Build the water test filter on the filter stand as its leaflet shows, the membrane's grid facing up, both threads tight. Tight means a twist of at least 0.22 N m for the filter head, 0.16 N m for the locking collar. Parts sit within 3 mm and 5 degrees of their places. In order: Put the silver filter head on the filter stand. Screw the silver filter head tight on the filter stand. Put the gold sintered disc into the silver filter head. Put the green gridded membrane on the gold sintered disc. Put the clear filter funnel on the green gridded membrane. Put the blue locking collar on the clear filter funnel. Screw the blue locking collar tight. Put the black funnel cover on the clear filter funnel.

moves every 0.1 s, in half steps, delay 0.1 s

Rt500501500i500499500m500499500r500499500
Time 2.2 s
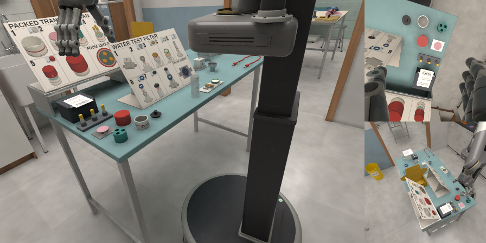C531 R424532434500600500455500411152t500408676i530590678m500590678r470590678e503404437

R506502506t500509500i500491500m500491500r500491500
R516504518t500512500i500488500m500488500r500488500
R535510537500502500500t500511499i500489499m500489499r500489499
R555518555500504500500t500508499i500490499m500490499r500490499
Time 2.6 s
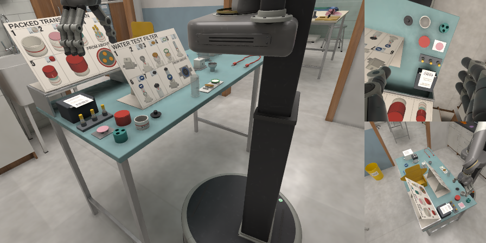C531 R427532437500600500455500411139t500418677i530580679m500580679r470580679e504403438

R567522569500504500500t500507500i500489500m500489500r500489500
R573524575500504500500t500506500i500488500m500488500r500488500
R575524575500506500500t500507500i500488500m500488500r500488500
R575524573500506500500t500507499i500488500m500488500r500488500
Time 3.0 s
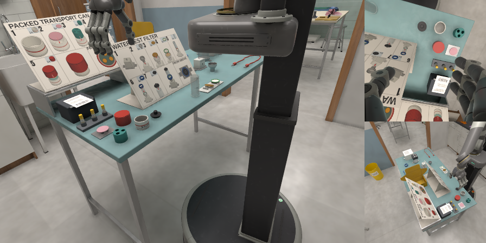C531 R442538452500600500452500412117t500426676i530566678m500566678r470566678e512401441

R575524575500506498500t500508499i500488500m500488500r500488500
R573526575t500509499i500488500m500488500r500488500
R573526575502504500500t500510500i500488500m500488500r500488500
R573526575502506500500t500511500i500495500m500495500r500495500
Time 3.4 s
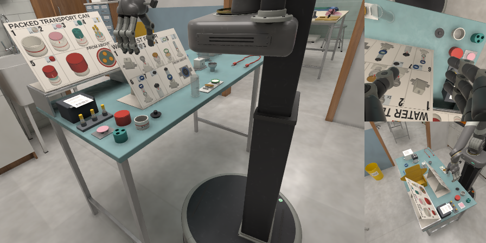C531 R458543469500600499449499414093t500435676i530551678m500551678r470551678e518399445

R573526575500506498500t500511500i500495500m500495500r500495500
R571526575500506498500t500511500
R571528575502506500500t500510500
R573528575502506500500t500503500i500497500m500497500r500497500
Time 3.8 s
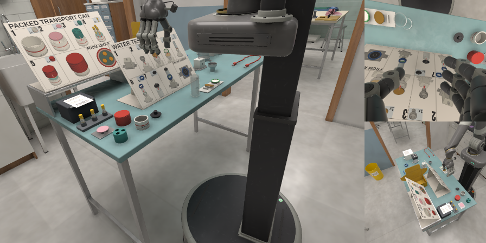C531 R477550488499600499444499417074t500448676i530545678m500545678r470545678e519400452

R573528575t500511499i500493499m500493499r500493499
R570530577502506498500t500503500i500499500m500499500r500499500
R568530579502506498500t500511499i500496500m500496500r500496500
R568530577502506500500t500499500i500503500m500503500r500503500
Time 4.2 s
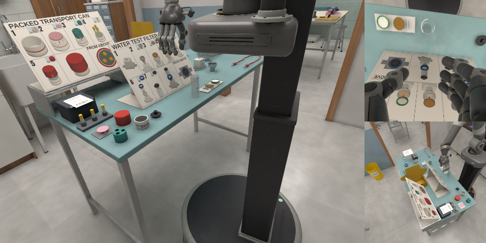C531 R491556503500600499441499419064t500454675i530542678m500542678r470542678e519401459

R568530577502506500500i500503500m500503500r500503500
R566532579502506498500
R564532579502506498500e501528566
R564534579502506500500e507530566
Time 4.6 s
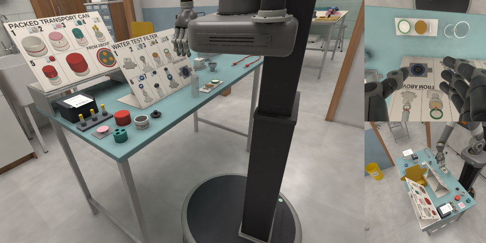C531 R506563520500600499438500422067t500454675i530544678m500544678r470544678e519406474

R564534581502506500500
R562536581500506500500
R558536581500506500500
R556538581502506500500
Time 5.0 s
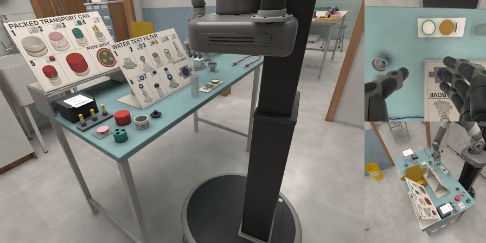C531 R521571538500600499434499425067t500454675i530544678m500544678r470544678e523414490

R552540583502506500500
R550542585502506500500
R544544585502506500500
R536546581502506500500e509560554
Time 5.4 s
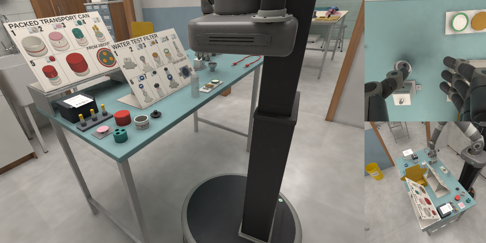C531 R533581557500600499431499428067t500454675i530544678m500544678r470544678e529425505

R525538565502506498500e501552542
R511526542e501534526
R504514524504502500500e500518512
Re500504504
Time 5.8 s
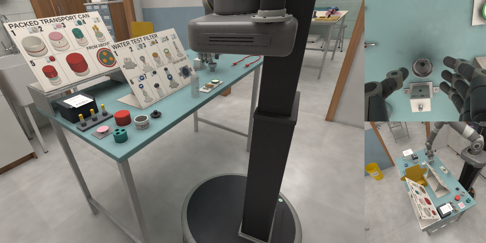C531 R538588570500600499428499430067t500454675i530544678m500544678r470544678e531437515

hold
hold
hold
R504506502
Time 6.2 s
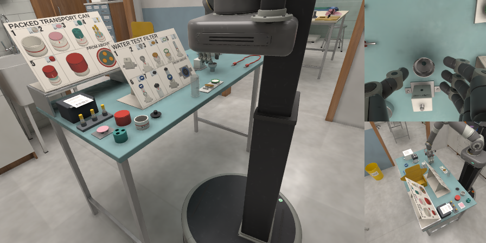C531 R538588570500600500428500430067t500453675i530544678m500544678r470544678e531437515

R508514504
R506526504
R502534502
R500530500
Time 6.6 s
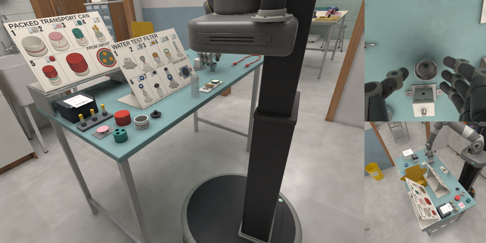C531 R539593571500600500428500430067t500453675i530544678m500544678r470544678e532440517

R500520500
R502510498
hold
hold
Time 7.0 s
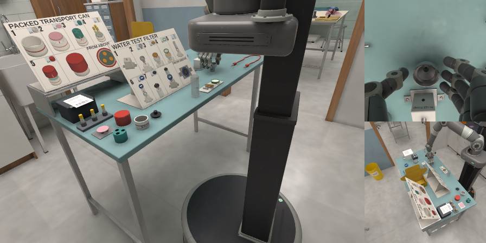C531 R539597571500600500428500430067t500454675i530544678m500544678r470544678e532444519

hold
Rt500504500i500496500m500496500r500496500
Rt500512500i500488500m500488500r500488500
hold
Rt500512500i500488500m500488500r500488500
Rt500511500i500488500m500502500r500488500
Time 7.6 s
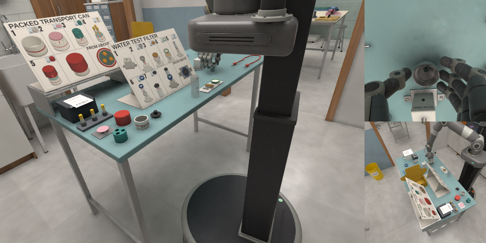C531 R539597571500600500428500430050t500462676i530534678m500536678r470534678e533443519

Rt500498500i500488500r500488500
Ri500488500r500488500
Rt500503499i500501500m500495499r500501500
Rt500510498i500502499m500494499r500502499
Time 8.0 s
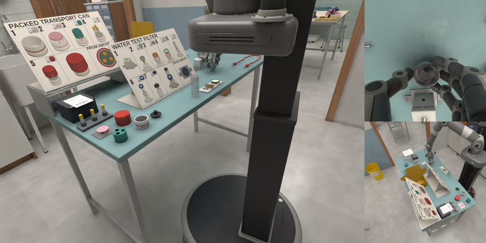C531 R539597571500600500428500430052t500463676i530522678m500539678r470522678e533443519

Rt500515497i500501498m500492499r500501498
Rm500492499r500498499
Ri500498499m500490498
Rm500488498r500497500
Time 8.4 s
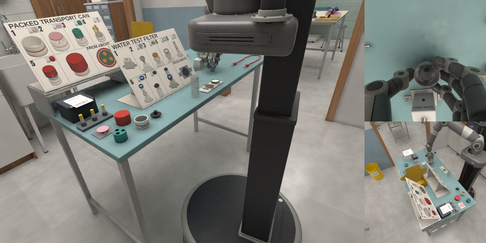C531 R539597571500600500428500430047t500468675i530523677m500538678r470523677e533443519

Rr500497499
Ri500498500
R500498500
R498490500
R498474502500498500500
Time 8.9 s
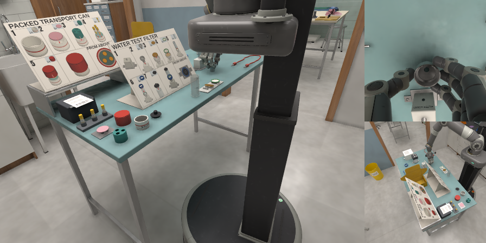C531 R539596571500600500428500430047t500468675i530523677m500538678r470523677e533443519

R496450508500492500500
R494428514500488500500
R484418524500484500500
R471420533498482500500
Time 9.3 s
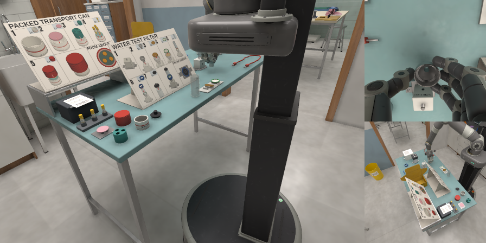C531 R538586572500600500432500427047t500468675i530522677m500538678r470523677e533437515

R455434545498482500500e494486488
R445448553500482500500
R443460553500482500500
R447468547500482500500
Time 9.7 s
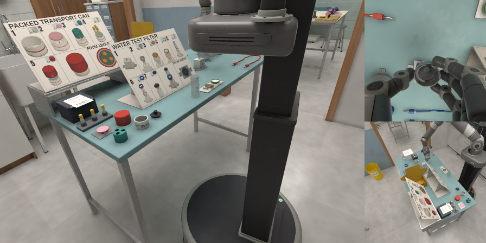C531 R528570584500600500445500417047t500468675i530522677m500538678r470523677e530434512

R461476533500486500500
R478484520500492500500
R490492508
hold
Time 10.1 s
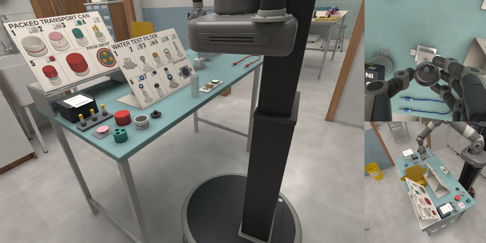C531 R520566590500600499452500412047t500468675i530522677m500538678r470523677e528436513

hold
R500498500
R500500500
R502510500
R502524500
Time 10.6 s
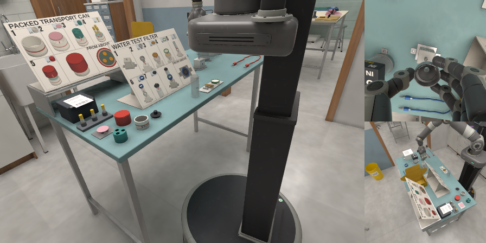C531 R520566590500600500452500412047t500468675i530522677m500538678r470523677e528436513

R502540500
R500548500
R500540500
R500526500
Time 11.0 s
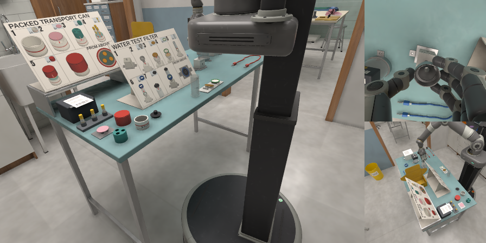C531 R520576590500600499452499412047t500468675i530522677m500538678r470523677e528442517

R500516498
R500514498
hold
hold
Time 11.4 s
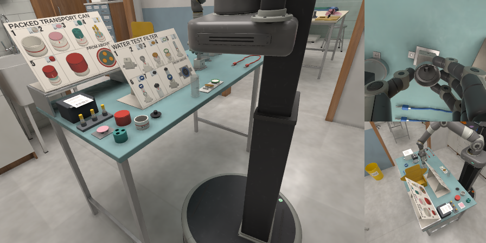C531 R520580590500600500452500412047t500468675i530522677m500538678r470523677e528443518

hold
R500500498500522500500
R500500498500548500500
R502500498502570500500
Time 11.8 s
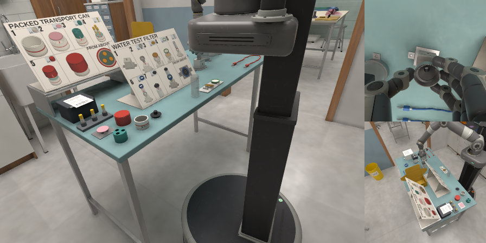C531 R521580590500600499442499419047t500467676i530522677m500538678r470522677e526444518

R502500496502588500500e460502491
R500500496500598500500
R500500496498598498500
R500500496500598500500
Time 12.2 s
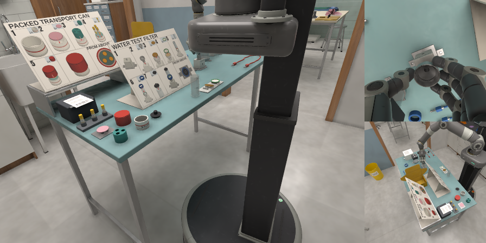C531 R521580590499600500406499465047t500467676i530522677m500538678r470522677e520444517

R498500496500598500500
R498500496500598500500
R498500496500598498500
R496500496500596498500r500499500e452518491
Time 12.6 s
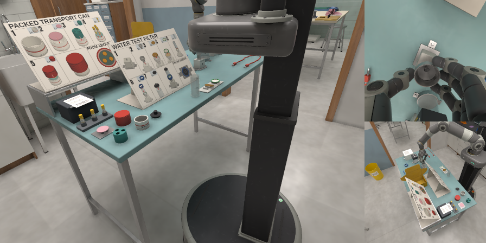C531 R521580589499600500408499540047t500467676i530522677m500538678r470522677e512446515

R496500498500596500500
R496500498500598500500
R496500498498598500500
R496500500498598500500e456528491
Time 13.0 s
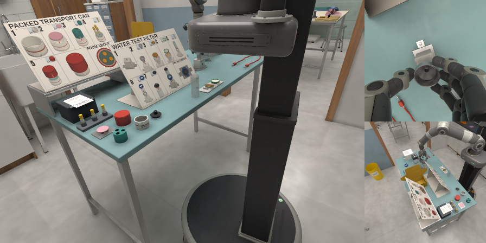C531 R520580589499600501461499592047t500467676i530522677m500538678r470523677e502449513

R496500500500598500500
R496500500500598500500
R496500502500596500500
R496500502500596500500e462536491
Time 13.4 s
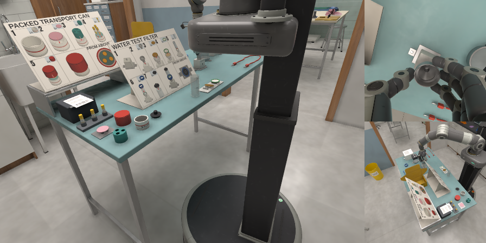C531 R519580589500600501545499589047t500468676i530522677m500538678r470523677e491457510

R498500502500598502500
R498500504500598502500
R498500504500598500500
R500500504500598500500e470546493
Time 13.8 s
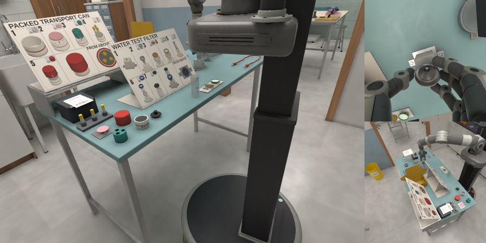C531 R519580589500600501594500533047t500468676i530522677m500538678r470523677e484465509

R500502504500598502500
R500500504500598502500
R502500502500598502500i500499500m500487497
R502500502500596500500
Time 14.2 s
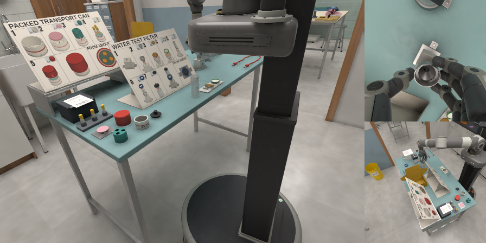C531 R519580590500600501595500468047t500468676i530522677m500538678r470523677e480472508

R502500502500590500500
R502500502500556502500e492526498
hold
R500500500500502500500
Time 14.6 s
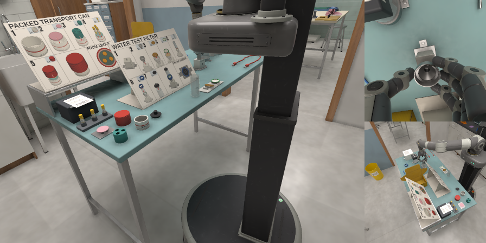C531 R519580590500600500558500419047t500468676i530522677m500538678r470523677e477479507

hold
hold
R500502498t500508498m500490498
R500502498502496500500t500503500i500499500m500497500r500499500
R500500498500494500500t500499500i500501500m500501500r500501500
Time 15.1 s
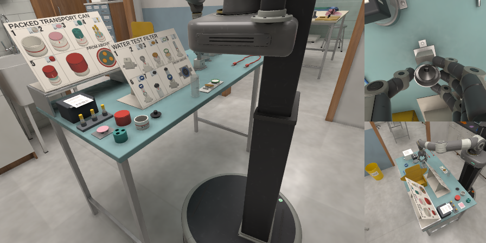C531 R519580590501600500558500418047t500467676i530522677m500538678r470523677e477479507

R500500498500488500500t500498500i500502500m500502500r500503500
R502502498500466500500t500497500i500504500m500503500r500504500
R502500496500442500500t500496500i500505500m500504500r500505500
R502498498500420502500t500491500i500515501m500507500r500514501
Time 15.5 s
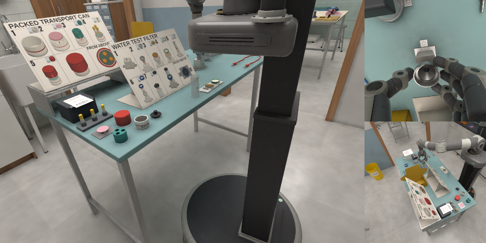C531 R520580590501600500573500432053t500464676i530525677m500541678r470526677e478476507

R502500498500404500500t500491500m500504500
R500500498500396500500t500495500m500499500r500510501e520462506
R498498498500396500500t500499500i500505500m500495500
R500498500500396500500r500502500
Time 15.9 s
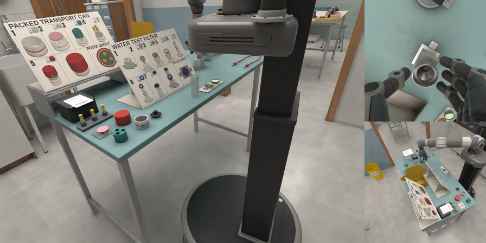C531 R520580589500600500600500500064t500457676i530538678m500544678r470538678e483467509

R502498500500396500500
R500498500500396500500e530466509
R500498498500396500500
R500500498500396500500
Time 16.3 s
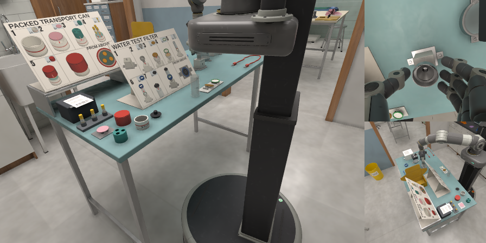C531 R520580589500600500569500573060t500457676i530540678m500541678r470540678e490459511

R502498500500396500500
R502498500500396500500
R500498500500396500500e536476509
R500500500500396500500
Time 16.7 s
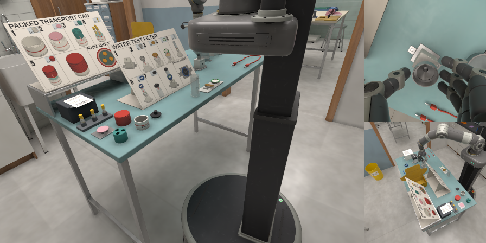C531 R520580589500600500494499600060t500457676i530540678m500541678r470540678e499452513

R500500500500396498500
R502498500500396500500
R502500500500396500500
R500500500500396500500
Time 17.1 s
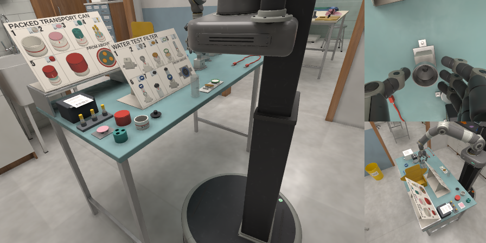C531 R520580589500600500430500571060t500457676i530540678m500541678r470540678e506448514

R498500500500398500500e536488507
R500498502500398500500
R500498500500396500500
R500500500500396500500
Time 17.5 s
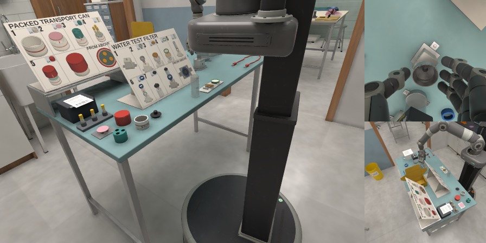C531 R520580590500600500401500488060t500457676i530540678m500541678r470540678e518444516

R500500500500396500500
R500498500500396500500e536494507
R500498500500404500500
R500500500500442500500e530498505
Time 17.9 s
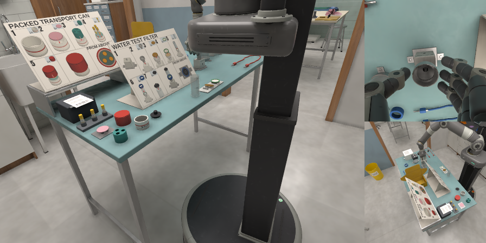C531 R520580590500600500433500426060t500457676i530540678m500541678r470540678e525443518

R500500502500482500500
hold
hold
Rt500505500i500496500m500495500r500496500
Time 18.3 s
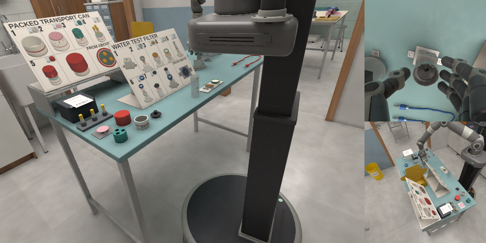C531 R520580590500600500455500411060t500457676i530540678m500541678r470540678e528443518

R502500498500502500500t500512500i500488500m500488500r500488500
R502500500500504500500t500512500i500488500m500488500r500488500
R500500500500508500500t500513500i500488500m500499500r500488500
R500500500500516500500t500499499i500488500m500500499r500487500
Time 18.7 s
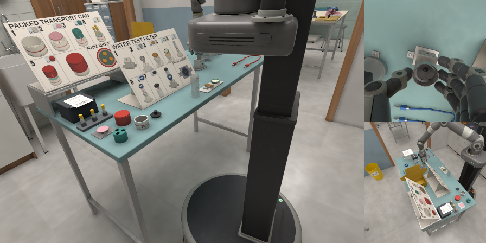C531 R520580590500600500453500412048t500464677i530530678m500536679r470529678e528443518

R500500500500530500500t500503499i500500499m500496499r500500499
R500502498500560500500t500506498i500502499m500492498r500501499
R500500498500588500500t500510497i500502499m500491498r500501499
R500500498500598500500t500512497i500498499m500490498r500498499
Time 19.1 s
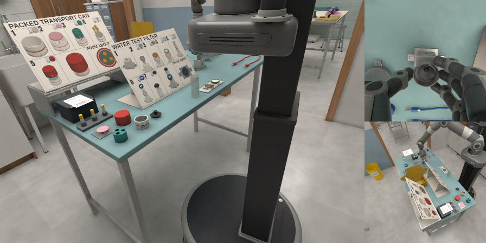C531 R520580590500600500431500427049t500465676i530525677m500537679r470525678e526443518

R500500498500600500500
R498500498500600500500e454508491
R498500498500598500500i500499500
R498500498500598500500
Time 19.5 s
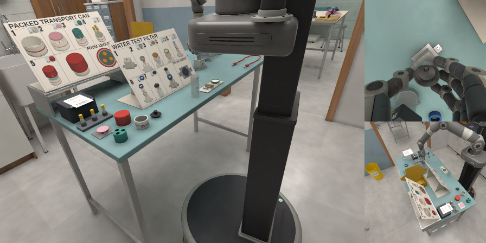C531 R521580590499600500400499497047t500466676i530524677m500537679r470523677e517444517

R498500498500600500500
R498500498500600500500
R498500500500598498500
R498500500500598500500e452522489
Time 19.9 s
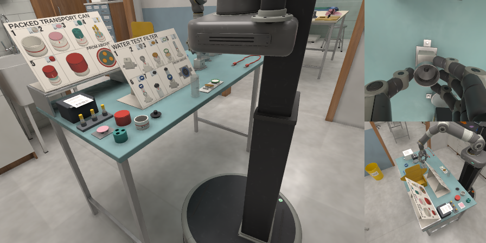C531 R520580589499600500426499568047t500466676i530523677m500537679r470523677e509447515

R498500500500600500500
R498500500500600500500
R498500502500598500500
R498500502498598500500
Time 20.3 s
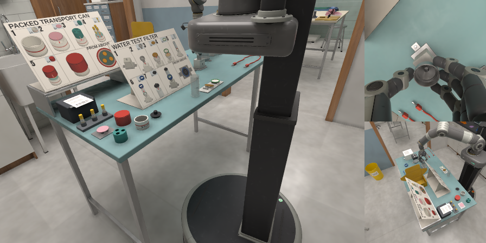C531 R520580589500600501495499600047t500466676i530523677m500537679r470523677e499452512

R498500502498600500500
R500500502500600500500
R500500502500598500500e462536489
R500500502500598500500
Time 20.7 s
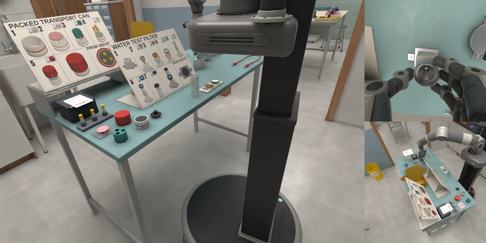C531 R519580589500600500566500575047t500466676i530523677m500537679r470523677e491458511

R500500502500600500500
R502500502500600500500
R502500502500598500500
R502500502500600500500
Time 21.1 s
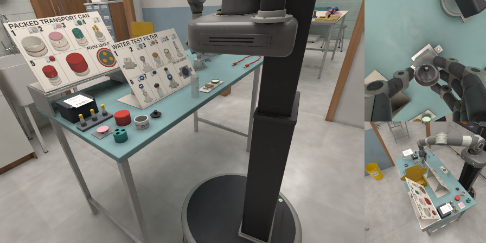C531 R519580590500600500600500497047t500467676i530523677m500537679r470523677e482468508

R502500502500600500500e476544494
R502500500500598502500
R502500500500592502500
R502500500500556500500
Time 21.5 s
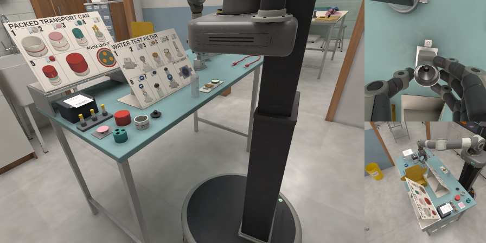C531 R519580590500600500576500435047t500467676i530523677m500537679r470523677e479475507

R500500498500518500500
hold
hold
Rt500505499m500494499
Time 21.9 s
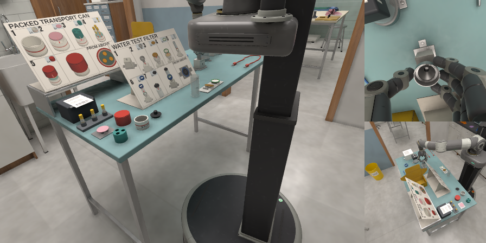C531 R519580590500600500557500418047t500467676i530523677m500537679r470523677e478478507

R502500498500498500500t500501500m500499500
R502500498500494500500t500498500i500502500m500502500r500502500
R502500498500486500500t500497500i500503500m500503500r500503500
R500500498500466500500t500497500i500505500m500504500r500505500
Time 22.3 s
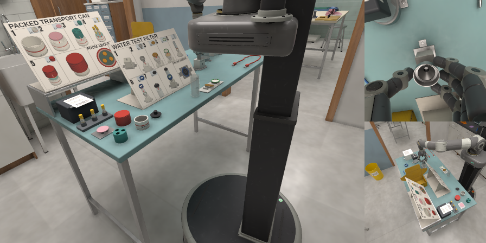C531 R520580590500600500560500420051t500465676i530524677m500539679r470524677e478477507

R500500498500442500500t500493500i500513501m500507500r500513501
R500500498500420500500t500492500i500513501m500504500r500513501e512472502
R500498498500404500500t500495500m500500499r500510501
R498498498500396500500t500498500m500496500
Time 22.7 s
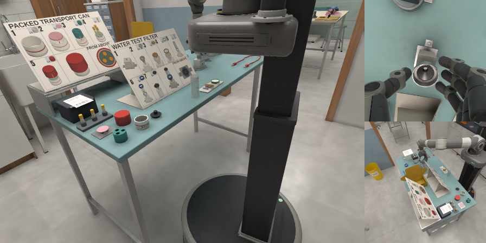C531 R520581590500600500595500469063t500457676i530537678m500544678r470537678e481471508

R500498500500396500500i500502500r500503500
R500500500500396500500m500498500e526466509
R500500500500396500500
R500498498500396500500
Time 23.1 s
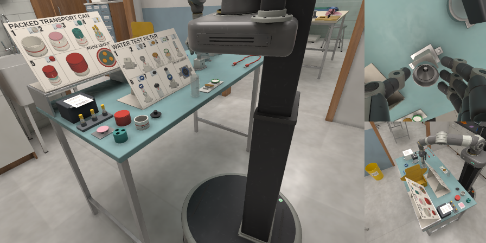C531 R520581589500600500588500548060t500457676i530539678m500540678r470540678e487462510

R502498498500396500500
R502498500500396500500
R500500500500396500500e534472509
R500500500500396500500
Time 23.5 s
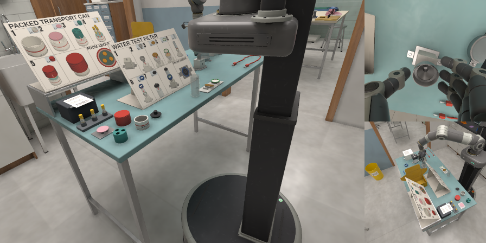C531 R520580589500600500525500597060t500457676i530539678m500540678r470540678e496454512

R500500498500396500500
R502498500500396500500
R502498500500396500500
R500498500500396500500e536484509
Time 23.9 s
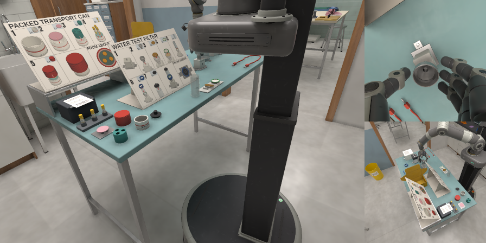C531 R520580589500600500446499584060t500457676i530539678m500540678r470540678e505448514

R500500500500396500500
R500500500500396500500
R502500500500398500500
R502500502500396500500
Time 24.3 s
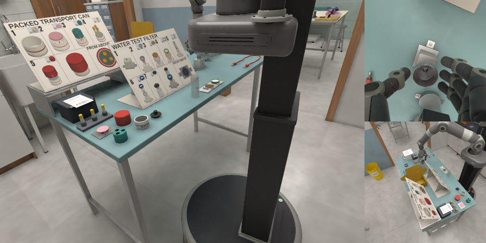C531 R520580589500600500402500518060t500457676i530539678m500540678r470540678e514445516

R500500500500396500500
R500500500500396500500
R500498500500396500500e534494505
R500498502500398500500
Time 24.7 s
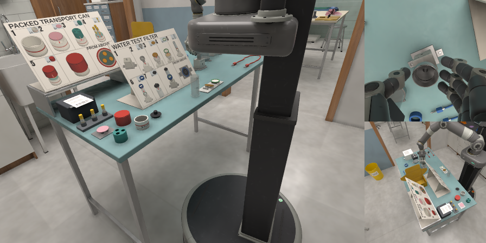C531 R520580590500600500420500440060t500457676i530539678m500540678r470540678e524444518

R498500500500404500500
R500500500500442500500
R500500500500482500500
hold
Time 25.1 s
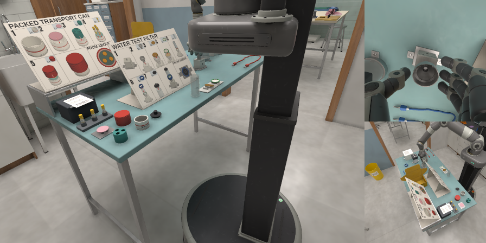C531 R520580590500600500455500411060t500457676i530539678m500540678r470540678e528443518

hold
Rt500505500i500497501m500496500r500496501
R502500500500504500500t500513500i500489501m500488500r500488501
Ri500488500m500488500r500488500
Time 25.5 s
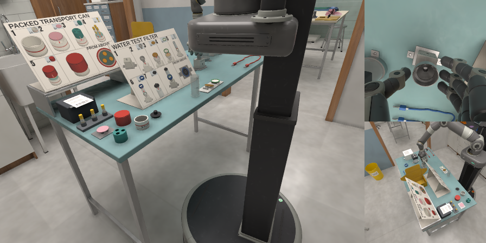C531 R520580590500600500454500411052t500461676i530536678m500537678r470536679e528443518

R500500500500506500500t500513500i500487500m500497500r500487500
R500500500500516500500t500500499i500487499m500500499r500487499
R500500500500532500500t500504499i500500499m500496499r500500499
R500500498500560500500t500506497i500502499m500492498r500502499
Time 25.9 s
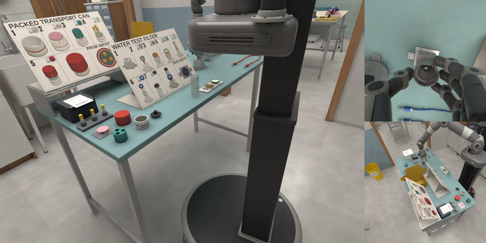C531 R520580590500600500442500418049t500465677i530522678m500537679r470522678e527444518

R500500498500586500500t500511497i500502499m500490498r500501499
R500500498500598500500t500512497i500499499
R500500498500600500500e456504491
R498500498500600500500i500499500m500490498
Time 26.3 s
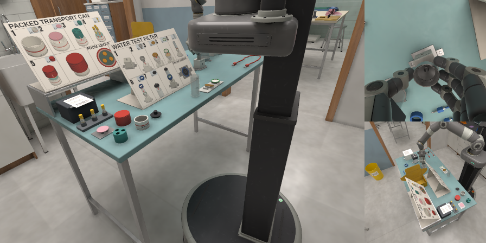C531 R521581590500600500405500468047t500466676i530524677m500537679r470524677e522444517

R498500498500600500500
R498500498500600500500
R498500498500598500500
R496500498500598498500e452516489
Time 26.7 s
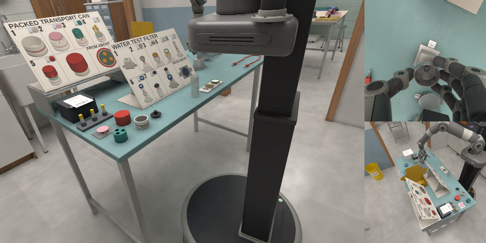C531 R521581589499600500410499544047t500467676i530524677m500537679r470524677e513446516

R496500500500598498500
R496500500500600500500
R498500500500600500500
R498500500500598500500e456526489
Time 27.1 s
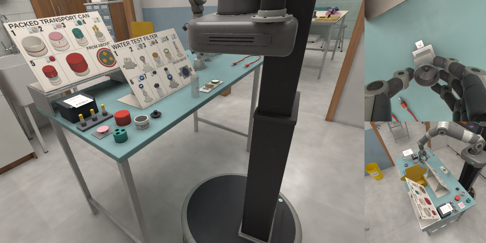C531 R520581589500600500467500594047t500467676i530524677m500537679r470524677e504449514

R498500502500598500500
R498500502500600500500
R498500502500600500500
R500500502500598500500
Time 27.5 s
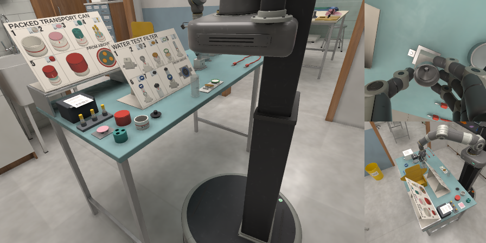C531 R520581589500600500551500586047t500467676i530524677m500537679r470524677e492457511

R500500502500598500500e464536491
R500500502500600500500
R500500502500600500500
R502500502500598500500
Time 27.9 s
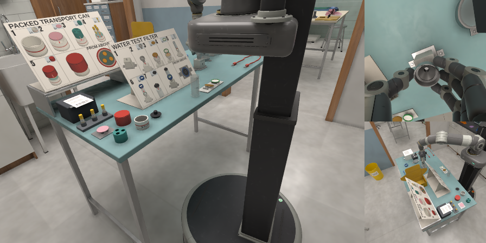C531 R519581589500600500594500535047t500467676i530524677m500538679r470524677e486463510

R502500502500598500500
R502500502500600500500e474544493
R502500500500600500500
R502500500500600502500
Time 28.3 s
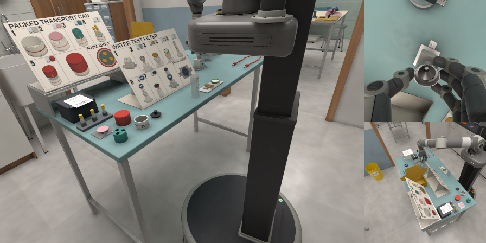C531 R519581590500600500587500451047t500467676i530524677m500538679r470524677e479474508

R502500500500592502500
R502500498500556500500
R502500498500518500500
hold
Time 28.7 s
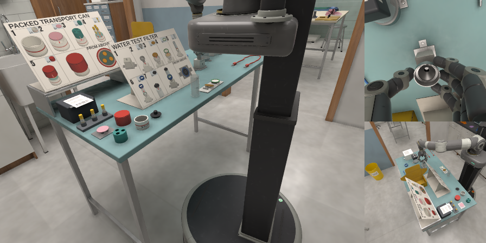C531 R519581590500600500557500418047t500467676i530524677m500538679r470524677e477478507

hold
Rt500507498m500491499
R502498498500496500500t500502500m500497500
R502498496500492500500t500499500i500501500m500501500r500501500
R502500496500486500500t500498500i500503500m500502500r500503500
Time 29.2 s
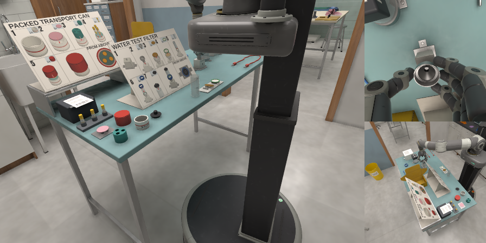C531 R520581590500600500558500419048t500466676i530524677m500538679r470524677e478478507

R500500498500466500500t500497500i500504500m500504500r500504500
R500500498500444500500t500497500i500505500m500505500r500505500e506486502
R500500498500422500500t500493500i500512501m500507500r500513501
R500498498500408500500t500492499i500512501m500503500
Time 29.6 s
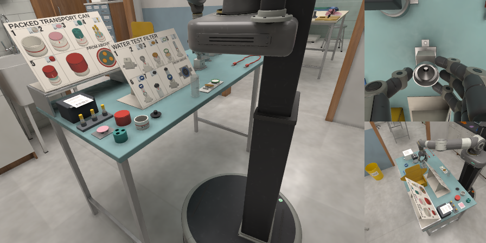C531 R520581590500600500582500443057t500462676i530528677m500542679r470529677e479474508

R500498500500402500500t500495500m500498500
R500500500500402500500t500499499m500496499r500504500
R498500500500402500500t500501500i500502500
R500498498500402500500e524468506
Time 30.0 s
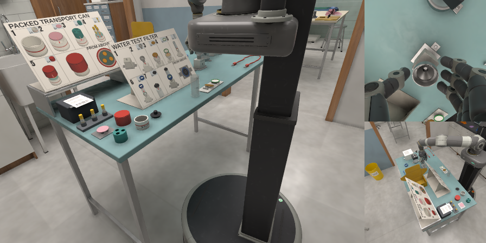C531 R520581590500600500599500515061t500457676i530539678m500542678r470539678e485465510

R500498498500402500500m500499500
R500500498500402500500
R500498500500402500500
R502498500500402500500
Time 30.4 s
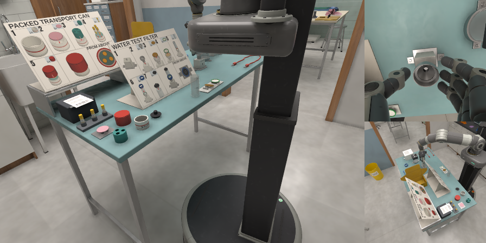C531 R520581589500600500568500574060t500457676i530540678m500540678r470540678e490459511

R502500500500402500500
R500500500500404500500e532478509
R500498500500404500500
R500498498500402500500
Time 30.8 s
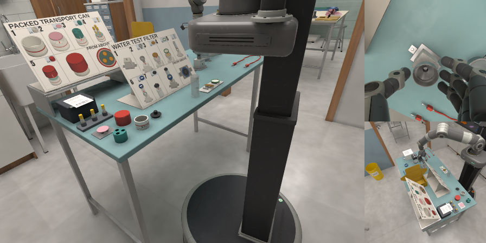C531 R520581589500600500498500600060t500457676i530540678m500540678r470540678e498453513

R502500500500402500500
R502500500500402500500
R500500500500402500500
R500498500500402500500e534488507
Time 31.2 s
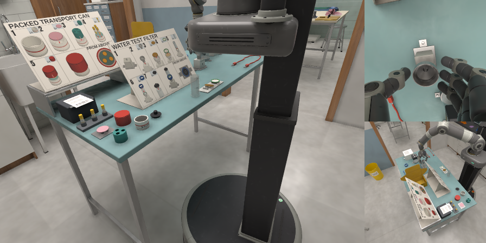C531 R520581589500600500422500563060t500457676i530540678m500540678r470540678e510447515

R500500500500402500500
R500500502500404500500
R500498502500404500500
R500500500500410500500
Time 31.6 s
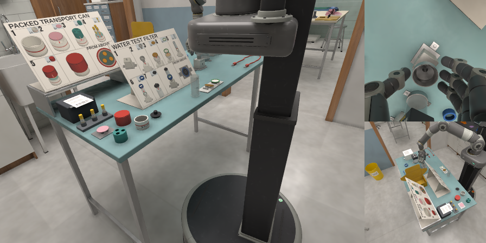C531 R520581590500600500400500492060t500457676i530540678m500540678r470540678e518445517

R500500500500444500500
hold
hold
hold
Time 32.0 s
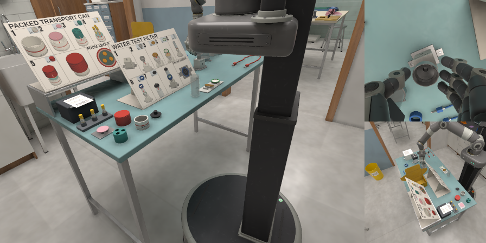C531 R520581590500600500409500458060t500458676i530540678m500540678r470540678e521444517

Rt500509500i500492500m500492500r500492500
R502500500500502500500t500512500i500488500m500488500r500488500
R502500500500504500500t500512500i500488500m500488500r500488500
R502500500500508500500t500501500i500488500m500501500r500488500
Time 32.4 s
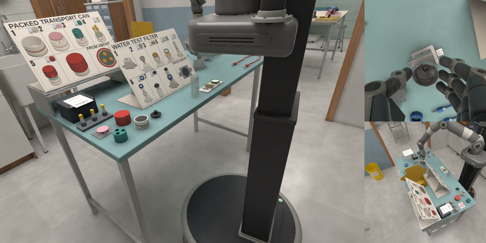C531 R520581590500600500409500459049t500464676i530531678m500536679r470531678e521444517

R502500500500516500500t500499499i500489500r500488500
R502500498500530500500t500505499i500501500m500496499r500500499
R500500498500562500500t500512497i500501499m500491498r500500499
R502500498500590500500t500518495i500498498m500488498r500498498e458508493
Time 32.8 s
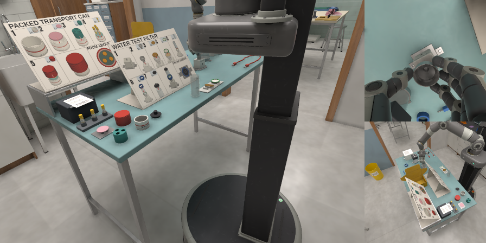C531 R521581590500600500402500478049t500465676i530524678m500537679r470523678e519445517

R500500498500600500500t500519494i500495498m500486497r500495498
R498500498500600500500m500485497
R496500498500602500500t500517495m500484497
R496500498500602498500
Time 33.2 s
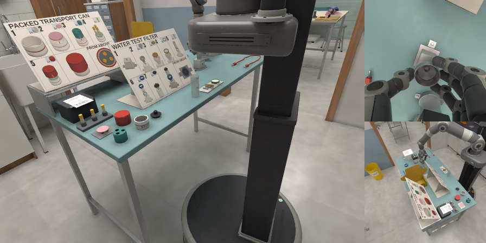C531 R521581589499600500415499553047t500468675i530522676m500538679r470522677e509447515

R496500500500602498500
R496500500500602500500e454524489
R496500500500600500500
R496500502498600500500
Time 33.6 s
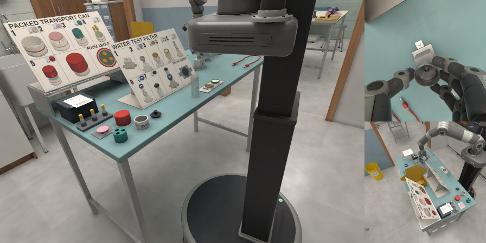C531 R520581589500600501479499598047t500468675i530522676m500538679r470522677e499452513

R498500502498602500500
R498500502500602500500
R498500502500602500500e458536489
R498500502500602500500
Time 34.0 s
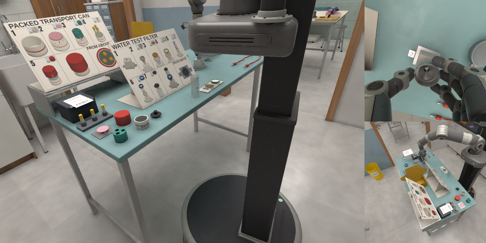C531 R519581589500600501555500584047t500468675i530522676m500538679r470522677e490458511

R500500504500602500500
R500500504498602500500
R500500502498600500500
R502500502500602500500e472540491
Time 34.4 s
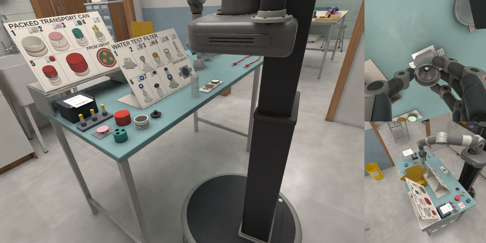C531 R519581589500600500596500529047t500468675i530522676m500538679r470522677e485465509

R502500502500602502500
R502500502500602502500
R504500500500604500500m500482496
R502500498500596500500e480540492
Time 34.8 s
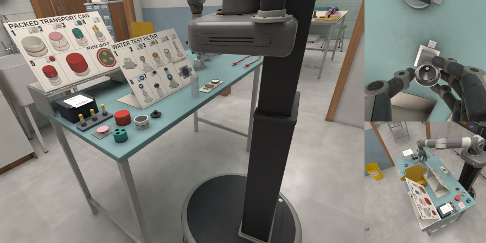C531 R519581590500600500588500453047t500468675i530521676m500538679r470523677e480473508

R502502498500560500500
hold
hold
Ri500501500
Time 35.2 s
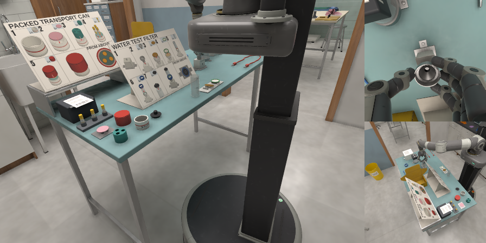C531 R519581591500600500558500419047t500468675i530520676m500539679r470523677e477479507

Rt500512496m500486497r500497499
Rt500504499i500501500m500495499r500499500
Rt500499500m500501500r500501500
Rt500498500i500502500m500502500r500502500
R500500498t500497500i500503500m500503500r500504500
Rt500497500i500505500m500504500r500505500
R500496498500498500500t500491500i500518502m500507500r500514501
R500484500i500520502m500503500r500513501
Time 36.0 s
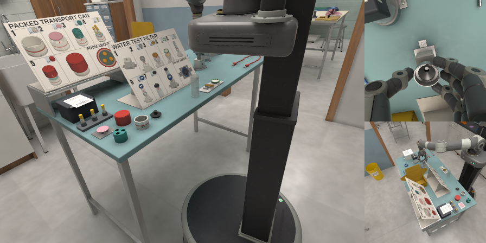C531 R520581590500600500558500418054t500464676i530523676m500542679r470526677e477479507

R500470498500498500500t500494500i500513501m500499499r500510501
R502464484500486500500t500498500m500495499
R505464466500470500500r500502500
R507464444500454500500
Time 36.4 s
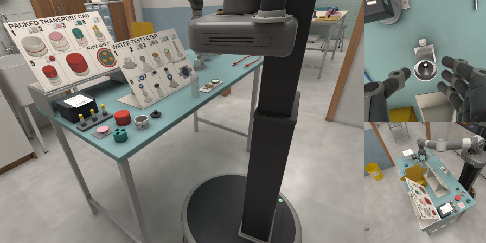C531 R520575589500600500562500422062t500458676i530541678m500543678r470539678e477474505

R509468428498442500500r500501500
R508470418498436498500e489428454
R506470416498434498500e491428448
R500472416498434498500
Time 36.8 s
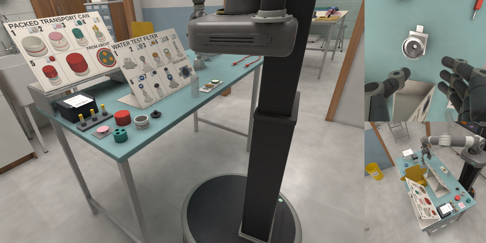C531 R521568574500600501589500454060t500458676i530541678m500541678r470540678e474458497

R496472416498434498500
R488474416498434498500
R478476416498434498500
R468480417498434498500
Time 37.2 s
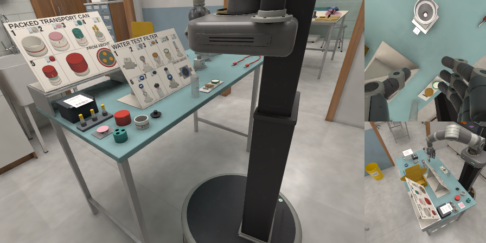C531 R520562555501600501600499504060t500458676i530541678m500541678r470540678e475441483

R462486417498436500500
R456490419498436500500
R452492421500436498500e517452430
R448496423500436498500e517458432
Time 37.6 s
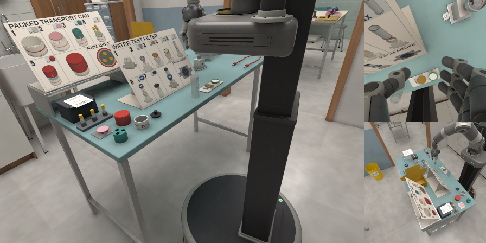C531 R510558534500600502581499558060t500458676i530541678m500541678r470540678e480423463

R444498423498434498500e525460438
R444500423498434500500e531462443
R444502423498436500500
R442504421500436500500
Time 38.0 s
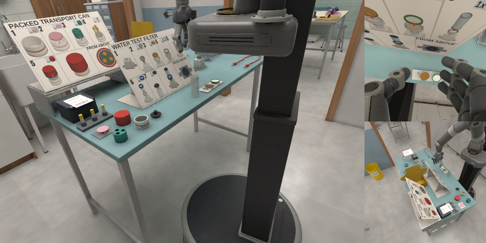C531 R497558517500600502542498591060t500458676i530541678m500541678r470540678e486414449

R442504421500436500500
R442504419498436500500
R442506419498436500500
R442508417500436500500
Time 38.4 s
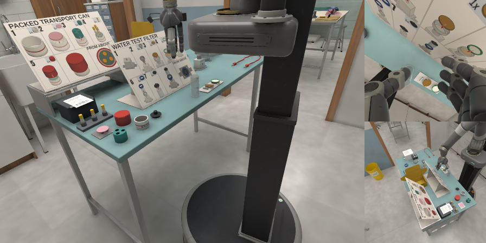C531 R486559502500600502499498600060t500458676i530541678m500541678r470540678e492410442

R442508417500436500500
R444506419500438500500
R447506425498442502500
R463506443498458502500
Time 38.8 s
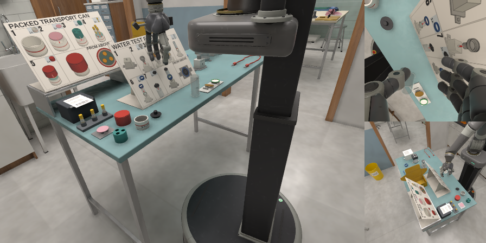C531 R471561481499600503446497584060t500458676i530541678m500541678r470540678e496407434

R479504466500476500500e498500484
R490500484500488500500e498502490
R496500496
hold
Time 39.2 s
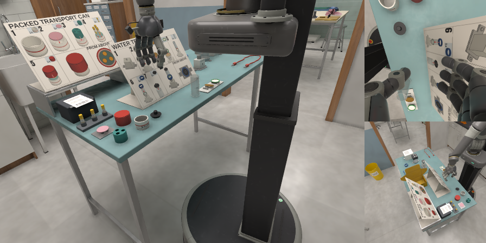C531 R466562474499600503432497573060t500458676i530541678m500541678r470540678e496407431

hold
B500500499
B497500493
B491500481
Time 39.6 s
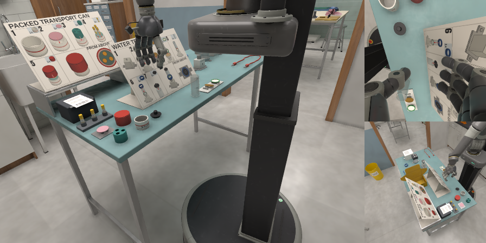C531 R466562475498600502433497574060t500458676i530541678m500541678r470540678e496407432

B484500468
R504498500 B479501456
B474501445
B470502437
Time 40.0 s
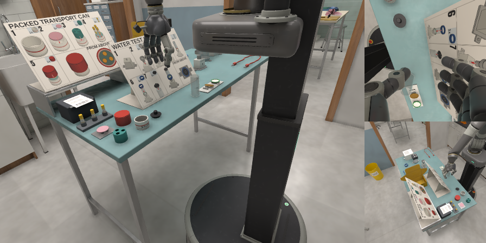C531 R476562479499600503440497580060t500458676i530541678m500541678r470540678e502407434

R502500500 B467502431
B466502429
B465502428
B466502429
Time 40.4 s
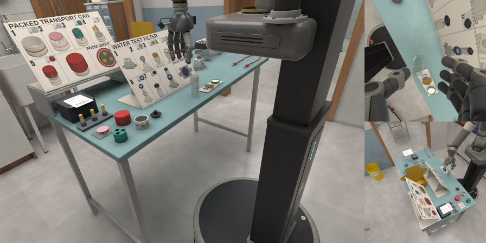C531 R501562487499600503457497590060t500458676i530541678m500541678r470540678e516407437

B468502433
B471502440
B475502449
B480501460
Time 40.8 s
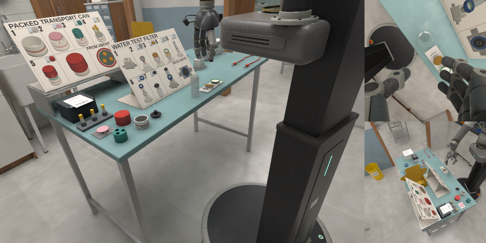C531 R529562489500600503479497598060t500458676i530541678m500541678r470540678e534407437

B486501472
R498500500 B492501484
R496500500
hold
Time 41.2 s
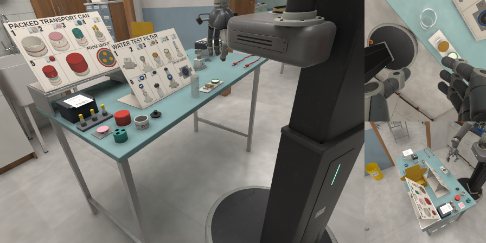C531 R538562488500600503487497599060t500458676i530541678m500541678r470540678e538407436

hold
hold
hold
R498508504500492500500t500502500m500499500r500499500 B500500500
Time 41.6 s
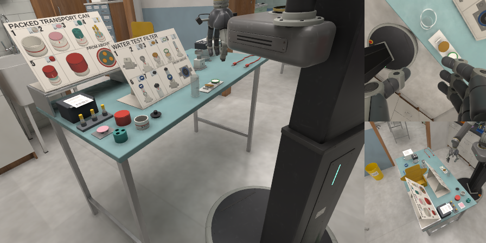C531 R537562488500600503486497599060t500458676i530541678m500541678r470540678e537407436

R494520512500482500500t500505500i500498500m500498500r500498500
R488536522500468500500t500502500i500500501m500499500r500499500
R483550530500456500500t500499500i500499500
R479558536500448502500r500501500
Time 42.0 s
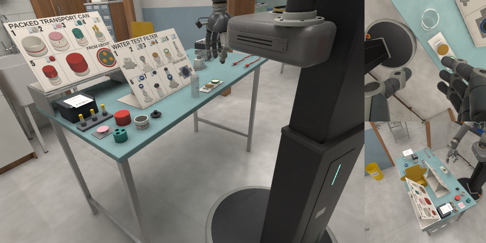C531 R535568492500600503468497595056t500460676i530540678m500540678r470539678e534412446

R477562540500442502500i500499500
R477562540502440502500
R477562538502440502500
R479560536500444502500
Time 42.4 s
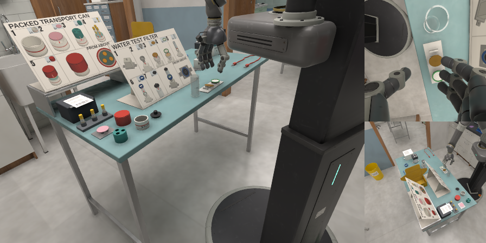C531 R531580499499600502434497575058t500458676i530539678m500540678r470540678e534420460

R481554534500450502500
R485538526502464502500
R492522514502480502500
R496508504502490502500
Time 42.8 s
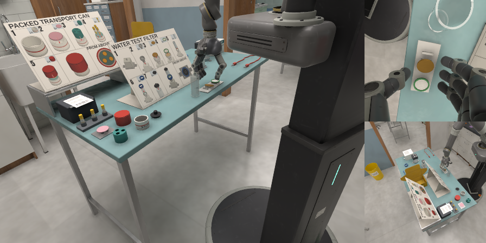C531 R527592506498600501411497546058t500458676i530539678m500540678r470540678e535429473

R500502502
hold
hold
R500502498500504500500
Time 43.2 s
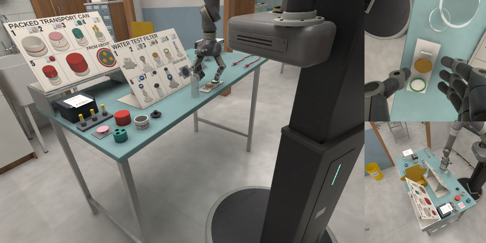C531 R526593507497600502409496542058t500458676i530539678m500540678r470540678e536430475

R502506500500510500500
R504512500498516500500
R504518500498522500500
R504524500500522500500
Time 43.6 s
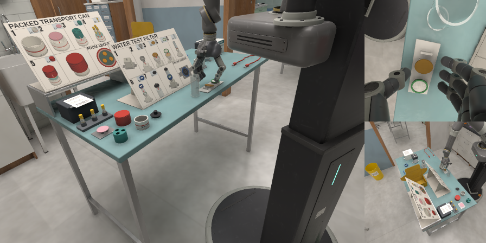C531 R527595507497600501414497551058t500458676i530539678m500540678r470540678e535432477

R504528500500520500500
R502528500500512500500
R500524500
R500514500
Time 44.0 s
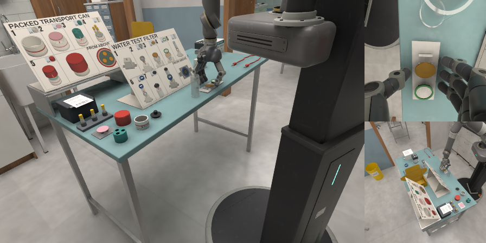C531 R527601507497600501420497561058t500458676i530539678m500540678r470540678e534436480

hold
hold
hold
Rt500505500i500495500m500495500r500495500
hold
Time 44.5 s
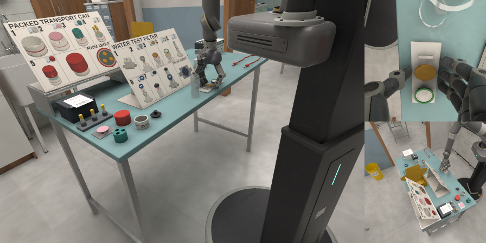C531 R527602507497600502420497560057t500459676i530538678m500539678r470539678e534438481

Ri500495500m500495500
Rt500505500i500495500m500495500r500495500
Rt500505500i500495500m500495500r500495500
Rt500505500m500496500
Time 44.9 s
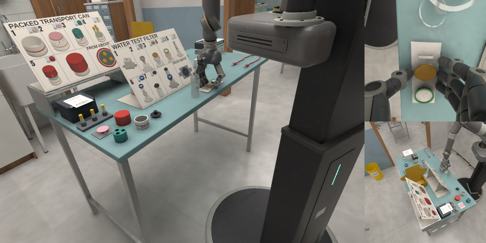C531 R527602507497600502420497560045t500465676i530532678m500533678r470532678e534438481

Rt500503500i500499500m500499500r500499500
hold
Rt500504499i500498500m500497499r500499500
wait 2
R502488504
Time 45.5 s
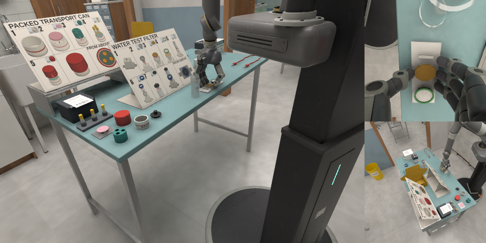C531 R527602507497600502420497560043t500466676i530530678m500532678r470531678e534438481

R504476512502500500500
R505464534504500498500m500496500e485480472
R509454560504498496500
R508450576506498494500
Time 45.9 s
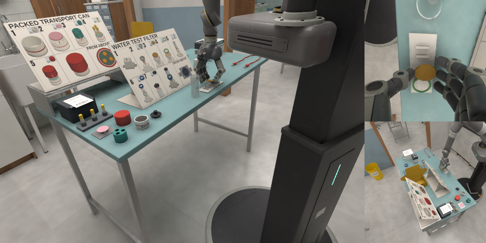C531 R528596513498600504420496560042t500467676i530529678m500532678r470530678e533435478

R508452582506498494500t500500501i500501500m500499500
R504454586506498494500t500499501
R502456588506498494500m500501500
R496456588508498496500
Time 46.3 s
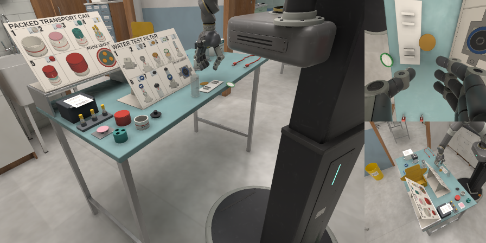C531 R530585531502600508419497559038t500468676i530530678m500529678r470530678e530433473

R494458588508498496500
R492460590508496494500
R488464590506496494500
R484468592506498496500e484532516
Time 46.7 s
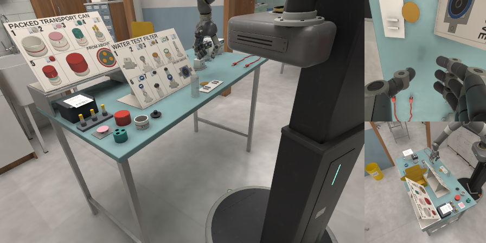C531 R529576551505599513417497556039t500467676i530530678m500530678r470530678e528435474

R484472594508498496500
R480478594508498496500
R478482594508498496500
R476490590508498496500
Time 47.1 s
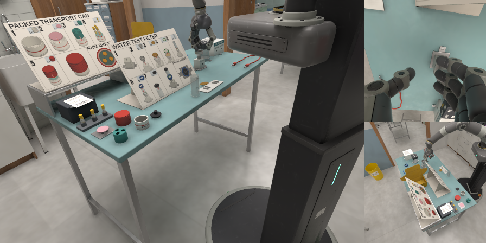C531 R525570573508598518417497555039t500467676i530530678m500530678r470530678e525444479

R476496580508498498500
R483502556506498498500
R489504534
R496502516
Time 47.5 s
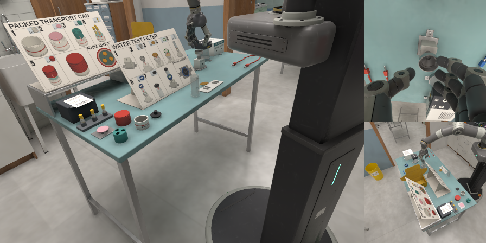C531 R521570588511597521416498554039t500467676i530530678m500530678r470530678e524455486

hold
hold
hold
R504498490500504500500t500496500i500504500m500504500r500504500
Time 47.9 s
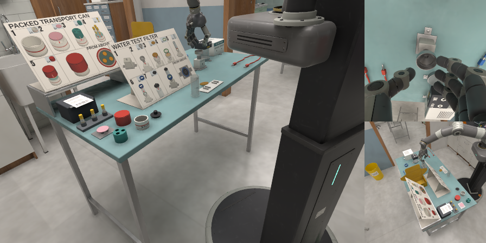C531 R521570589510597522416497554039t500467676i530530678m500530678r470530678e525457487

R512494476498510502500
R525490456496518502500
R537488441494524502500r500501500e493460470
R545492429494530504500e495456468
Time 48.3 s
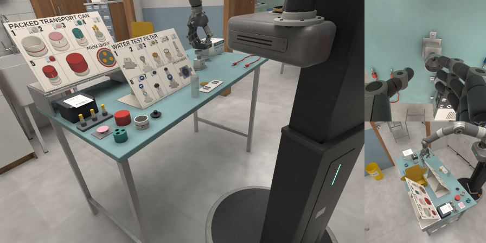C531 R525568582511598519422497562047t500464676i530534678m500534678r470534678e524453484

R550498423492532506500e501456470
R554502423492532506500
R553506425492534506500
R554510423492534506500
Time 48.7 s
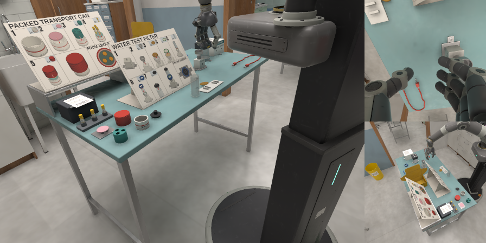C531 R536568565510599512440497580047t500464676i530534678m500534678r470534678e524443477

R554514423492532506500
R554514423494532506500
R554514423494532506500
R554512423494532508500e520474490
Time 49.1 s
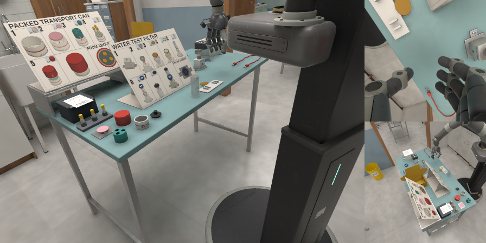C531 R549571545507600505465498594047t500464676i530534678m500534678r470534678e529433473

R554512423494532508500
R549510425496530508500
R541508431496526506500
R529506449496520504500
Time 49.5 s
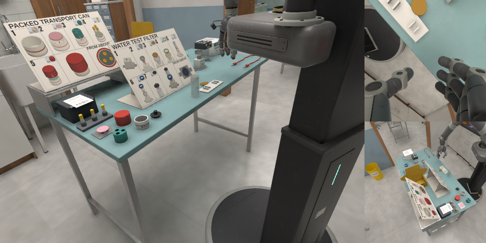C531 R558574530502600502485499599047t500464676i530534678m500534678r470534678e534428471

R519504470498512502500
R508502486
hold
hold
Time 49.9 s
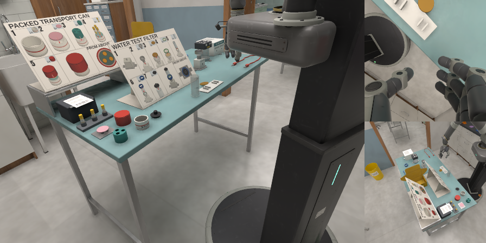C531 R562574524500600500493500600047t500464676i530534678m500534678r470534678e538425471

hold
Rt500497501i500505501m500503501r500505501
Rt500484505i500520503m500516504r500521503
Rt500463505i500552500m500536504r500552501
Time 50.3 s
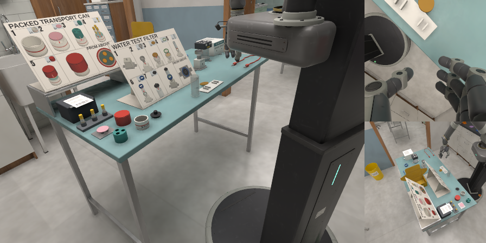C531 R562574524500600500493500600056t500460678i530540680m500539680r470541680e537425471

Rt500450500i500578482m500546500r500578482
Rt500459495i500566477m500538496r500565477
Rm500523495r500537480
Rt500489496i500515488r500515488
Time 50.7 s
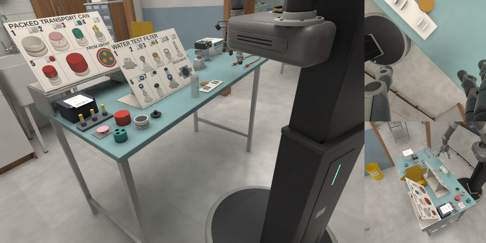C531 R562574524500600500493500600151t500412678i530619662m500586679r470619662e537425471

Rt500495498r500506495
Ri500503497
R496502500500504502500t500507500m500492500
R488506498500508502500t500511500i500504496m500488500
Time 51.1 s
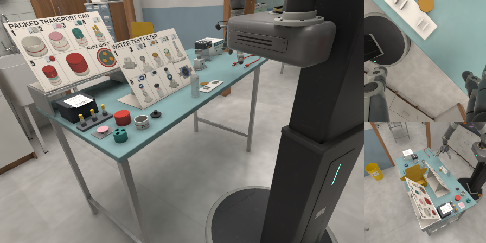C531 R561574524500600500493500600152t500408676i530621661m500590678r470625657e537425471

R474514497500514500500t500510499m500489499
R456524495500522500500t500509499m500490499
R442530493500528500500t500507499m500489500
R436534493500530500500t500507499m500488500
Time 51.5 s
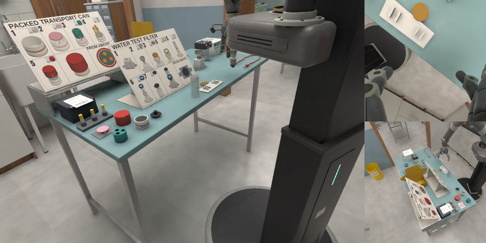C531 R554578523500600500507500600129t500421676i530620661m500574678r470625657e533428471

R434534493500532500500t500507500m500488500e440538487
R434534493500532500500t500507500m500488500
R432536493500532500500t500508500m500488500
R434536493500532500500t500509500m500488500
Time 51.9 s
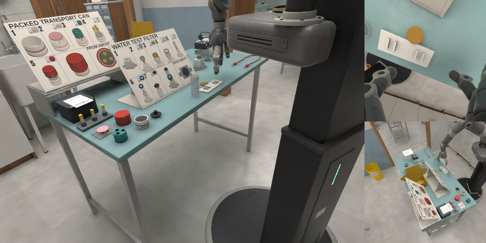C531 R539586522500600499532500595107t500429676i530619662m500559678r470625657e520436468

R438534493500532500500t500509500m500488498
R440532493502530502500t500509500m500488493
R450524495502524502500t500509500m500488487
R468516497500514502500t500510500m500489485
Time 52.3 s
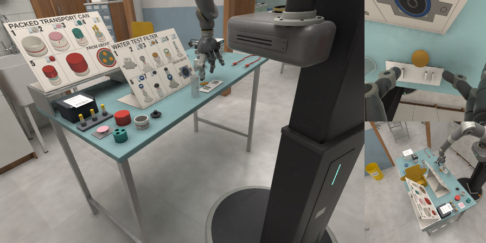C531 R524594520500600500555500583077t500440676i530619662m500541671r470625657e508446463

R484510498500508500500t500510500m500496493
Rt500510498m500497495
Rt500511491
Rt500512487
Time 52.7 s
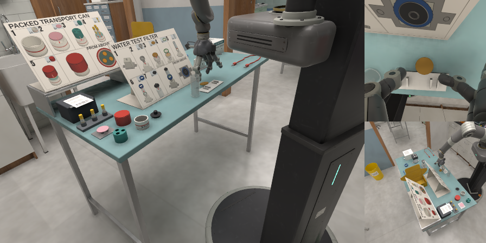C531 R522595520500600500559500581061t500450675i530619662m500535662r470625657e506448462

Rt500511484
Rt500507496i500504496m500497498r500499501
Rt500499500i500505495m500500499r500499500
Rt500500497m500501500
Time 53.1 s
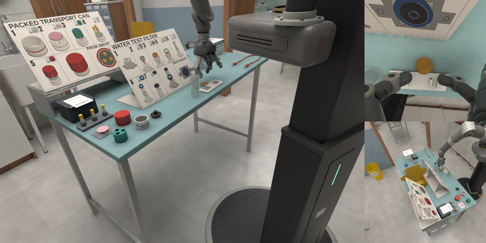C531 R522595520500600500558500581046t500463662i530619662m500532660r470625657e506448462

R500510500t500500498m500500501
R500520500t500500501i500503497m500497499r500501499
R498528500500502500500t500500499i500506495m500501500r500505495
R498530498r500503497
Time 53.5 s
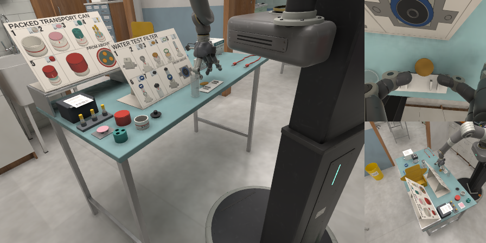C531 R522598520500600500558500581046t500462661i530618663m500532659r470619662e506449463

R500524498t500501497i500507493
R500520500i500503497r500503497
R500518500i500502498r500503497
R500518500
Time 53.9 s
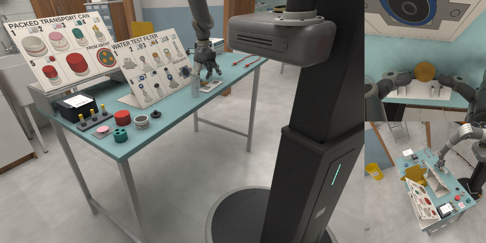C531 R522604520500600500559500581047t500464658i530622660m500534660r470617664e506453466

R500516500i500504496
R500514500r500506495e496512502
Re498506500
Ri500504496
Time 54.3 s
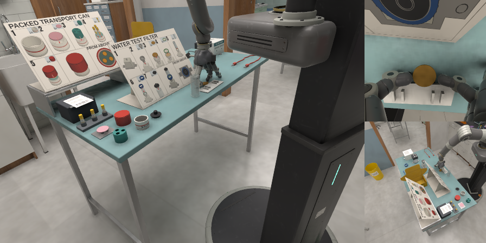C531 R522607520500600500559500581047t500464658i530622660m500534660r470618663e505457467

Rr500505495
Rr500505496
Rt500503500i500503497m500496500r500506494
Rt500504500m500495500
hold
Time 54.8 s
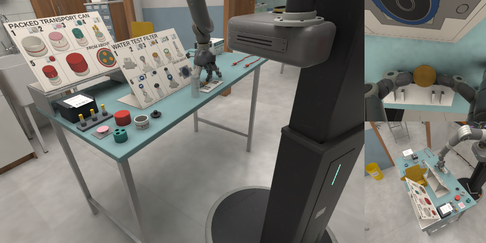C531 R522607520500600500559500581043t500465658i530621660m500531660r470620661e505456467

Rt500506500m500495500
Rt500506500m500495500
Rt500501500m500500501
Rt500501499i500503497m500496499r500504496
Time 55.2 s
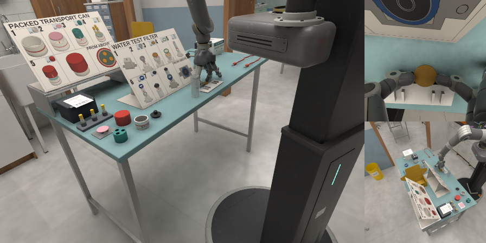C531 R522607520500600500559500581038t500468659i530621660m500529661r470619662e505456467

Rt500503498i500499501m500494497r500499500
Rt500503498i500495504r500497503
Rt500504498i500494505m500494498r500496503
Ri500494504r500497502
Ri500495503r500496503
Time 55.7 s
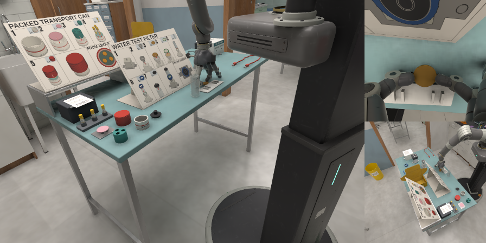C531 R522607520500600500559500581038t500468658i530616664m500529660r470616665e505456467

Ri500496503r500494504
Ri500492505
R500496498500500502500
R500488498i500495503r500495503
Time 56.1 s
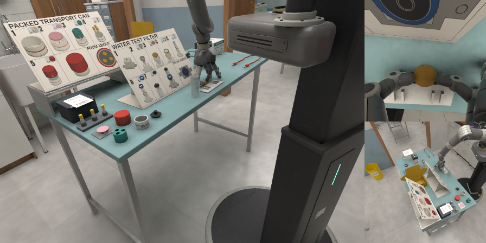C531 R522607520500600500559499581038t500468658i530613667m500529660r470612667e505456467

R500484500i500494504r500495503
R502480502i500494503r500495503
R502480500i500496502r500495503
R500480500
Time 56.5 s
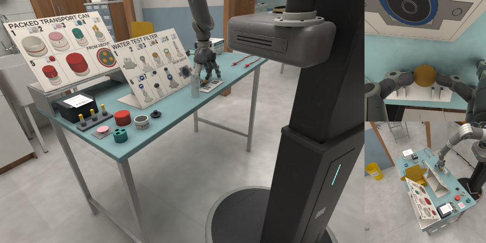C531 R522603520499600500559500581038t500468658i530603672m500529660r470606671e506452465

R500482500i500497501r500497501
R500484500
Rr500498501
hold
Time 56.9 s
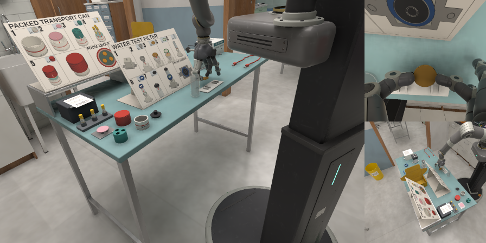C531 R522600520499600500559500581038t500468658i530600673m500529660r470602673e507450464

hold
hold
R498492508500496500500
R496484516500490500500
R495472528502482502500
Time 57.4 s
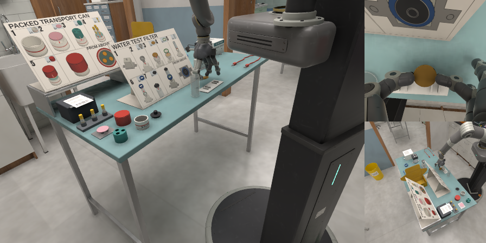C531 R522599521499600500558500581038t500468658i530599674m500529660r470601674e507450464

R493460542502474504500
R493452550502470504500e520480510
R493448554502468504500
R495448556502468504500
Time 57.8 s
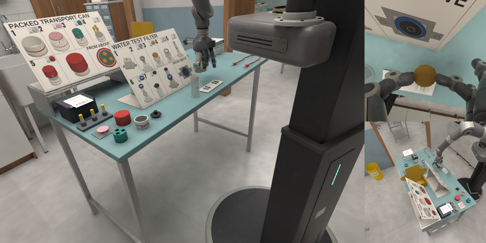C531 R520591529497600501542500591038t500468658i530599674m500529660r470601674e510446466

R499448560502468504500
R503450564500466504500
R503454568500466506500
R503462574500468506500
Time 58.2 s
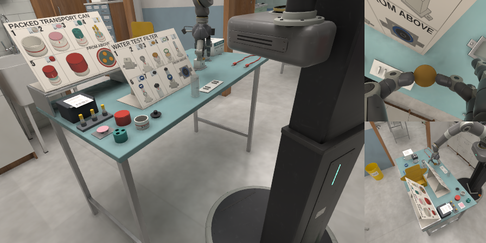C531 R520579542494600501517500599038t500468658i530599674m500529660r470601674e518442470

R504468580500468504500
R504476584500468504500
R504484588500468506500e535542555
R504492592500468506500e535556561
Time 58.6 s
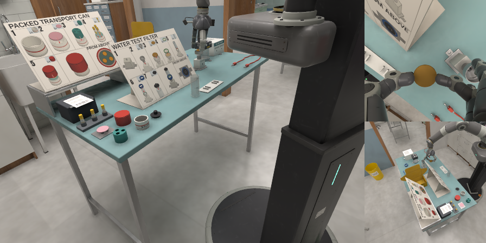C531 R521571562490599498488501599038t500468658i530599674m500529660r470601674e528448484

R500500592500468506500
R498504584500472506500
R497506574500476504500
R497506560502480504500
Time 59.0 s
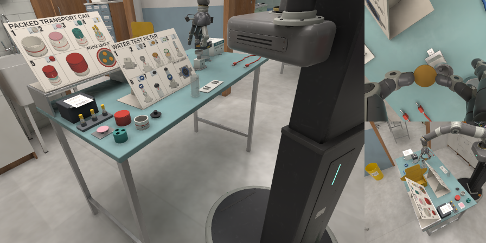C531 R521571580487599494467501594038t500468658i530599674m500529660r470601674e535460494

R495506544502486504500
R497504526502492502500
hold
hold
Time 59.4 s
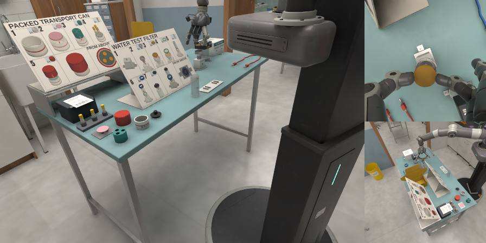C531 R521572590487599493456500590038t500468658i530599674m500529660r470601674e541473502

hold
hold
R498508500
R494518498
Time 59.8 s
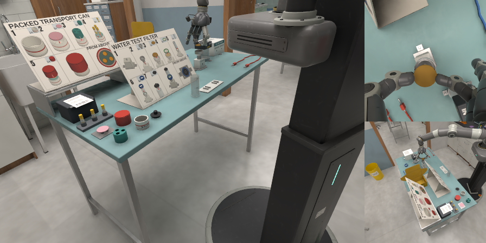C531 R521572590486599493456500590038t500468658i530599674m500529660r470601674e541473501

R496528498
R498532500
R500526500
R500516500
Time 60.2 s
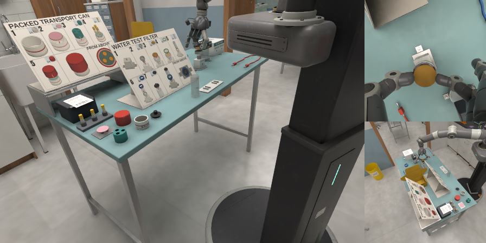C531 R520579590486599493456500590038t500468658i530599674m500529660r470601674e541477502

R498504500
hold
hold
R500500500
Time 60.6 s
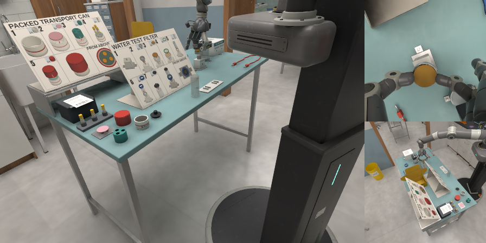C531 R520580590486599494456500590038t500468658i530599674m500529660r470601674e541477502

Rt500503499m500495498r500499500
Rt500501500m500498500
Rt500499500m500501500r500501500
Rt500498500m500502500r500501500
Rt500496500m500504500
Rt500493504i500511494m500509506r500510494
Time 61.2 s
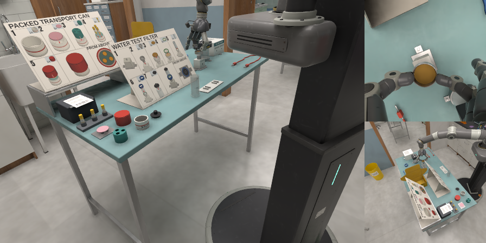C531 R520580590486599494456500590040t500467658i530599674m500530660r470601674e541477502

Rt500494505i500518489r500515490
Ri500519488r500516490
Ri500513491r500514490
Ri500508493r500509492
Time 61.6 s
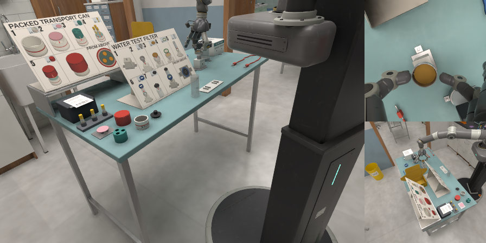C531 R520580590486599494456500590055t500460663i530618662m500538666r470616664e541477502

Ri500504496r500506495
Ri500503497
Rt500499500
hold
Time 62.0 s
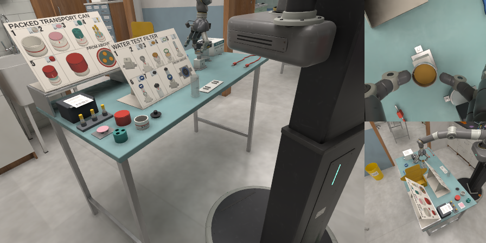C531 R520580590486599494456500590055t500460664i530621660m500538666r470625657e541477502

hold
R502486498i500505496
R508472494500496500500
R529466475500490500500i500503497
R551470453500482498500
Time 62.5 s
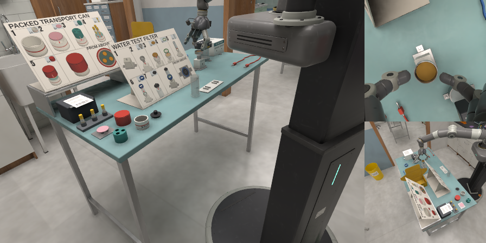C531 R521576589486599493454500589056t500459664i530625657m500538666r470624657e541474502

R569476439502478496500e497412470
R579486434502476496500e503418468
R583498436502474496500
R585506440500474494500
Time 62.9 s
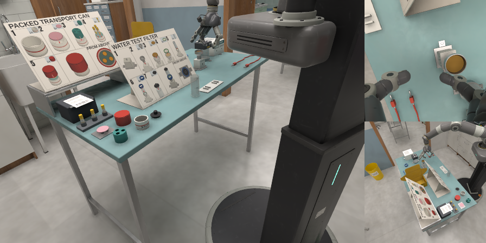C531 R539572573490599494437498578056t500459664i530625656m500538666r470624657e542451494

R587516442500474494500
R585524442502472496500
R585532444502472496500
R583536448502472496500
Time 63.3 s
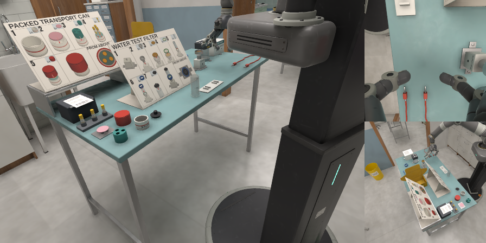C531 R556576562493600494424499565056t500459664i530625656m500538666r470624657e548444492

R581540448502472496500
R581542448502472496500e538492507
R581542448504472496500e542494507
R577544446504470498500e552496509
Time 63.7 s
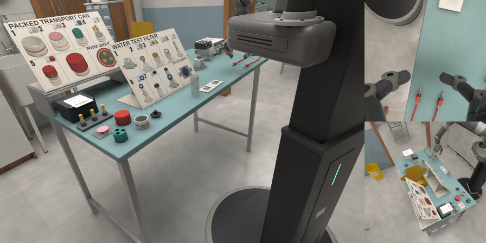C531 R574585550497600495411499546056t500459664i530625656m500538666r470624657e557440493

R577544446504470498500
R577544446504470498500
R573540443504470498500
R567536447504474498500
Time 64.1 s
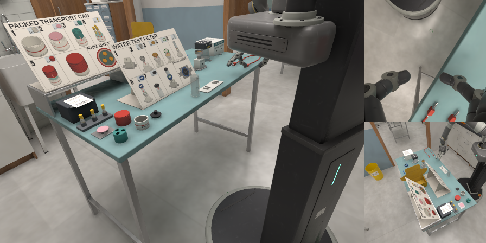C531 R591596537499600498403499524056t500459664i530625656m500538666r470624657e571440495

R549524461504480500500
R529514475502488500500
R514506488
R504502496
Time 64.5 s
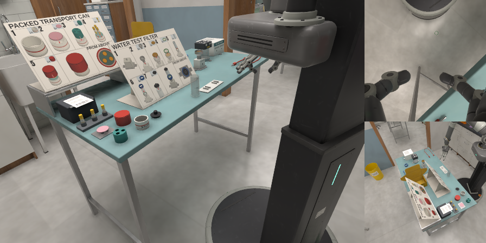C531 R601600529499600500401499510056t500459664i530625656m500538666r470624657e585440495

R500500500500500500500
hold
B499500500
B491500500
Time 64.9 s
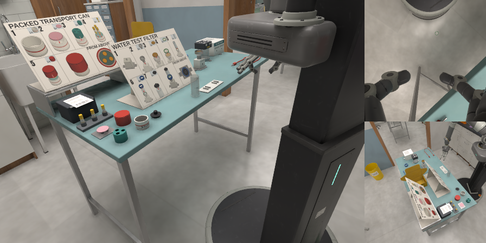C531 R601600529499600500401499510056t500459664i530625656m500538666r470624657e585440495

B476500500
B462500500
B452500500
B449500500
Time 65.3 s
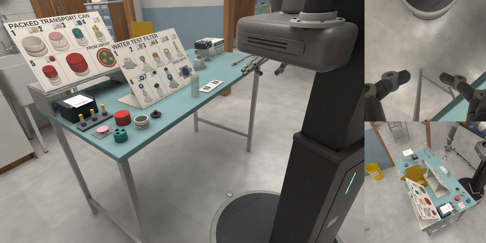C531 R607600518500600500401500510056t500459664i530625656m500538666r470624657e589440486

B452500500
B462500500
B476500500
hold
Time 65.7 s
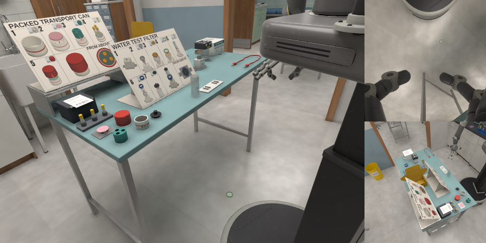C531 R616600500499600500401499510056t500459664i530625656m500538666r470624657e600440466

hold
hold
hold
hold
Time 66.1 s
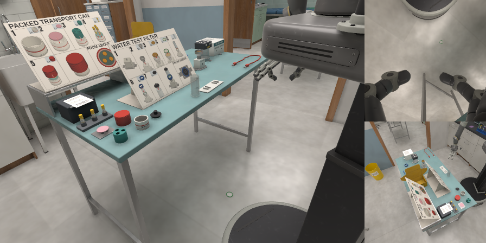C531 R616600501499600500401499510056t500459664i530625656m500538666r470624657e600440466

R500502500
R498508502e500508500
R500514500e500514500
R500520498e500520500
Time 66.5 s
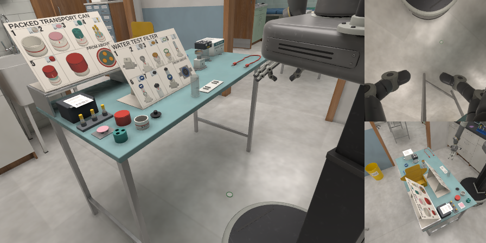C531 R616602501499600500401499510056t500459664i530625656m500538666r470624657e600442467

R500526500e500526498
R500532500e500532498
R500536500e500536500
R500542500e500542502
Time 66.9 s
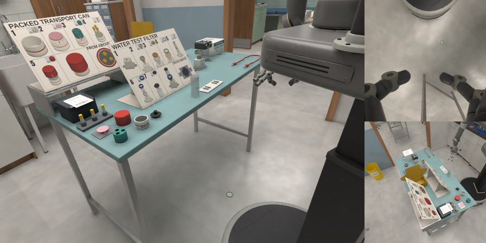C531 R616608501499600500401499510056t500459664i530625656m500538666r470624657e600447466

R500548500e502546504
R500548500e502546504
R500544500e502542502
R500538500e502538500
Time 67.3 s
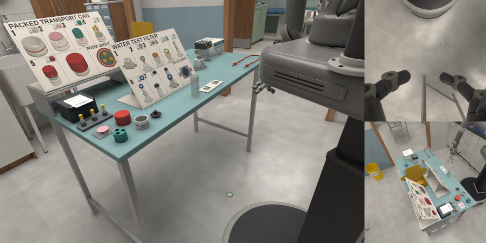C531 R616619501499600500401499510056t500459664i530625656m500538666r470624657e601457467

R500534500e500534498
R500536500e500536498
R500538500e500540500
R500540500e500540500
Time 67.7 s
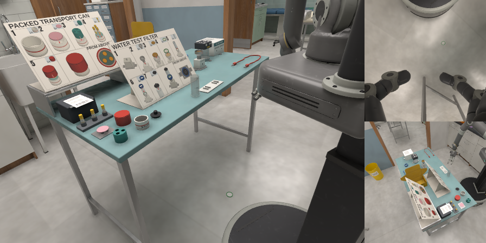C531 R616628501499600500401499510056t500459664i530625656m500538666r470624657e601468467

R500538500e500538500
R500536500e500536500
R500536500e500536500
R500538500e500538500
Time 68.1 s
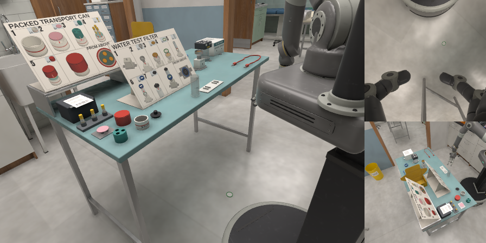C531 R616637501499600500401499510056t500459664i530625656m500538666r470624657e601476467

R500536500e500538498
R500540500e500540498
R500544498e500544500
R500542500e500542500
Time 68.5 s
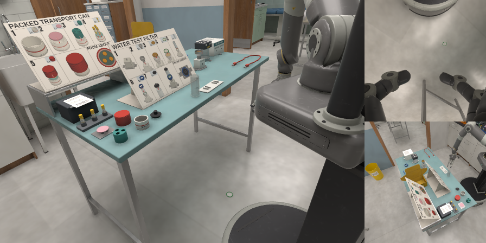C531 R616645501499600500401499510056t500459664i530625656m500538666r470624657e601483467

R500538500e500538500
R498538500e500538500
R500538500e500538500
R500538500e500538500
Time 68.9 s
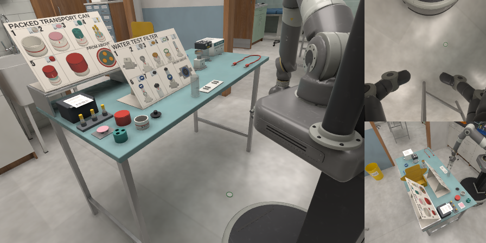C531 R616655501499600500401499510056t500459664i530625656m500538666r470624657e601494467

R500538500e500538500
R500538500e500538500
R500536500e500538498
R500540500e500540498
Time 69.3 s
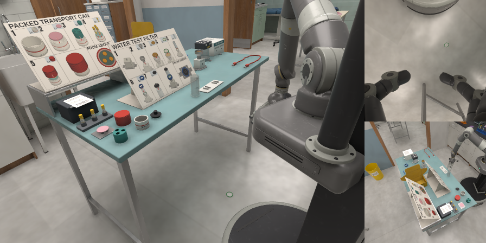C531 R616663501499600500401499510056t500459664i530625656m500538666r470624657e601501467

R500546500e500546502
R500542500e500542500
R500538500e500540498
R500542500e500542500
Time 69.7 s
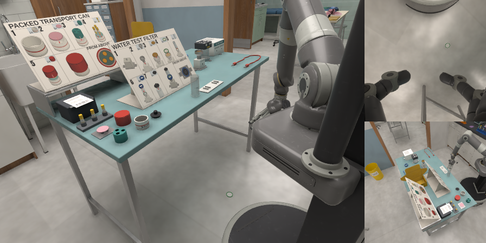C531 R616673501499600500401499510056t500459664i530625656m500538666r470624657e601512467

R500544500e500542502
R500540500e500540500
R500538500e500540498
R500542500e500542500
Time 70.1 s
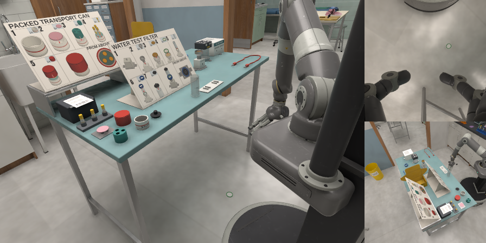C531 R616681501499600500401499510056t500459664i530625656m500538666r470624657e601519467

R500542500e500540500
R500540500e500540500
R500538500e500538500
R500538500e500538500
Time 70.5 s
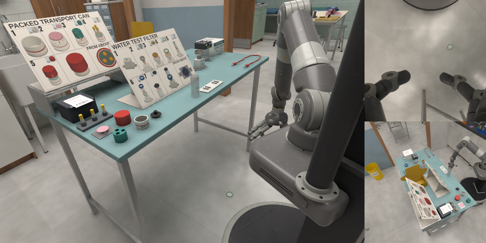C531 R616692501499600500401499510056t500459664i530625656m500538666r470624657e601531467

R500536500e500536498
R500532498e498534496
R500526500e496528494
R498520500e498520496
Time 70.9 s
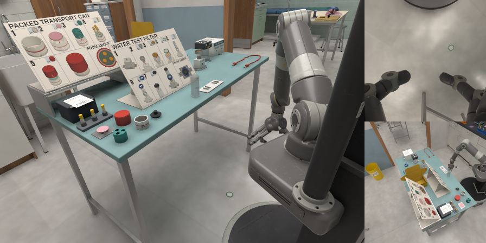C531 R616699501499600500401499510056t500459664i530625656m500538666r470624657e600538466

R500512500e500514500
R500506500
R500504500
hold
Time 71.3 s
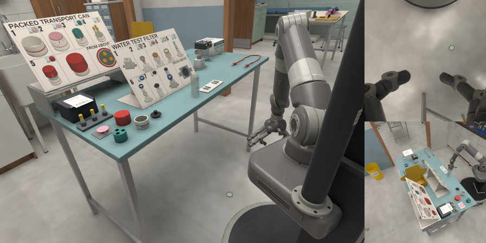C531 R616700501499600500401499510056t500459664i530625656m500538666r470624657e600540466

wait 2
R500502500
R500508500e500508500
R500514500e500514500
R500520500e500520498
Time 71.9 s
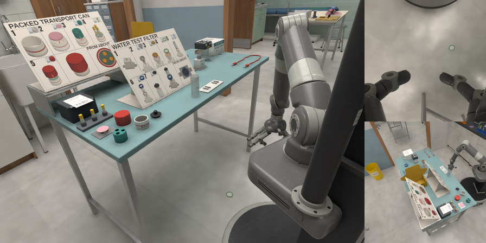C531 R616701501499600500401499510056t500459664i530625656m500538666r470624657e600541467

R500524500e500526498
R500532500e500532500
R500538500e500536500
R500544500e500542502
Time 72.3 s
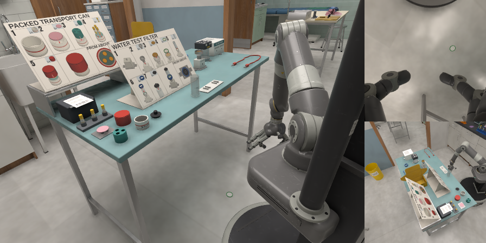C531 R616708501499600500401499510056t500459664i530625656m500538666r470624657e600549467

R500548500e502546504
R500550500e504548504
R500546500e502544502
R500538500e500538500
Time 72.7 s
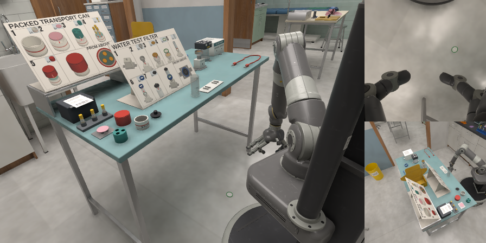C531 R616719501499600500401499510056t500459664i530625656m500538666r470624657e601559467

R500536500e500536500
R500536500e500536498
R500538500e500538498
R500540498e500540500
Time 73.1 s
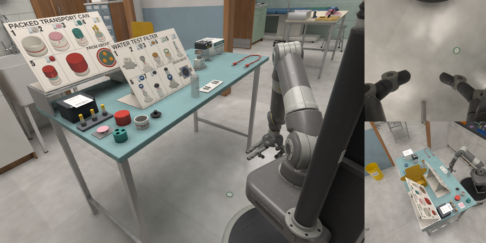C531 R616727501499600500401499510056t500459664i530625656m500538666r470624657e601568467

R500538500e500538500
R500540500e500540500
R500542500e500542500
R500540500e500540500
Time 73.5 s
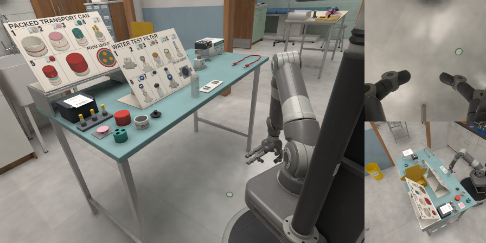C531 R616735501499600500401499510056t500459664i530625656m500538666r470624657e601574467

R500538500e500538500
R500538500e500538500
R500538500e500538500
R500538500e500538500
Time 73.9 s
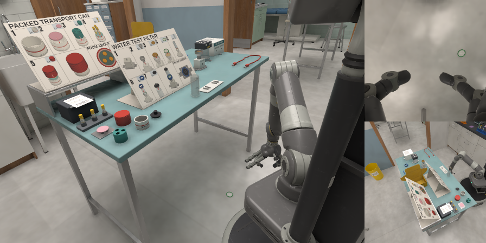C531 R616744501499600500401499510056t500459664i530625656m500538666r470624657e601583467

R500538500e500538500
R500538500e500538500
R500538500e500538500
R500538500e500538500
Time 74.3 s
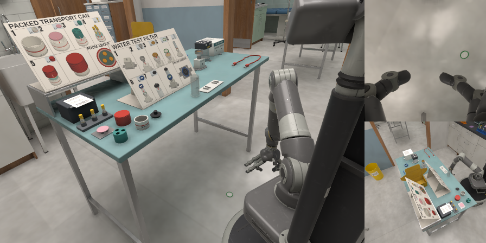C531 R616753501499600500401499510056t500459664i530625656m500538666r470624657e601592467

R500538500e500538500
R500538500e500538498
R500540500e500540498
R500542500e500542500
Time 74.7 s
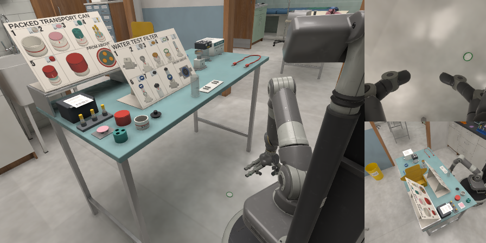C531 R616763501499600500401499510056t500459664i530625656m500538666r470624657e601603467

R500540500e500540500
R500540500e500540500
R498540500e500540500
R500540500e500540500
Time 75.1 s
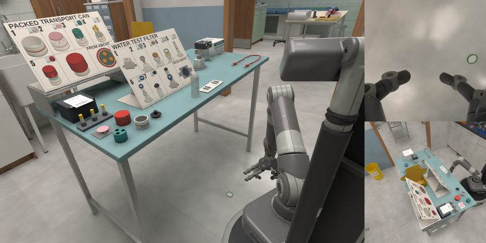C531 R616771501499600500401499510056t500459664i530625656m500538666r470624657e601610467

R500540500e500540500
R500538500e500540500
R500536500e500538498
R500540500e500540500
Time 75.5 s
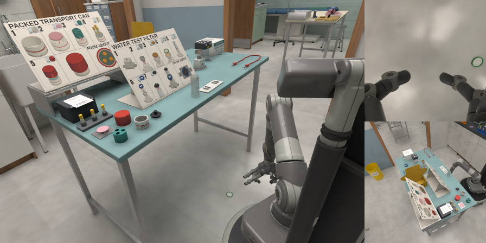C531 R616780501499600500401499510056t500459664i530625656m500538666r470624657e601619467

R500542500e500542500
R500542500e500542500
R500540500e500540500
R500540500e500540500
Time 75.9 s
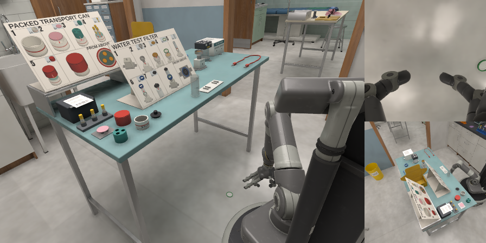C531 R616790501499600500401499510056t500459664i530625656m500538666r470624657e601630467

R500538500e500538498
R500532500e498534496
R500526500e498528494
R500520500e498522498
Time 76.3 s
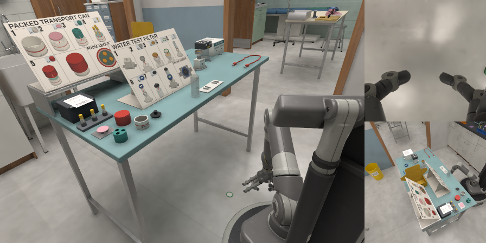C531 R616797501499600500401499510056t500459664i530625656m500538666r470624657e600637467

R500514500e500514500
R500508500e500508500
hold
hold
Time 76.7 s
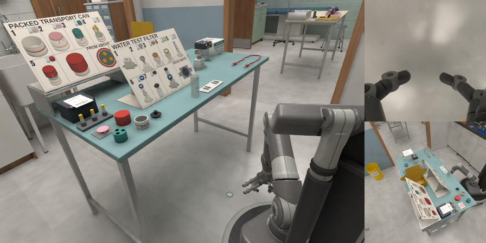C531 R616800501499600500401499510056t500459664i530625656m500538666r470624657e600640466

hold
hold
R488502502t500504494m500496494
R472504505500502500500t500503498i500498501m500497499
R448506509t500504499i500493506m500495499r500496503
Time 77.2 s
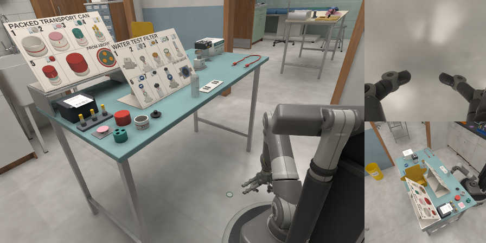C531 R613801501499600500401499511050t500462661i530624657m500535663r470624657e598640467

R430508513500504500500t500502497i500501500m500499497r500500499
R418508516t500500501i500501500m500499498r500501499
R412508518500504500500t500500502i500495504m500497498r500495504
R412510516500504500500t500500499i500501499m500501499r500502499
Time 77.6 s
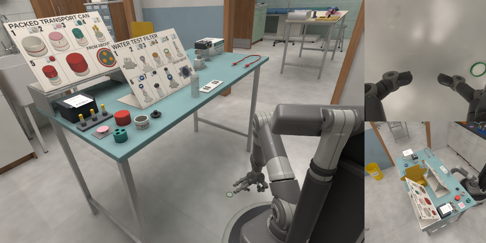C531 R598802505499600500401499513047t500463660i530624658m500534662r470624658e589642468

R412510516500504500500t500500499i500501499m500499499r500501499
R410510516500504500500t500500498i500504496m500502499r500504497
R410508516500504500500t500500498i500502498e422518490
R416508514500504500500r500504496
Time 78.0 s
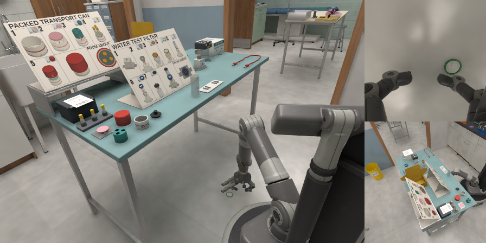C531 R576805509500600499402500517047t500464659i530624658m500534660r470622659e568646467

R422508514502504500500t500500499r500503497
R444506511
R466504507500502500500r500503497
R484500504
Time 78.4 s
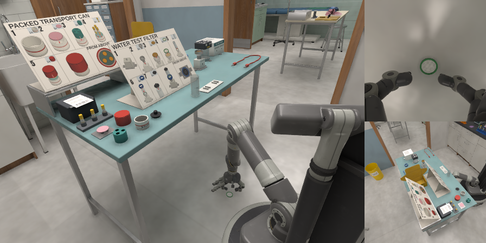C531 R563806512500600500402500520047t500464658i530624657m500534660r470622659e558650465

hold
hold
hold
R500516502
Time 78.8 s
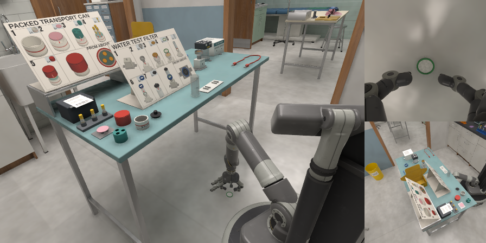C531 R562806512500600500402500520047t500464658i530624657m500534660r470622659e558650465

R498530502
R498536502
R498534502
R500530500
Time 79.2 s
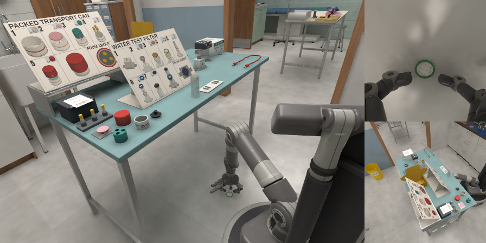C531 R562812512500600500402500520047t500464658i530624657m500534660r470622659e558654467

R500522502
R500520500
R500518500
R500510500
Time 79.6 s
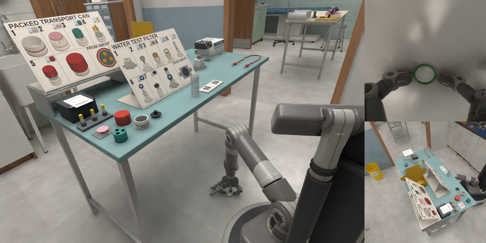C531 R562817512500600500402500520047t500464658i530624657m500534660r470622659e558659469

hold
hold
Rt500504500m500495500r500503497
hold
Rm500495500
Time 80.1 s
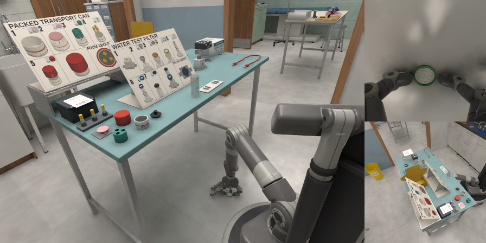C531 R562818512500600500402500520044t500465658i530624657m500532660r470622660e558660470

Rt500506500m500495500r500503497
R500500500t500502500m500495500
Ri500499501m500498499r500503498
Rt500503498i500494505m500495498r500499501
Ri500493506r500495504
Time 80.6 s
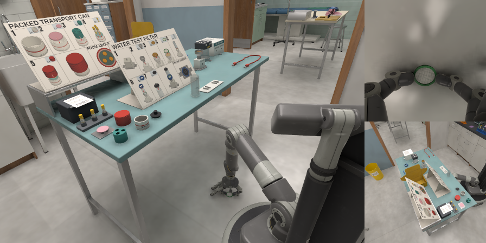C531 R562818512500600500402500520038t500468658i530624657m500529660r470622659e558660470

Rt500504498i500492506r500492506
Ri500492506r500492506
Ri500492506r500492506
Ri500492505r500492506
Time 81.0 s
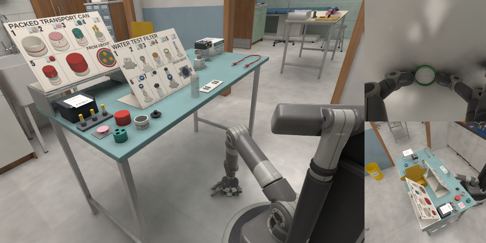C531 R561818512499600500402499520038t500468658i530617663m500529660r470617663e559660470

Ri500492505r500492506
R504500498i500492505r500492505
R504494498
R504488498i500493505
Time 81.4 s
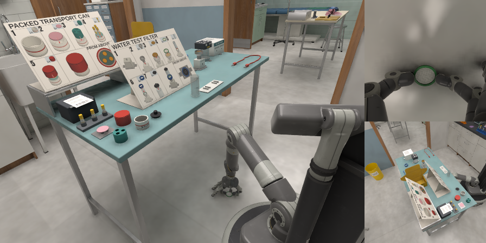C531 R561817512499600500402499520038t500468658i530612666m500529660r470613666e560659470

R502486498i500493504r500493504
R500482500i500493504r500493504
R500480500i500494503r500493504
R500482500
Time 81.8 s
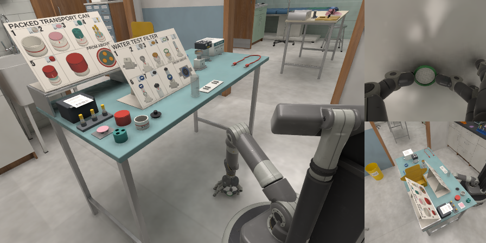C531 R562814512500600500402500520038t500468658i530603672m500529660r470604672e559655468

R500484500
R500488500
hold
R500500500
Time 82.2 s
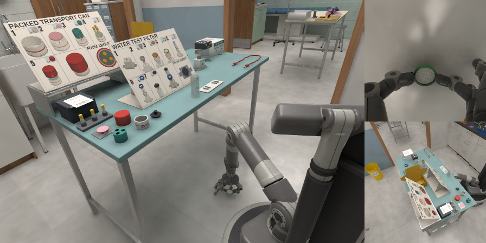C531 R562811512500600500402500520038t500468658i530600673m500529660r470601674e559654467

hold
hold
R510490498
R524476494500502500500
R542456489500506500500
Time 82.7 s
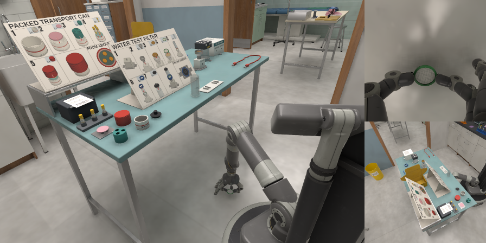C531 R563809512500600500402500520038t500468658i530600673m500529660r470601674e559653467

R556440487500508500500e530446481
R562434485500510500500e532442477
R564432483500510500500e537442475
R568430483498508500500e539444473
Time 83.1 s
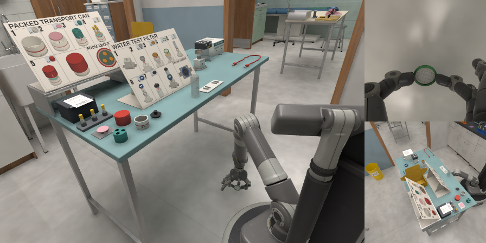C531 R578794508500600501404500527038t500468658i530600673m500529660r470601674e568638461

R568432483498508500500e533448469
R566434483498510500500
R564432483498510500500
R564432485498508498500
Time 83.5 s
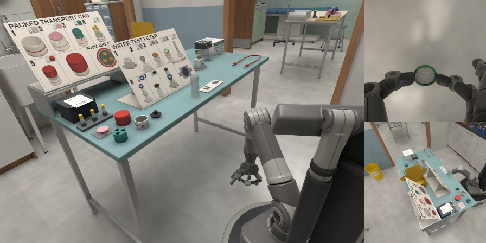C531 R591780505499600501406499533038t500468658i530600673m500529660r470601674e574629456

R560438487498508498500
R546454489498508500500
R530472493
R514486496
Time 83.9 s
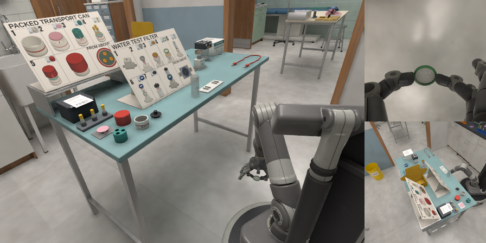C531 R603768501499600500408499538038t500468658i530600673m500529660r470601674e581619447

hold
hold
hold
hold
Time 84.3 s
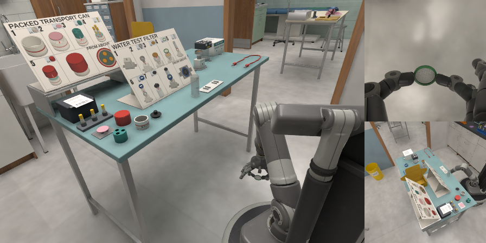C531 R603767501500600500408500538038t500468658i530600673m500529660r470601674e581619447

R500494502e496494500
R500486500e496486500
R500480500e498480500
R500476500e500474500
R500470500e500468502
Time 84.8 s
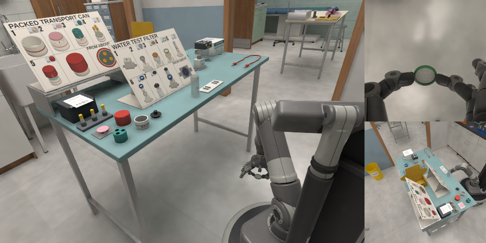C531 R604764501500600500408500538038t500468658i530600673m500529660r470601674e580616447

R500464500e500462502
R500458500e500458498
R500452500e500456494
R500450500e500454492
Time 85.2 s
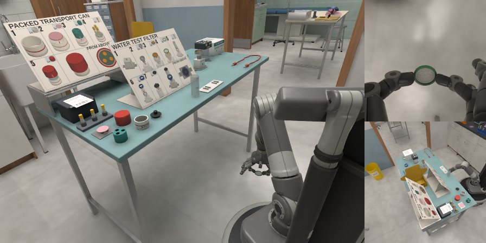C531 R603756501500600500408500538038t500468658i530600673m500529660r470601674e580608447

R500454500e500458496
R500460500e498460500
R500462500e500460502
R500460500e500458500
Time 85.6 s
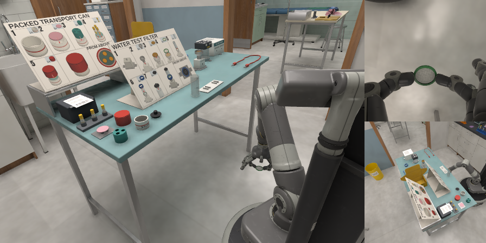C531 R604746501500600500408500538038t500468658i530600673m500529660r470601674e580598446

R500460500e500460500
R498460500e500460500
R500460500e500460500
R500460500e500460500
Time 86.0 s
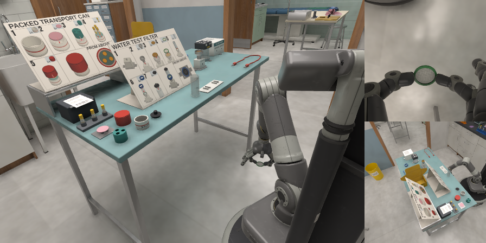C531 R603737501500600500408500538038t500468658i530600673m500529660r470601674e580589446

R500460500e500460498
R500464500e500462500
R500464500e500464502
R500464500e498462502
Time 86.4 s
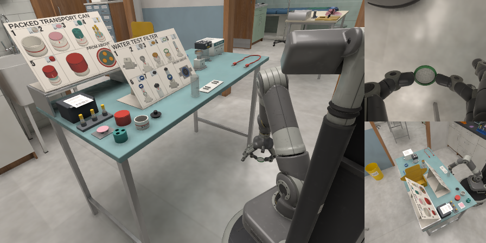C531 R604727501500600500408500538038t500468658i530600673m500529660r470601674e580579446

R500458500e498458498
R500458500e500458498
R500460500e500460500
R500462500e500462502
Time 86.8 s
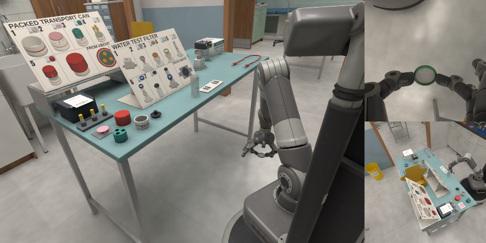C531 R604719501500600500408500538038t500468658i530600673m500529660r470601674e580572446

R500462500e500460502
R500460500e500458500
R500460500e500458500
R500458500e500458498
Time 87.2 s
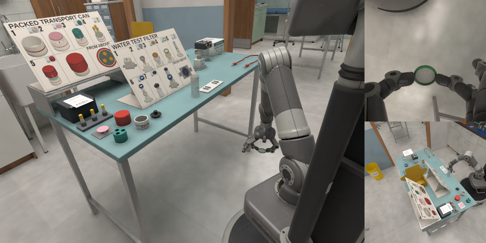C531 R604709501500600500408500538038t500468658i530600673m500529660r470601674e580560446

R500460500e500460498
R500462500e500462500
R500460500e500460498
R500460500e500460500
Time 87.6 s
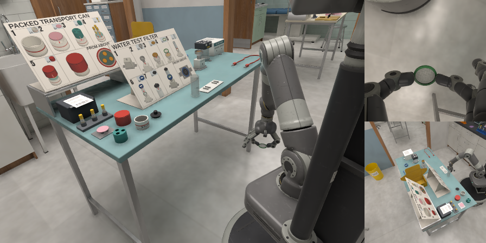C531 R604700501500600500408500538038t500468658i530600673m500529660r470601674e580552446

R500460500e498460500
R500460502e498460500
R500460500e500460500
R500462500t500503499m500494497r500499500e500460500
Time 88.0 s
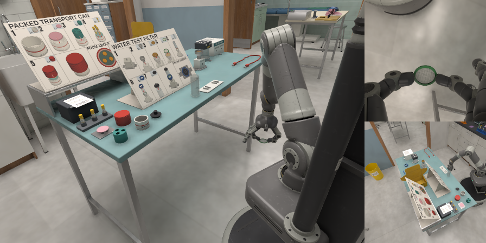C531 R604691501500600500408500538038t500468658i530600673m500529660r470601674e580543446

R500464500e500462500
R500462500e500462500
R500460500e500460500
R500460500e500458500
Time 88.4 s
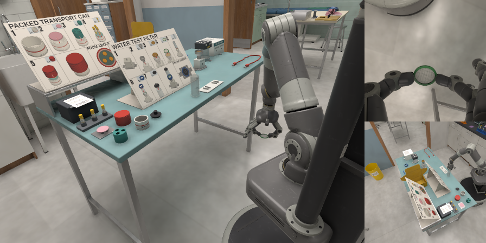C531 R604684501500600500408500538038t500468658i530600673m500529660r470599674e580536446

R500460500e500458500
R500460500e500460500
R500462500e500460500
R500466500e500462502
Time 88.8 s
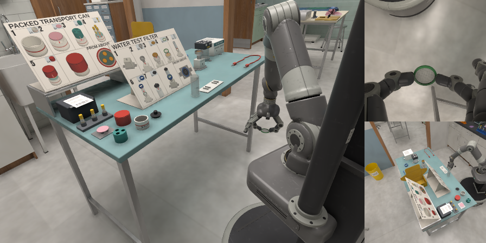C531 R604674501500600500408500538038t500468658i530600673m500529660r470600674e580525446

R500472500e500466506
R500478500e500474506
R500484500e500482502
hold
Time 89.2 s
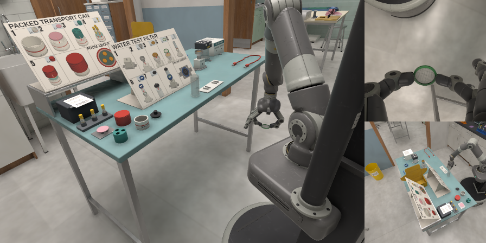C531 R603668501500600500408500538038t500468658i530600673m500529660r470600674e580520447

hold
hold
hold
R500496500
R500492500e500492498
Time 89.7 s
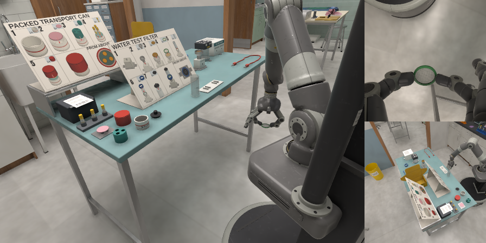C531 R603668501500600500408500538038t500468658i530600673m500529660r470600674e580519447

R500488500e500486500
R500482500e500482500
R500476500e500476500
R500470500e500468500
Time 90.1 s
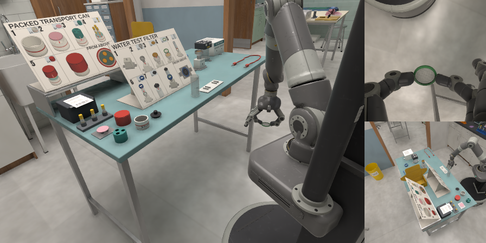C531 R603665501500600500408500538038t500468658i530600673m500529660r470600674e581517447

R500464500e500464500
R500458500e498460498
R500452500e498456494
R500452500e500454494
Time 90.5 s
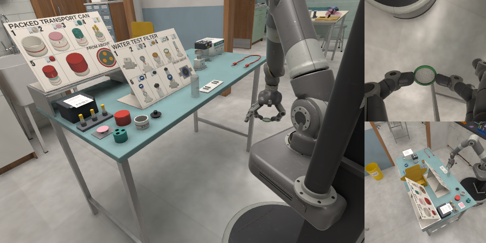C531 R603657501500600500408500538038t500468658i530600673m500529660r470600674e580509447

R500456500e500456496
R500460500e500460500
R500462500e498460500
R500462500e498460500
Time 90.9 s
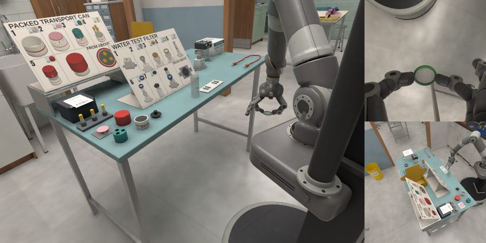C531 R604647501500600500408500538038t500468658i530600673m500529660r470600674e580499446

R500460500e500460500
R500458500e500458498
R500458500e500458498
R500460500e500460500
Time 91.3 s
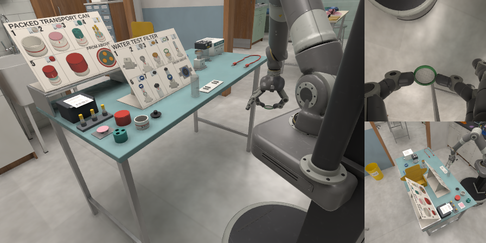C531 R604637501500600500408500538038t500468658i530600673m500529660r470600674e580488446

R500460500e500460498
R500464500e500462500
R500464500e500462502
R500460500e500460500
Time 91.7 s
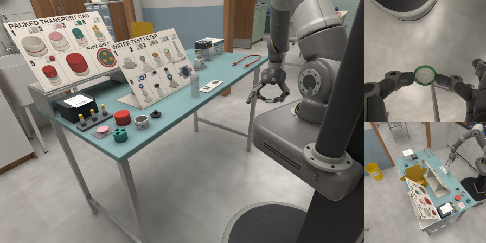C531 R604628501500600500408500538038t500468658i530600673m500529660r470600674e580479446

R500460500e498460498
R500460500e498460498
R500462500e500460500
R500462500e500460500
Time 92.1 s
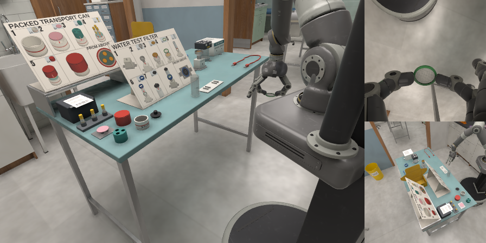C531 R604619501500600500408500538038t500468658i530600673m500529660r470600674e580471446

R500462500e500460500
R500462500e500460500
R500462500t500504499m500495499e500460500
R500458500e500458498
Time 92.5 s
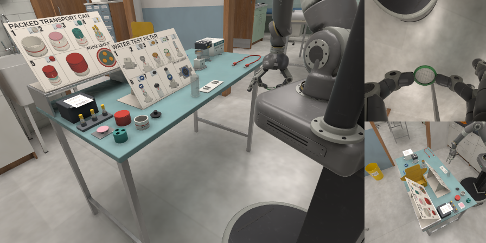C531 R604612501500600500408500538038t500468658i530600673m500529660r470600674e580464446

R500458500e500458498
R500462500e500460500
R500462500e498460500
R500460500e498460500
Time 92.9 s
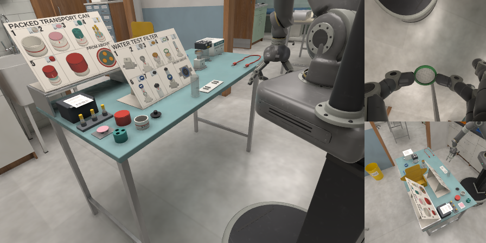C531 R604602501500600500408500538038t500468658i530600673m500529660r470600674e580453446

R500460500e500460500
R500460500e500460498
R500462500e500462500
R500462500e500462500
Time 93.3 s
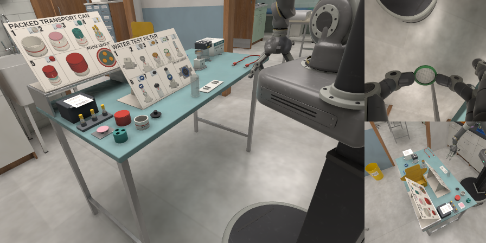C531 R604594501500600500408500538038t500468658i530600673m500529660r470600674e580446446

R500462500e500462500
R500460500e500460498
R500462500e500462500
R500464500e500462500
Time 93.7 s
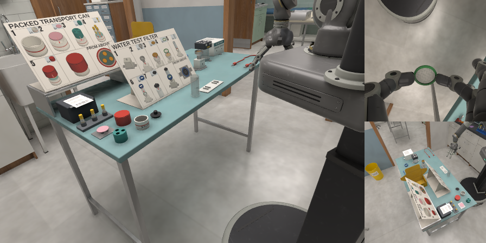C531 R604584501500600500408500538038t500468658i530600673m500529660r470600674e580435446

R500462500e500462500
R500462500e500460500
R500460500e500460500
R500462500e498460500
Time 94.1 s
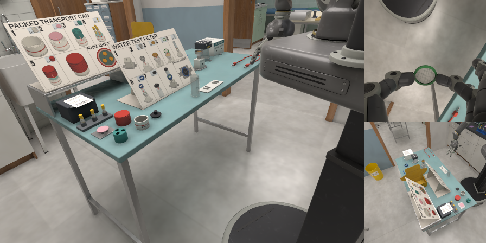C531 R604576501500600500408500538038t500468658i530600673m500529660r470600674e580427446

R500468500e500464504
R500474500e500468508
R500480500e500474504
R500486500e500484500
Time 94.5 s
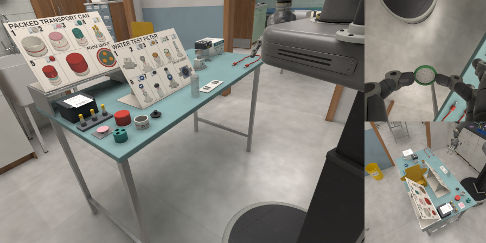C531 R604569501500600500408500538038t500468658i530600673m500529660r470600674e580420447

R500492500e500492498
hold
hold
B501500500
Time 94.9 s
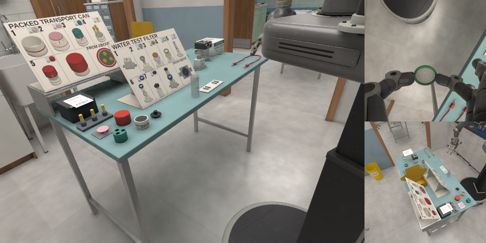C531 R603568501500600500408500538038t500468658i530600673m500529660r470600674e580419447

B508500497
B521500493
B535500488
B546499484
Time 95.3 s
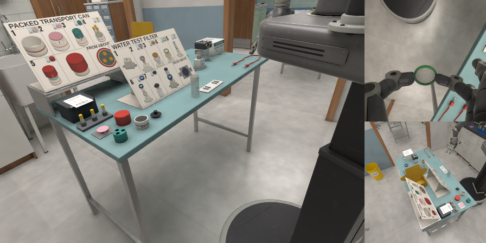C531 R603567506500600500408499540038t500468658i530600673m500529660r470600674e579419451

B553499481
B556499481
B556499481
B551499483
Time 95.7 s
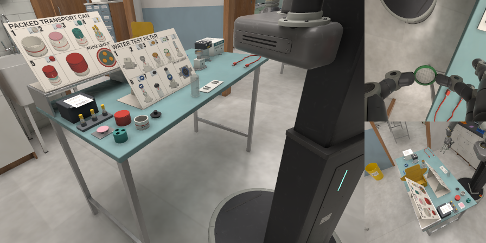C531 R600567528500600500411500545038t500468658i530600673m500529660r470600674e573419472

B542499486
R502498496 B530500490
B515500496
hold
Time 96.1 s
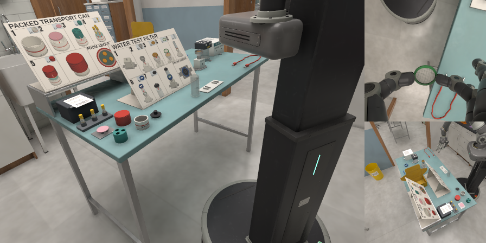C531 R598568543500600499412500548038t500468658i530600673m500529660r470600674e569419491

R502496496502500500500
hold
hold
hold
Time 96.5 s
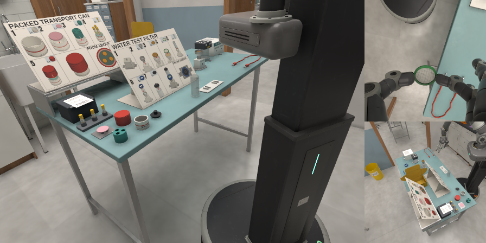C531 R598567542500600500412500548038t500468658i530600673m500529660r470600674e569419491

R500500498
hold
hold
R498500502
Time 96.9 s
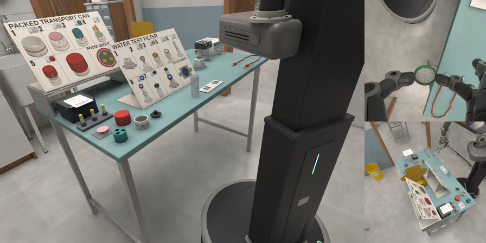C531 R598567542500600500412500548038t500468658i530600673m500529660r470600674e569419491

R490500506
R476500514
R453502527500498500500
R435504539
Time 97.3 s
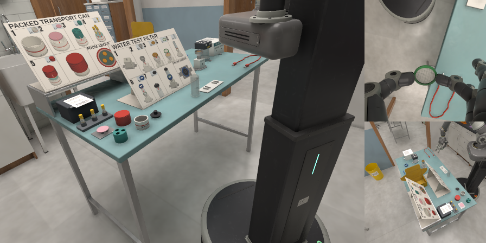C531 R592568546500600500412500548038t500468658i530600673m500529660r470600674e566420492

R423506546500498500500
R417506548
R415504550500498500500
R415504550
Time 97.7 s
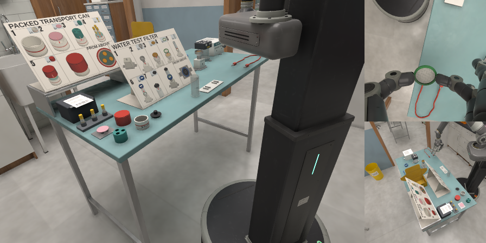C531 R575569557500600500412500547038t500468658i530600673m500529660r470600674e556425495

R415504550502498500500e450528511
R415504548502496500500e450532511
R415506548
R417506550
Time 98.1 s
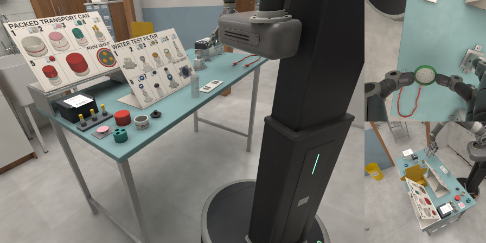C531 R558570567500600500411500545038t500468658i530600673m500529660r470600674e548430497

R417504550500498502500
R417504550
R415504550502496500500
R417506550
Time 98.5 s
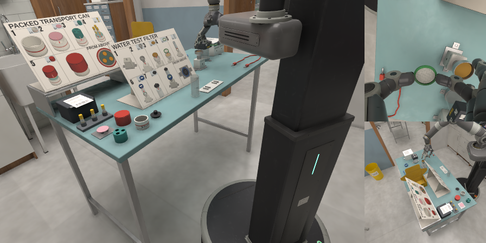C531 R537571580500600500410500544038t500468658i530600673m500529660r470600674e537442502

R421506546
R431504541
R447502531500498502500
R468502519
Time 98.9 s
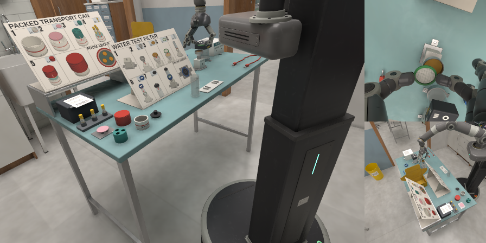C531 R522572589501600499410501543038t500468658i530600673m500529660r470600674e532452505

R488500510
hold
hold
hold
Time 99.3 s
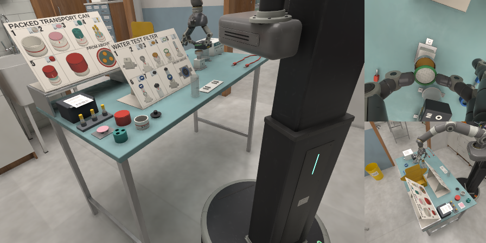C531 R520572590500600500409500543038t500468658i530600673m500529660r470600674e532454506

R500504498506500500500e488494492
R500512496510500500500
R500524494510500498500
R500534496510500498500
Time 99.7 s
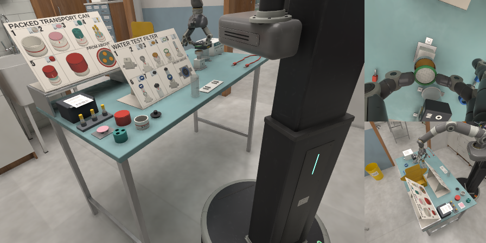C531 R520574590500600504410498543038t500468658i530600673m500529660r470600674e530452504

R500532498
R500522498
hold
hold
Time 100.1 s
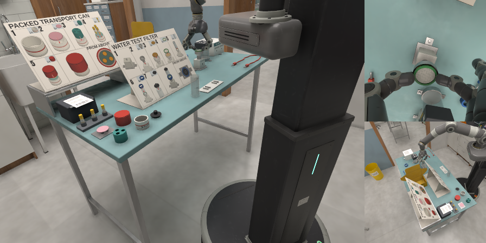C531 R520580589501600507410498543038t500468658i530600673m500529660r470600674e529454504

Rt500503499m500494497
hold
Rt500502499m500495498
Rt500501500m500499500
Rt500499500m500501501
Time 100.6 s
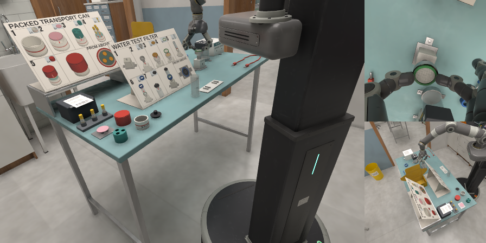C531 R520580589501600508410497542038t500468658i530600673m500529660r470600674e529454504

Rt500498500m500503501
Rt500496500m500504500
Rt500492505i500512493m500509506r500512493
Ri500515491m500507505r500518489
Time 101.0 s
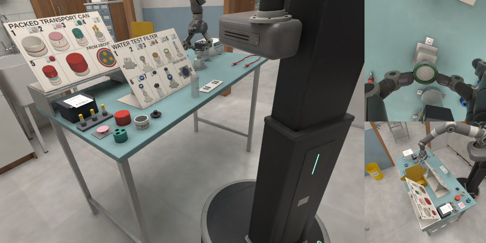C531 R520580589501600508410497542042t500467658i530600673m500531661r470600674e529454504

Ri500515490m500505504r500519488
Ri500512492r500512491
Rt500499501i500509493r500507494
Ri500507495r500503497
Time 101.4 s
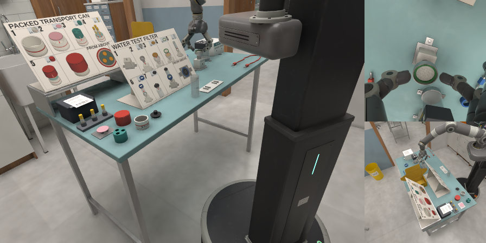C531 R520580589501600508410497542055t500460664i530620661m500538666r470620661e529454504

hold
Ri500505496
hold
Ri500502498r500505496
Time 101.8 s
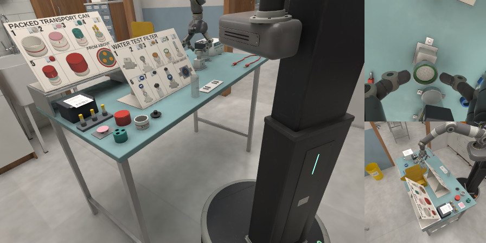C531 R520580589501600508410497542056t500460664i530623659m500538666r470620661e529454504

Rt500498503m500504506
R502494500t500495507m500505507r500505496
R502484500m500504506r500502498
R500470500
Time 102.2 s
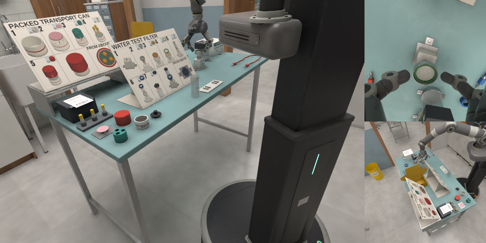C531 R520580589501600508410497542062t500457667i530624657m500542671r470624657e529453504

R500462500r500501499
R500468500
R500480500
R500490500
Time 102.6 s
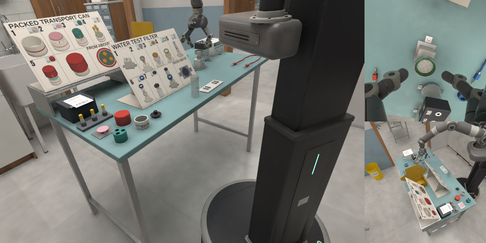C531 R520573589501600508410497542067t500454671i530625657m500544673r470623659e529449502

hold
hold
hold
Rt500497501i500499501m500502501r500500499
Rt500486506i500491507m500513505r500493505
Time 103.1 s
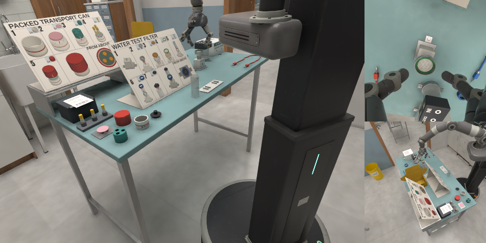C531 R520571589501600508410497542066t500455671i530625657m500544673r470623658e530449502

Rt500469508i500479515m500529507r500481513
Rt500463505i500471518m500539504r500481513
Rt500468500i500475514m500527500r500480510
Rt500482498m500514498
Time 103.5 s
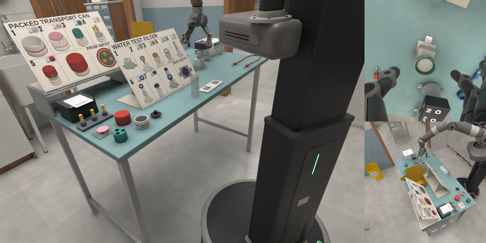C531 R520571589501600508410497542121t500428679i530606671m500572681r470603674e530449502

Rt500491498m500508498
Rt500494498r500499500
Rt500496499
R502498492t500506499i500491500m500491500r500491500
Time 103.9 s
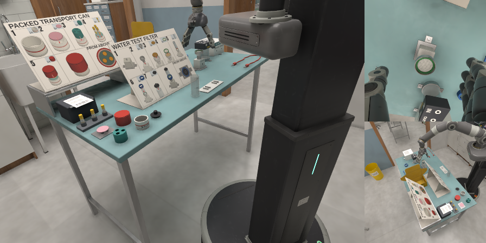C531 R520571589501600508410497542152t500410677i530591678m500589678r470591678e530449502

R506494480t500512500i500488500m500488500r500487500
R515490460498498502500i500489499m500489499
R523484434t500508499i500490499m500490499r500490499
R530480415498498500500t500507500i500489500m500489500r500489500
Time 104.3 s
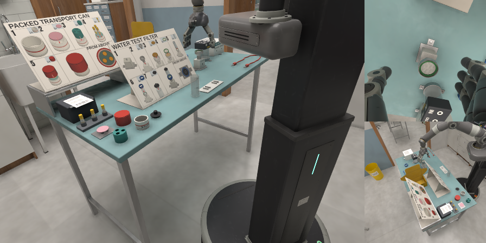C531 R522570585500600507409497542136t500418677i530579678m500578678r470579679e530444499

R528482405496498500500t500507499i500488500m500488500r500489499e509436450
R526486400496498500500t500507499i500487500m500488500r500489500e509440450
R522488400496498500500t500507499i500488500m500488500r500488500e513444450
R514492398t500508500i500488500m500488500r500487500e513450450
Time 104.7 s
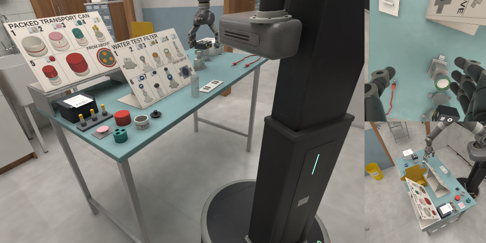C531 R527567564499600506409497540115t500426676i530565678m500564678r470566678e533429489

R504500396496498500500t500509500i500488500m500488500r500488500e509460452
R494506398t500510500i500488500m500488500r500488500e501468456
R480512400496500500500t500511500i500488500m500488500r500488500e495476458
R470516401496500500500t500511500i500488500m500489500r500488500e489482462
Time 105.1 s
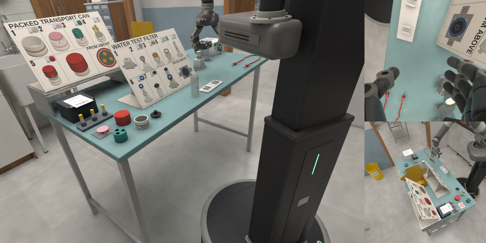C531 R528566541498600505408497539091t500435676i530550678m500550678r470551678e535419477

R464518403496498500500t500511500i500495500m500495500r500495500e485486464
R462516405t500511500i500496500m500496500r500495500e483488464
R462514405t500512500i500498500e483490462
R464512405498500502500t500512500e485490460
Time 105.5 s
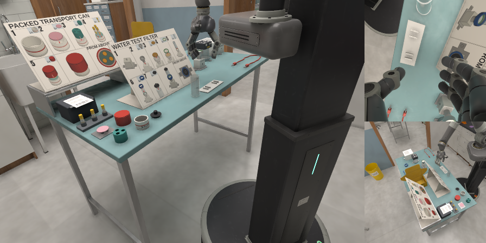C531 R521570519498600503408497539070t500448676i530541678m500540678r470541678e533415469

R464510403t500502500i500497500m500497500r500498500e485492458
R468508405498498500500t500502500i500499500m500499500r500499500
R472506407t500502500i500499500m500499500r500499500
R478502424498500500500t500506500i500498500m500498500r500498500
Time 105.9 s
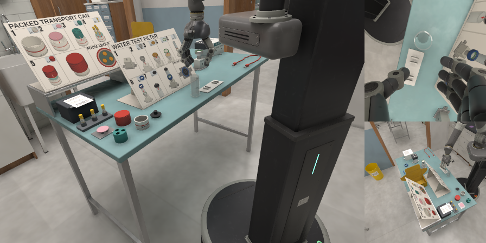C531 R512572495498600502408497538059t500456676i530538678m500538678r470538678e528412456

R487500450t500501500i500499500m500501500r500499500
R495500474t500502500i500501500m500501500r500501500
R498500490r500501500
R500500498i500501500
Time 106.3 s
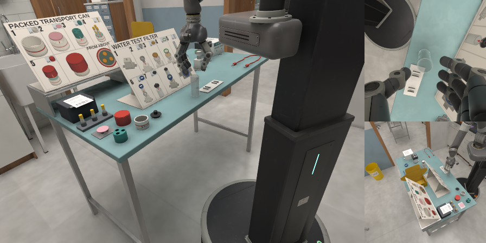C531 R509573486498600502408497538056t500458676i530537678m500538678r470538678e527411453

hold
hold
R500514502
R500532500
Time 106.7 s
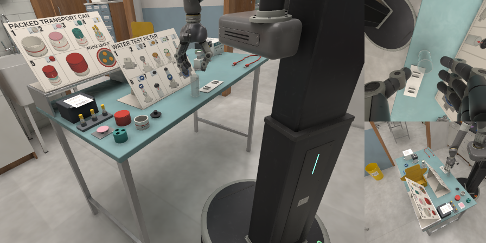C531 R509574485498600501408497538056t500459676i530538678m500538678r470538678e527412454

R500546500
R500552500498500502500
R500546500
R500534502
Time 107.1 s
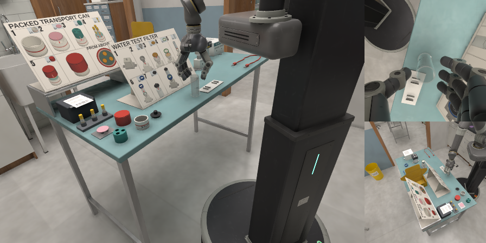C531 R509583485498600500408498538056t500459676i530538678m500538678r470538678e524418462

R500518500
hold
hold
hold
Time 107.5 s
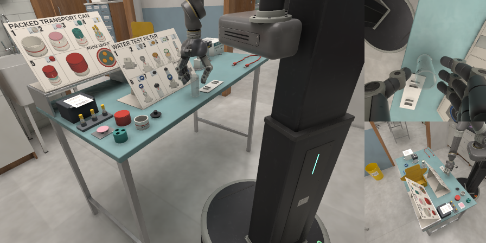C531 R509587485497600500408497538056t500459676i530538678m500538678r470538678e523421468

R500500500
Rt500509500i500492500m500492500r500492500
Rt500502500i500499500m500499500r500499500
Rt500505499i500498500m500498500r500497500
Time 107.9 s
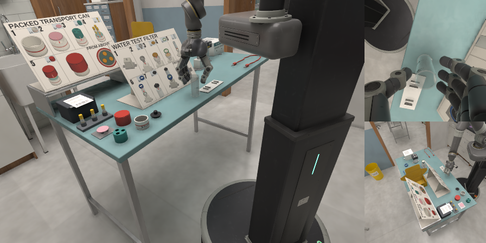C531 R509587485497600500408497538049t500462676i530535678m500535678r470535678e523421468

Rt500506500i500495500m500495500r500495500
Rt500505500i500495500m500495500r500495500
Rt500505500i500495500m500495500r500495500
Rt500504500i500495500m500495500r500495500
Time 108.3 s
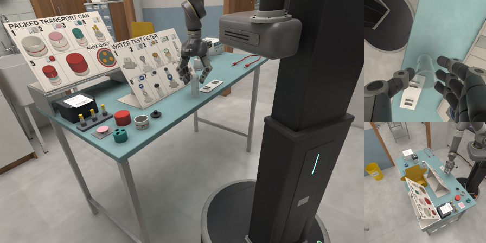C531 R509587485497600500408497538041t500467676i530531678m500531678r470531678e523421468

Ri500499500m500499500r500499500
Rt500504498i500499499m500498499r500499499
hold
Rt500506499i500498500m500495499r500498500
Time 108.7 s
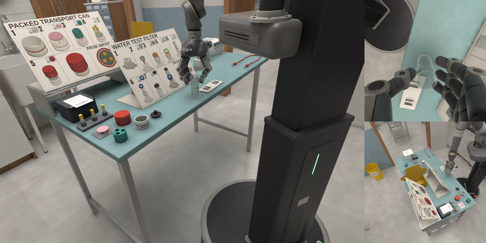C531 R509587485497600500408497538039t500470676i530528678m500531678r470528678e523421468

Rt500504499m500494499r500498500
Rt500504500
hold
hold
R502488506
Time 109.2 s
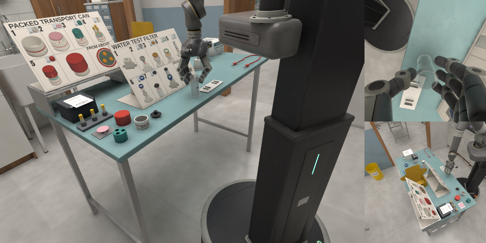C531 R509587485497600500408497538038t500470676i530527678m500531678r470526677e523421468

R504472516
R509456540
R515448566
R516446584
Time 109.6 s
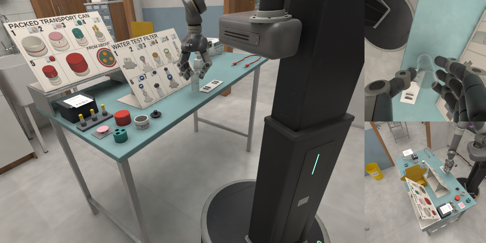C531 R510581490497600500408497538038t500470676i530527678m500532678r470526677e526417465

R516446594500498498500e516488490
R514448596e512494498
R512452594e512498510
R514456598
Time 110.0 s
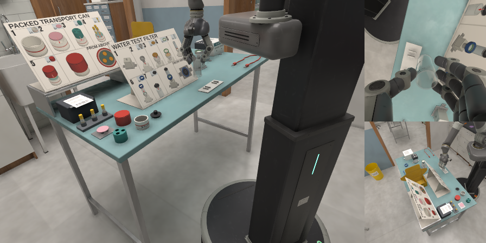C531 R513569510497600500407497537038t500470676i530527678m500532678r470526677e531414463

R512460600
R508462600
R508464602
R508470604
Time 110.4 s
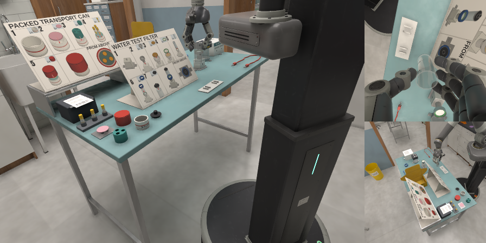C531 R516560532498600500407498537038t500470676i530527678m500532678r470526677e533415469

R508474604
R506478604e495536548
R506484606502498500500e493542552
R504492608e497550560
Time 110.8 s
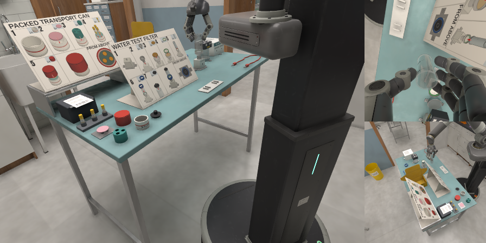C531 R518553555498600500407498537038t500470676i530527678m500532678r470526677e533422480

R506498608e501556564
R504508602e503562564
R504514592e505564560
R503516568e505552544
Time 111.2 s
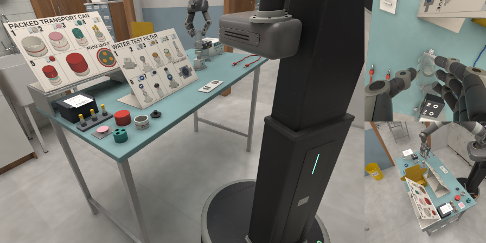C531 R520553579498600500407498537038t500470676i530527678m500532678r470526677e533435494

R501514540e503534526
R500506516i500499500m500493499
R500500504
hold
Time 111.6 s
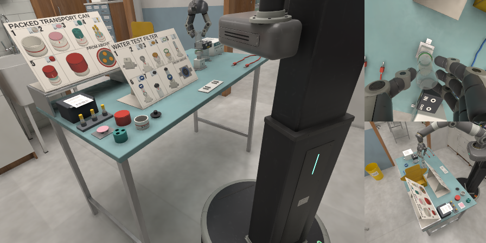C531 R520556589498600500407498537038t500470676i530526678m500532678r470526677e534444501

R500500500
R500500500502498502500
R500504498
R504510496502500504500
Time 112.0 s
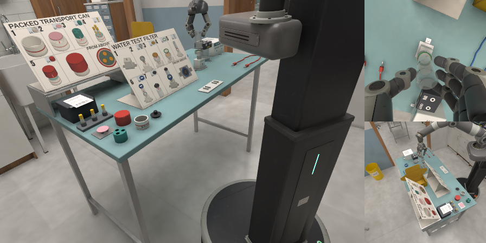C531 R520556590497600501407497536038t500470676i530526678m500531679r470526677e534443501

R504516498502502504500
R502516500
R498516500
R498512498
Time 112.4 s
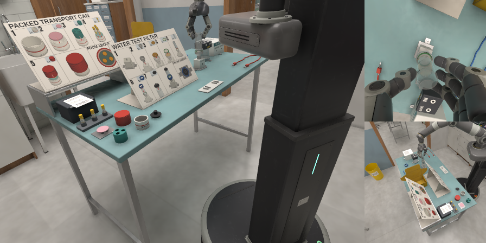C531 R521559589495600502407495536038t500470676i530526678m500531679r470526677e535443501

R500506498
hold
hold
hold
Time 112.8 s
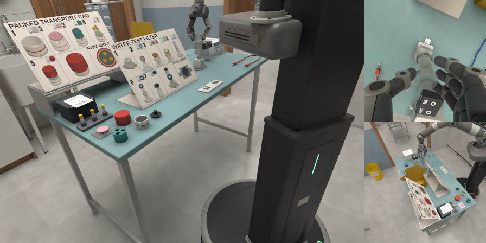C531 R520560589495600502407495536039t500470676i530526678m500532679r470526677e535444502

Rt500502499m500496499
Rt500499500m500499500
Rt500498500i500502500m500502500r500502500
Rt500497500i500503500m500503500r500503500
Rt500496500i500505500m500504500r500505500
Rt500493500i500508500m500506500r500508500
Ri500507500m500502499
Ri500505500
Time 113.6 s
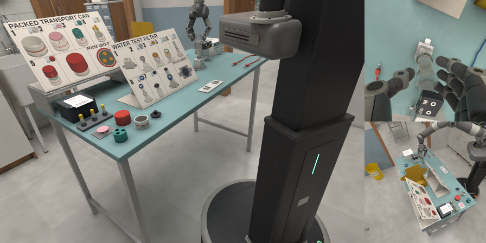C531 R520561589495600502407495536047t500466676i530531678m500536679r470531678e535444502

hold
hold
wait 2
R500490500t500492500i500509500m500508500r500509500
R500476500t500489500i500511500m500511500r500512500
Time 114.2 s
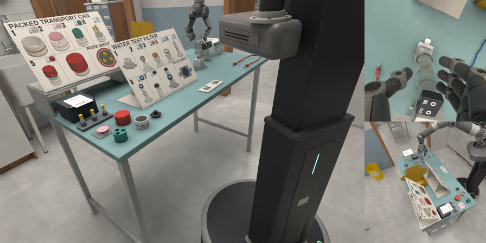C531 R520561589495600502407495536051t500462676i530536678m500536678r470535678e535444502

R500456500i500510500
R502442502
R514448508500498500500
R528462517498498498500
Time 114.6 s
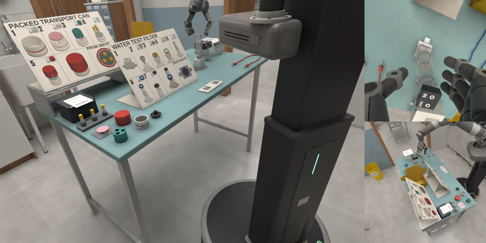C531 R521552589495600502407495536071t500452676i530546678m500546678r470546678e536440499

R541480529
R549492535498498498500
R543500529
R526504517
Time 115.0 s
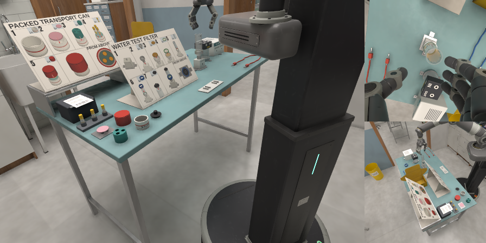C531 R529546595496600501406496535072t500451676i530547678m500547678r470547678e540441502

R510504506
hold
R500500500
hold
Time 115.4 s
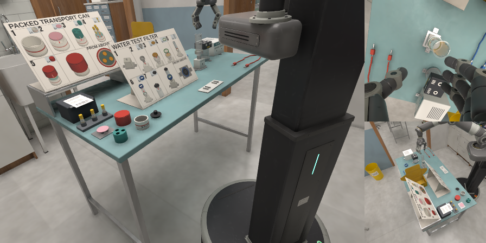C531 R533547597497600501406496535072t500451676i530547678m500547678r470547678e542442504

hold
B507500502
B518500507
B531500511
B542501515
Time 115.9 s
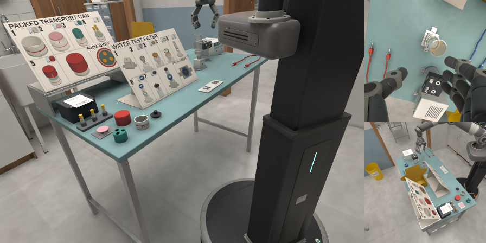C531 R530546599496600502406496534072t500451676i530547678m500547678r470547678e540442507

B551501519
B557501520
B560501521
R498500502 B561501522
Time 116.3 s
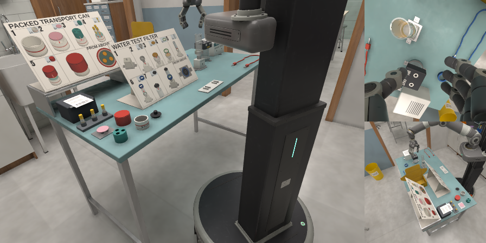C531 R510547616496600501404496528072t500451676i530547678m500547678r470547678e526442525

B560501522
B555501521
R500500498 B548501519
R504498498 B538501514
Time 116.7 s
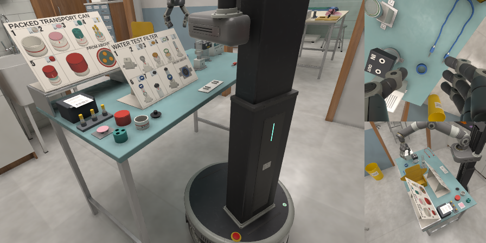C531 R486547636497600501402497522073t500451676i530547678m500547678r470547678e508442545

R504498498 B527500509
B514500504
hold
hold
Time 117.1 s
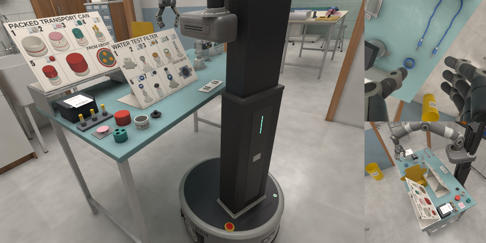C531 R474547645497600500402497519073t500451676i530547678m500547678r470547678e499443554

hold
hold
hold
hold
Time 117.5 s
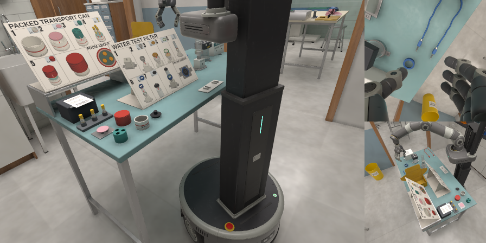C531 R474547644497600501402496519073t500451676i530547678m500547678r470547678e499442554

hold
hold
R506514504
R514530510
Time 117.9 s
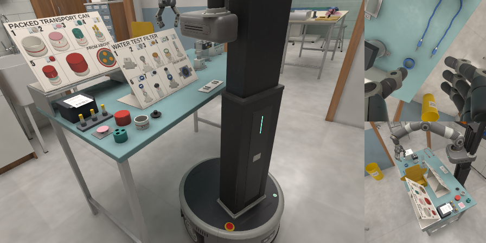C531 R474547644496600501402496519073t500451676i530547678m500547678r470547678e499442554

R526554519
R536572525500498498500
R545586529
R545590531500498498500
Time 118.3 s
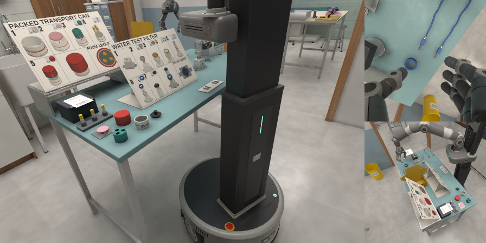C531 R480560648498600500402498518073t500451676i530547678m500547678r470547678e501452561

R545592531
R543592531502498498500
R543588531
R539580527
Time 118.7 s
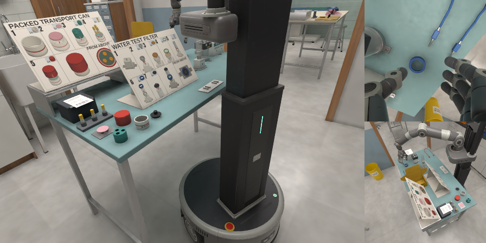C531 R489579654499600499401499517073t500451676i530547678m500547678r470547678e504464568

R530558521502500500500
R518536512
R508516506
hold
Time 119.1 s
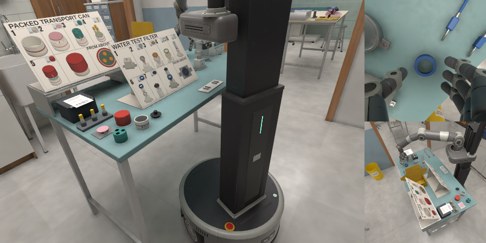C531 R496593659500600500401500516073t500451676i530547678m500547678r470547678e509476573

R502500500500500498500
R500500500
hold
hold
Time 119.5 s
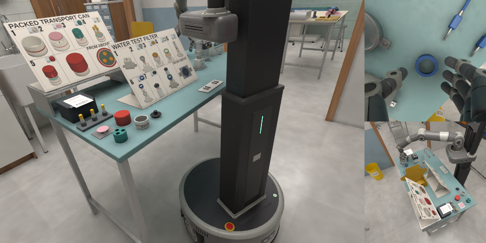C531 R496593659500600500401500516073t500451676i530547678m500547678r470547678e508477573

R500508500
R500520500
R500534500
R500540500e500530504
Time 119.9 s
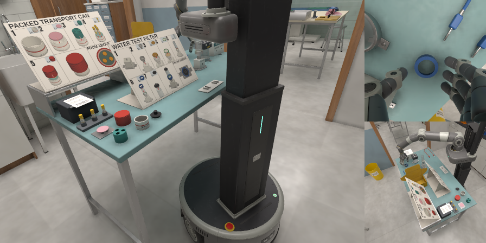C531 R496596659501600500401501516073t500451676i530547678m500547678r470547678e509480574

R500536500e496528500
R500524500502498502500
R500512500
hold
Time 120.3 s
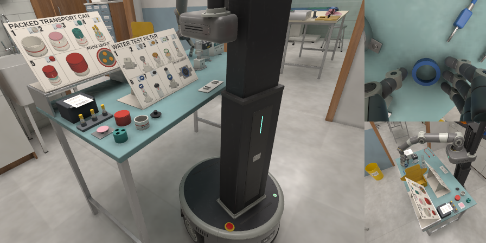C531 R496603659500600500401500516073t500451676i530547678m500547678r470547678e509484574

hold
hold
Rt500504500i500496500m500496500r500496500
Rt500512500i500488500m500488500r500488500
Rt500512500
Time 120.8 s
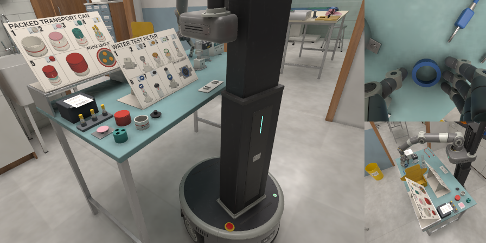C531 R496603659500600500401500516072t500451676i530546678m500546678r470546678e509484574

Rt500512500i500488500m500488500r500488500
Rt500500499i500488500m500501500r500489500
Ri500488500r500489500
Rt500503499i500501500m500498499r500502500
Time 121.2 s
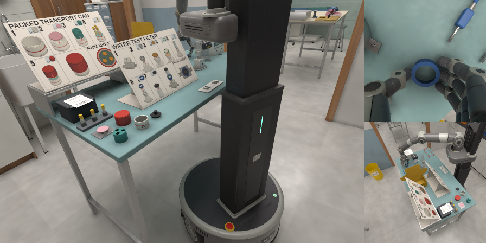C531 R496603659500600500401500516057t500460676i530530678m500539678r470530678e509484574

Rt500507499i500504500m500495499r500504500
Rt500510499i500503500m500494500r500503500
Ri500500499m500493499
Rt500508499i500498499m500492499r500498500
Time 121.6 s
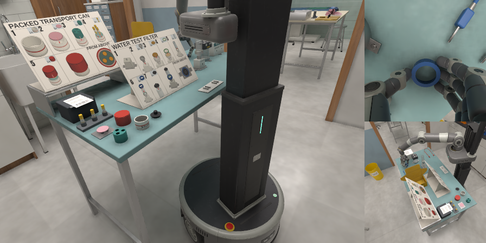C531 R496603659500600500401500516055t500462676i530531678m500540678r470532678e509484574

Rm500490499
hold
hold
R500486498500498500500
R502468492500492500500
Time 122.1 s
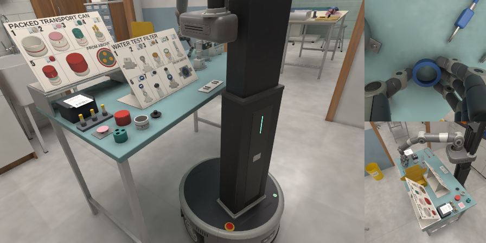C531 R497603659500600500401500515054t500463676i530529677m500541679r470530678e509484574

R510442478500478500500
R519422462500464498500
R523412452500458498500
R525412444498458500500
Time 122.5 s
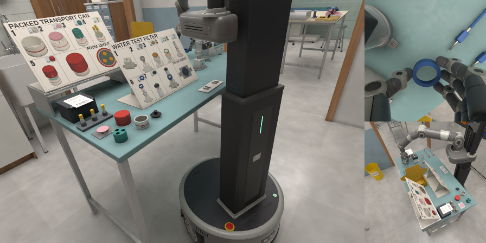C531 R500586652500600501400500491054t500463676i530529677m500541679r470530678e510462569

R527414441498458500500
R527416437498456498500e519400452
R527418433496456498500e521406448
R527420431496458498500e529412447
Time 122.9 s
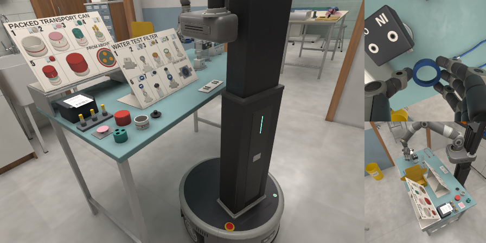C531 R506568638500600501409500458054t500463676i530529677m500541679r470530678e515438559

R529424429498458500500e535416441
R530428425498458500500
R530434419498458498500
R530444413496458498500
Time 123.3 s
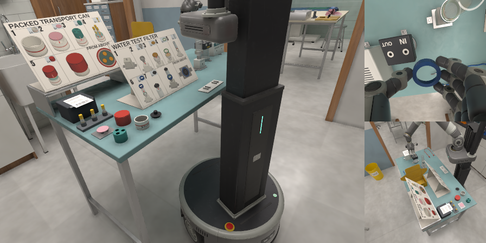C531 R511553623499600502424501434054t500463676i530529677m500541679r470530678e521424548

R530460407496460500500
R532476403498460500500
R528500405498462498500
R524518412498466498500
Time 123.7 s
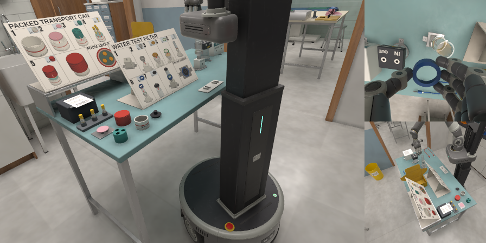C531 R517546602499600502449501414054t500463676i530529677m500541679r470530678e529410532

R517522438496474500500
R509518464496484500500
R504512484498492500500
hold
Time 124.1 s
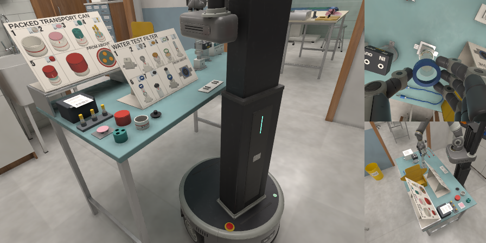C531 R520550590500600500465500406054t500463676i530529677m500541679r470530678e533406526

hold
hold
R500510502
R500520502
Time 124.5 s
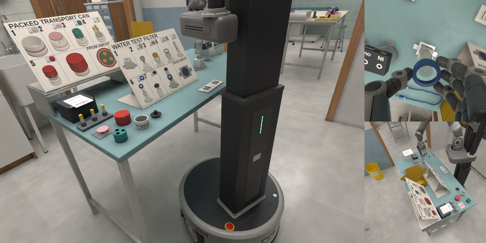C531 R520551590500600500465500406054t500463676i530529677m500541679r470530678e533406526

R500522502
R500516502
R500512500
R500510500
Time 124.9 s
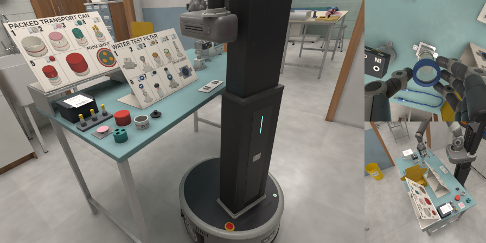C531 R520555590500600500465500406054t500463676i530529677m500541679r470530678e532408530

hold
hold
hold
R500510500
R500524500
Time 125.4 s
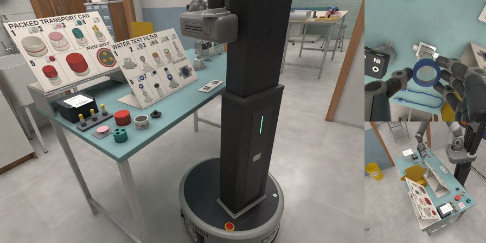C531 R520556590500600500465500406054t500463676i530529677m500541679r470530678e532409531

R500542500
R500556500
R500562500
R500558500
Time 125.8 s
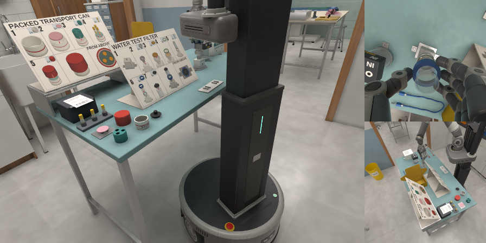C531 R520565590500600500465499406054t500463676i530529677m500541679r470530678e531413537

R500542500e503522532
R500526500e508514522
R502518500e508510514
R500514500t500506499m500489497e508508510
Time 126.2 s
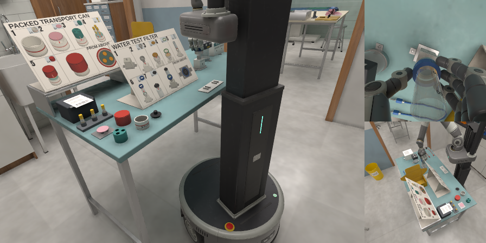C531 R520575590500600500465499406054t500463676i530529677m500541679r470530678e531418545

Re504504506
R500502500
hold
hold
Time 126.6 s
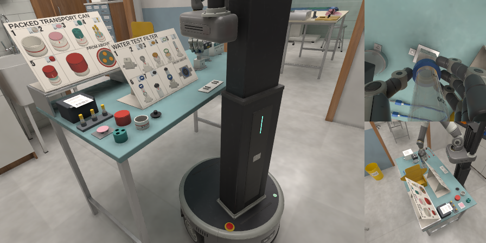C531 R520577590499600500465500406054t500463676i530529677m500540678r470530678e532420547

R502500500502522500500
R502500500502548500500
R502502498500574500500
R502502498500596500500
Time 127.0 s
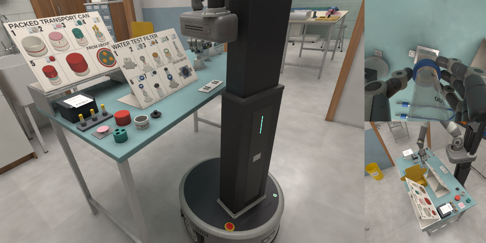C531 R520577590499600501449500414054t500463676i530529677m500541678r470530678e530419546

R502500498500604500500
R502500498500604500500
R502502498500604500500e452506489
R502502498500604500500
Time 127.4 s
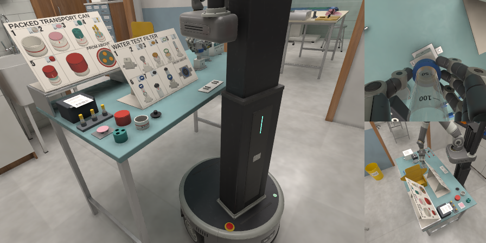C531 R521577590499600501403500475054t500463676i530529677m500541678r470530678e523420544

R500500496500604500500m500490499
R500500498500604500500
R500502498500604500500
R498502498500604498500
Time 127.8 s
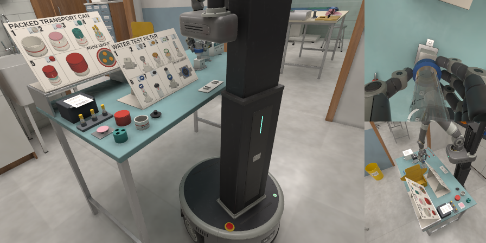C531 R521577589500600501422499562054t500463676i530529677m500541678r470530678e510422541

R498502498498604500500e440520485
R498502498500606500500
R498502500500604500500
R498502500500604500500
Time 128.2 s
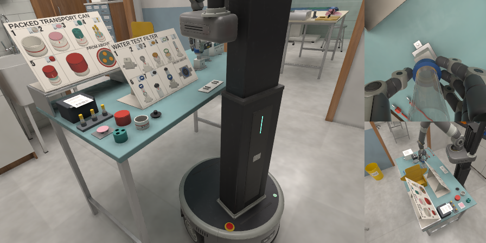C531 R520577589500600501482499598054t500463676i530529677m500541678r470530678e501425538

R498502500500604500500
R498502500500604500500
R500502502500604500500e444538485
R500502502498604500500
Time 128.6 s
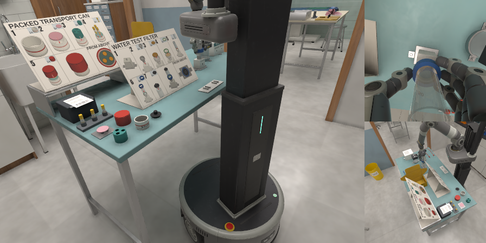C531 R519577589501600501560499580054t500463676i530529677m500541678r470530678e489430535

R500502502500604500500
R500502502500606500500
R500502502500606500500
R500502502500604500500e456548487
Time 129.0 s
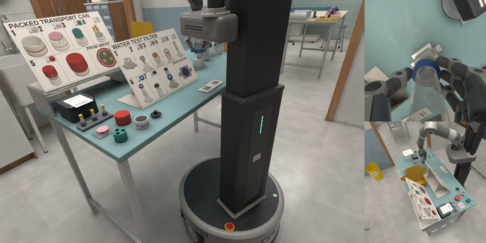C531 R519577590500600500600500500054t500463676i530529677m500540678r470530678e476442531

R502502502500604500500
R502502502500598500500
R502502500500558500500
R500502500500518502500
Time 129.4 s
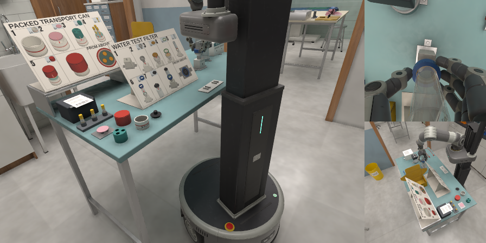C531 R520577590500600499574499433054t500463676i530529677m500540678r470530678e468450529

hold
R500502500500500500500
hold
hold
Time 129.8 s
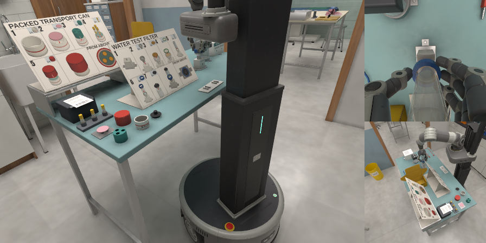C531 R520577590500600499572500430054t500463676i530529677m500540678r470530678e469450529

R500502500500498500500t500505499m500492499
R500502498500496500500t500502500m500497500
R502502498500494500500t500499500i500501500m500501500r500501500
R502502498500486500500t500498500i500503500m500502500r500503500
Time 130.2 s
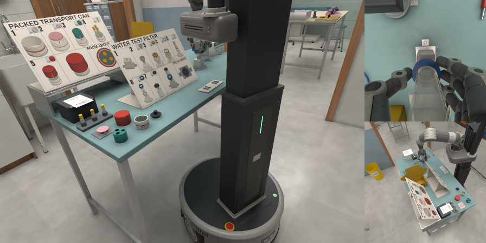C531 R520577590500600500573500431055t500462676i530529677m500541678r470530678e469450529

R502500498500466500500t500497500i500504500m500504500r500504500
R502500498500442500500t500496500i500505500m500505500r500505500
R502500498500420500500t500493500i500511501m500506500r500511500e526470509
R500500498500404500500t500493500i500510501m500502500
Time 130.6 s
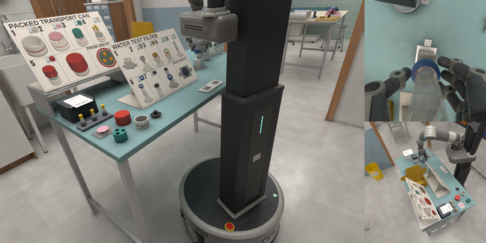C531 R520577590500600500592500460063t500458676i530534677m500545678r470535678e473445530

R500500498500396500500t500496500m500498500
R500498500500394500500t500499500
R502498500500396500500i500502500
R500500500500396500500e546466517
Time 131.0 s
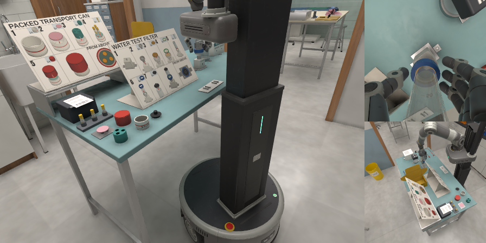C531 R520577589501600500596500529068t500454676i530542678m500545678r470543678e480438533

R500500498500396500500m500499500
R500500500500396500500
R502498500498396500500
R502498500498396500500e548476515
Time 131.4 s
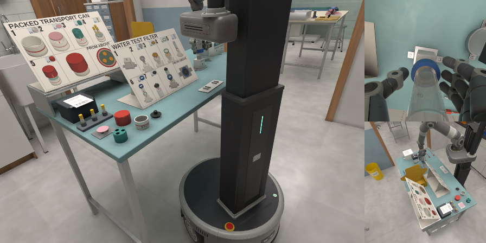C531 R520578589501600500535500594067t500454676i530543678m500544678r470543678e495428537

R500500500500396500500
R500500498500398500500
R502500500498398500500
R502500500498396500500e544488515
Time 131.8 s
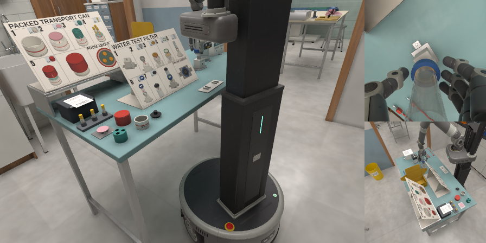C531 R520577589501600500456500590067t500454676i530543678m500544678r470543678e506424540

R500500502500396500500
R500500500500398500500
R500498500500398500500
R500500500500396500500e540492511
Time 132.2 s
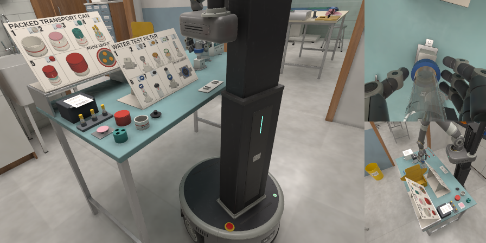C531 R520578589501600500408500539067t500454676i530543678m500544678r470543678e513422542

R500500500498396500500
R500500500498398500500
R500500502500398500500
R500500502500396500500e536498509
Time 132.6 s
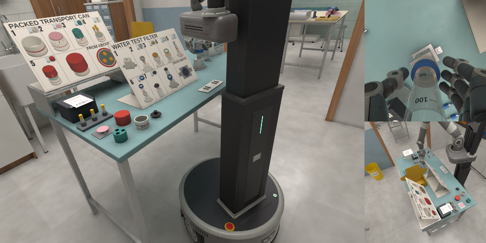C531 R520578589501600500408501460067t500454676i530543678m500544678r470543678e522420545

R500500500500396500500
R500500500500404500500
R500500500500442500500
R500500500
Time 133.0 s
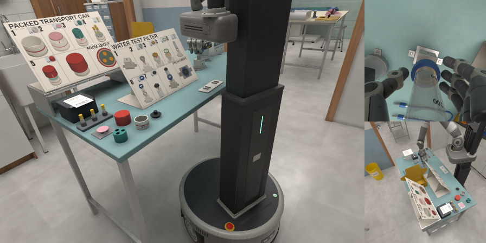C531 R520577590501600501470501405067t500454676i530543678m500544678r470543678e531420547

hold
hold
Rt500504500i500496500m500496500r500496501
Rt500512500i500488500m500488500r500488501
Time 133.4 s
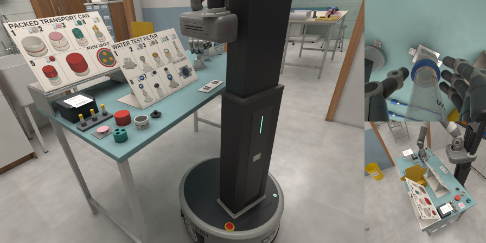C531 R520577590501600501472501404067t500454676i530543678m500544678r470543678e532420547

R500500500498504500500t500512500i500488500m500488500r500488500
R500500500500508500500t500513500i500488500m500500499r500487500
R500500502500516500500t500500499i500488499m500501499r500487499e490500498
R500500500500530500500t500503499i500500499m500496499r500500499
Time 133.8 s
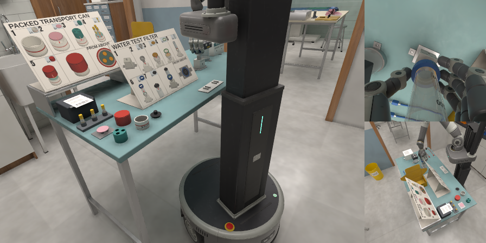C531 R520577590501600500467501405056t500462677i530530678m500541678r470529678e531420547

R500500498500560500500t500506498i500501499m500492499r500501499
R502500500500588500500t500511497i500501499m500491499r500501499
R502500500500598500500t500512497i500498500r500497499e462502491
R500500498500600500500m500491499
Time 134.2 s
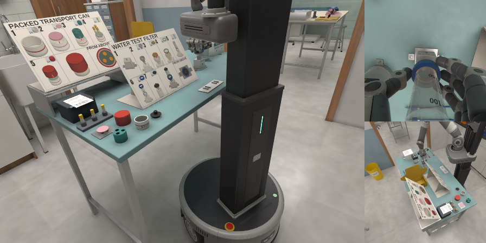C531 R521578590500600500431500428055t500462676i530529677m500540678r470529678e527420546

R500500498502600500500t500510498m500490499
R500500498502598500500
R500500498500598500500e456506487
R500500500500598500500
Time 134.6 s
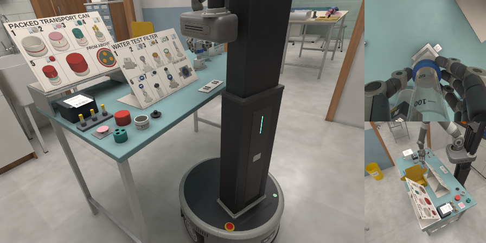C531 R521578589500600500400500507055t500463676i530527677m500541678r470528677e517421543

R498500500500598498500
R500500500500600498500
R500500500500600500500
R500500500500598500500e452514487
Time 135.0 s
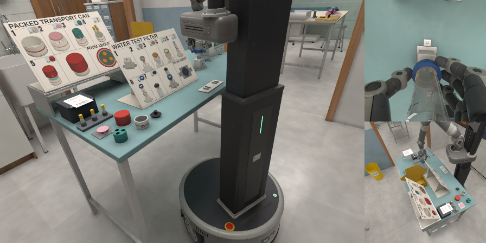C531 R520578589500600500427500568055t500463676i530527677m500541679r470528677e509423541

R500500502500598500500
R500500502500598498500
R500500500500598498500
R502500502500598500500e448526483
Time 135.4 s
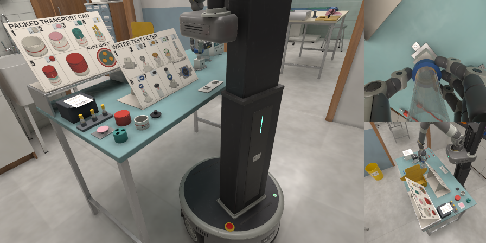C531 R520578589500600500505500600055t500463676i530527677m500541679r470528677e496427538

R502500502500600500500
R502500500500600500500
R502500500500598500500
R502500500500598500500
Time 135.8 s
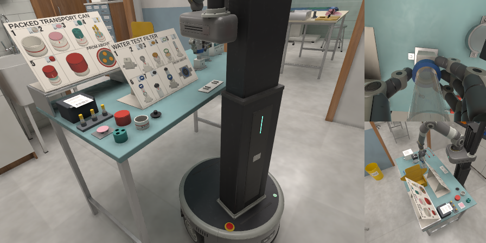C531 R519578589500600501574500568055t500463676i530527677m500541679r470528677e485434534

R502500500498598500500e450540485
R502500500498600500500
R502500500500600500500
R504500500500598500500
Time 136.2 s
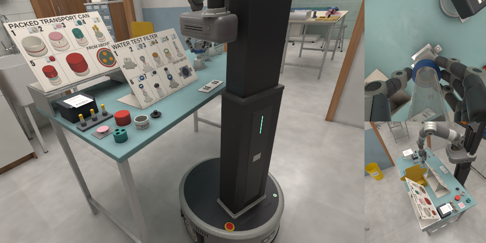C531 R519578590500600500600500506055t500463676i530527677m500541679r470528677e477441532

R504500500500598500500
R502500500500592500500
R502500498500556500500
R502500498500518500500
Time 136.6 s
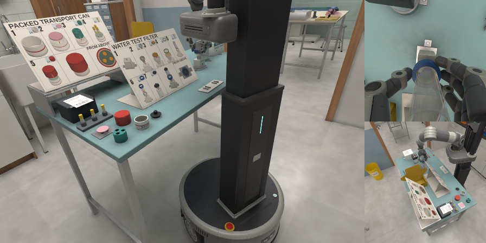C531 R520578590500600500577500436055t500463676i530527677m500541679r470528677e469449529

hold
hold
Rt500505499m500495499r500499500
R502500498500496500500t500501500m500499500r500500501
R502500498500492500500t500498500i500502500m500502500r500502500
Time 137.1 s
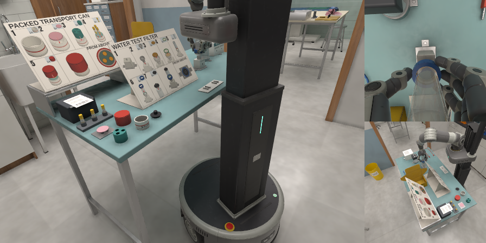C531 R520578590501600500572500430055t500462676i530527677m500541679r470528677e468450528

R502500498500486500500t500497500i500503500m500503500r500503500
R502500498500466500500t500497500i500505500m500504500r500504500e510488504
R500500498500442500500t500493500i500513500m500508500r500513500
R500500498498420500500t500492499i500513500m500504499r500512500
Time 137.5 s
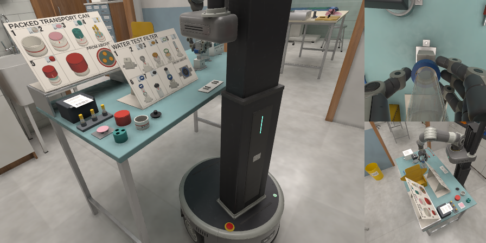C531 R520578590501600501584500446062t500459676i530531677m500544679r470531678e471447529

R500500498498404500500t500495499m500500499r500510500
R500500500500396500500t500499500m500496500e540458515
R500498500500394500500
R500498498500396500500
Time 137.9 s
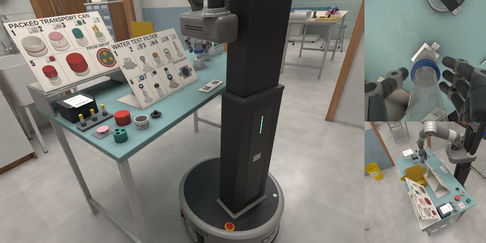C531 R520578590501600500600499508070t500453675i530542677m500546678r470542678e477440532

R502500500500396500500i500501501m500499500e546464517
R502500500498396500500
R500498498498396500500
R500498500500396500500
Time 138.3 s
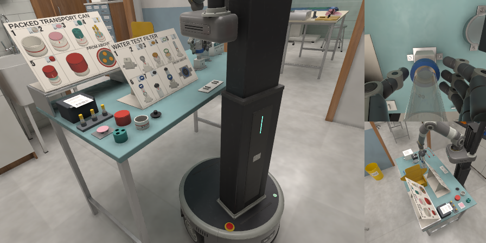C531 R520578589500600500562500579067t500454676i530544678m500544678r470543678e488432536

R502500500500396500500e548476515
R502500500500398500500
R500500500500398500500
R500500498498396500500
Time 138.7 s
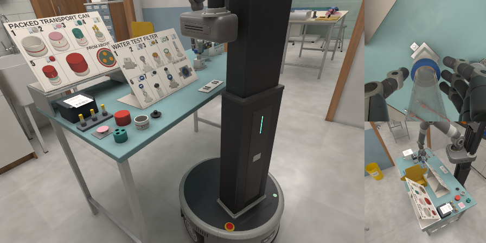C531 R520578589500600501475499597067t500454676i530544678m500544678r470543678e503425540

R502498500498396500500e544486513
R502498502500398500500
R500500500500396500500
R500500500500396500500
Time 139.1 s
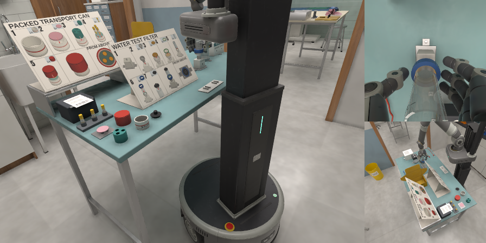C531 R520578589500600500413500548067t500454676i530544678m500544678r470543678e513422543

R500500502500396500500
R500500500498396500500e536496511
R500500500498398500500
R500500500500398500500
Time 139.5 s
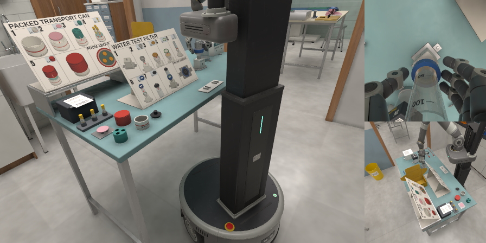C531 R520578590500600500402500479067t500454676i530544678m500544678r470543678e520421544

R500498500500396500500
R500498500500396500500
R500500502500404500500e532500509
R500502502500442500500
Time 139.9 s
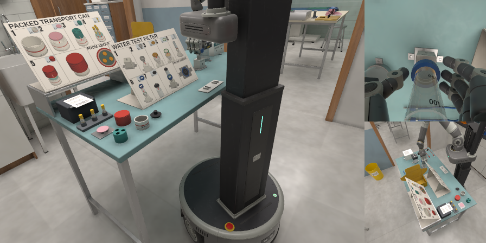C531 R520578590501600500457500410067t500454676i530544678m500544678r470543678e530420547

hold
hold
hold
Rt500508500i500491500m500491500r500492501
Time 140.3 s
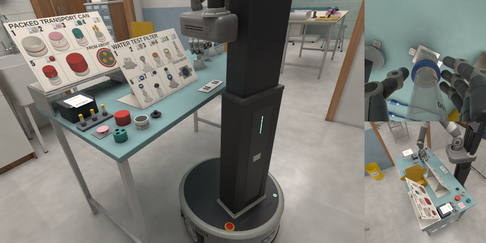C531 R520578590501600500473500404067t500454676i530544678m500544678r470543678e531420547

R500498500500502500500t500512500i500488500m500488500r500488501
R500498500500504500500t500512500i500487500m500488500r500488500
R500500502500508500500i500487500m500501500r500487500e512500502
R500500502500518500500t500499500i500487500m500501499r500487500e508502502
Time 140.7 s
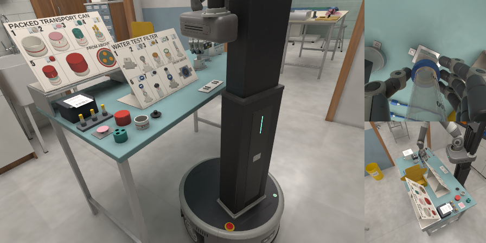C531 R520578590501600500471500404055t500461676i530533679m500539679r470533679e531420547

R502500500500532502500t500504498i500500499m500495498r500500499
R500500498500560500500t500508498i500503499m500490498r500501499
R502500500500586500500t500512497i500503498m500490498r500501498
R502500500500596500500i500500499r500499499e462500491
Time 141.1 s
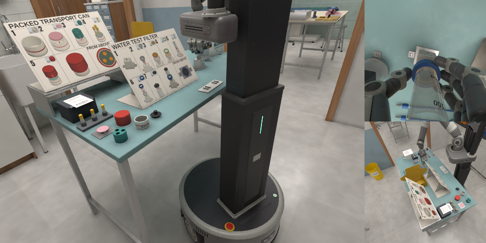C531 R520578590500600500445500416055t500462676i530527678m500540678r470528678e530420547

R500500498500600500500i500498500m500489499r500497499
R500500498500600500500i500498500
R500500498500598500500
R500500498500598500500
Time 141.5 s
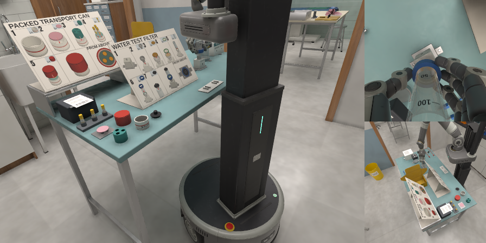C531 R521578590500600500401500488054t500463676i530527677m500541679r470528677e521421545

R500500498500598498500e452506487
R500500500500598498500
R500500500500600500500
R500500500500600500500
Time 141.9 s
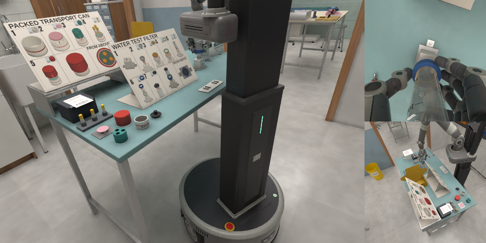C531 R521578589500600500415500552054t500463676i530527677m500540679r470528677e513422543

R500500500500598498500e446514485
R500500500500598498500
R500500500500598500500
R500500502500598500500e450522485
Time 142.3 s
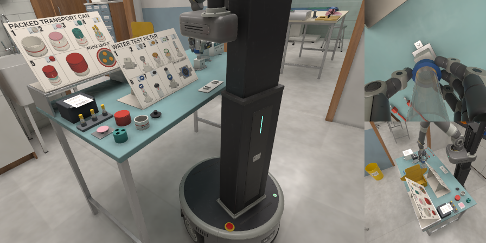C531 R520578589500600500476500597054t500463676i530527677m500540679r470528677e503425540

R500500502500598500500
R500500502500598498500
R502500500500600500500
R502500500500600500500e448532483
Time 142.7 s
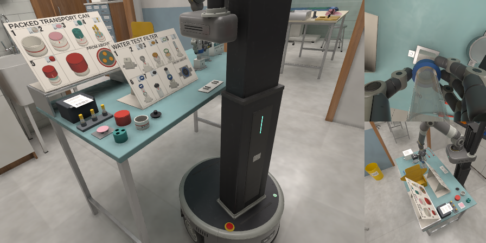C531 R520578589500600500551500586054t500463676i530527677m500540679r470527677e492430537

R502500502500598500500
R502500502500598500500
R502500500500598500500
R502500500498598500500
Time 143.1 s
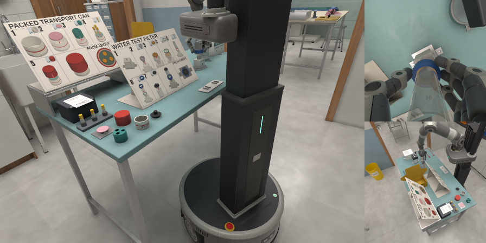C531 R519578590500600501597500525054t500463676i530527677m500540679r470527677e482437534

R502500500498600500500e456546485
R502500500500600500500
R502500500500592500500
R502500500500556500500
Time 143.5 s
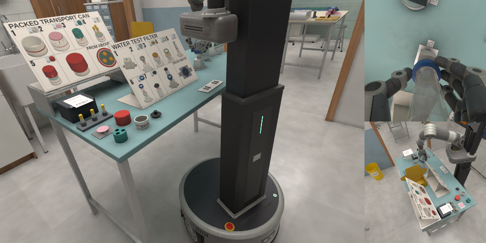C531 R520578590500600500582500443054t500463676i530527677m500540679r470527677e470448530

hold
hold
R502500498500500500500
hold
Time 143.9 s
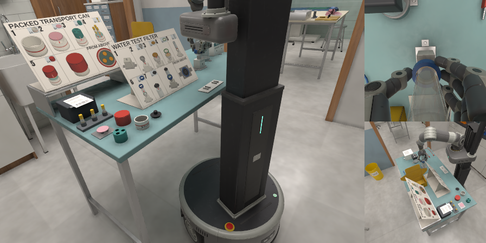C531 R520578590500600500572500430054t500463676i530527677m500540679r470527677e470449529

Rt500508499m500492499r500499500
R502500498500498500500t500503500m500497500r500499500
R502500498500496500500t500499500i500501500m500501500r500501500
R502500498500494500500t500498500i500503500m500502500r500503500
R502500498500488500500t500497500i500504500m500504500r500504500
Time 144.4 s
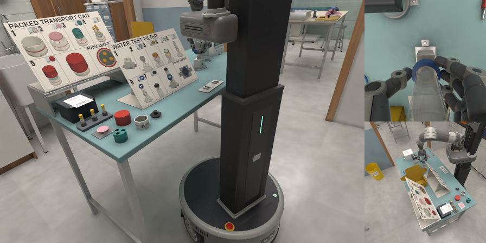C531 R520578590501600500573500431056t500461676i530527677m500540679r470527677e470449529

R500500498500466500500t500497500i500505500m500505500r500505500
R500500498500442500500t500492499i500514500m500506499r500513500
R500500500500422500500t500492499m500502499r500512500
R500500500500408500500t500496500i500510501m500498500e534464515
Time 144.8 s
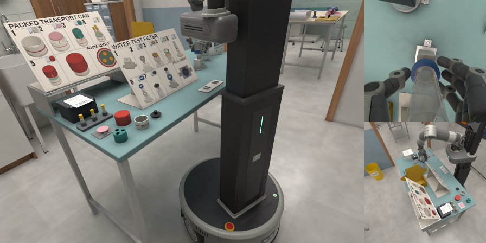C531 R520578590501600500588499452065t500457676i530534677m500545679r470534678e473446530

R500498500500402500500t500500501m500497500
R500498498500400500500t500502501r500502501
R500500498498400500500t500502500
R500500500498402500500
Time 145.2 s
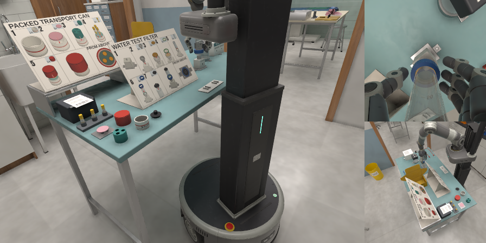C531 R520578589500600500594499534067t500454676i530543678m500544678r470543678e484435535

R500500502500402500500e544472515
R502498500500402500500
R502498498500402500500
R500500500500402500500
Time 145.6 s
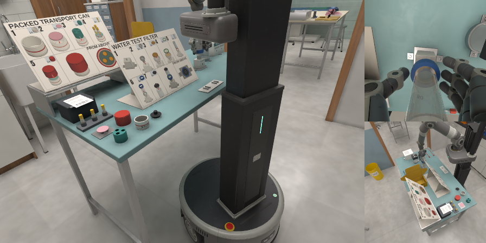C531 R520578589501600500552499586066t500455676i530543678m500544678r470543678e492430537

R502500500498400500500
R502500500498400500500e544484515
R500500500500402500500
R500498500500402500500
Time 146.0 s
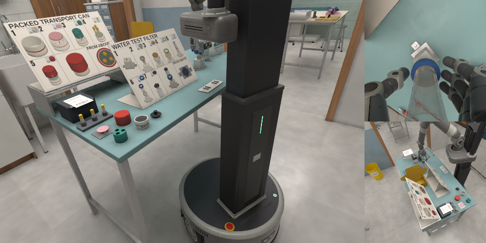C531 R520578589500600500476500597066t500455676i530543678m500544678r470543678e503425540

R502498500498402500500
R502500500498402500500
R500500500500402500500e538492511
R500500500500402500500
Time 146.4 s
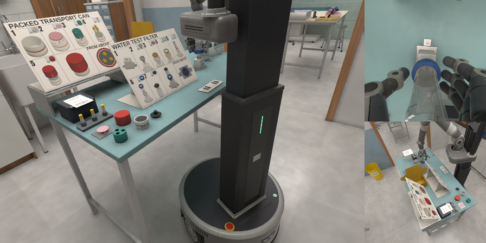C531 R520578590501600500410500544066t500455676i530543678m500544678r470543678e515422543

R500500500500402500500
R500500502500402500500
R500500502500402500500
R500500500500410500500e530498509
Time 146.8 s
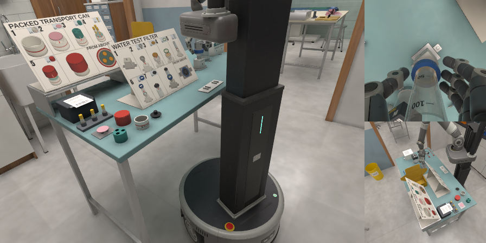C531 R520578590501600500402501478066t500455676i530543678m500544678r470543678e522421545

R500498500498446500500
R500500500498482500500
hold
R500500500
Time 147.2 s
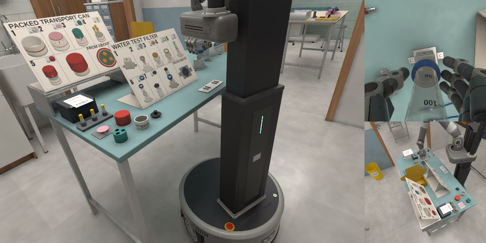C531 R520578590501600500422500438066t500455676i530543678m500544678r470543678e526421547

Rt500504500i500496500m500495500r500495500
R500498500500502500500t500512500i500488500m500488500r500488500
R500500500500504500500t500512500i500488500m500488500r500487500
R502500502502504500500t500512500i500487500m500500499r500487500
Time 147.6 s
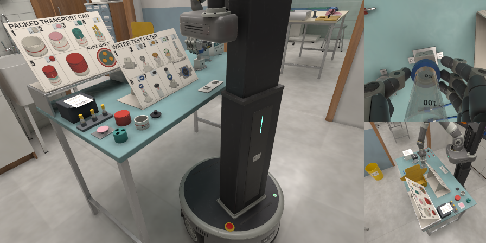C531 R520578590500600500421500439055t500461676i530535679m500539679r470534679e526420546

R502500502500506500500t500499500i500487500r500487500
R502500500500516500500t500503499i500500499m500495499r500500499
R500500500500532500500t500506498i500502499m500490499r500500499
R502500500500562500500t500512497i500501499m500489499r500499498
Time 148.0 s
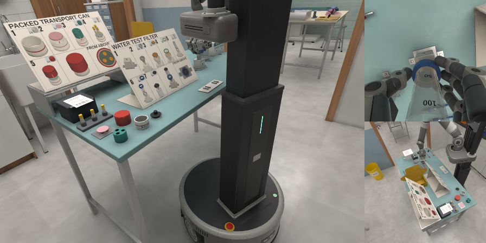C531 R521578590500600500413500451056t500462676i530529678m500541678r470529678e525421546

R502500498500590500500t500512497i500498499r500497499
R502500498500602500500i500497499m500488498r500496499e458504487
R500500498500602500500
R500500498500602500500m500487498
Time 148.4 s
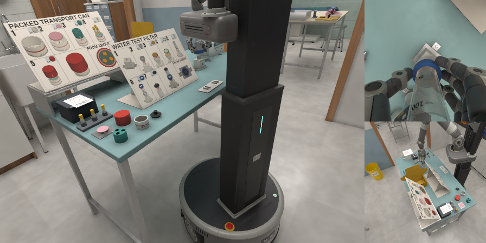C531 R521578589500600500403500523054t500464676i530528677m500541679r470528678e517422544

R500500498500602500500
R500500498500602498500
R500500498500602498500e444514485
R498500500500602500500
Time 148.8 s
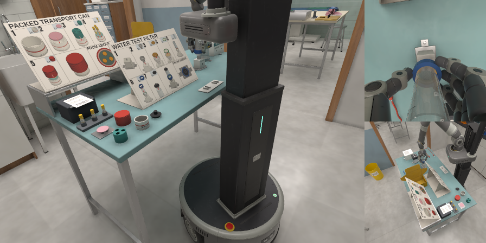C531 R520578589500600500440500580054t500464676i530528677m500541679r470528678e510423542

R500500500500604500500
R500500500500602498500
R498500500500602498500
R500500500500602500500e444528483
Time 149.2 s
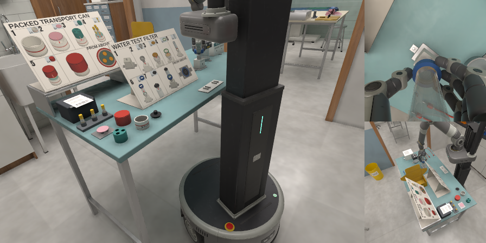C531 R520578589500600500517500599054t500463676i530527677m500541679r470528678e499427539

R500500502500602500500
R500500502500602500500
R500500502500602500500
R502500502500602500500
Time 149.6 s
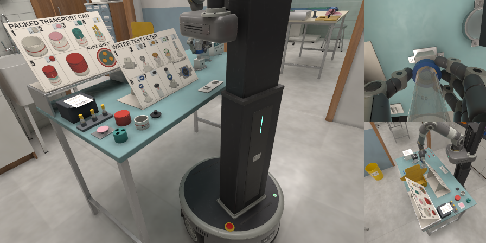C531 R519579589500600500583500556054t500463676i530527677m500541679r470528678e487433535

R500500502500604500500
R500500502500604500500e452544483
R502500502500604500500
R502502502500604500500
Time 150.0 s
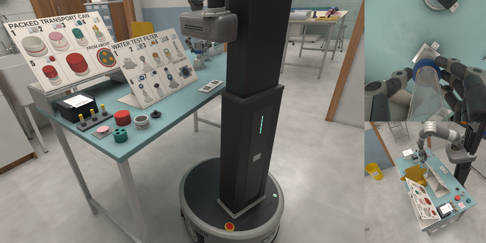C531 R519578590500600500595500470054t500463676i530527677m500540679r470527678e474444531

R502502502500596500500
R502502502500560500500
R502500500500520500500
hold
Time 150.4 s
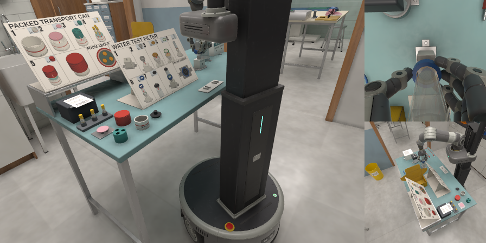C531 R520579590500600500572500431054t500463676i530527677m500540679r470527678e470449530

hold
hold
Re514484506
Re534462513
Re544454517
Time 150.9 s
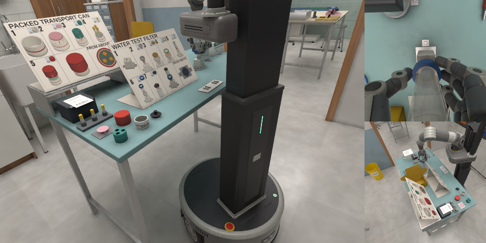C531 R520579590500600500573500431054t500463676i530527677m500540679r470527678e471448530

Re544456517
Re544460517
Re544464517
Re546466517
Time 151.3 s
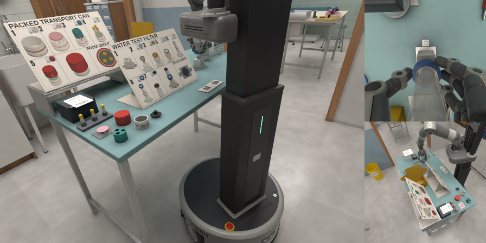C531 R520579590500600500573500431054t500463676i530527677m500540679r470527678e483436535

Re546470517
Re544472515
Re542476515
Re542478513
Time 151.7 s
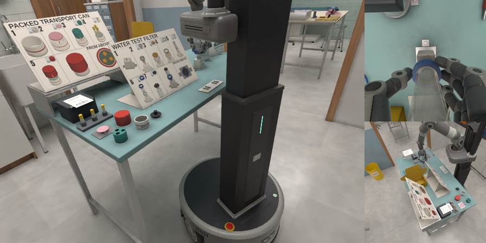C531 R520579590500600500573500431054t500463676i530527677m500540679r470527678e491431537

Re542480513
Re540482513
Rt500506499m500494499r500499499e532486511
Rt500501500m500499500r500500501
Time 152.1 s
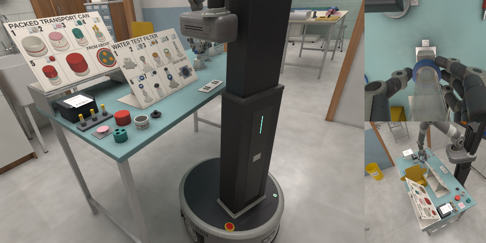C531 R520579590500600500573500431054t500463676i530527677m500540679r470527678e501426540

Rt500499500i500502500m500502500r500502500e512496502
R500500500500500500500t500497500i500503500m500503500r500503500
Rt500496500i500505500m500504500r500504500
R500498500t500492500i500513501m500507500r500512500
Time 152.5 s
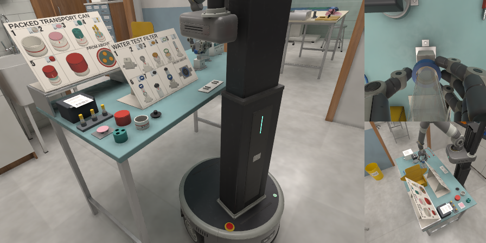C531 R520579590500600500573500431059t500461676i530529677m500543679r470530678e503425541

R500492500t500492500i500514501m500505500r500513500
R500478500t500495500m500501499r500511500
R500454500t500498500i500506500m500497499
R498428500
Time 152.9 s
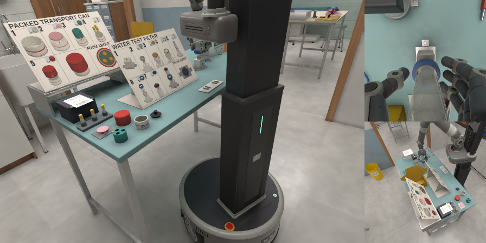C531 R520575590500600500573500431070t500454676i530542678m500547678r470542678e503422537

R500412498m500498500
R500404498
R492412496498496500500
R480432490498488500500
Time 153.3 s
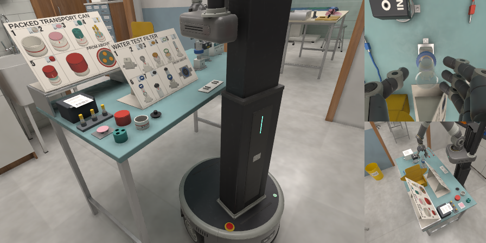C531 R520558590500600501572501431068t500454676i530544678m500545678r470543678e506414526

R460446477498478498500
R439450463498468498500
R429452447498464498500
R429456437498462498500
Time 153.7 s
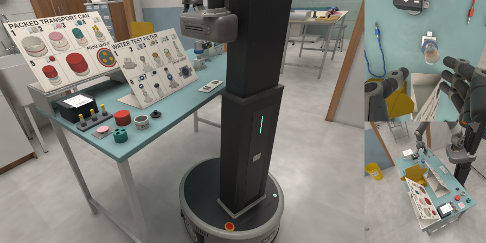C531 R511544585500600500583500444067t500454676i530544678m500544678r470544678e510407513

R433460433500460500500
R435464429498458500500
R438468423498458500500
R440474417498460498500
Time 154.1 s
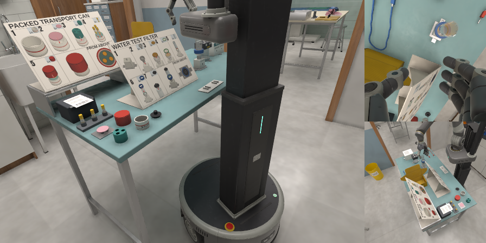C531 R496534570501600501596499472067t500454676i530544678m500544678r470544678e519400499

R444480415498460498500
R448486411498458500500
R452490409498458500500
R456494407498458500500
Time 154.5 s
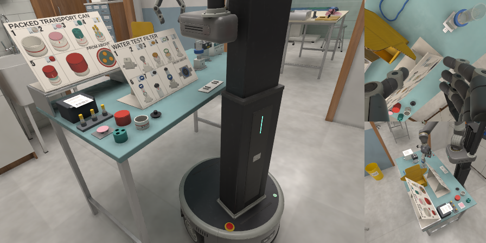C531 R482530551502600501600498504067t500454676i530544678m500544678r470544678e530397492

R458502405498456500500
R462508403498456500500
R466514403498456500500
R470518403498456500500
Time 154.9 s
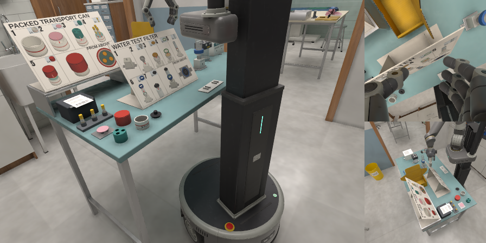C531 R473530530502600501593497537067t500454676i530544678m500544678r470544678e535397489

R474524403500456500500
R476530404500454500500
R480536404498454500500
R484540406498454500500
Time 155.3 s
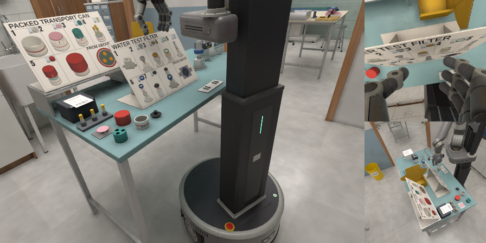C531 R466535508502600503574496567067t500454676i530544678m500544678r470544678e532397487

R488544408498454500500
R490550410498452500500
R494556412498452502500
R496560414498452502500
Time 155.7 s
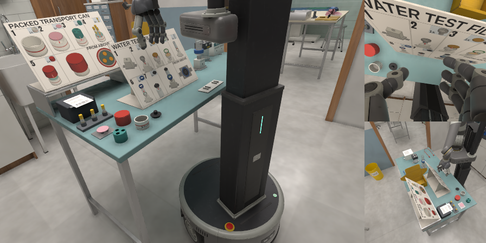C531 R463545488502600504545495589067t500454676i530544678m500544678r470544678e522398481

R500562418500452500500
R502566420500452500500
R504570422498450502500
R505572426498450502500
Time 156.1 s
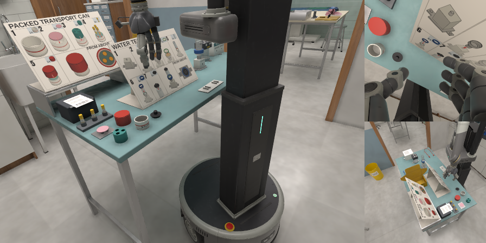C531 R462559469501600505509495599067t500454676i530544678m500544678r470544678e508403473

R507574430498450500500
R509578432498450500500
R511578436498450502500
R513576444500452502500
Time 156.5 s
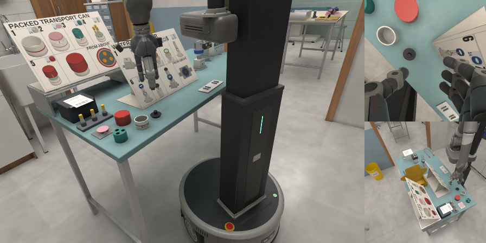C531 R464576452500600505469495595067t500454676i530544678m500544678r470544678e494413460

R513564456500460502500
R509546472498472502500
R502524488498486502500
R502508498
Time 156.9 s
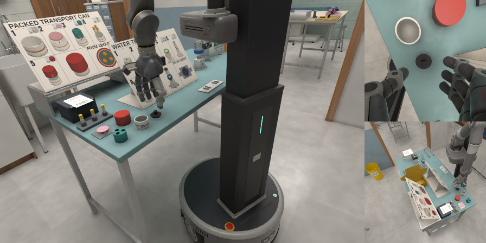C531 R466590442498600505442495581067t500454676i530544678m500544678r470544678e486424447

hold
R500500500500500500500
hold
hold
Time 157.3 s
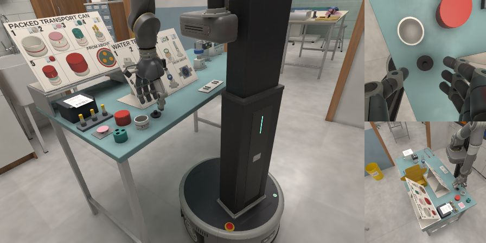C531 R467591442497600504440495580067t500454676i530544678m500544678r470544678e486425446

R500508502t500509500i500492500m500492500r500492500
R500518500t500512500i500488500m500488500r500488500
R498530500t500512500i500488500m500488500r500488500
R498536500t500512500i500488500m500488500r500488500
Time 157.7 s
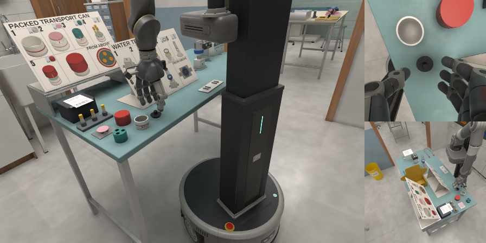C531 R467593442497600504440495580056t500459676i530538678m500538678r470538678e485427445

R498530500t500501500i500500501m500499500r500499500
R500520500t500505499i500498500m500498500r500498500
R502510500t500504500i500497500m500497500r500497500
Rt500505500i500494500m500495500r500495500
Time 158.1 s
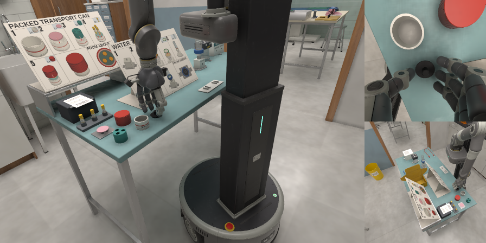C531 R466600442497600504440495580040t500467676i530531678m500531678r470530678e481433441

Rt500505500i500495500m500495500r500495500
Rt500502500i500499500m500499500r500499500
Rt500503500i500497500m500497500r500497500
Rt500505500i500495500m500495500r500495500
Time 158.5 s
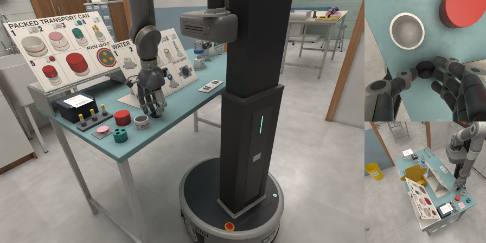C531 R466600442497600504441495580030t500473676i530526678m500526678r470525678e481433441

hold
Rt500505500i500495500m500495500r500495500
Rt500505500i500495500m500495500r500495500
Rt500505500i500495500m500495500r500495500
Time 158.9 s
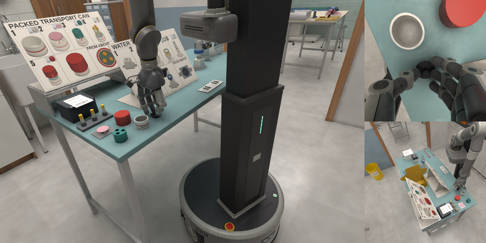C531 R466600442497600504440495580019t500478676i530520678m500520678r470520678e481433441

Rt500505500i500494500m500495500r500495500
Rt500501500i500498500m500499500r500499500
Rt500503499i500499499m500498499
Rt500503498r500500499
Rt500505498i500498499m500496498r500498499
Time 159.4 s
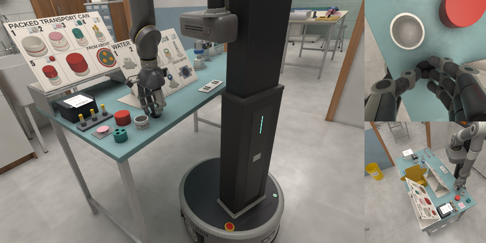C531 R466600442497600504440495580014t500481676i530515678m500518679r470516678e481433441

Rm500496499
Rt500503499i500499500
hold
hold
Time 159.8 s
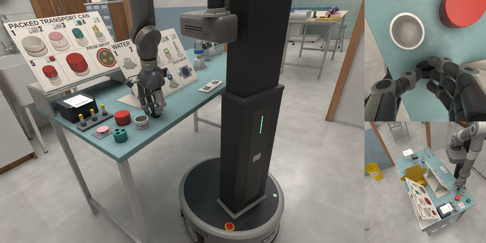C531 R466600442497600504440495580013t500482675i530513677m500518678r470514677e481433441

R500486500
R498466502
R496440512
R492420524
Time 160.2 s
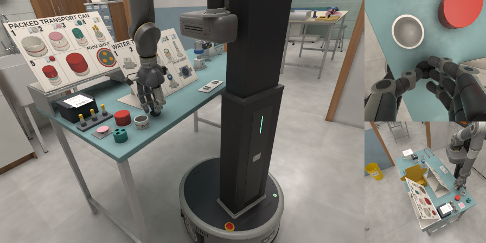C531 R466597442497600504440495580012t500482675i530514677m500518678r470514677e483430443

R485412538
R481412550
R481414560
R483416564
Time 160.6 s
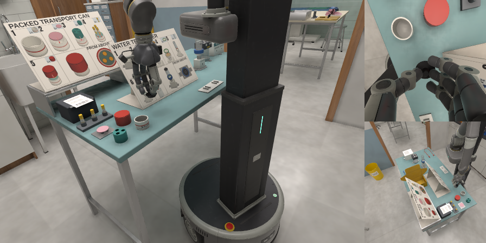C531 R463578450497600504440495580012t500482675i530514677m500518678r470514677e492414459

R485420570
R487424574
R490426576
R492428580
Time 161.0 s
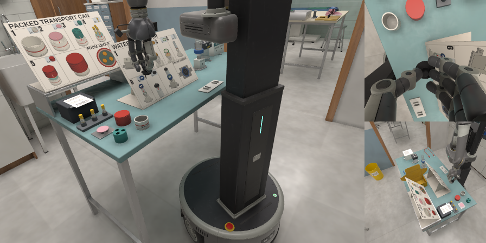C531 R460560465497600504440495580012t500482675i530514677m500518678r470514677e507404476

R496434582
R498438586
R502440588500498500500
R506444590
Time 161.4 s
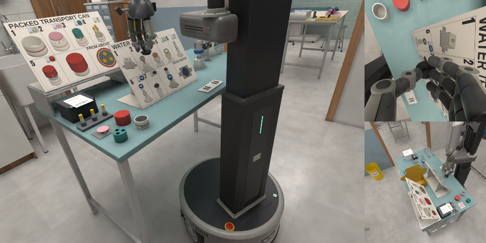C531 R459543485497600504440495580012t500482675i530514677m500518678r470514677e527397485

R512448594502500498500
R516454596
R518460596
R522464598
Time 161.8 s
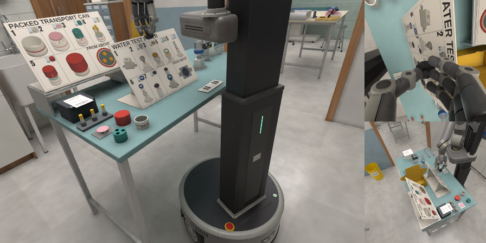C531 R462533503497600503440495580012t500482675i530514677m500518678r470514677e535396486

R530468599
R534474599
R538482599
R542488597
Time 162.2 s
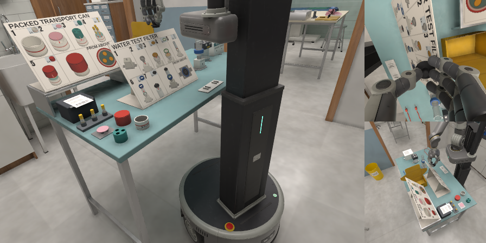C531 R469526525497600503440495580012t500482675i530514677m500518678r470514677e541396487

R546494595
R550500593
R554506591
R556510589502498500500
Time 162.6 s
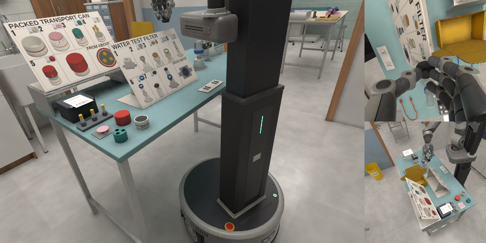C531 R481524549497600503440495580012t500482675i530514677m500518678r470514677e538396491

R560516585
R564522583m500495498
R566528579
R567532573
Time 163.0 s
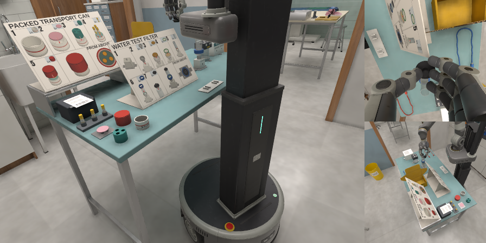C531 R493528565496600503439495579012t500482675i530514677m500518678r470514677e534397496

R569536569
R571540565
R569542559
R565542551
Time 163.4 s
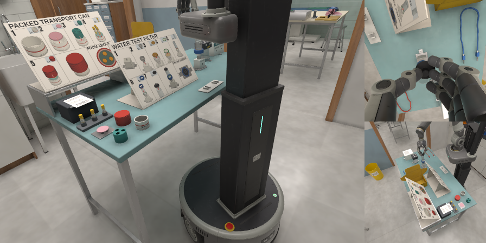C531 R509536581497600503439495579012t500482675i530514677m500517678r470514677e527400507

R547532535
R530522519
R514510508
hold
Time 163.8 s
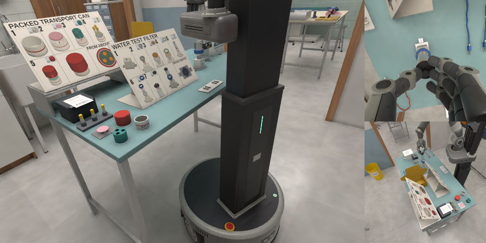C531 R520544589497600504439495579012t500482675i530514677m500517678r470514677e524404518

hold
hold
R500510498e488504506
R500522498
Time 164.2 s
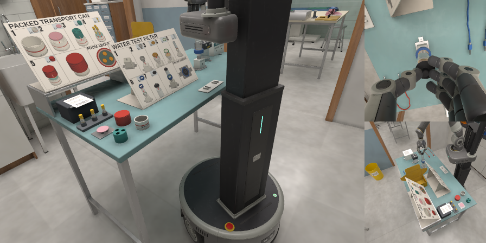C531 R520544590497600504439495579012t500482675i530514677m500517678r470514677e523404518

R500526500
R500522500
R500518500
R500514498
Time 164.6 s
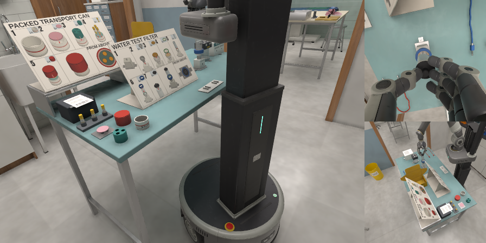C531 R520549589497600504439495579012t500482675i530514677m500517678r470514677e522406521

R500508498
hold
hold
hold
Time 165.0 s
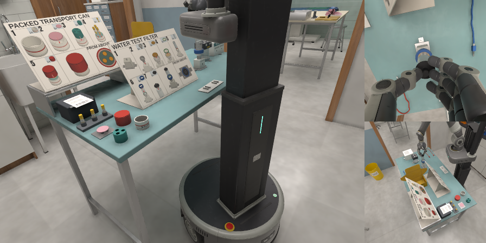C531 R520551589497600504439495579012t500482675i530514677m500517678r470514677e521406522

Rt500502500m500496499
Rt500501500m500499500
Rt500499500i500501500m500501500r500501500
Rt500498500i500503500m500502500r500503500
Rt500496500i500504500m500503500r500504500
Rt500495500i500505500m500504500r500505500
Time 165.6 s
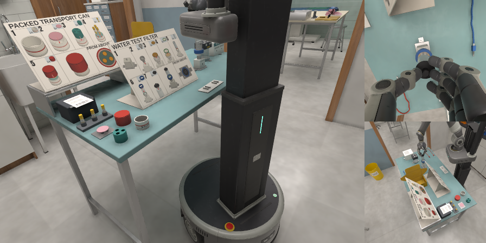C531 R520551589497600504439495579015t500481676i530515677m500519678r470515677e521406522

Rt500494500i500506500r500506500
Rt500496500i500505501r500505501
hold
Rr500502501
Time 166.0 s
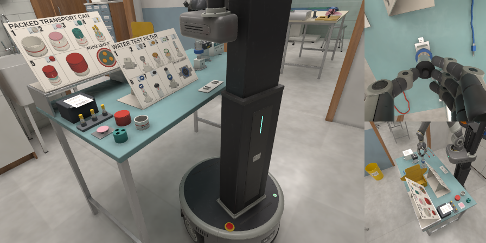C531 R520551589497600504439495579025t500475676i530522678m500523679r470522678e521406522

Ri500501500
Ri500501500
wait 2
R500488500t500492500i500509500m500508500r500509500
R500472500t500483500i500517500m500517500r500517500
R500452498t500484500i500516500m500516500r500516500
R502436492
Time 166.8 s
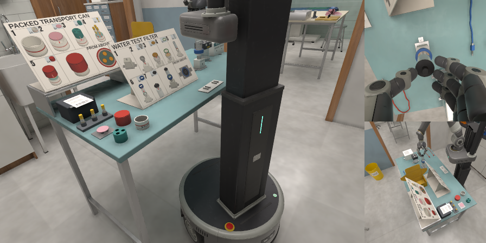C531 R520548589497600504439495579038t500469676i530530678m500530679r470530678e522405520

R504432482
R507436472
R507454474
R504472484t500499500
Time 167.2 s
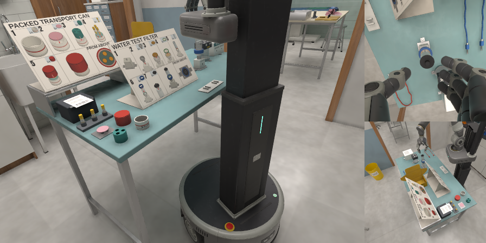C531 R521532585496600505439494579059t500458676i530540678m500540679r470540678e532399505

R500488492
hold
hold
hold
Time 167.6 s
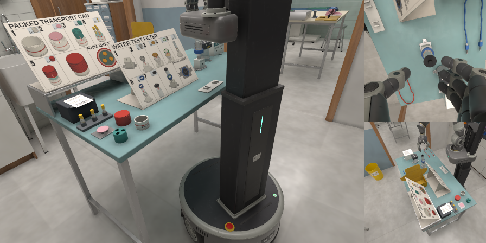C531 R521529583497600504439494579059t500458676i530540678m500540679r470540678e533398504

hold
hold
hold
hold
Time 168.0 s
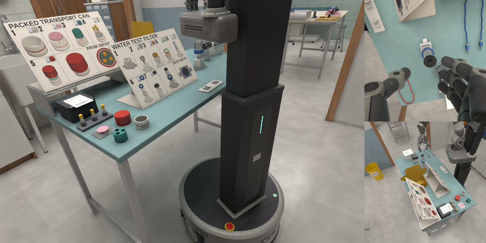C531 R521530583497600504439495579059t500458676i530540678m500540679r470540678e533398504

hold
hold
hold
hold
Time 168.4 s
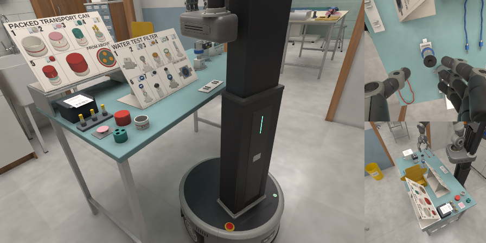C531 R521530583497600504439495579059t500458676i530540678m500540679r470540678e533398504

done
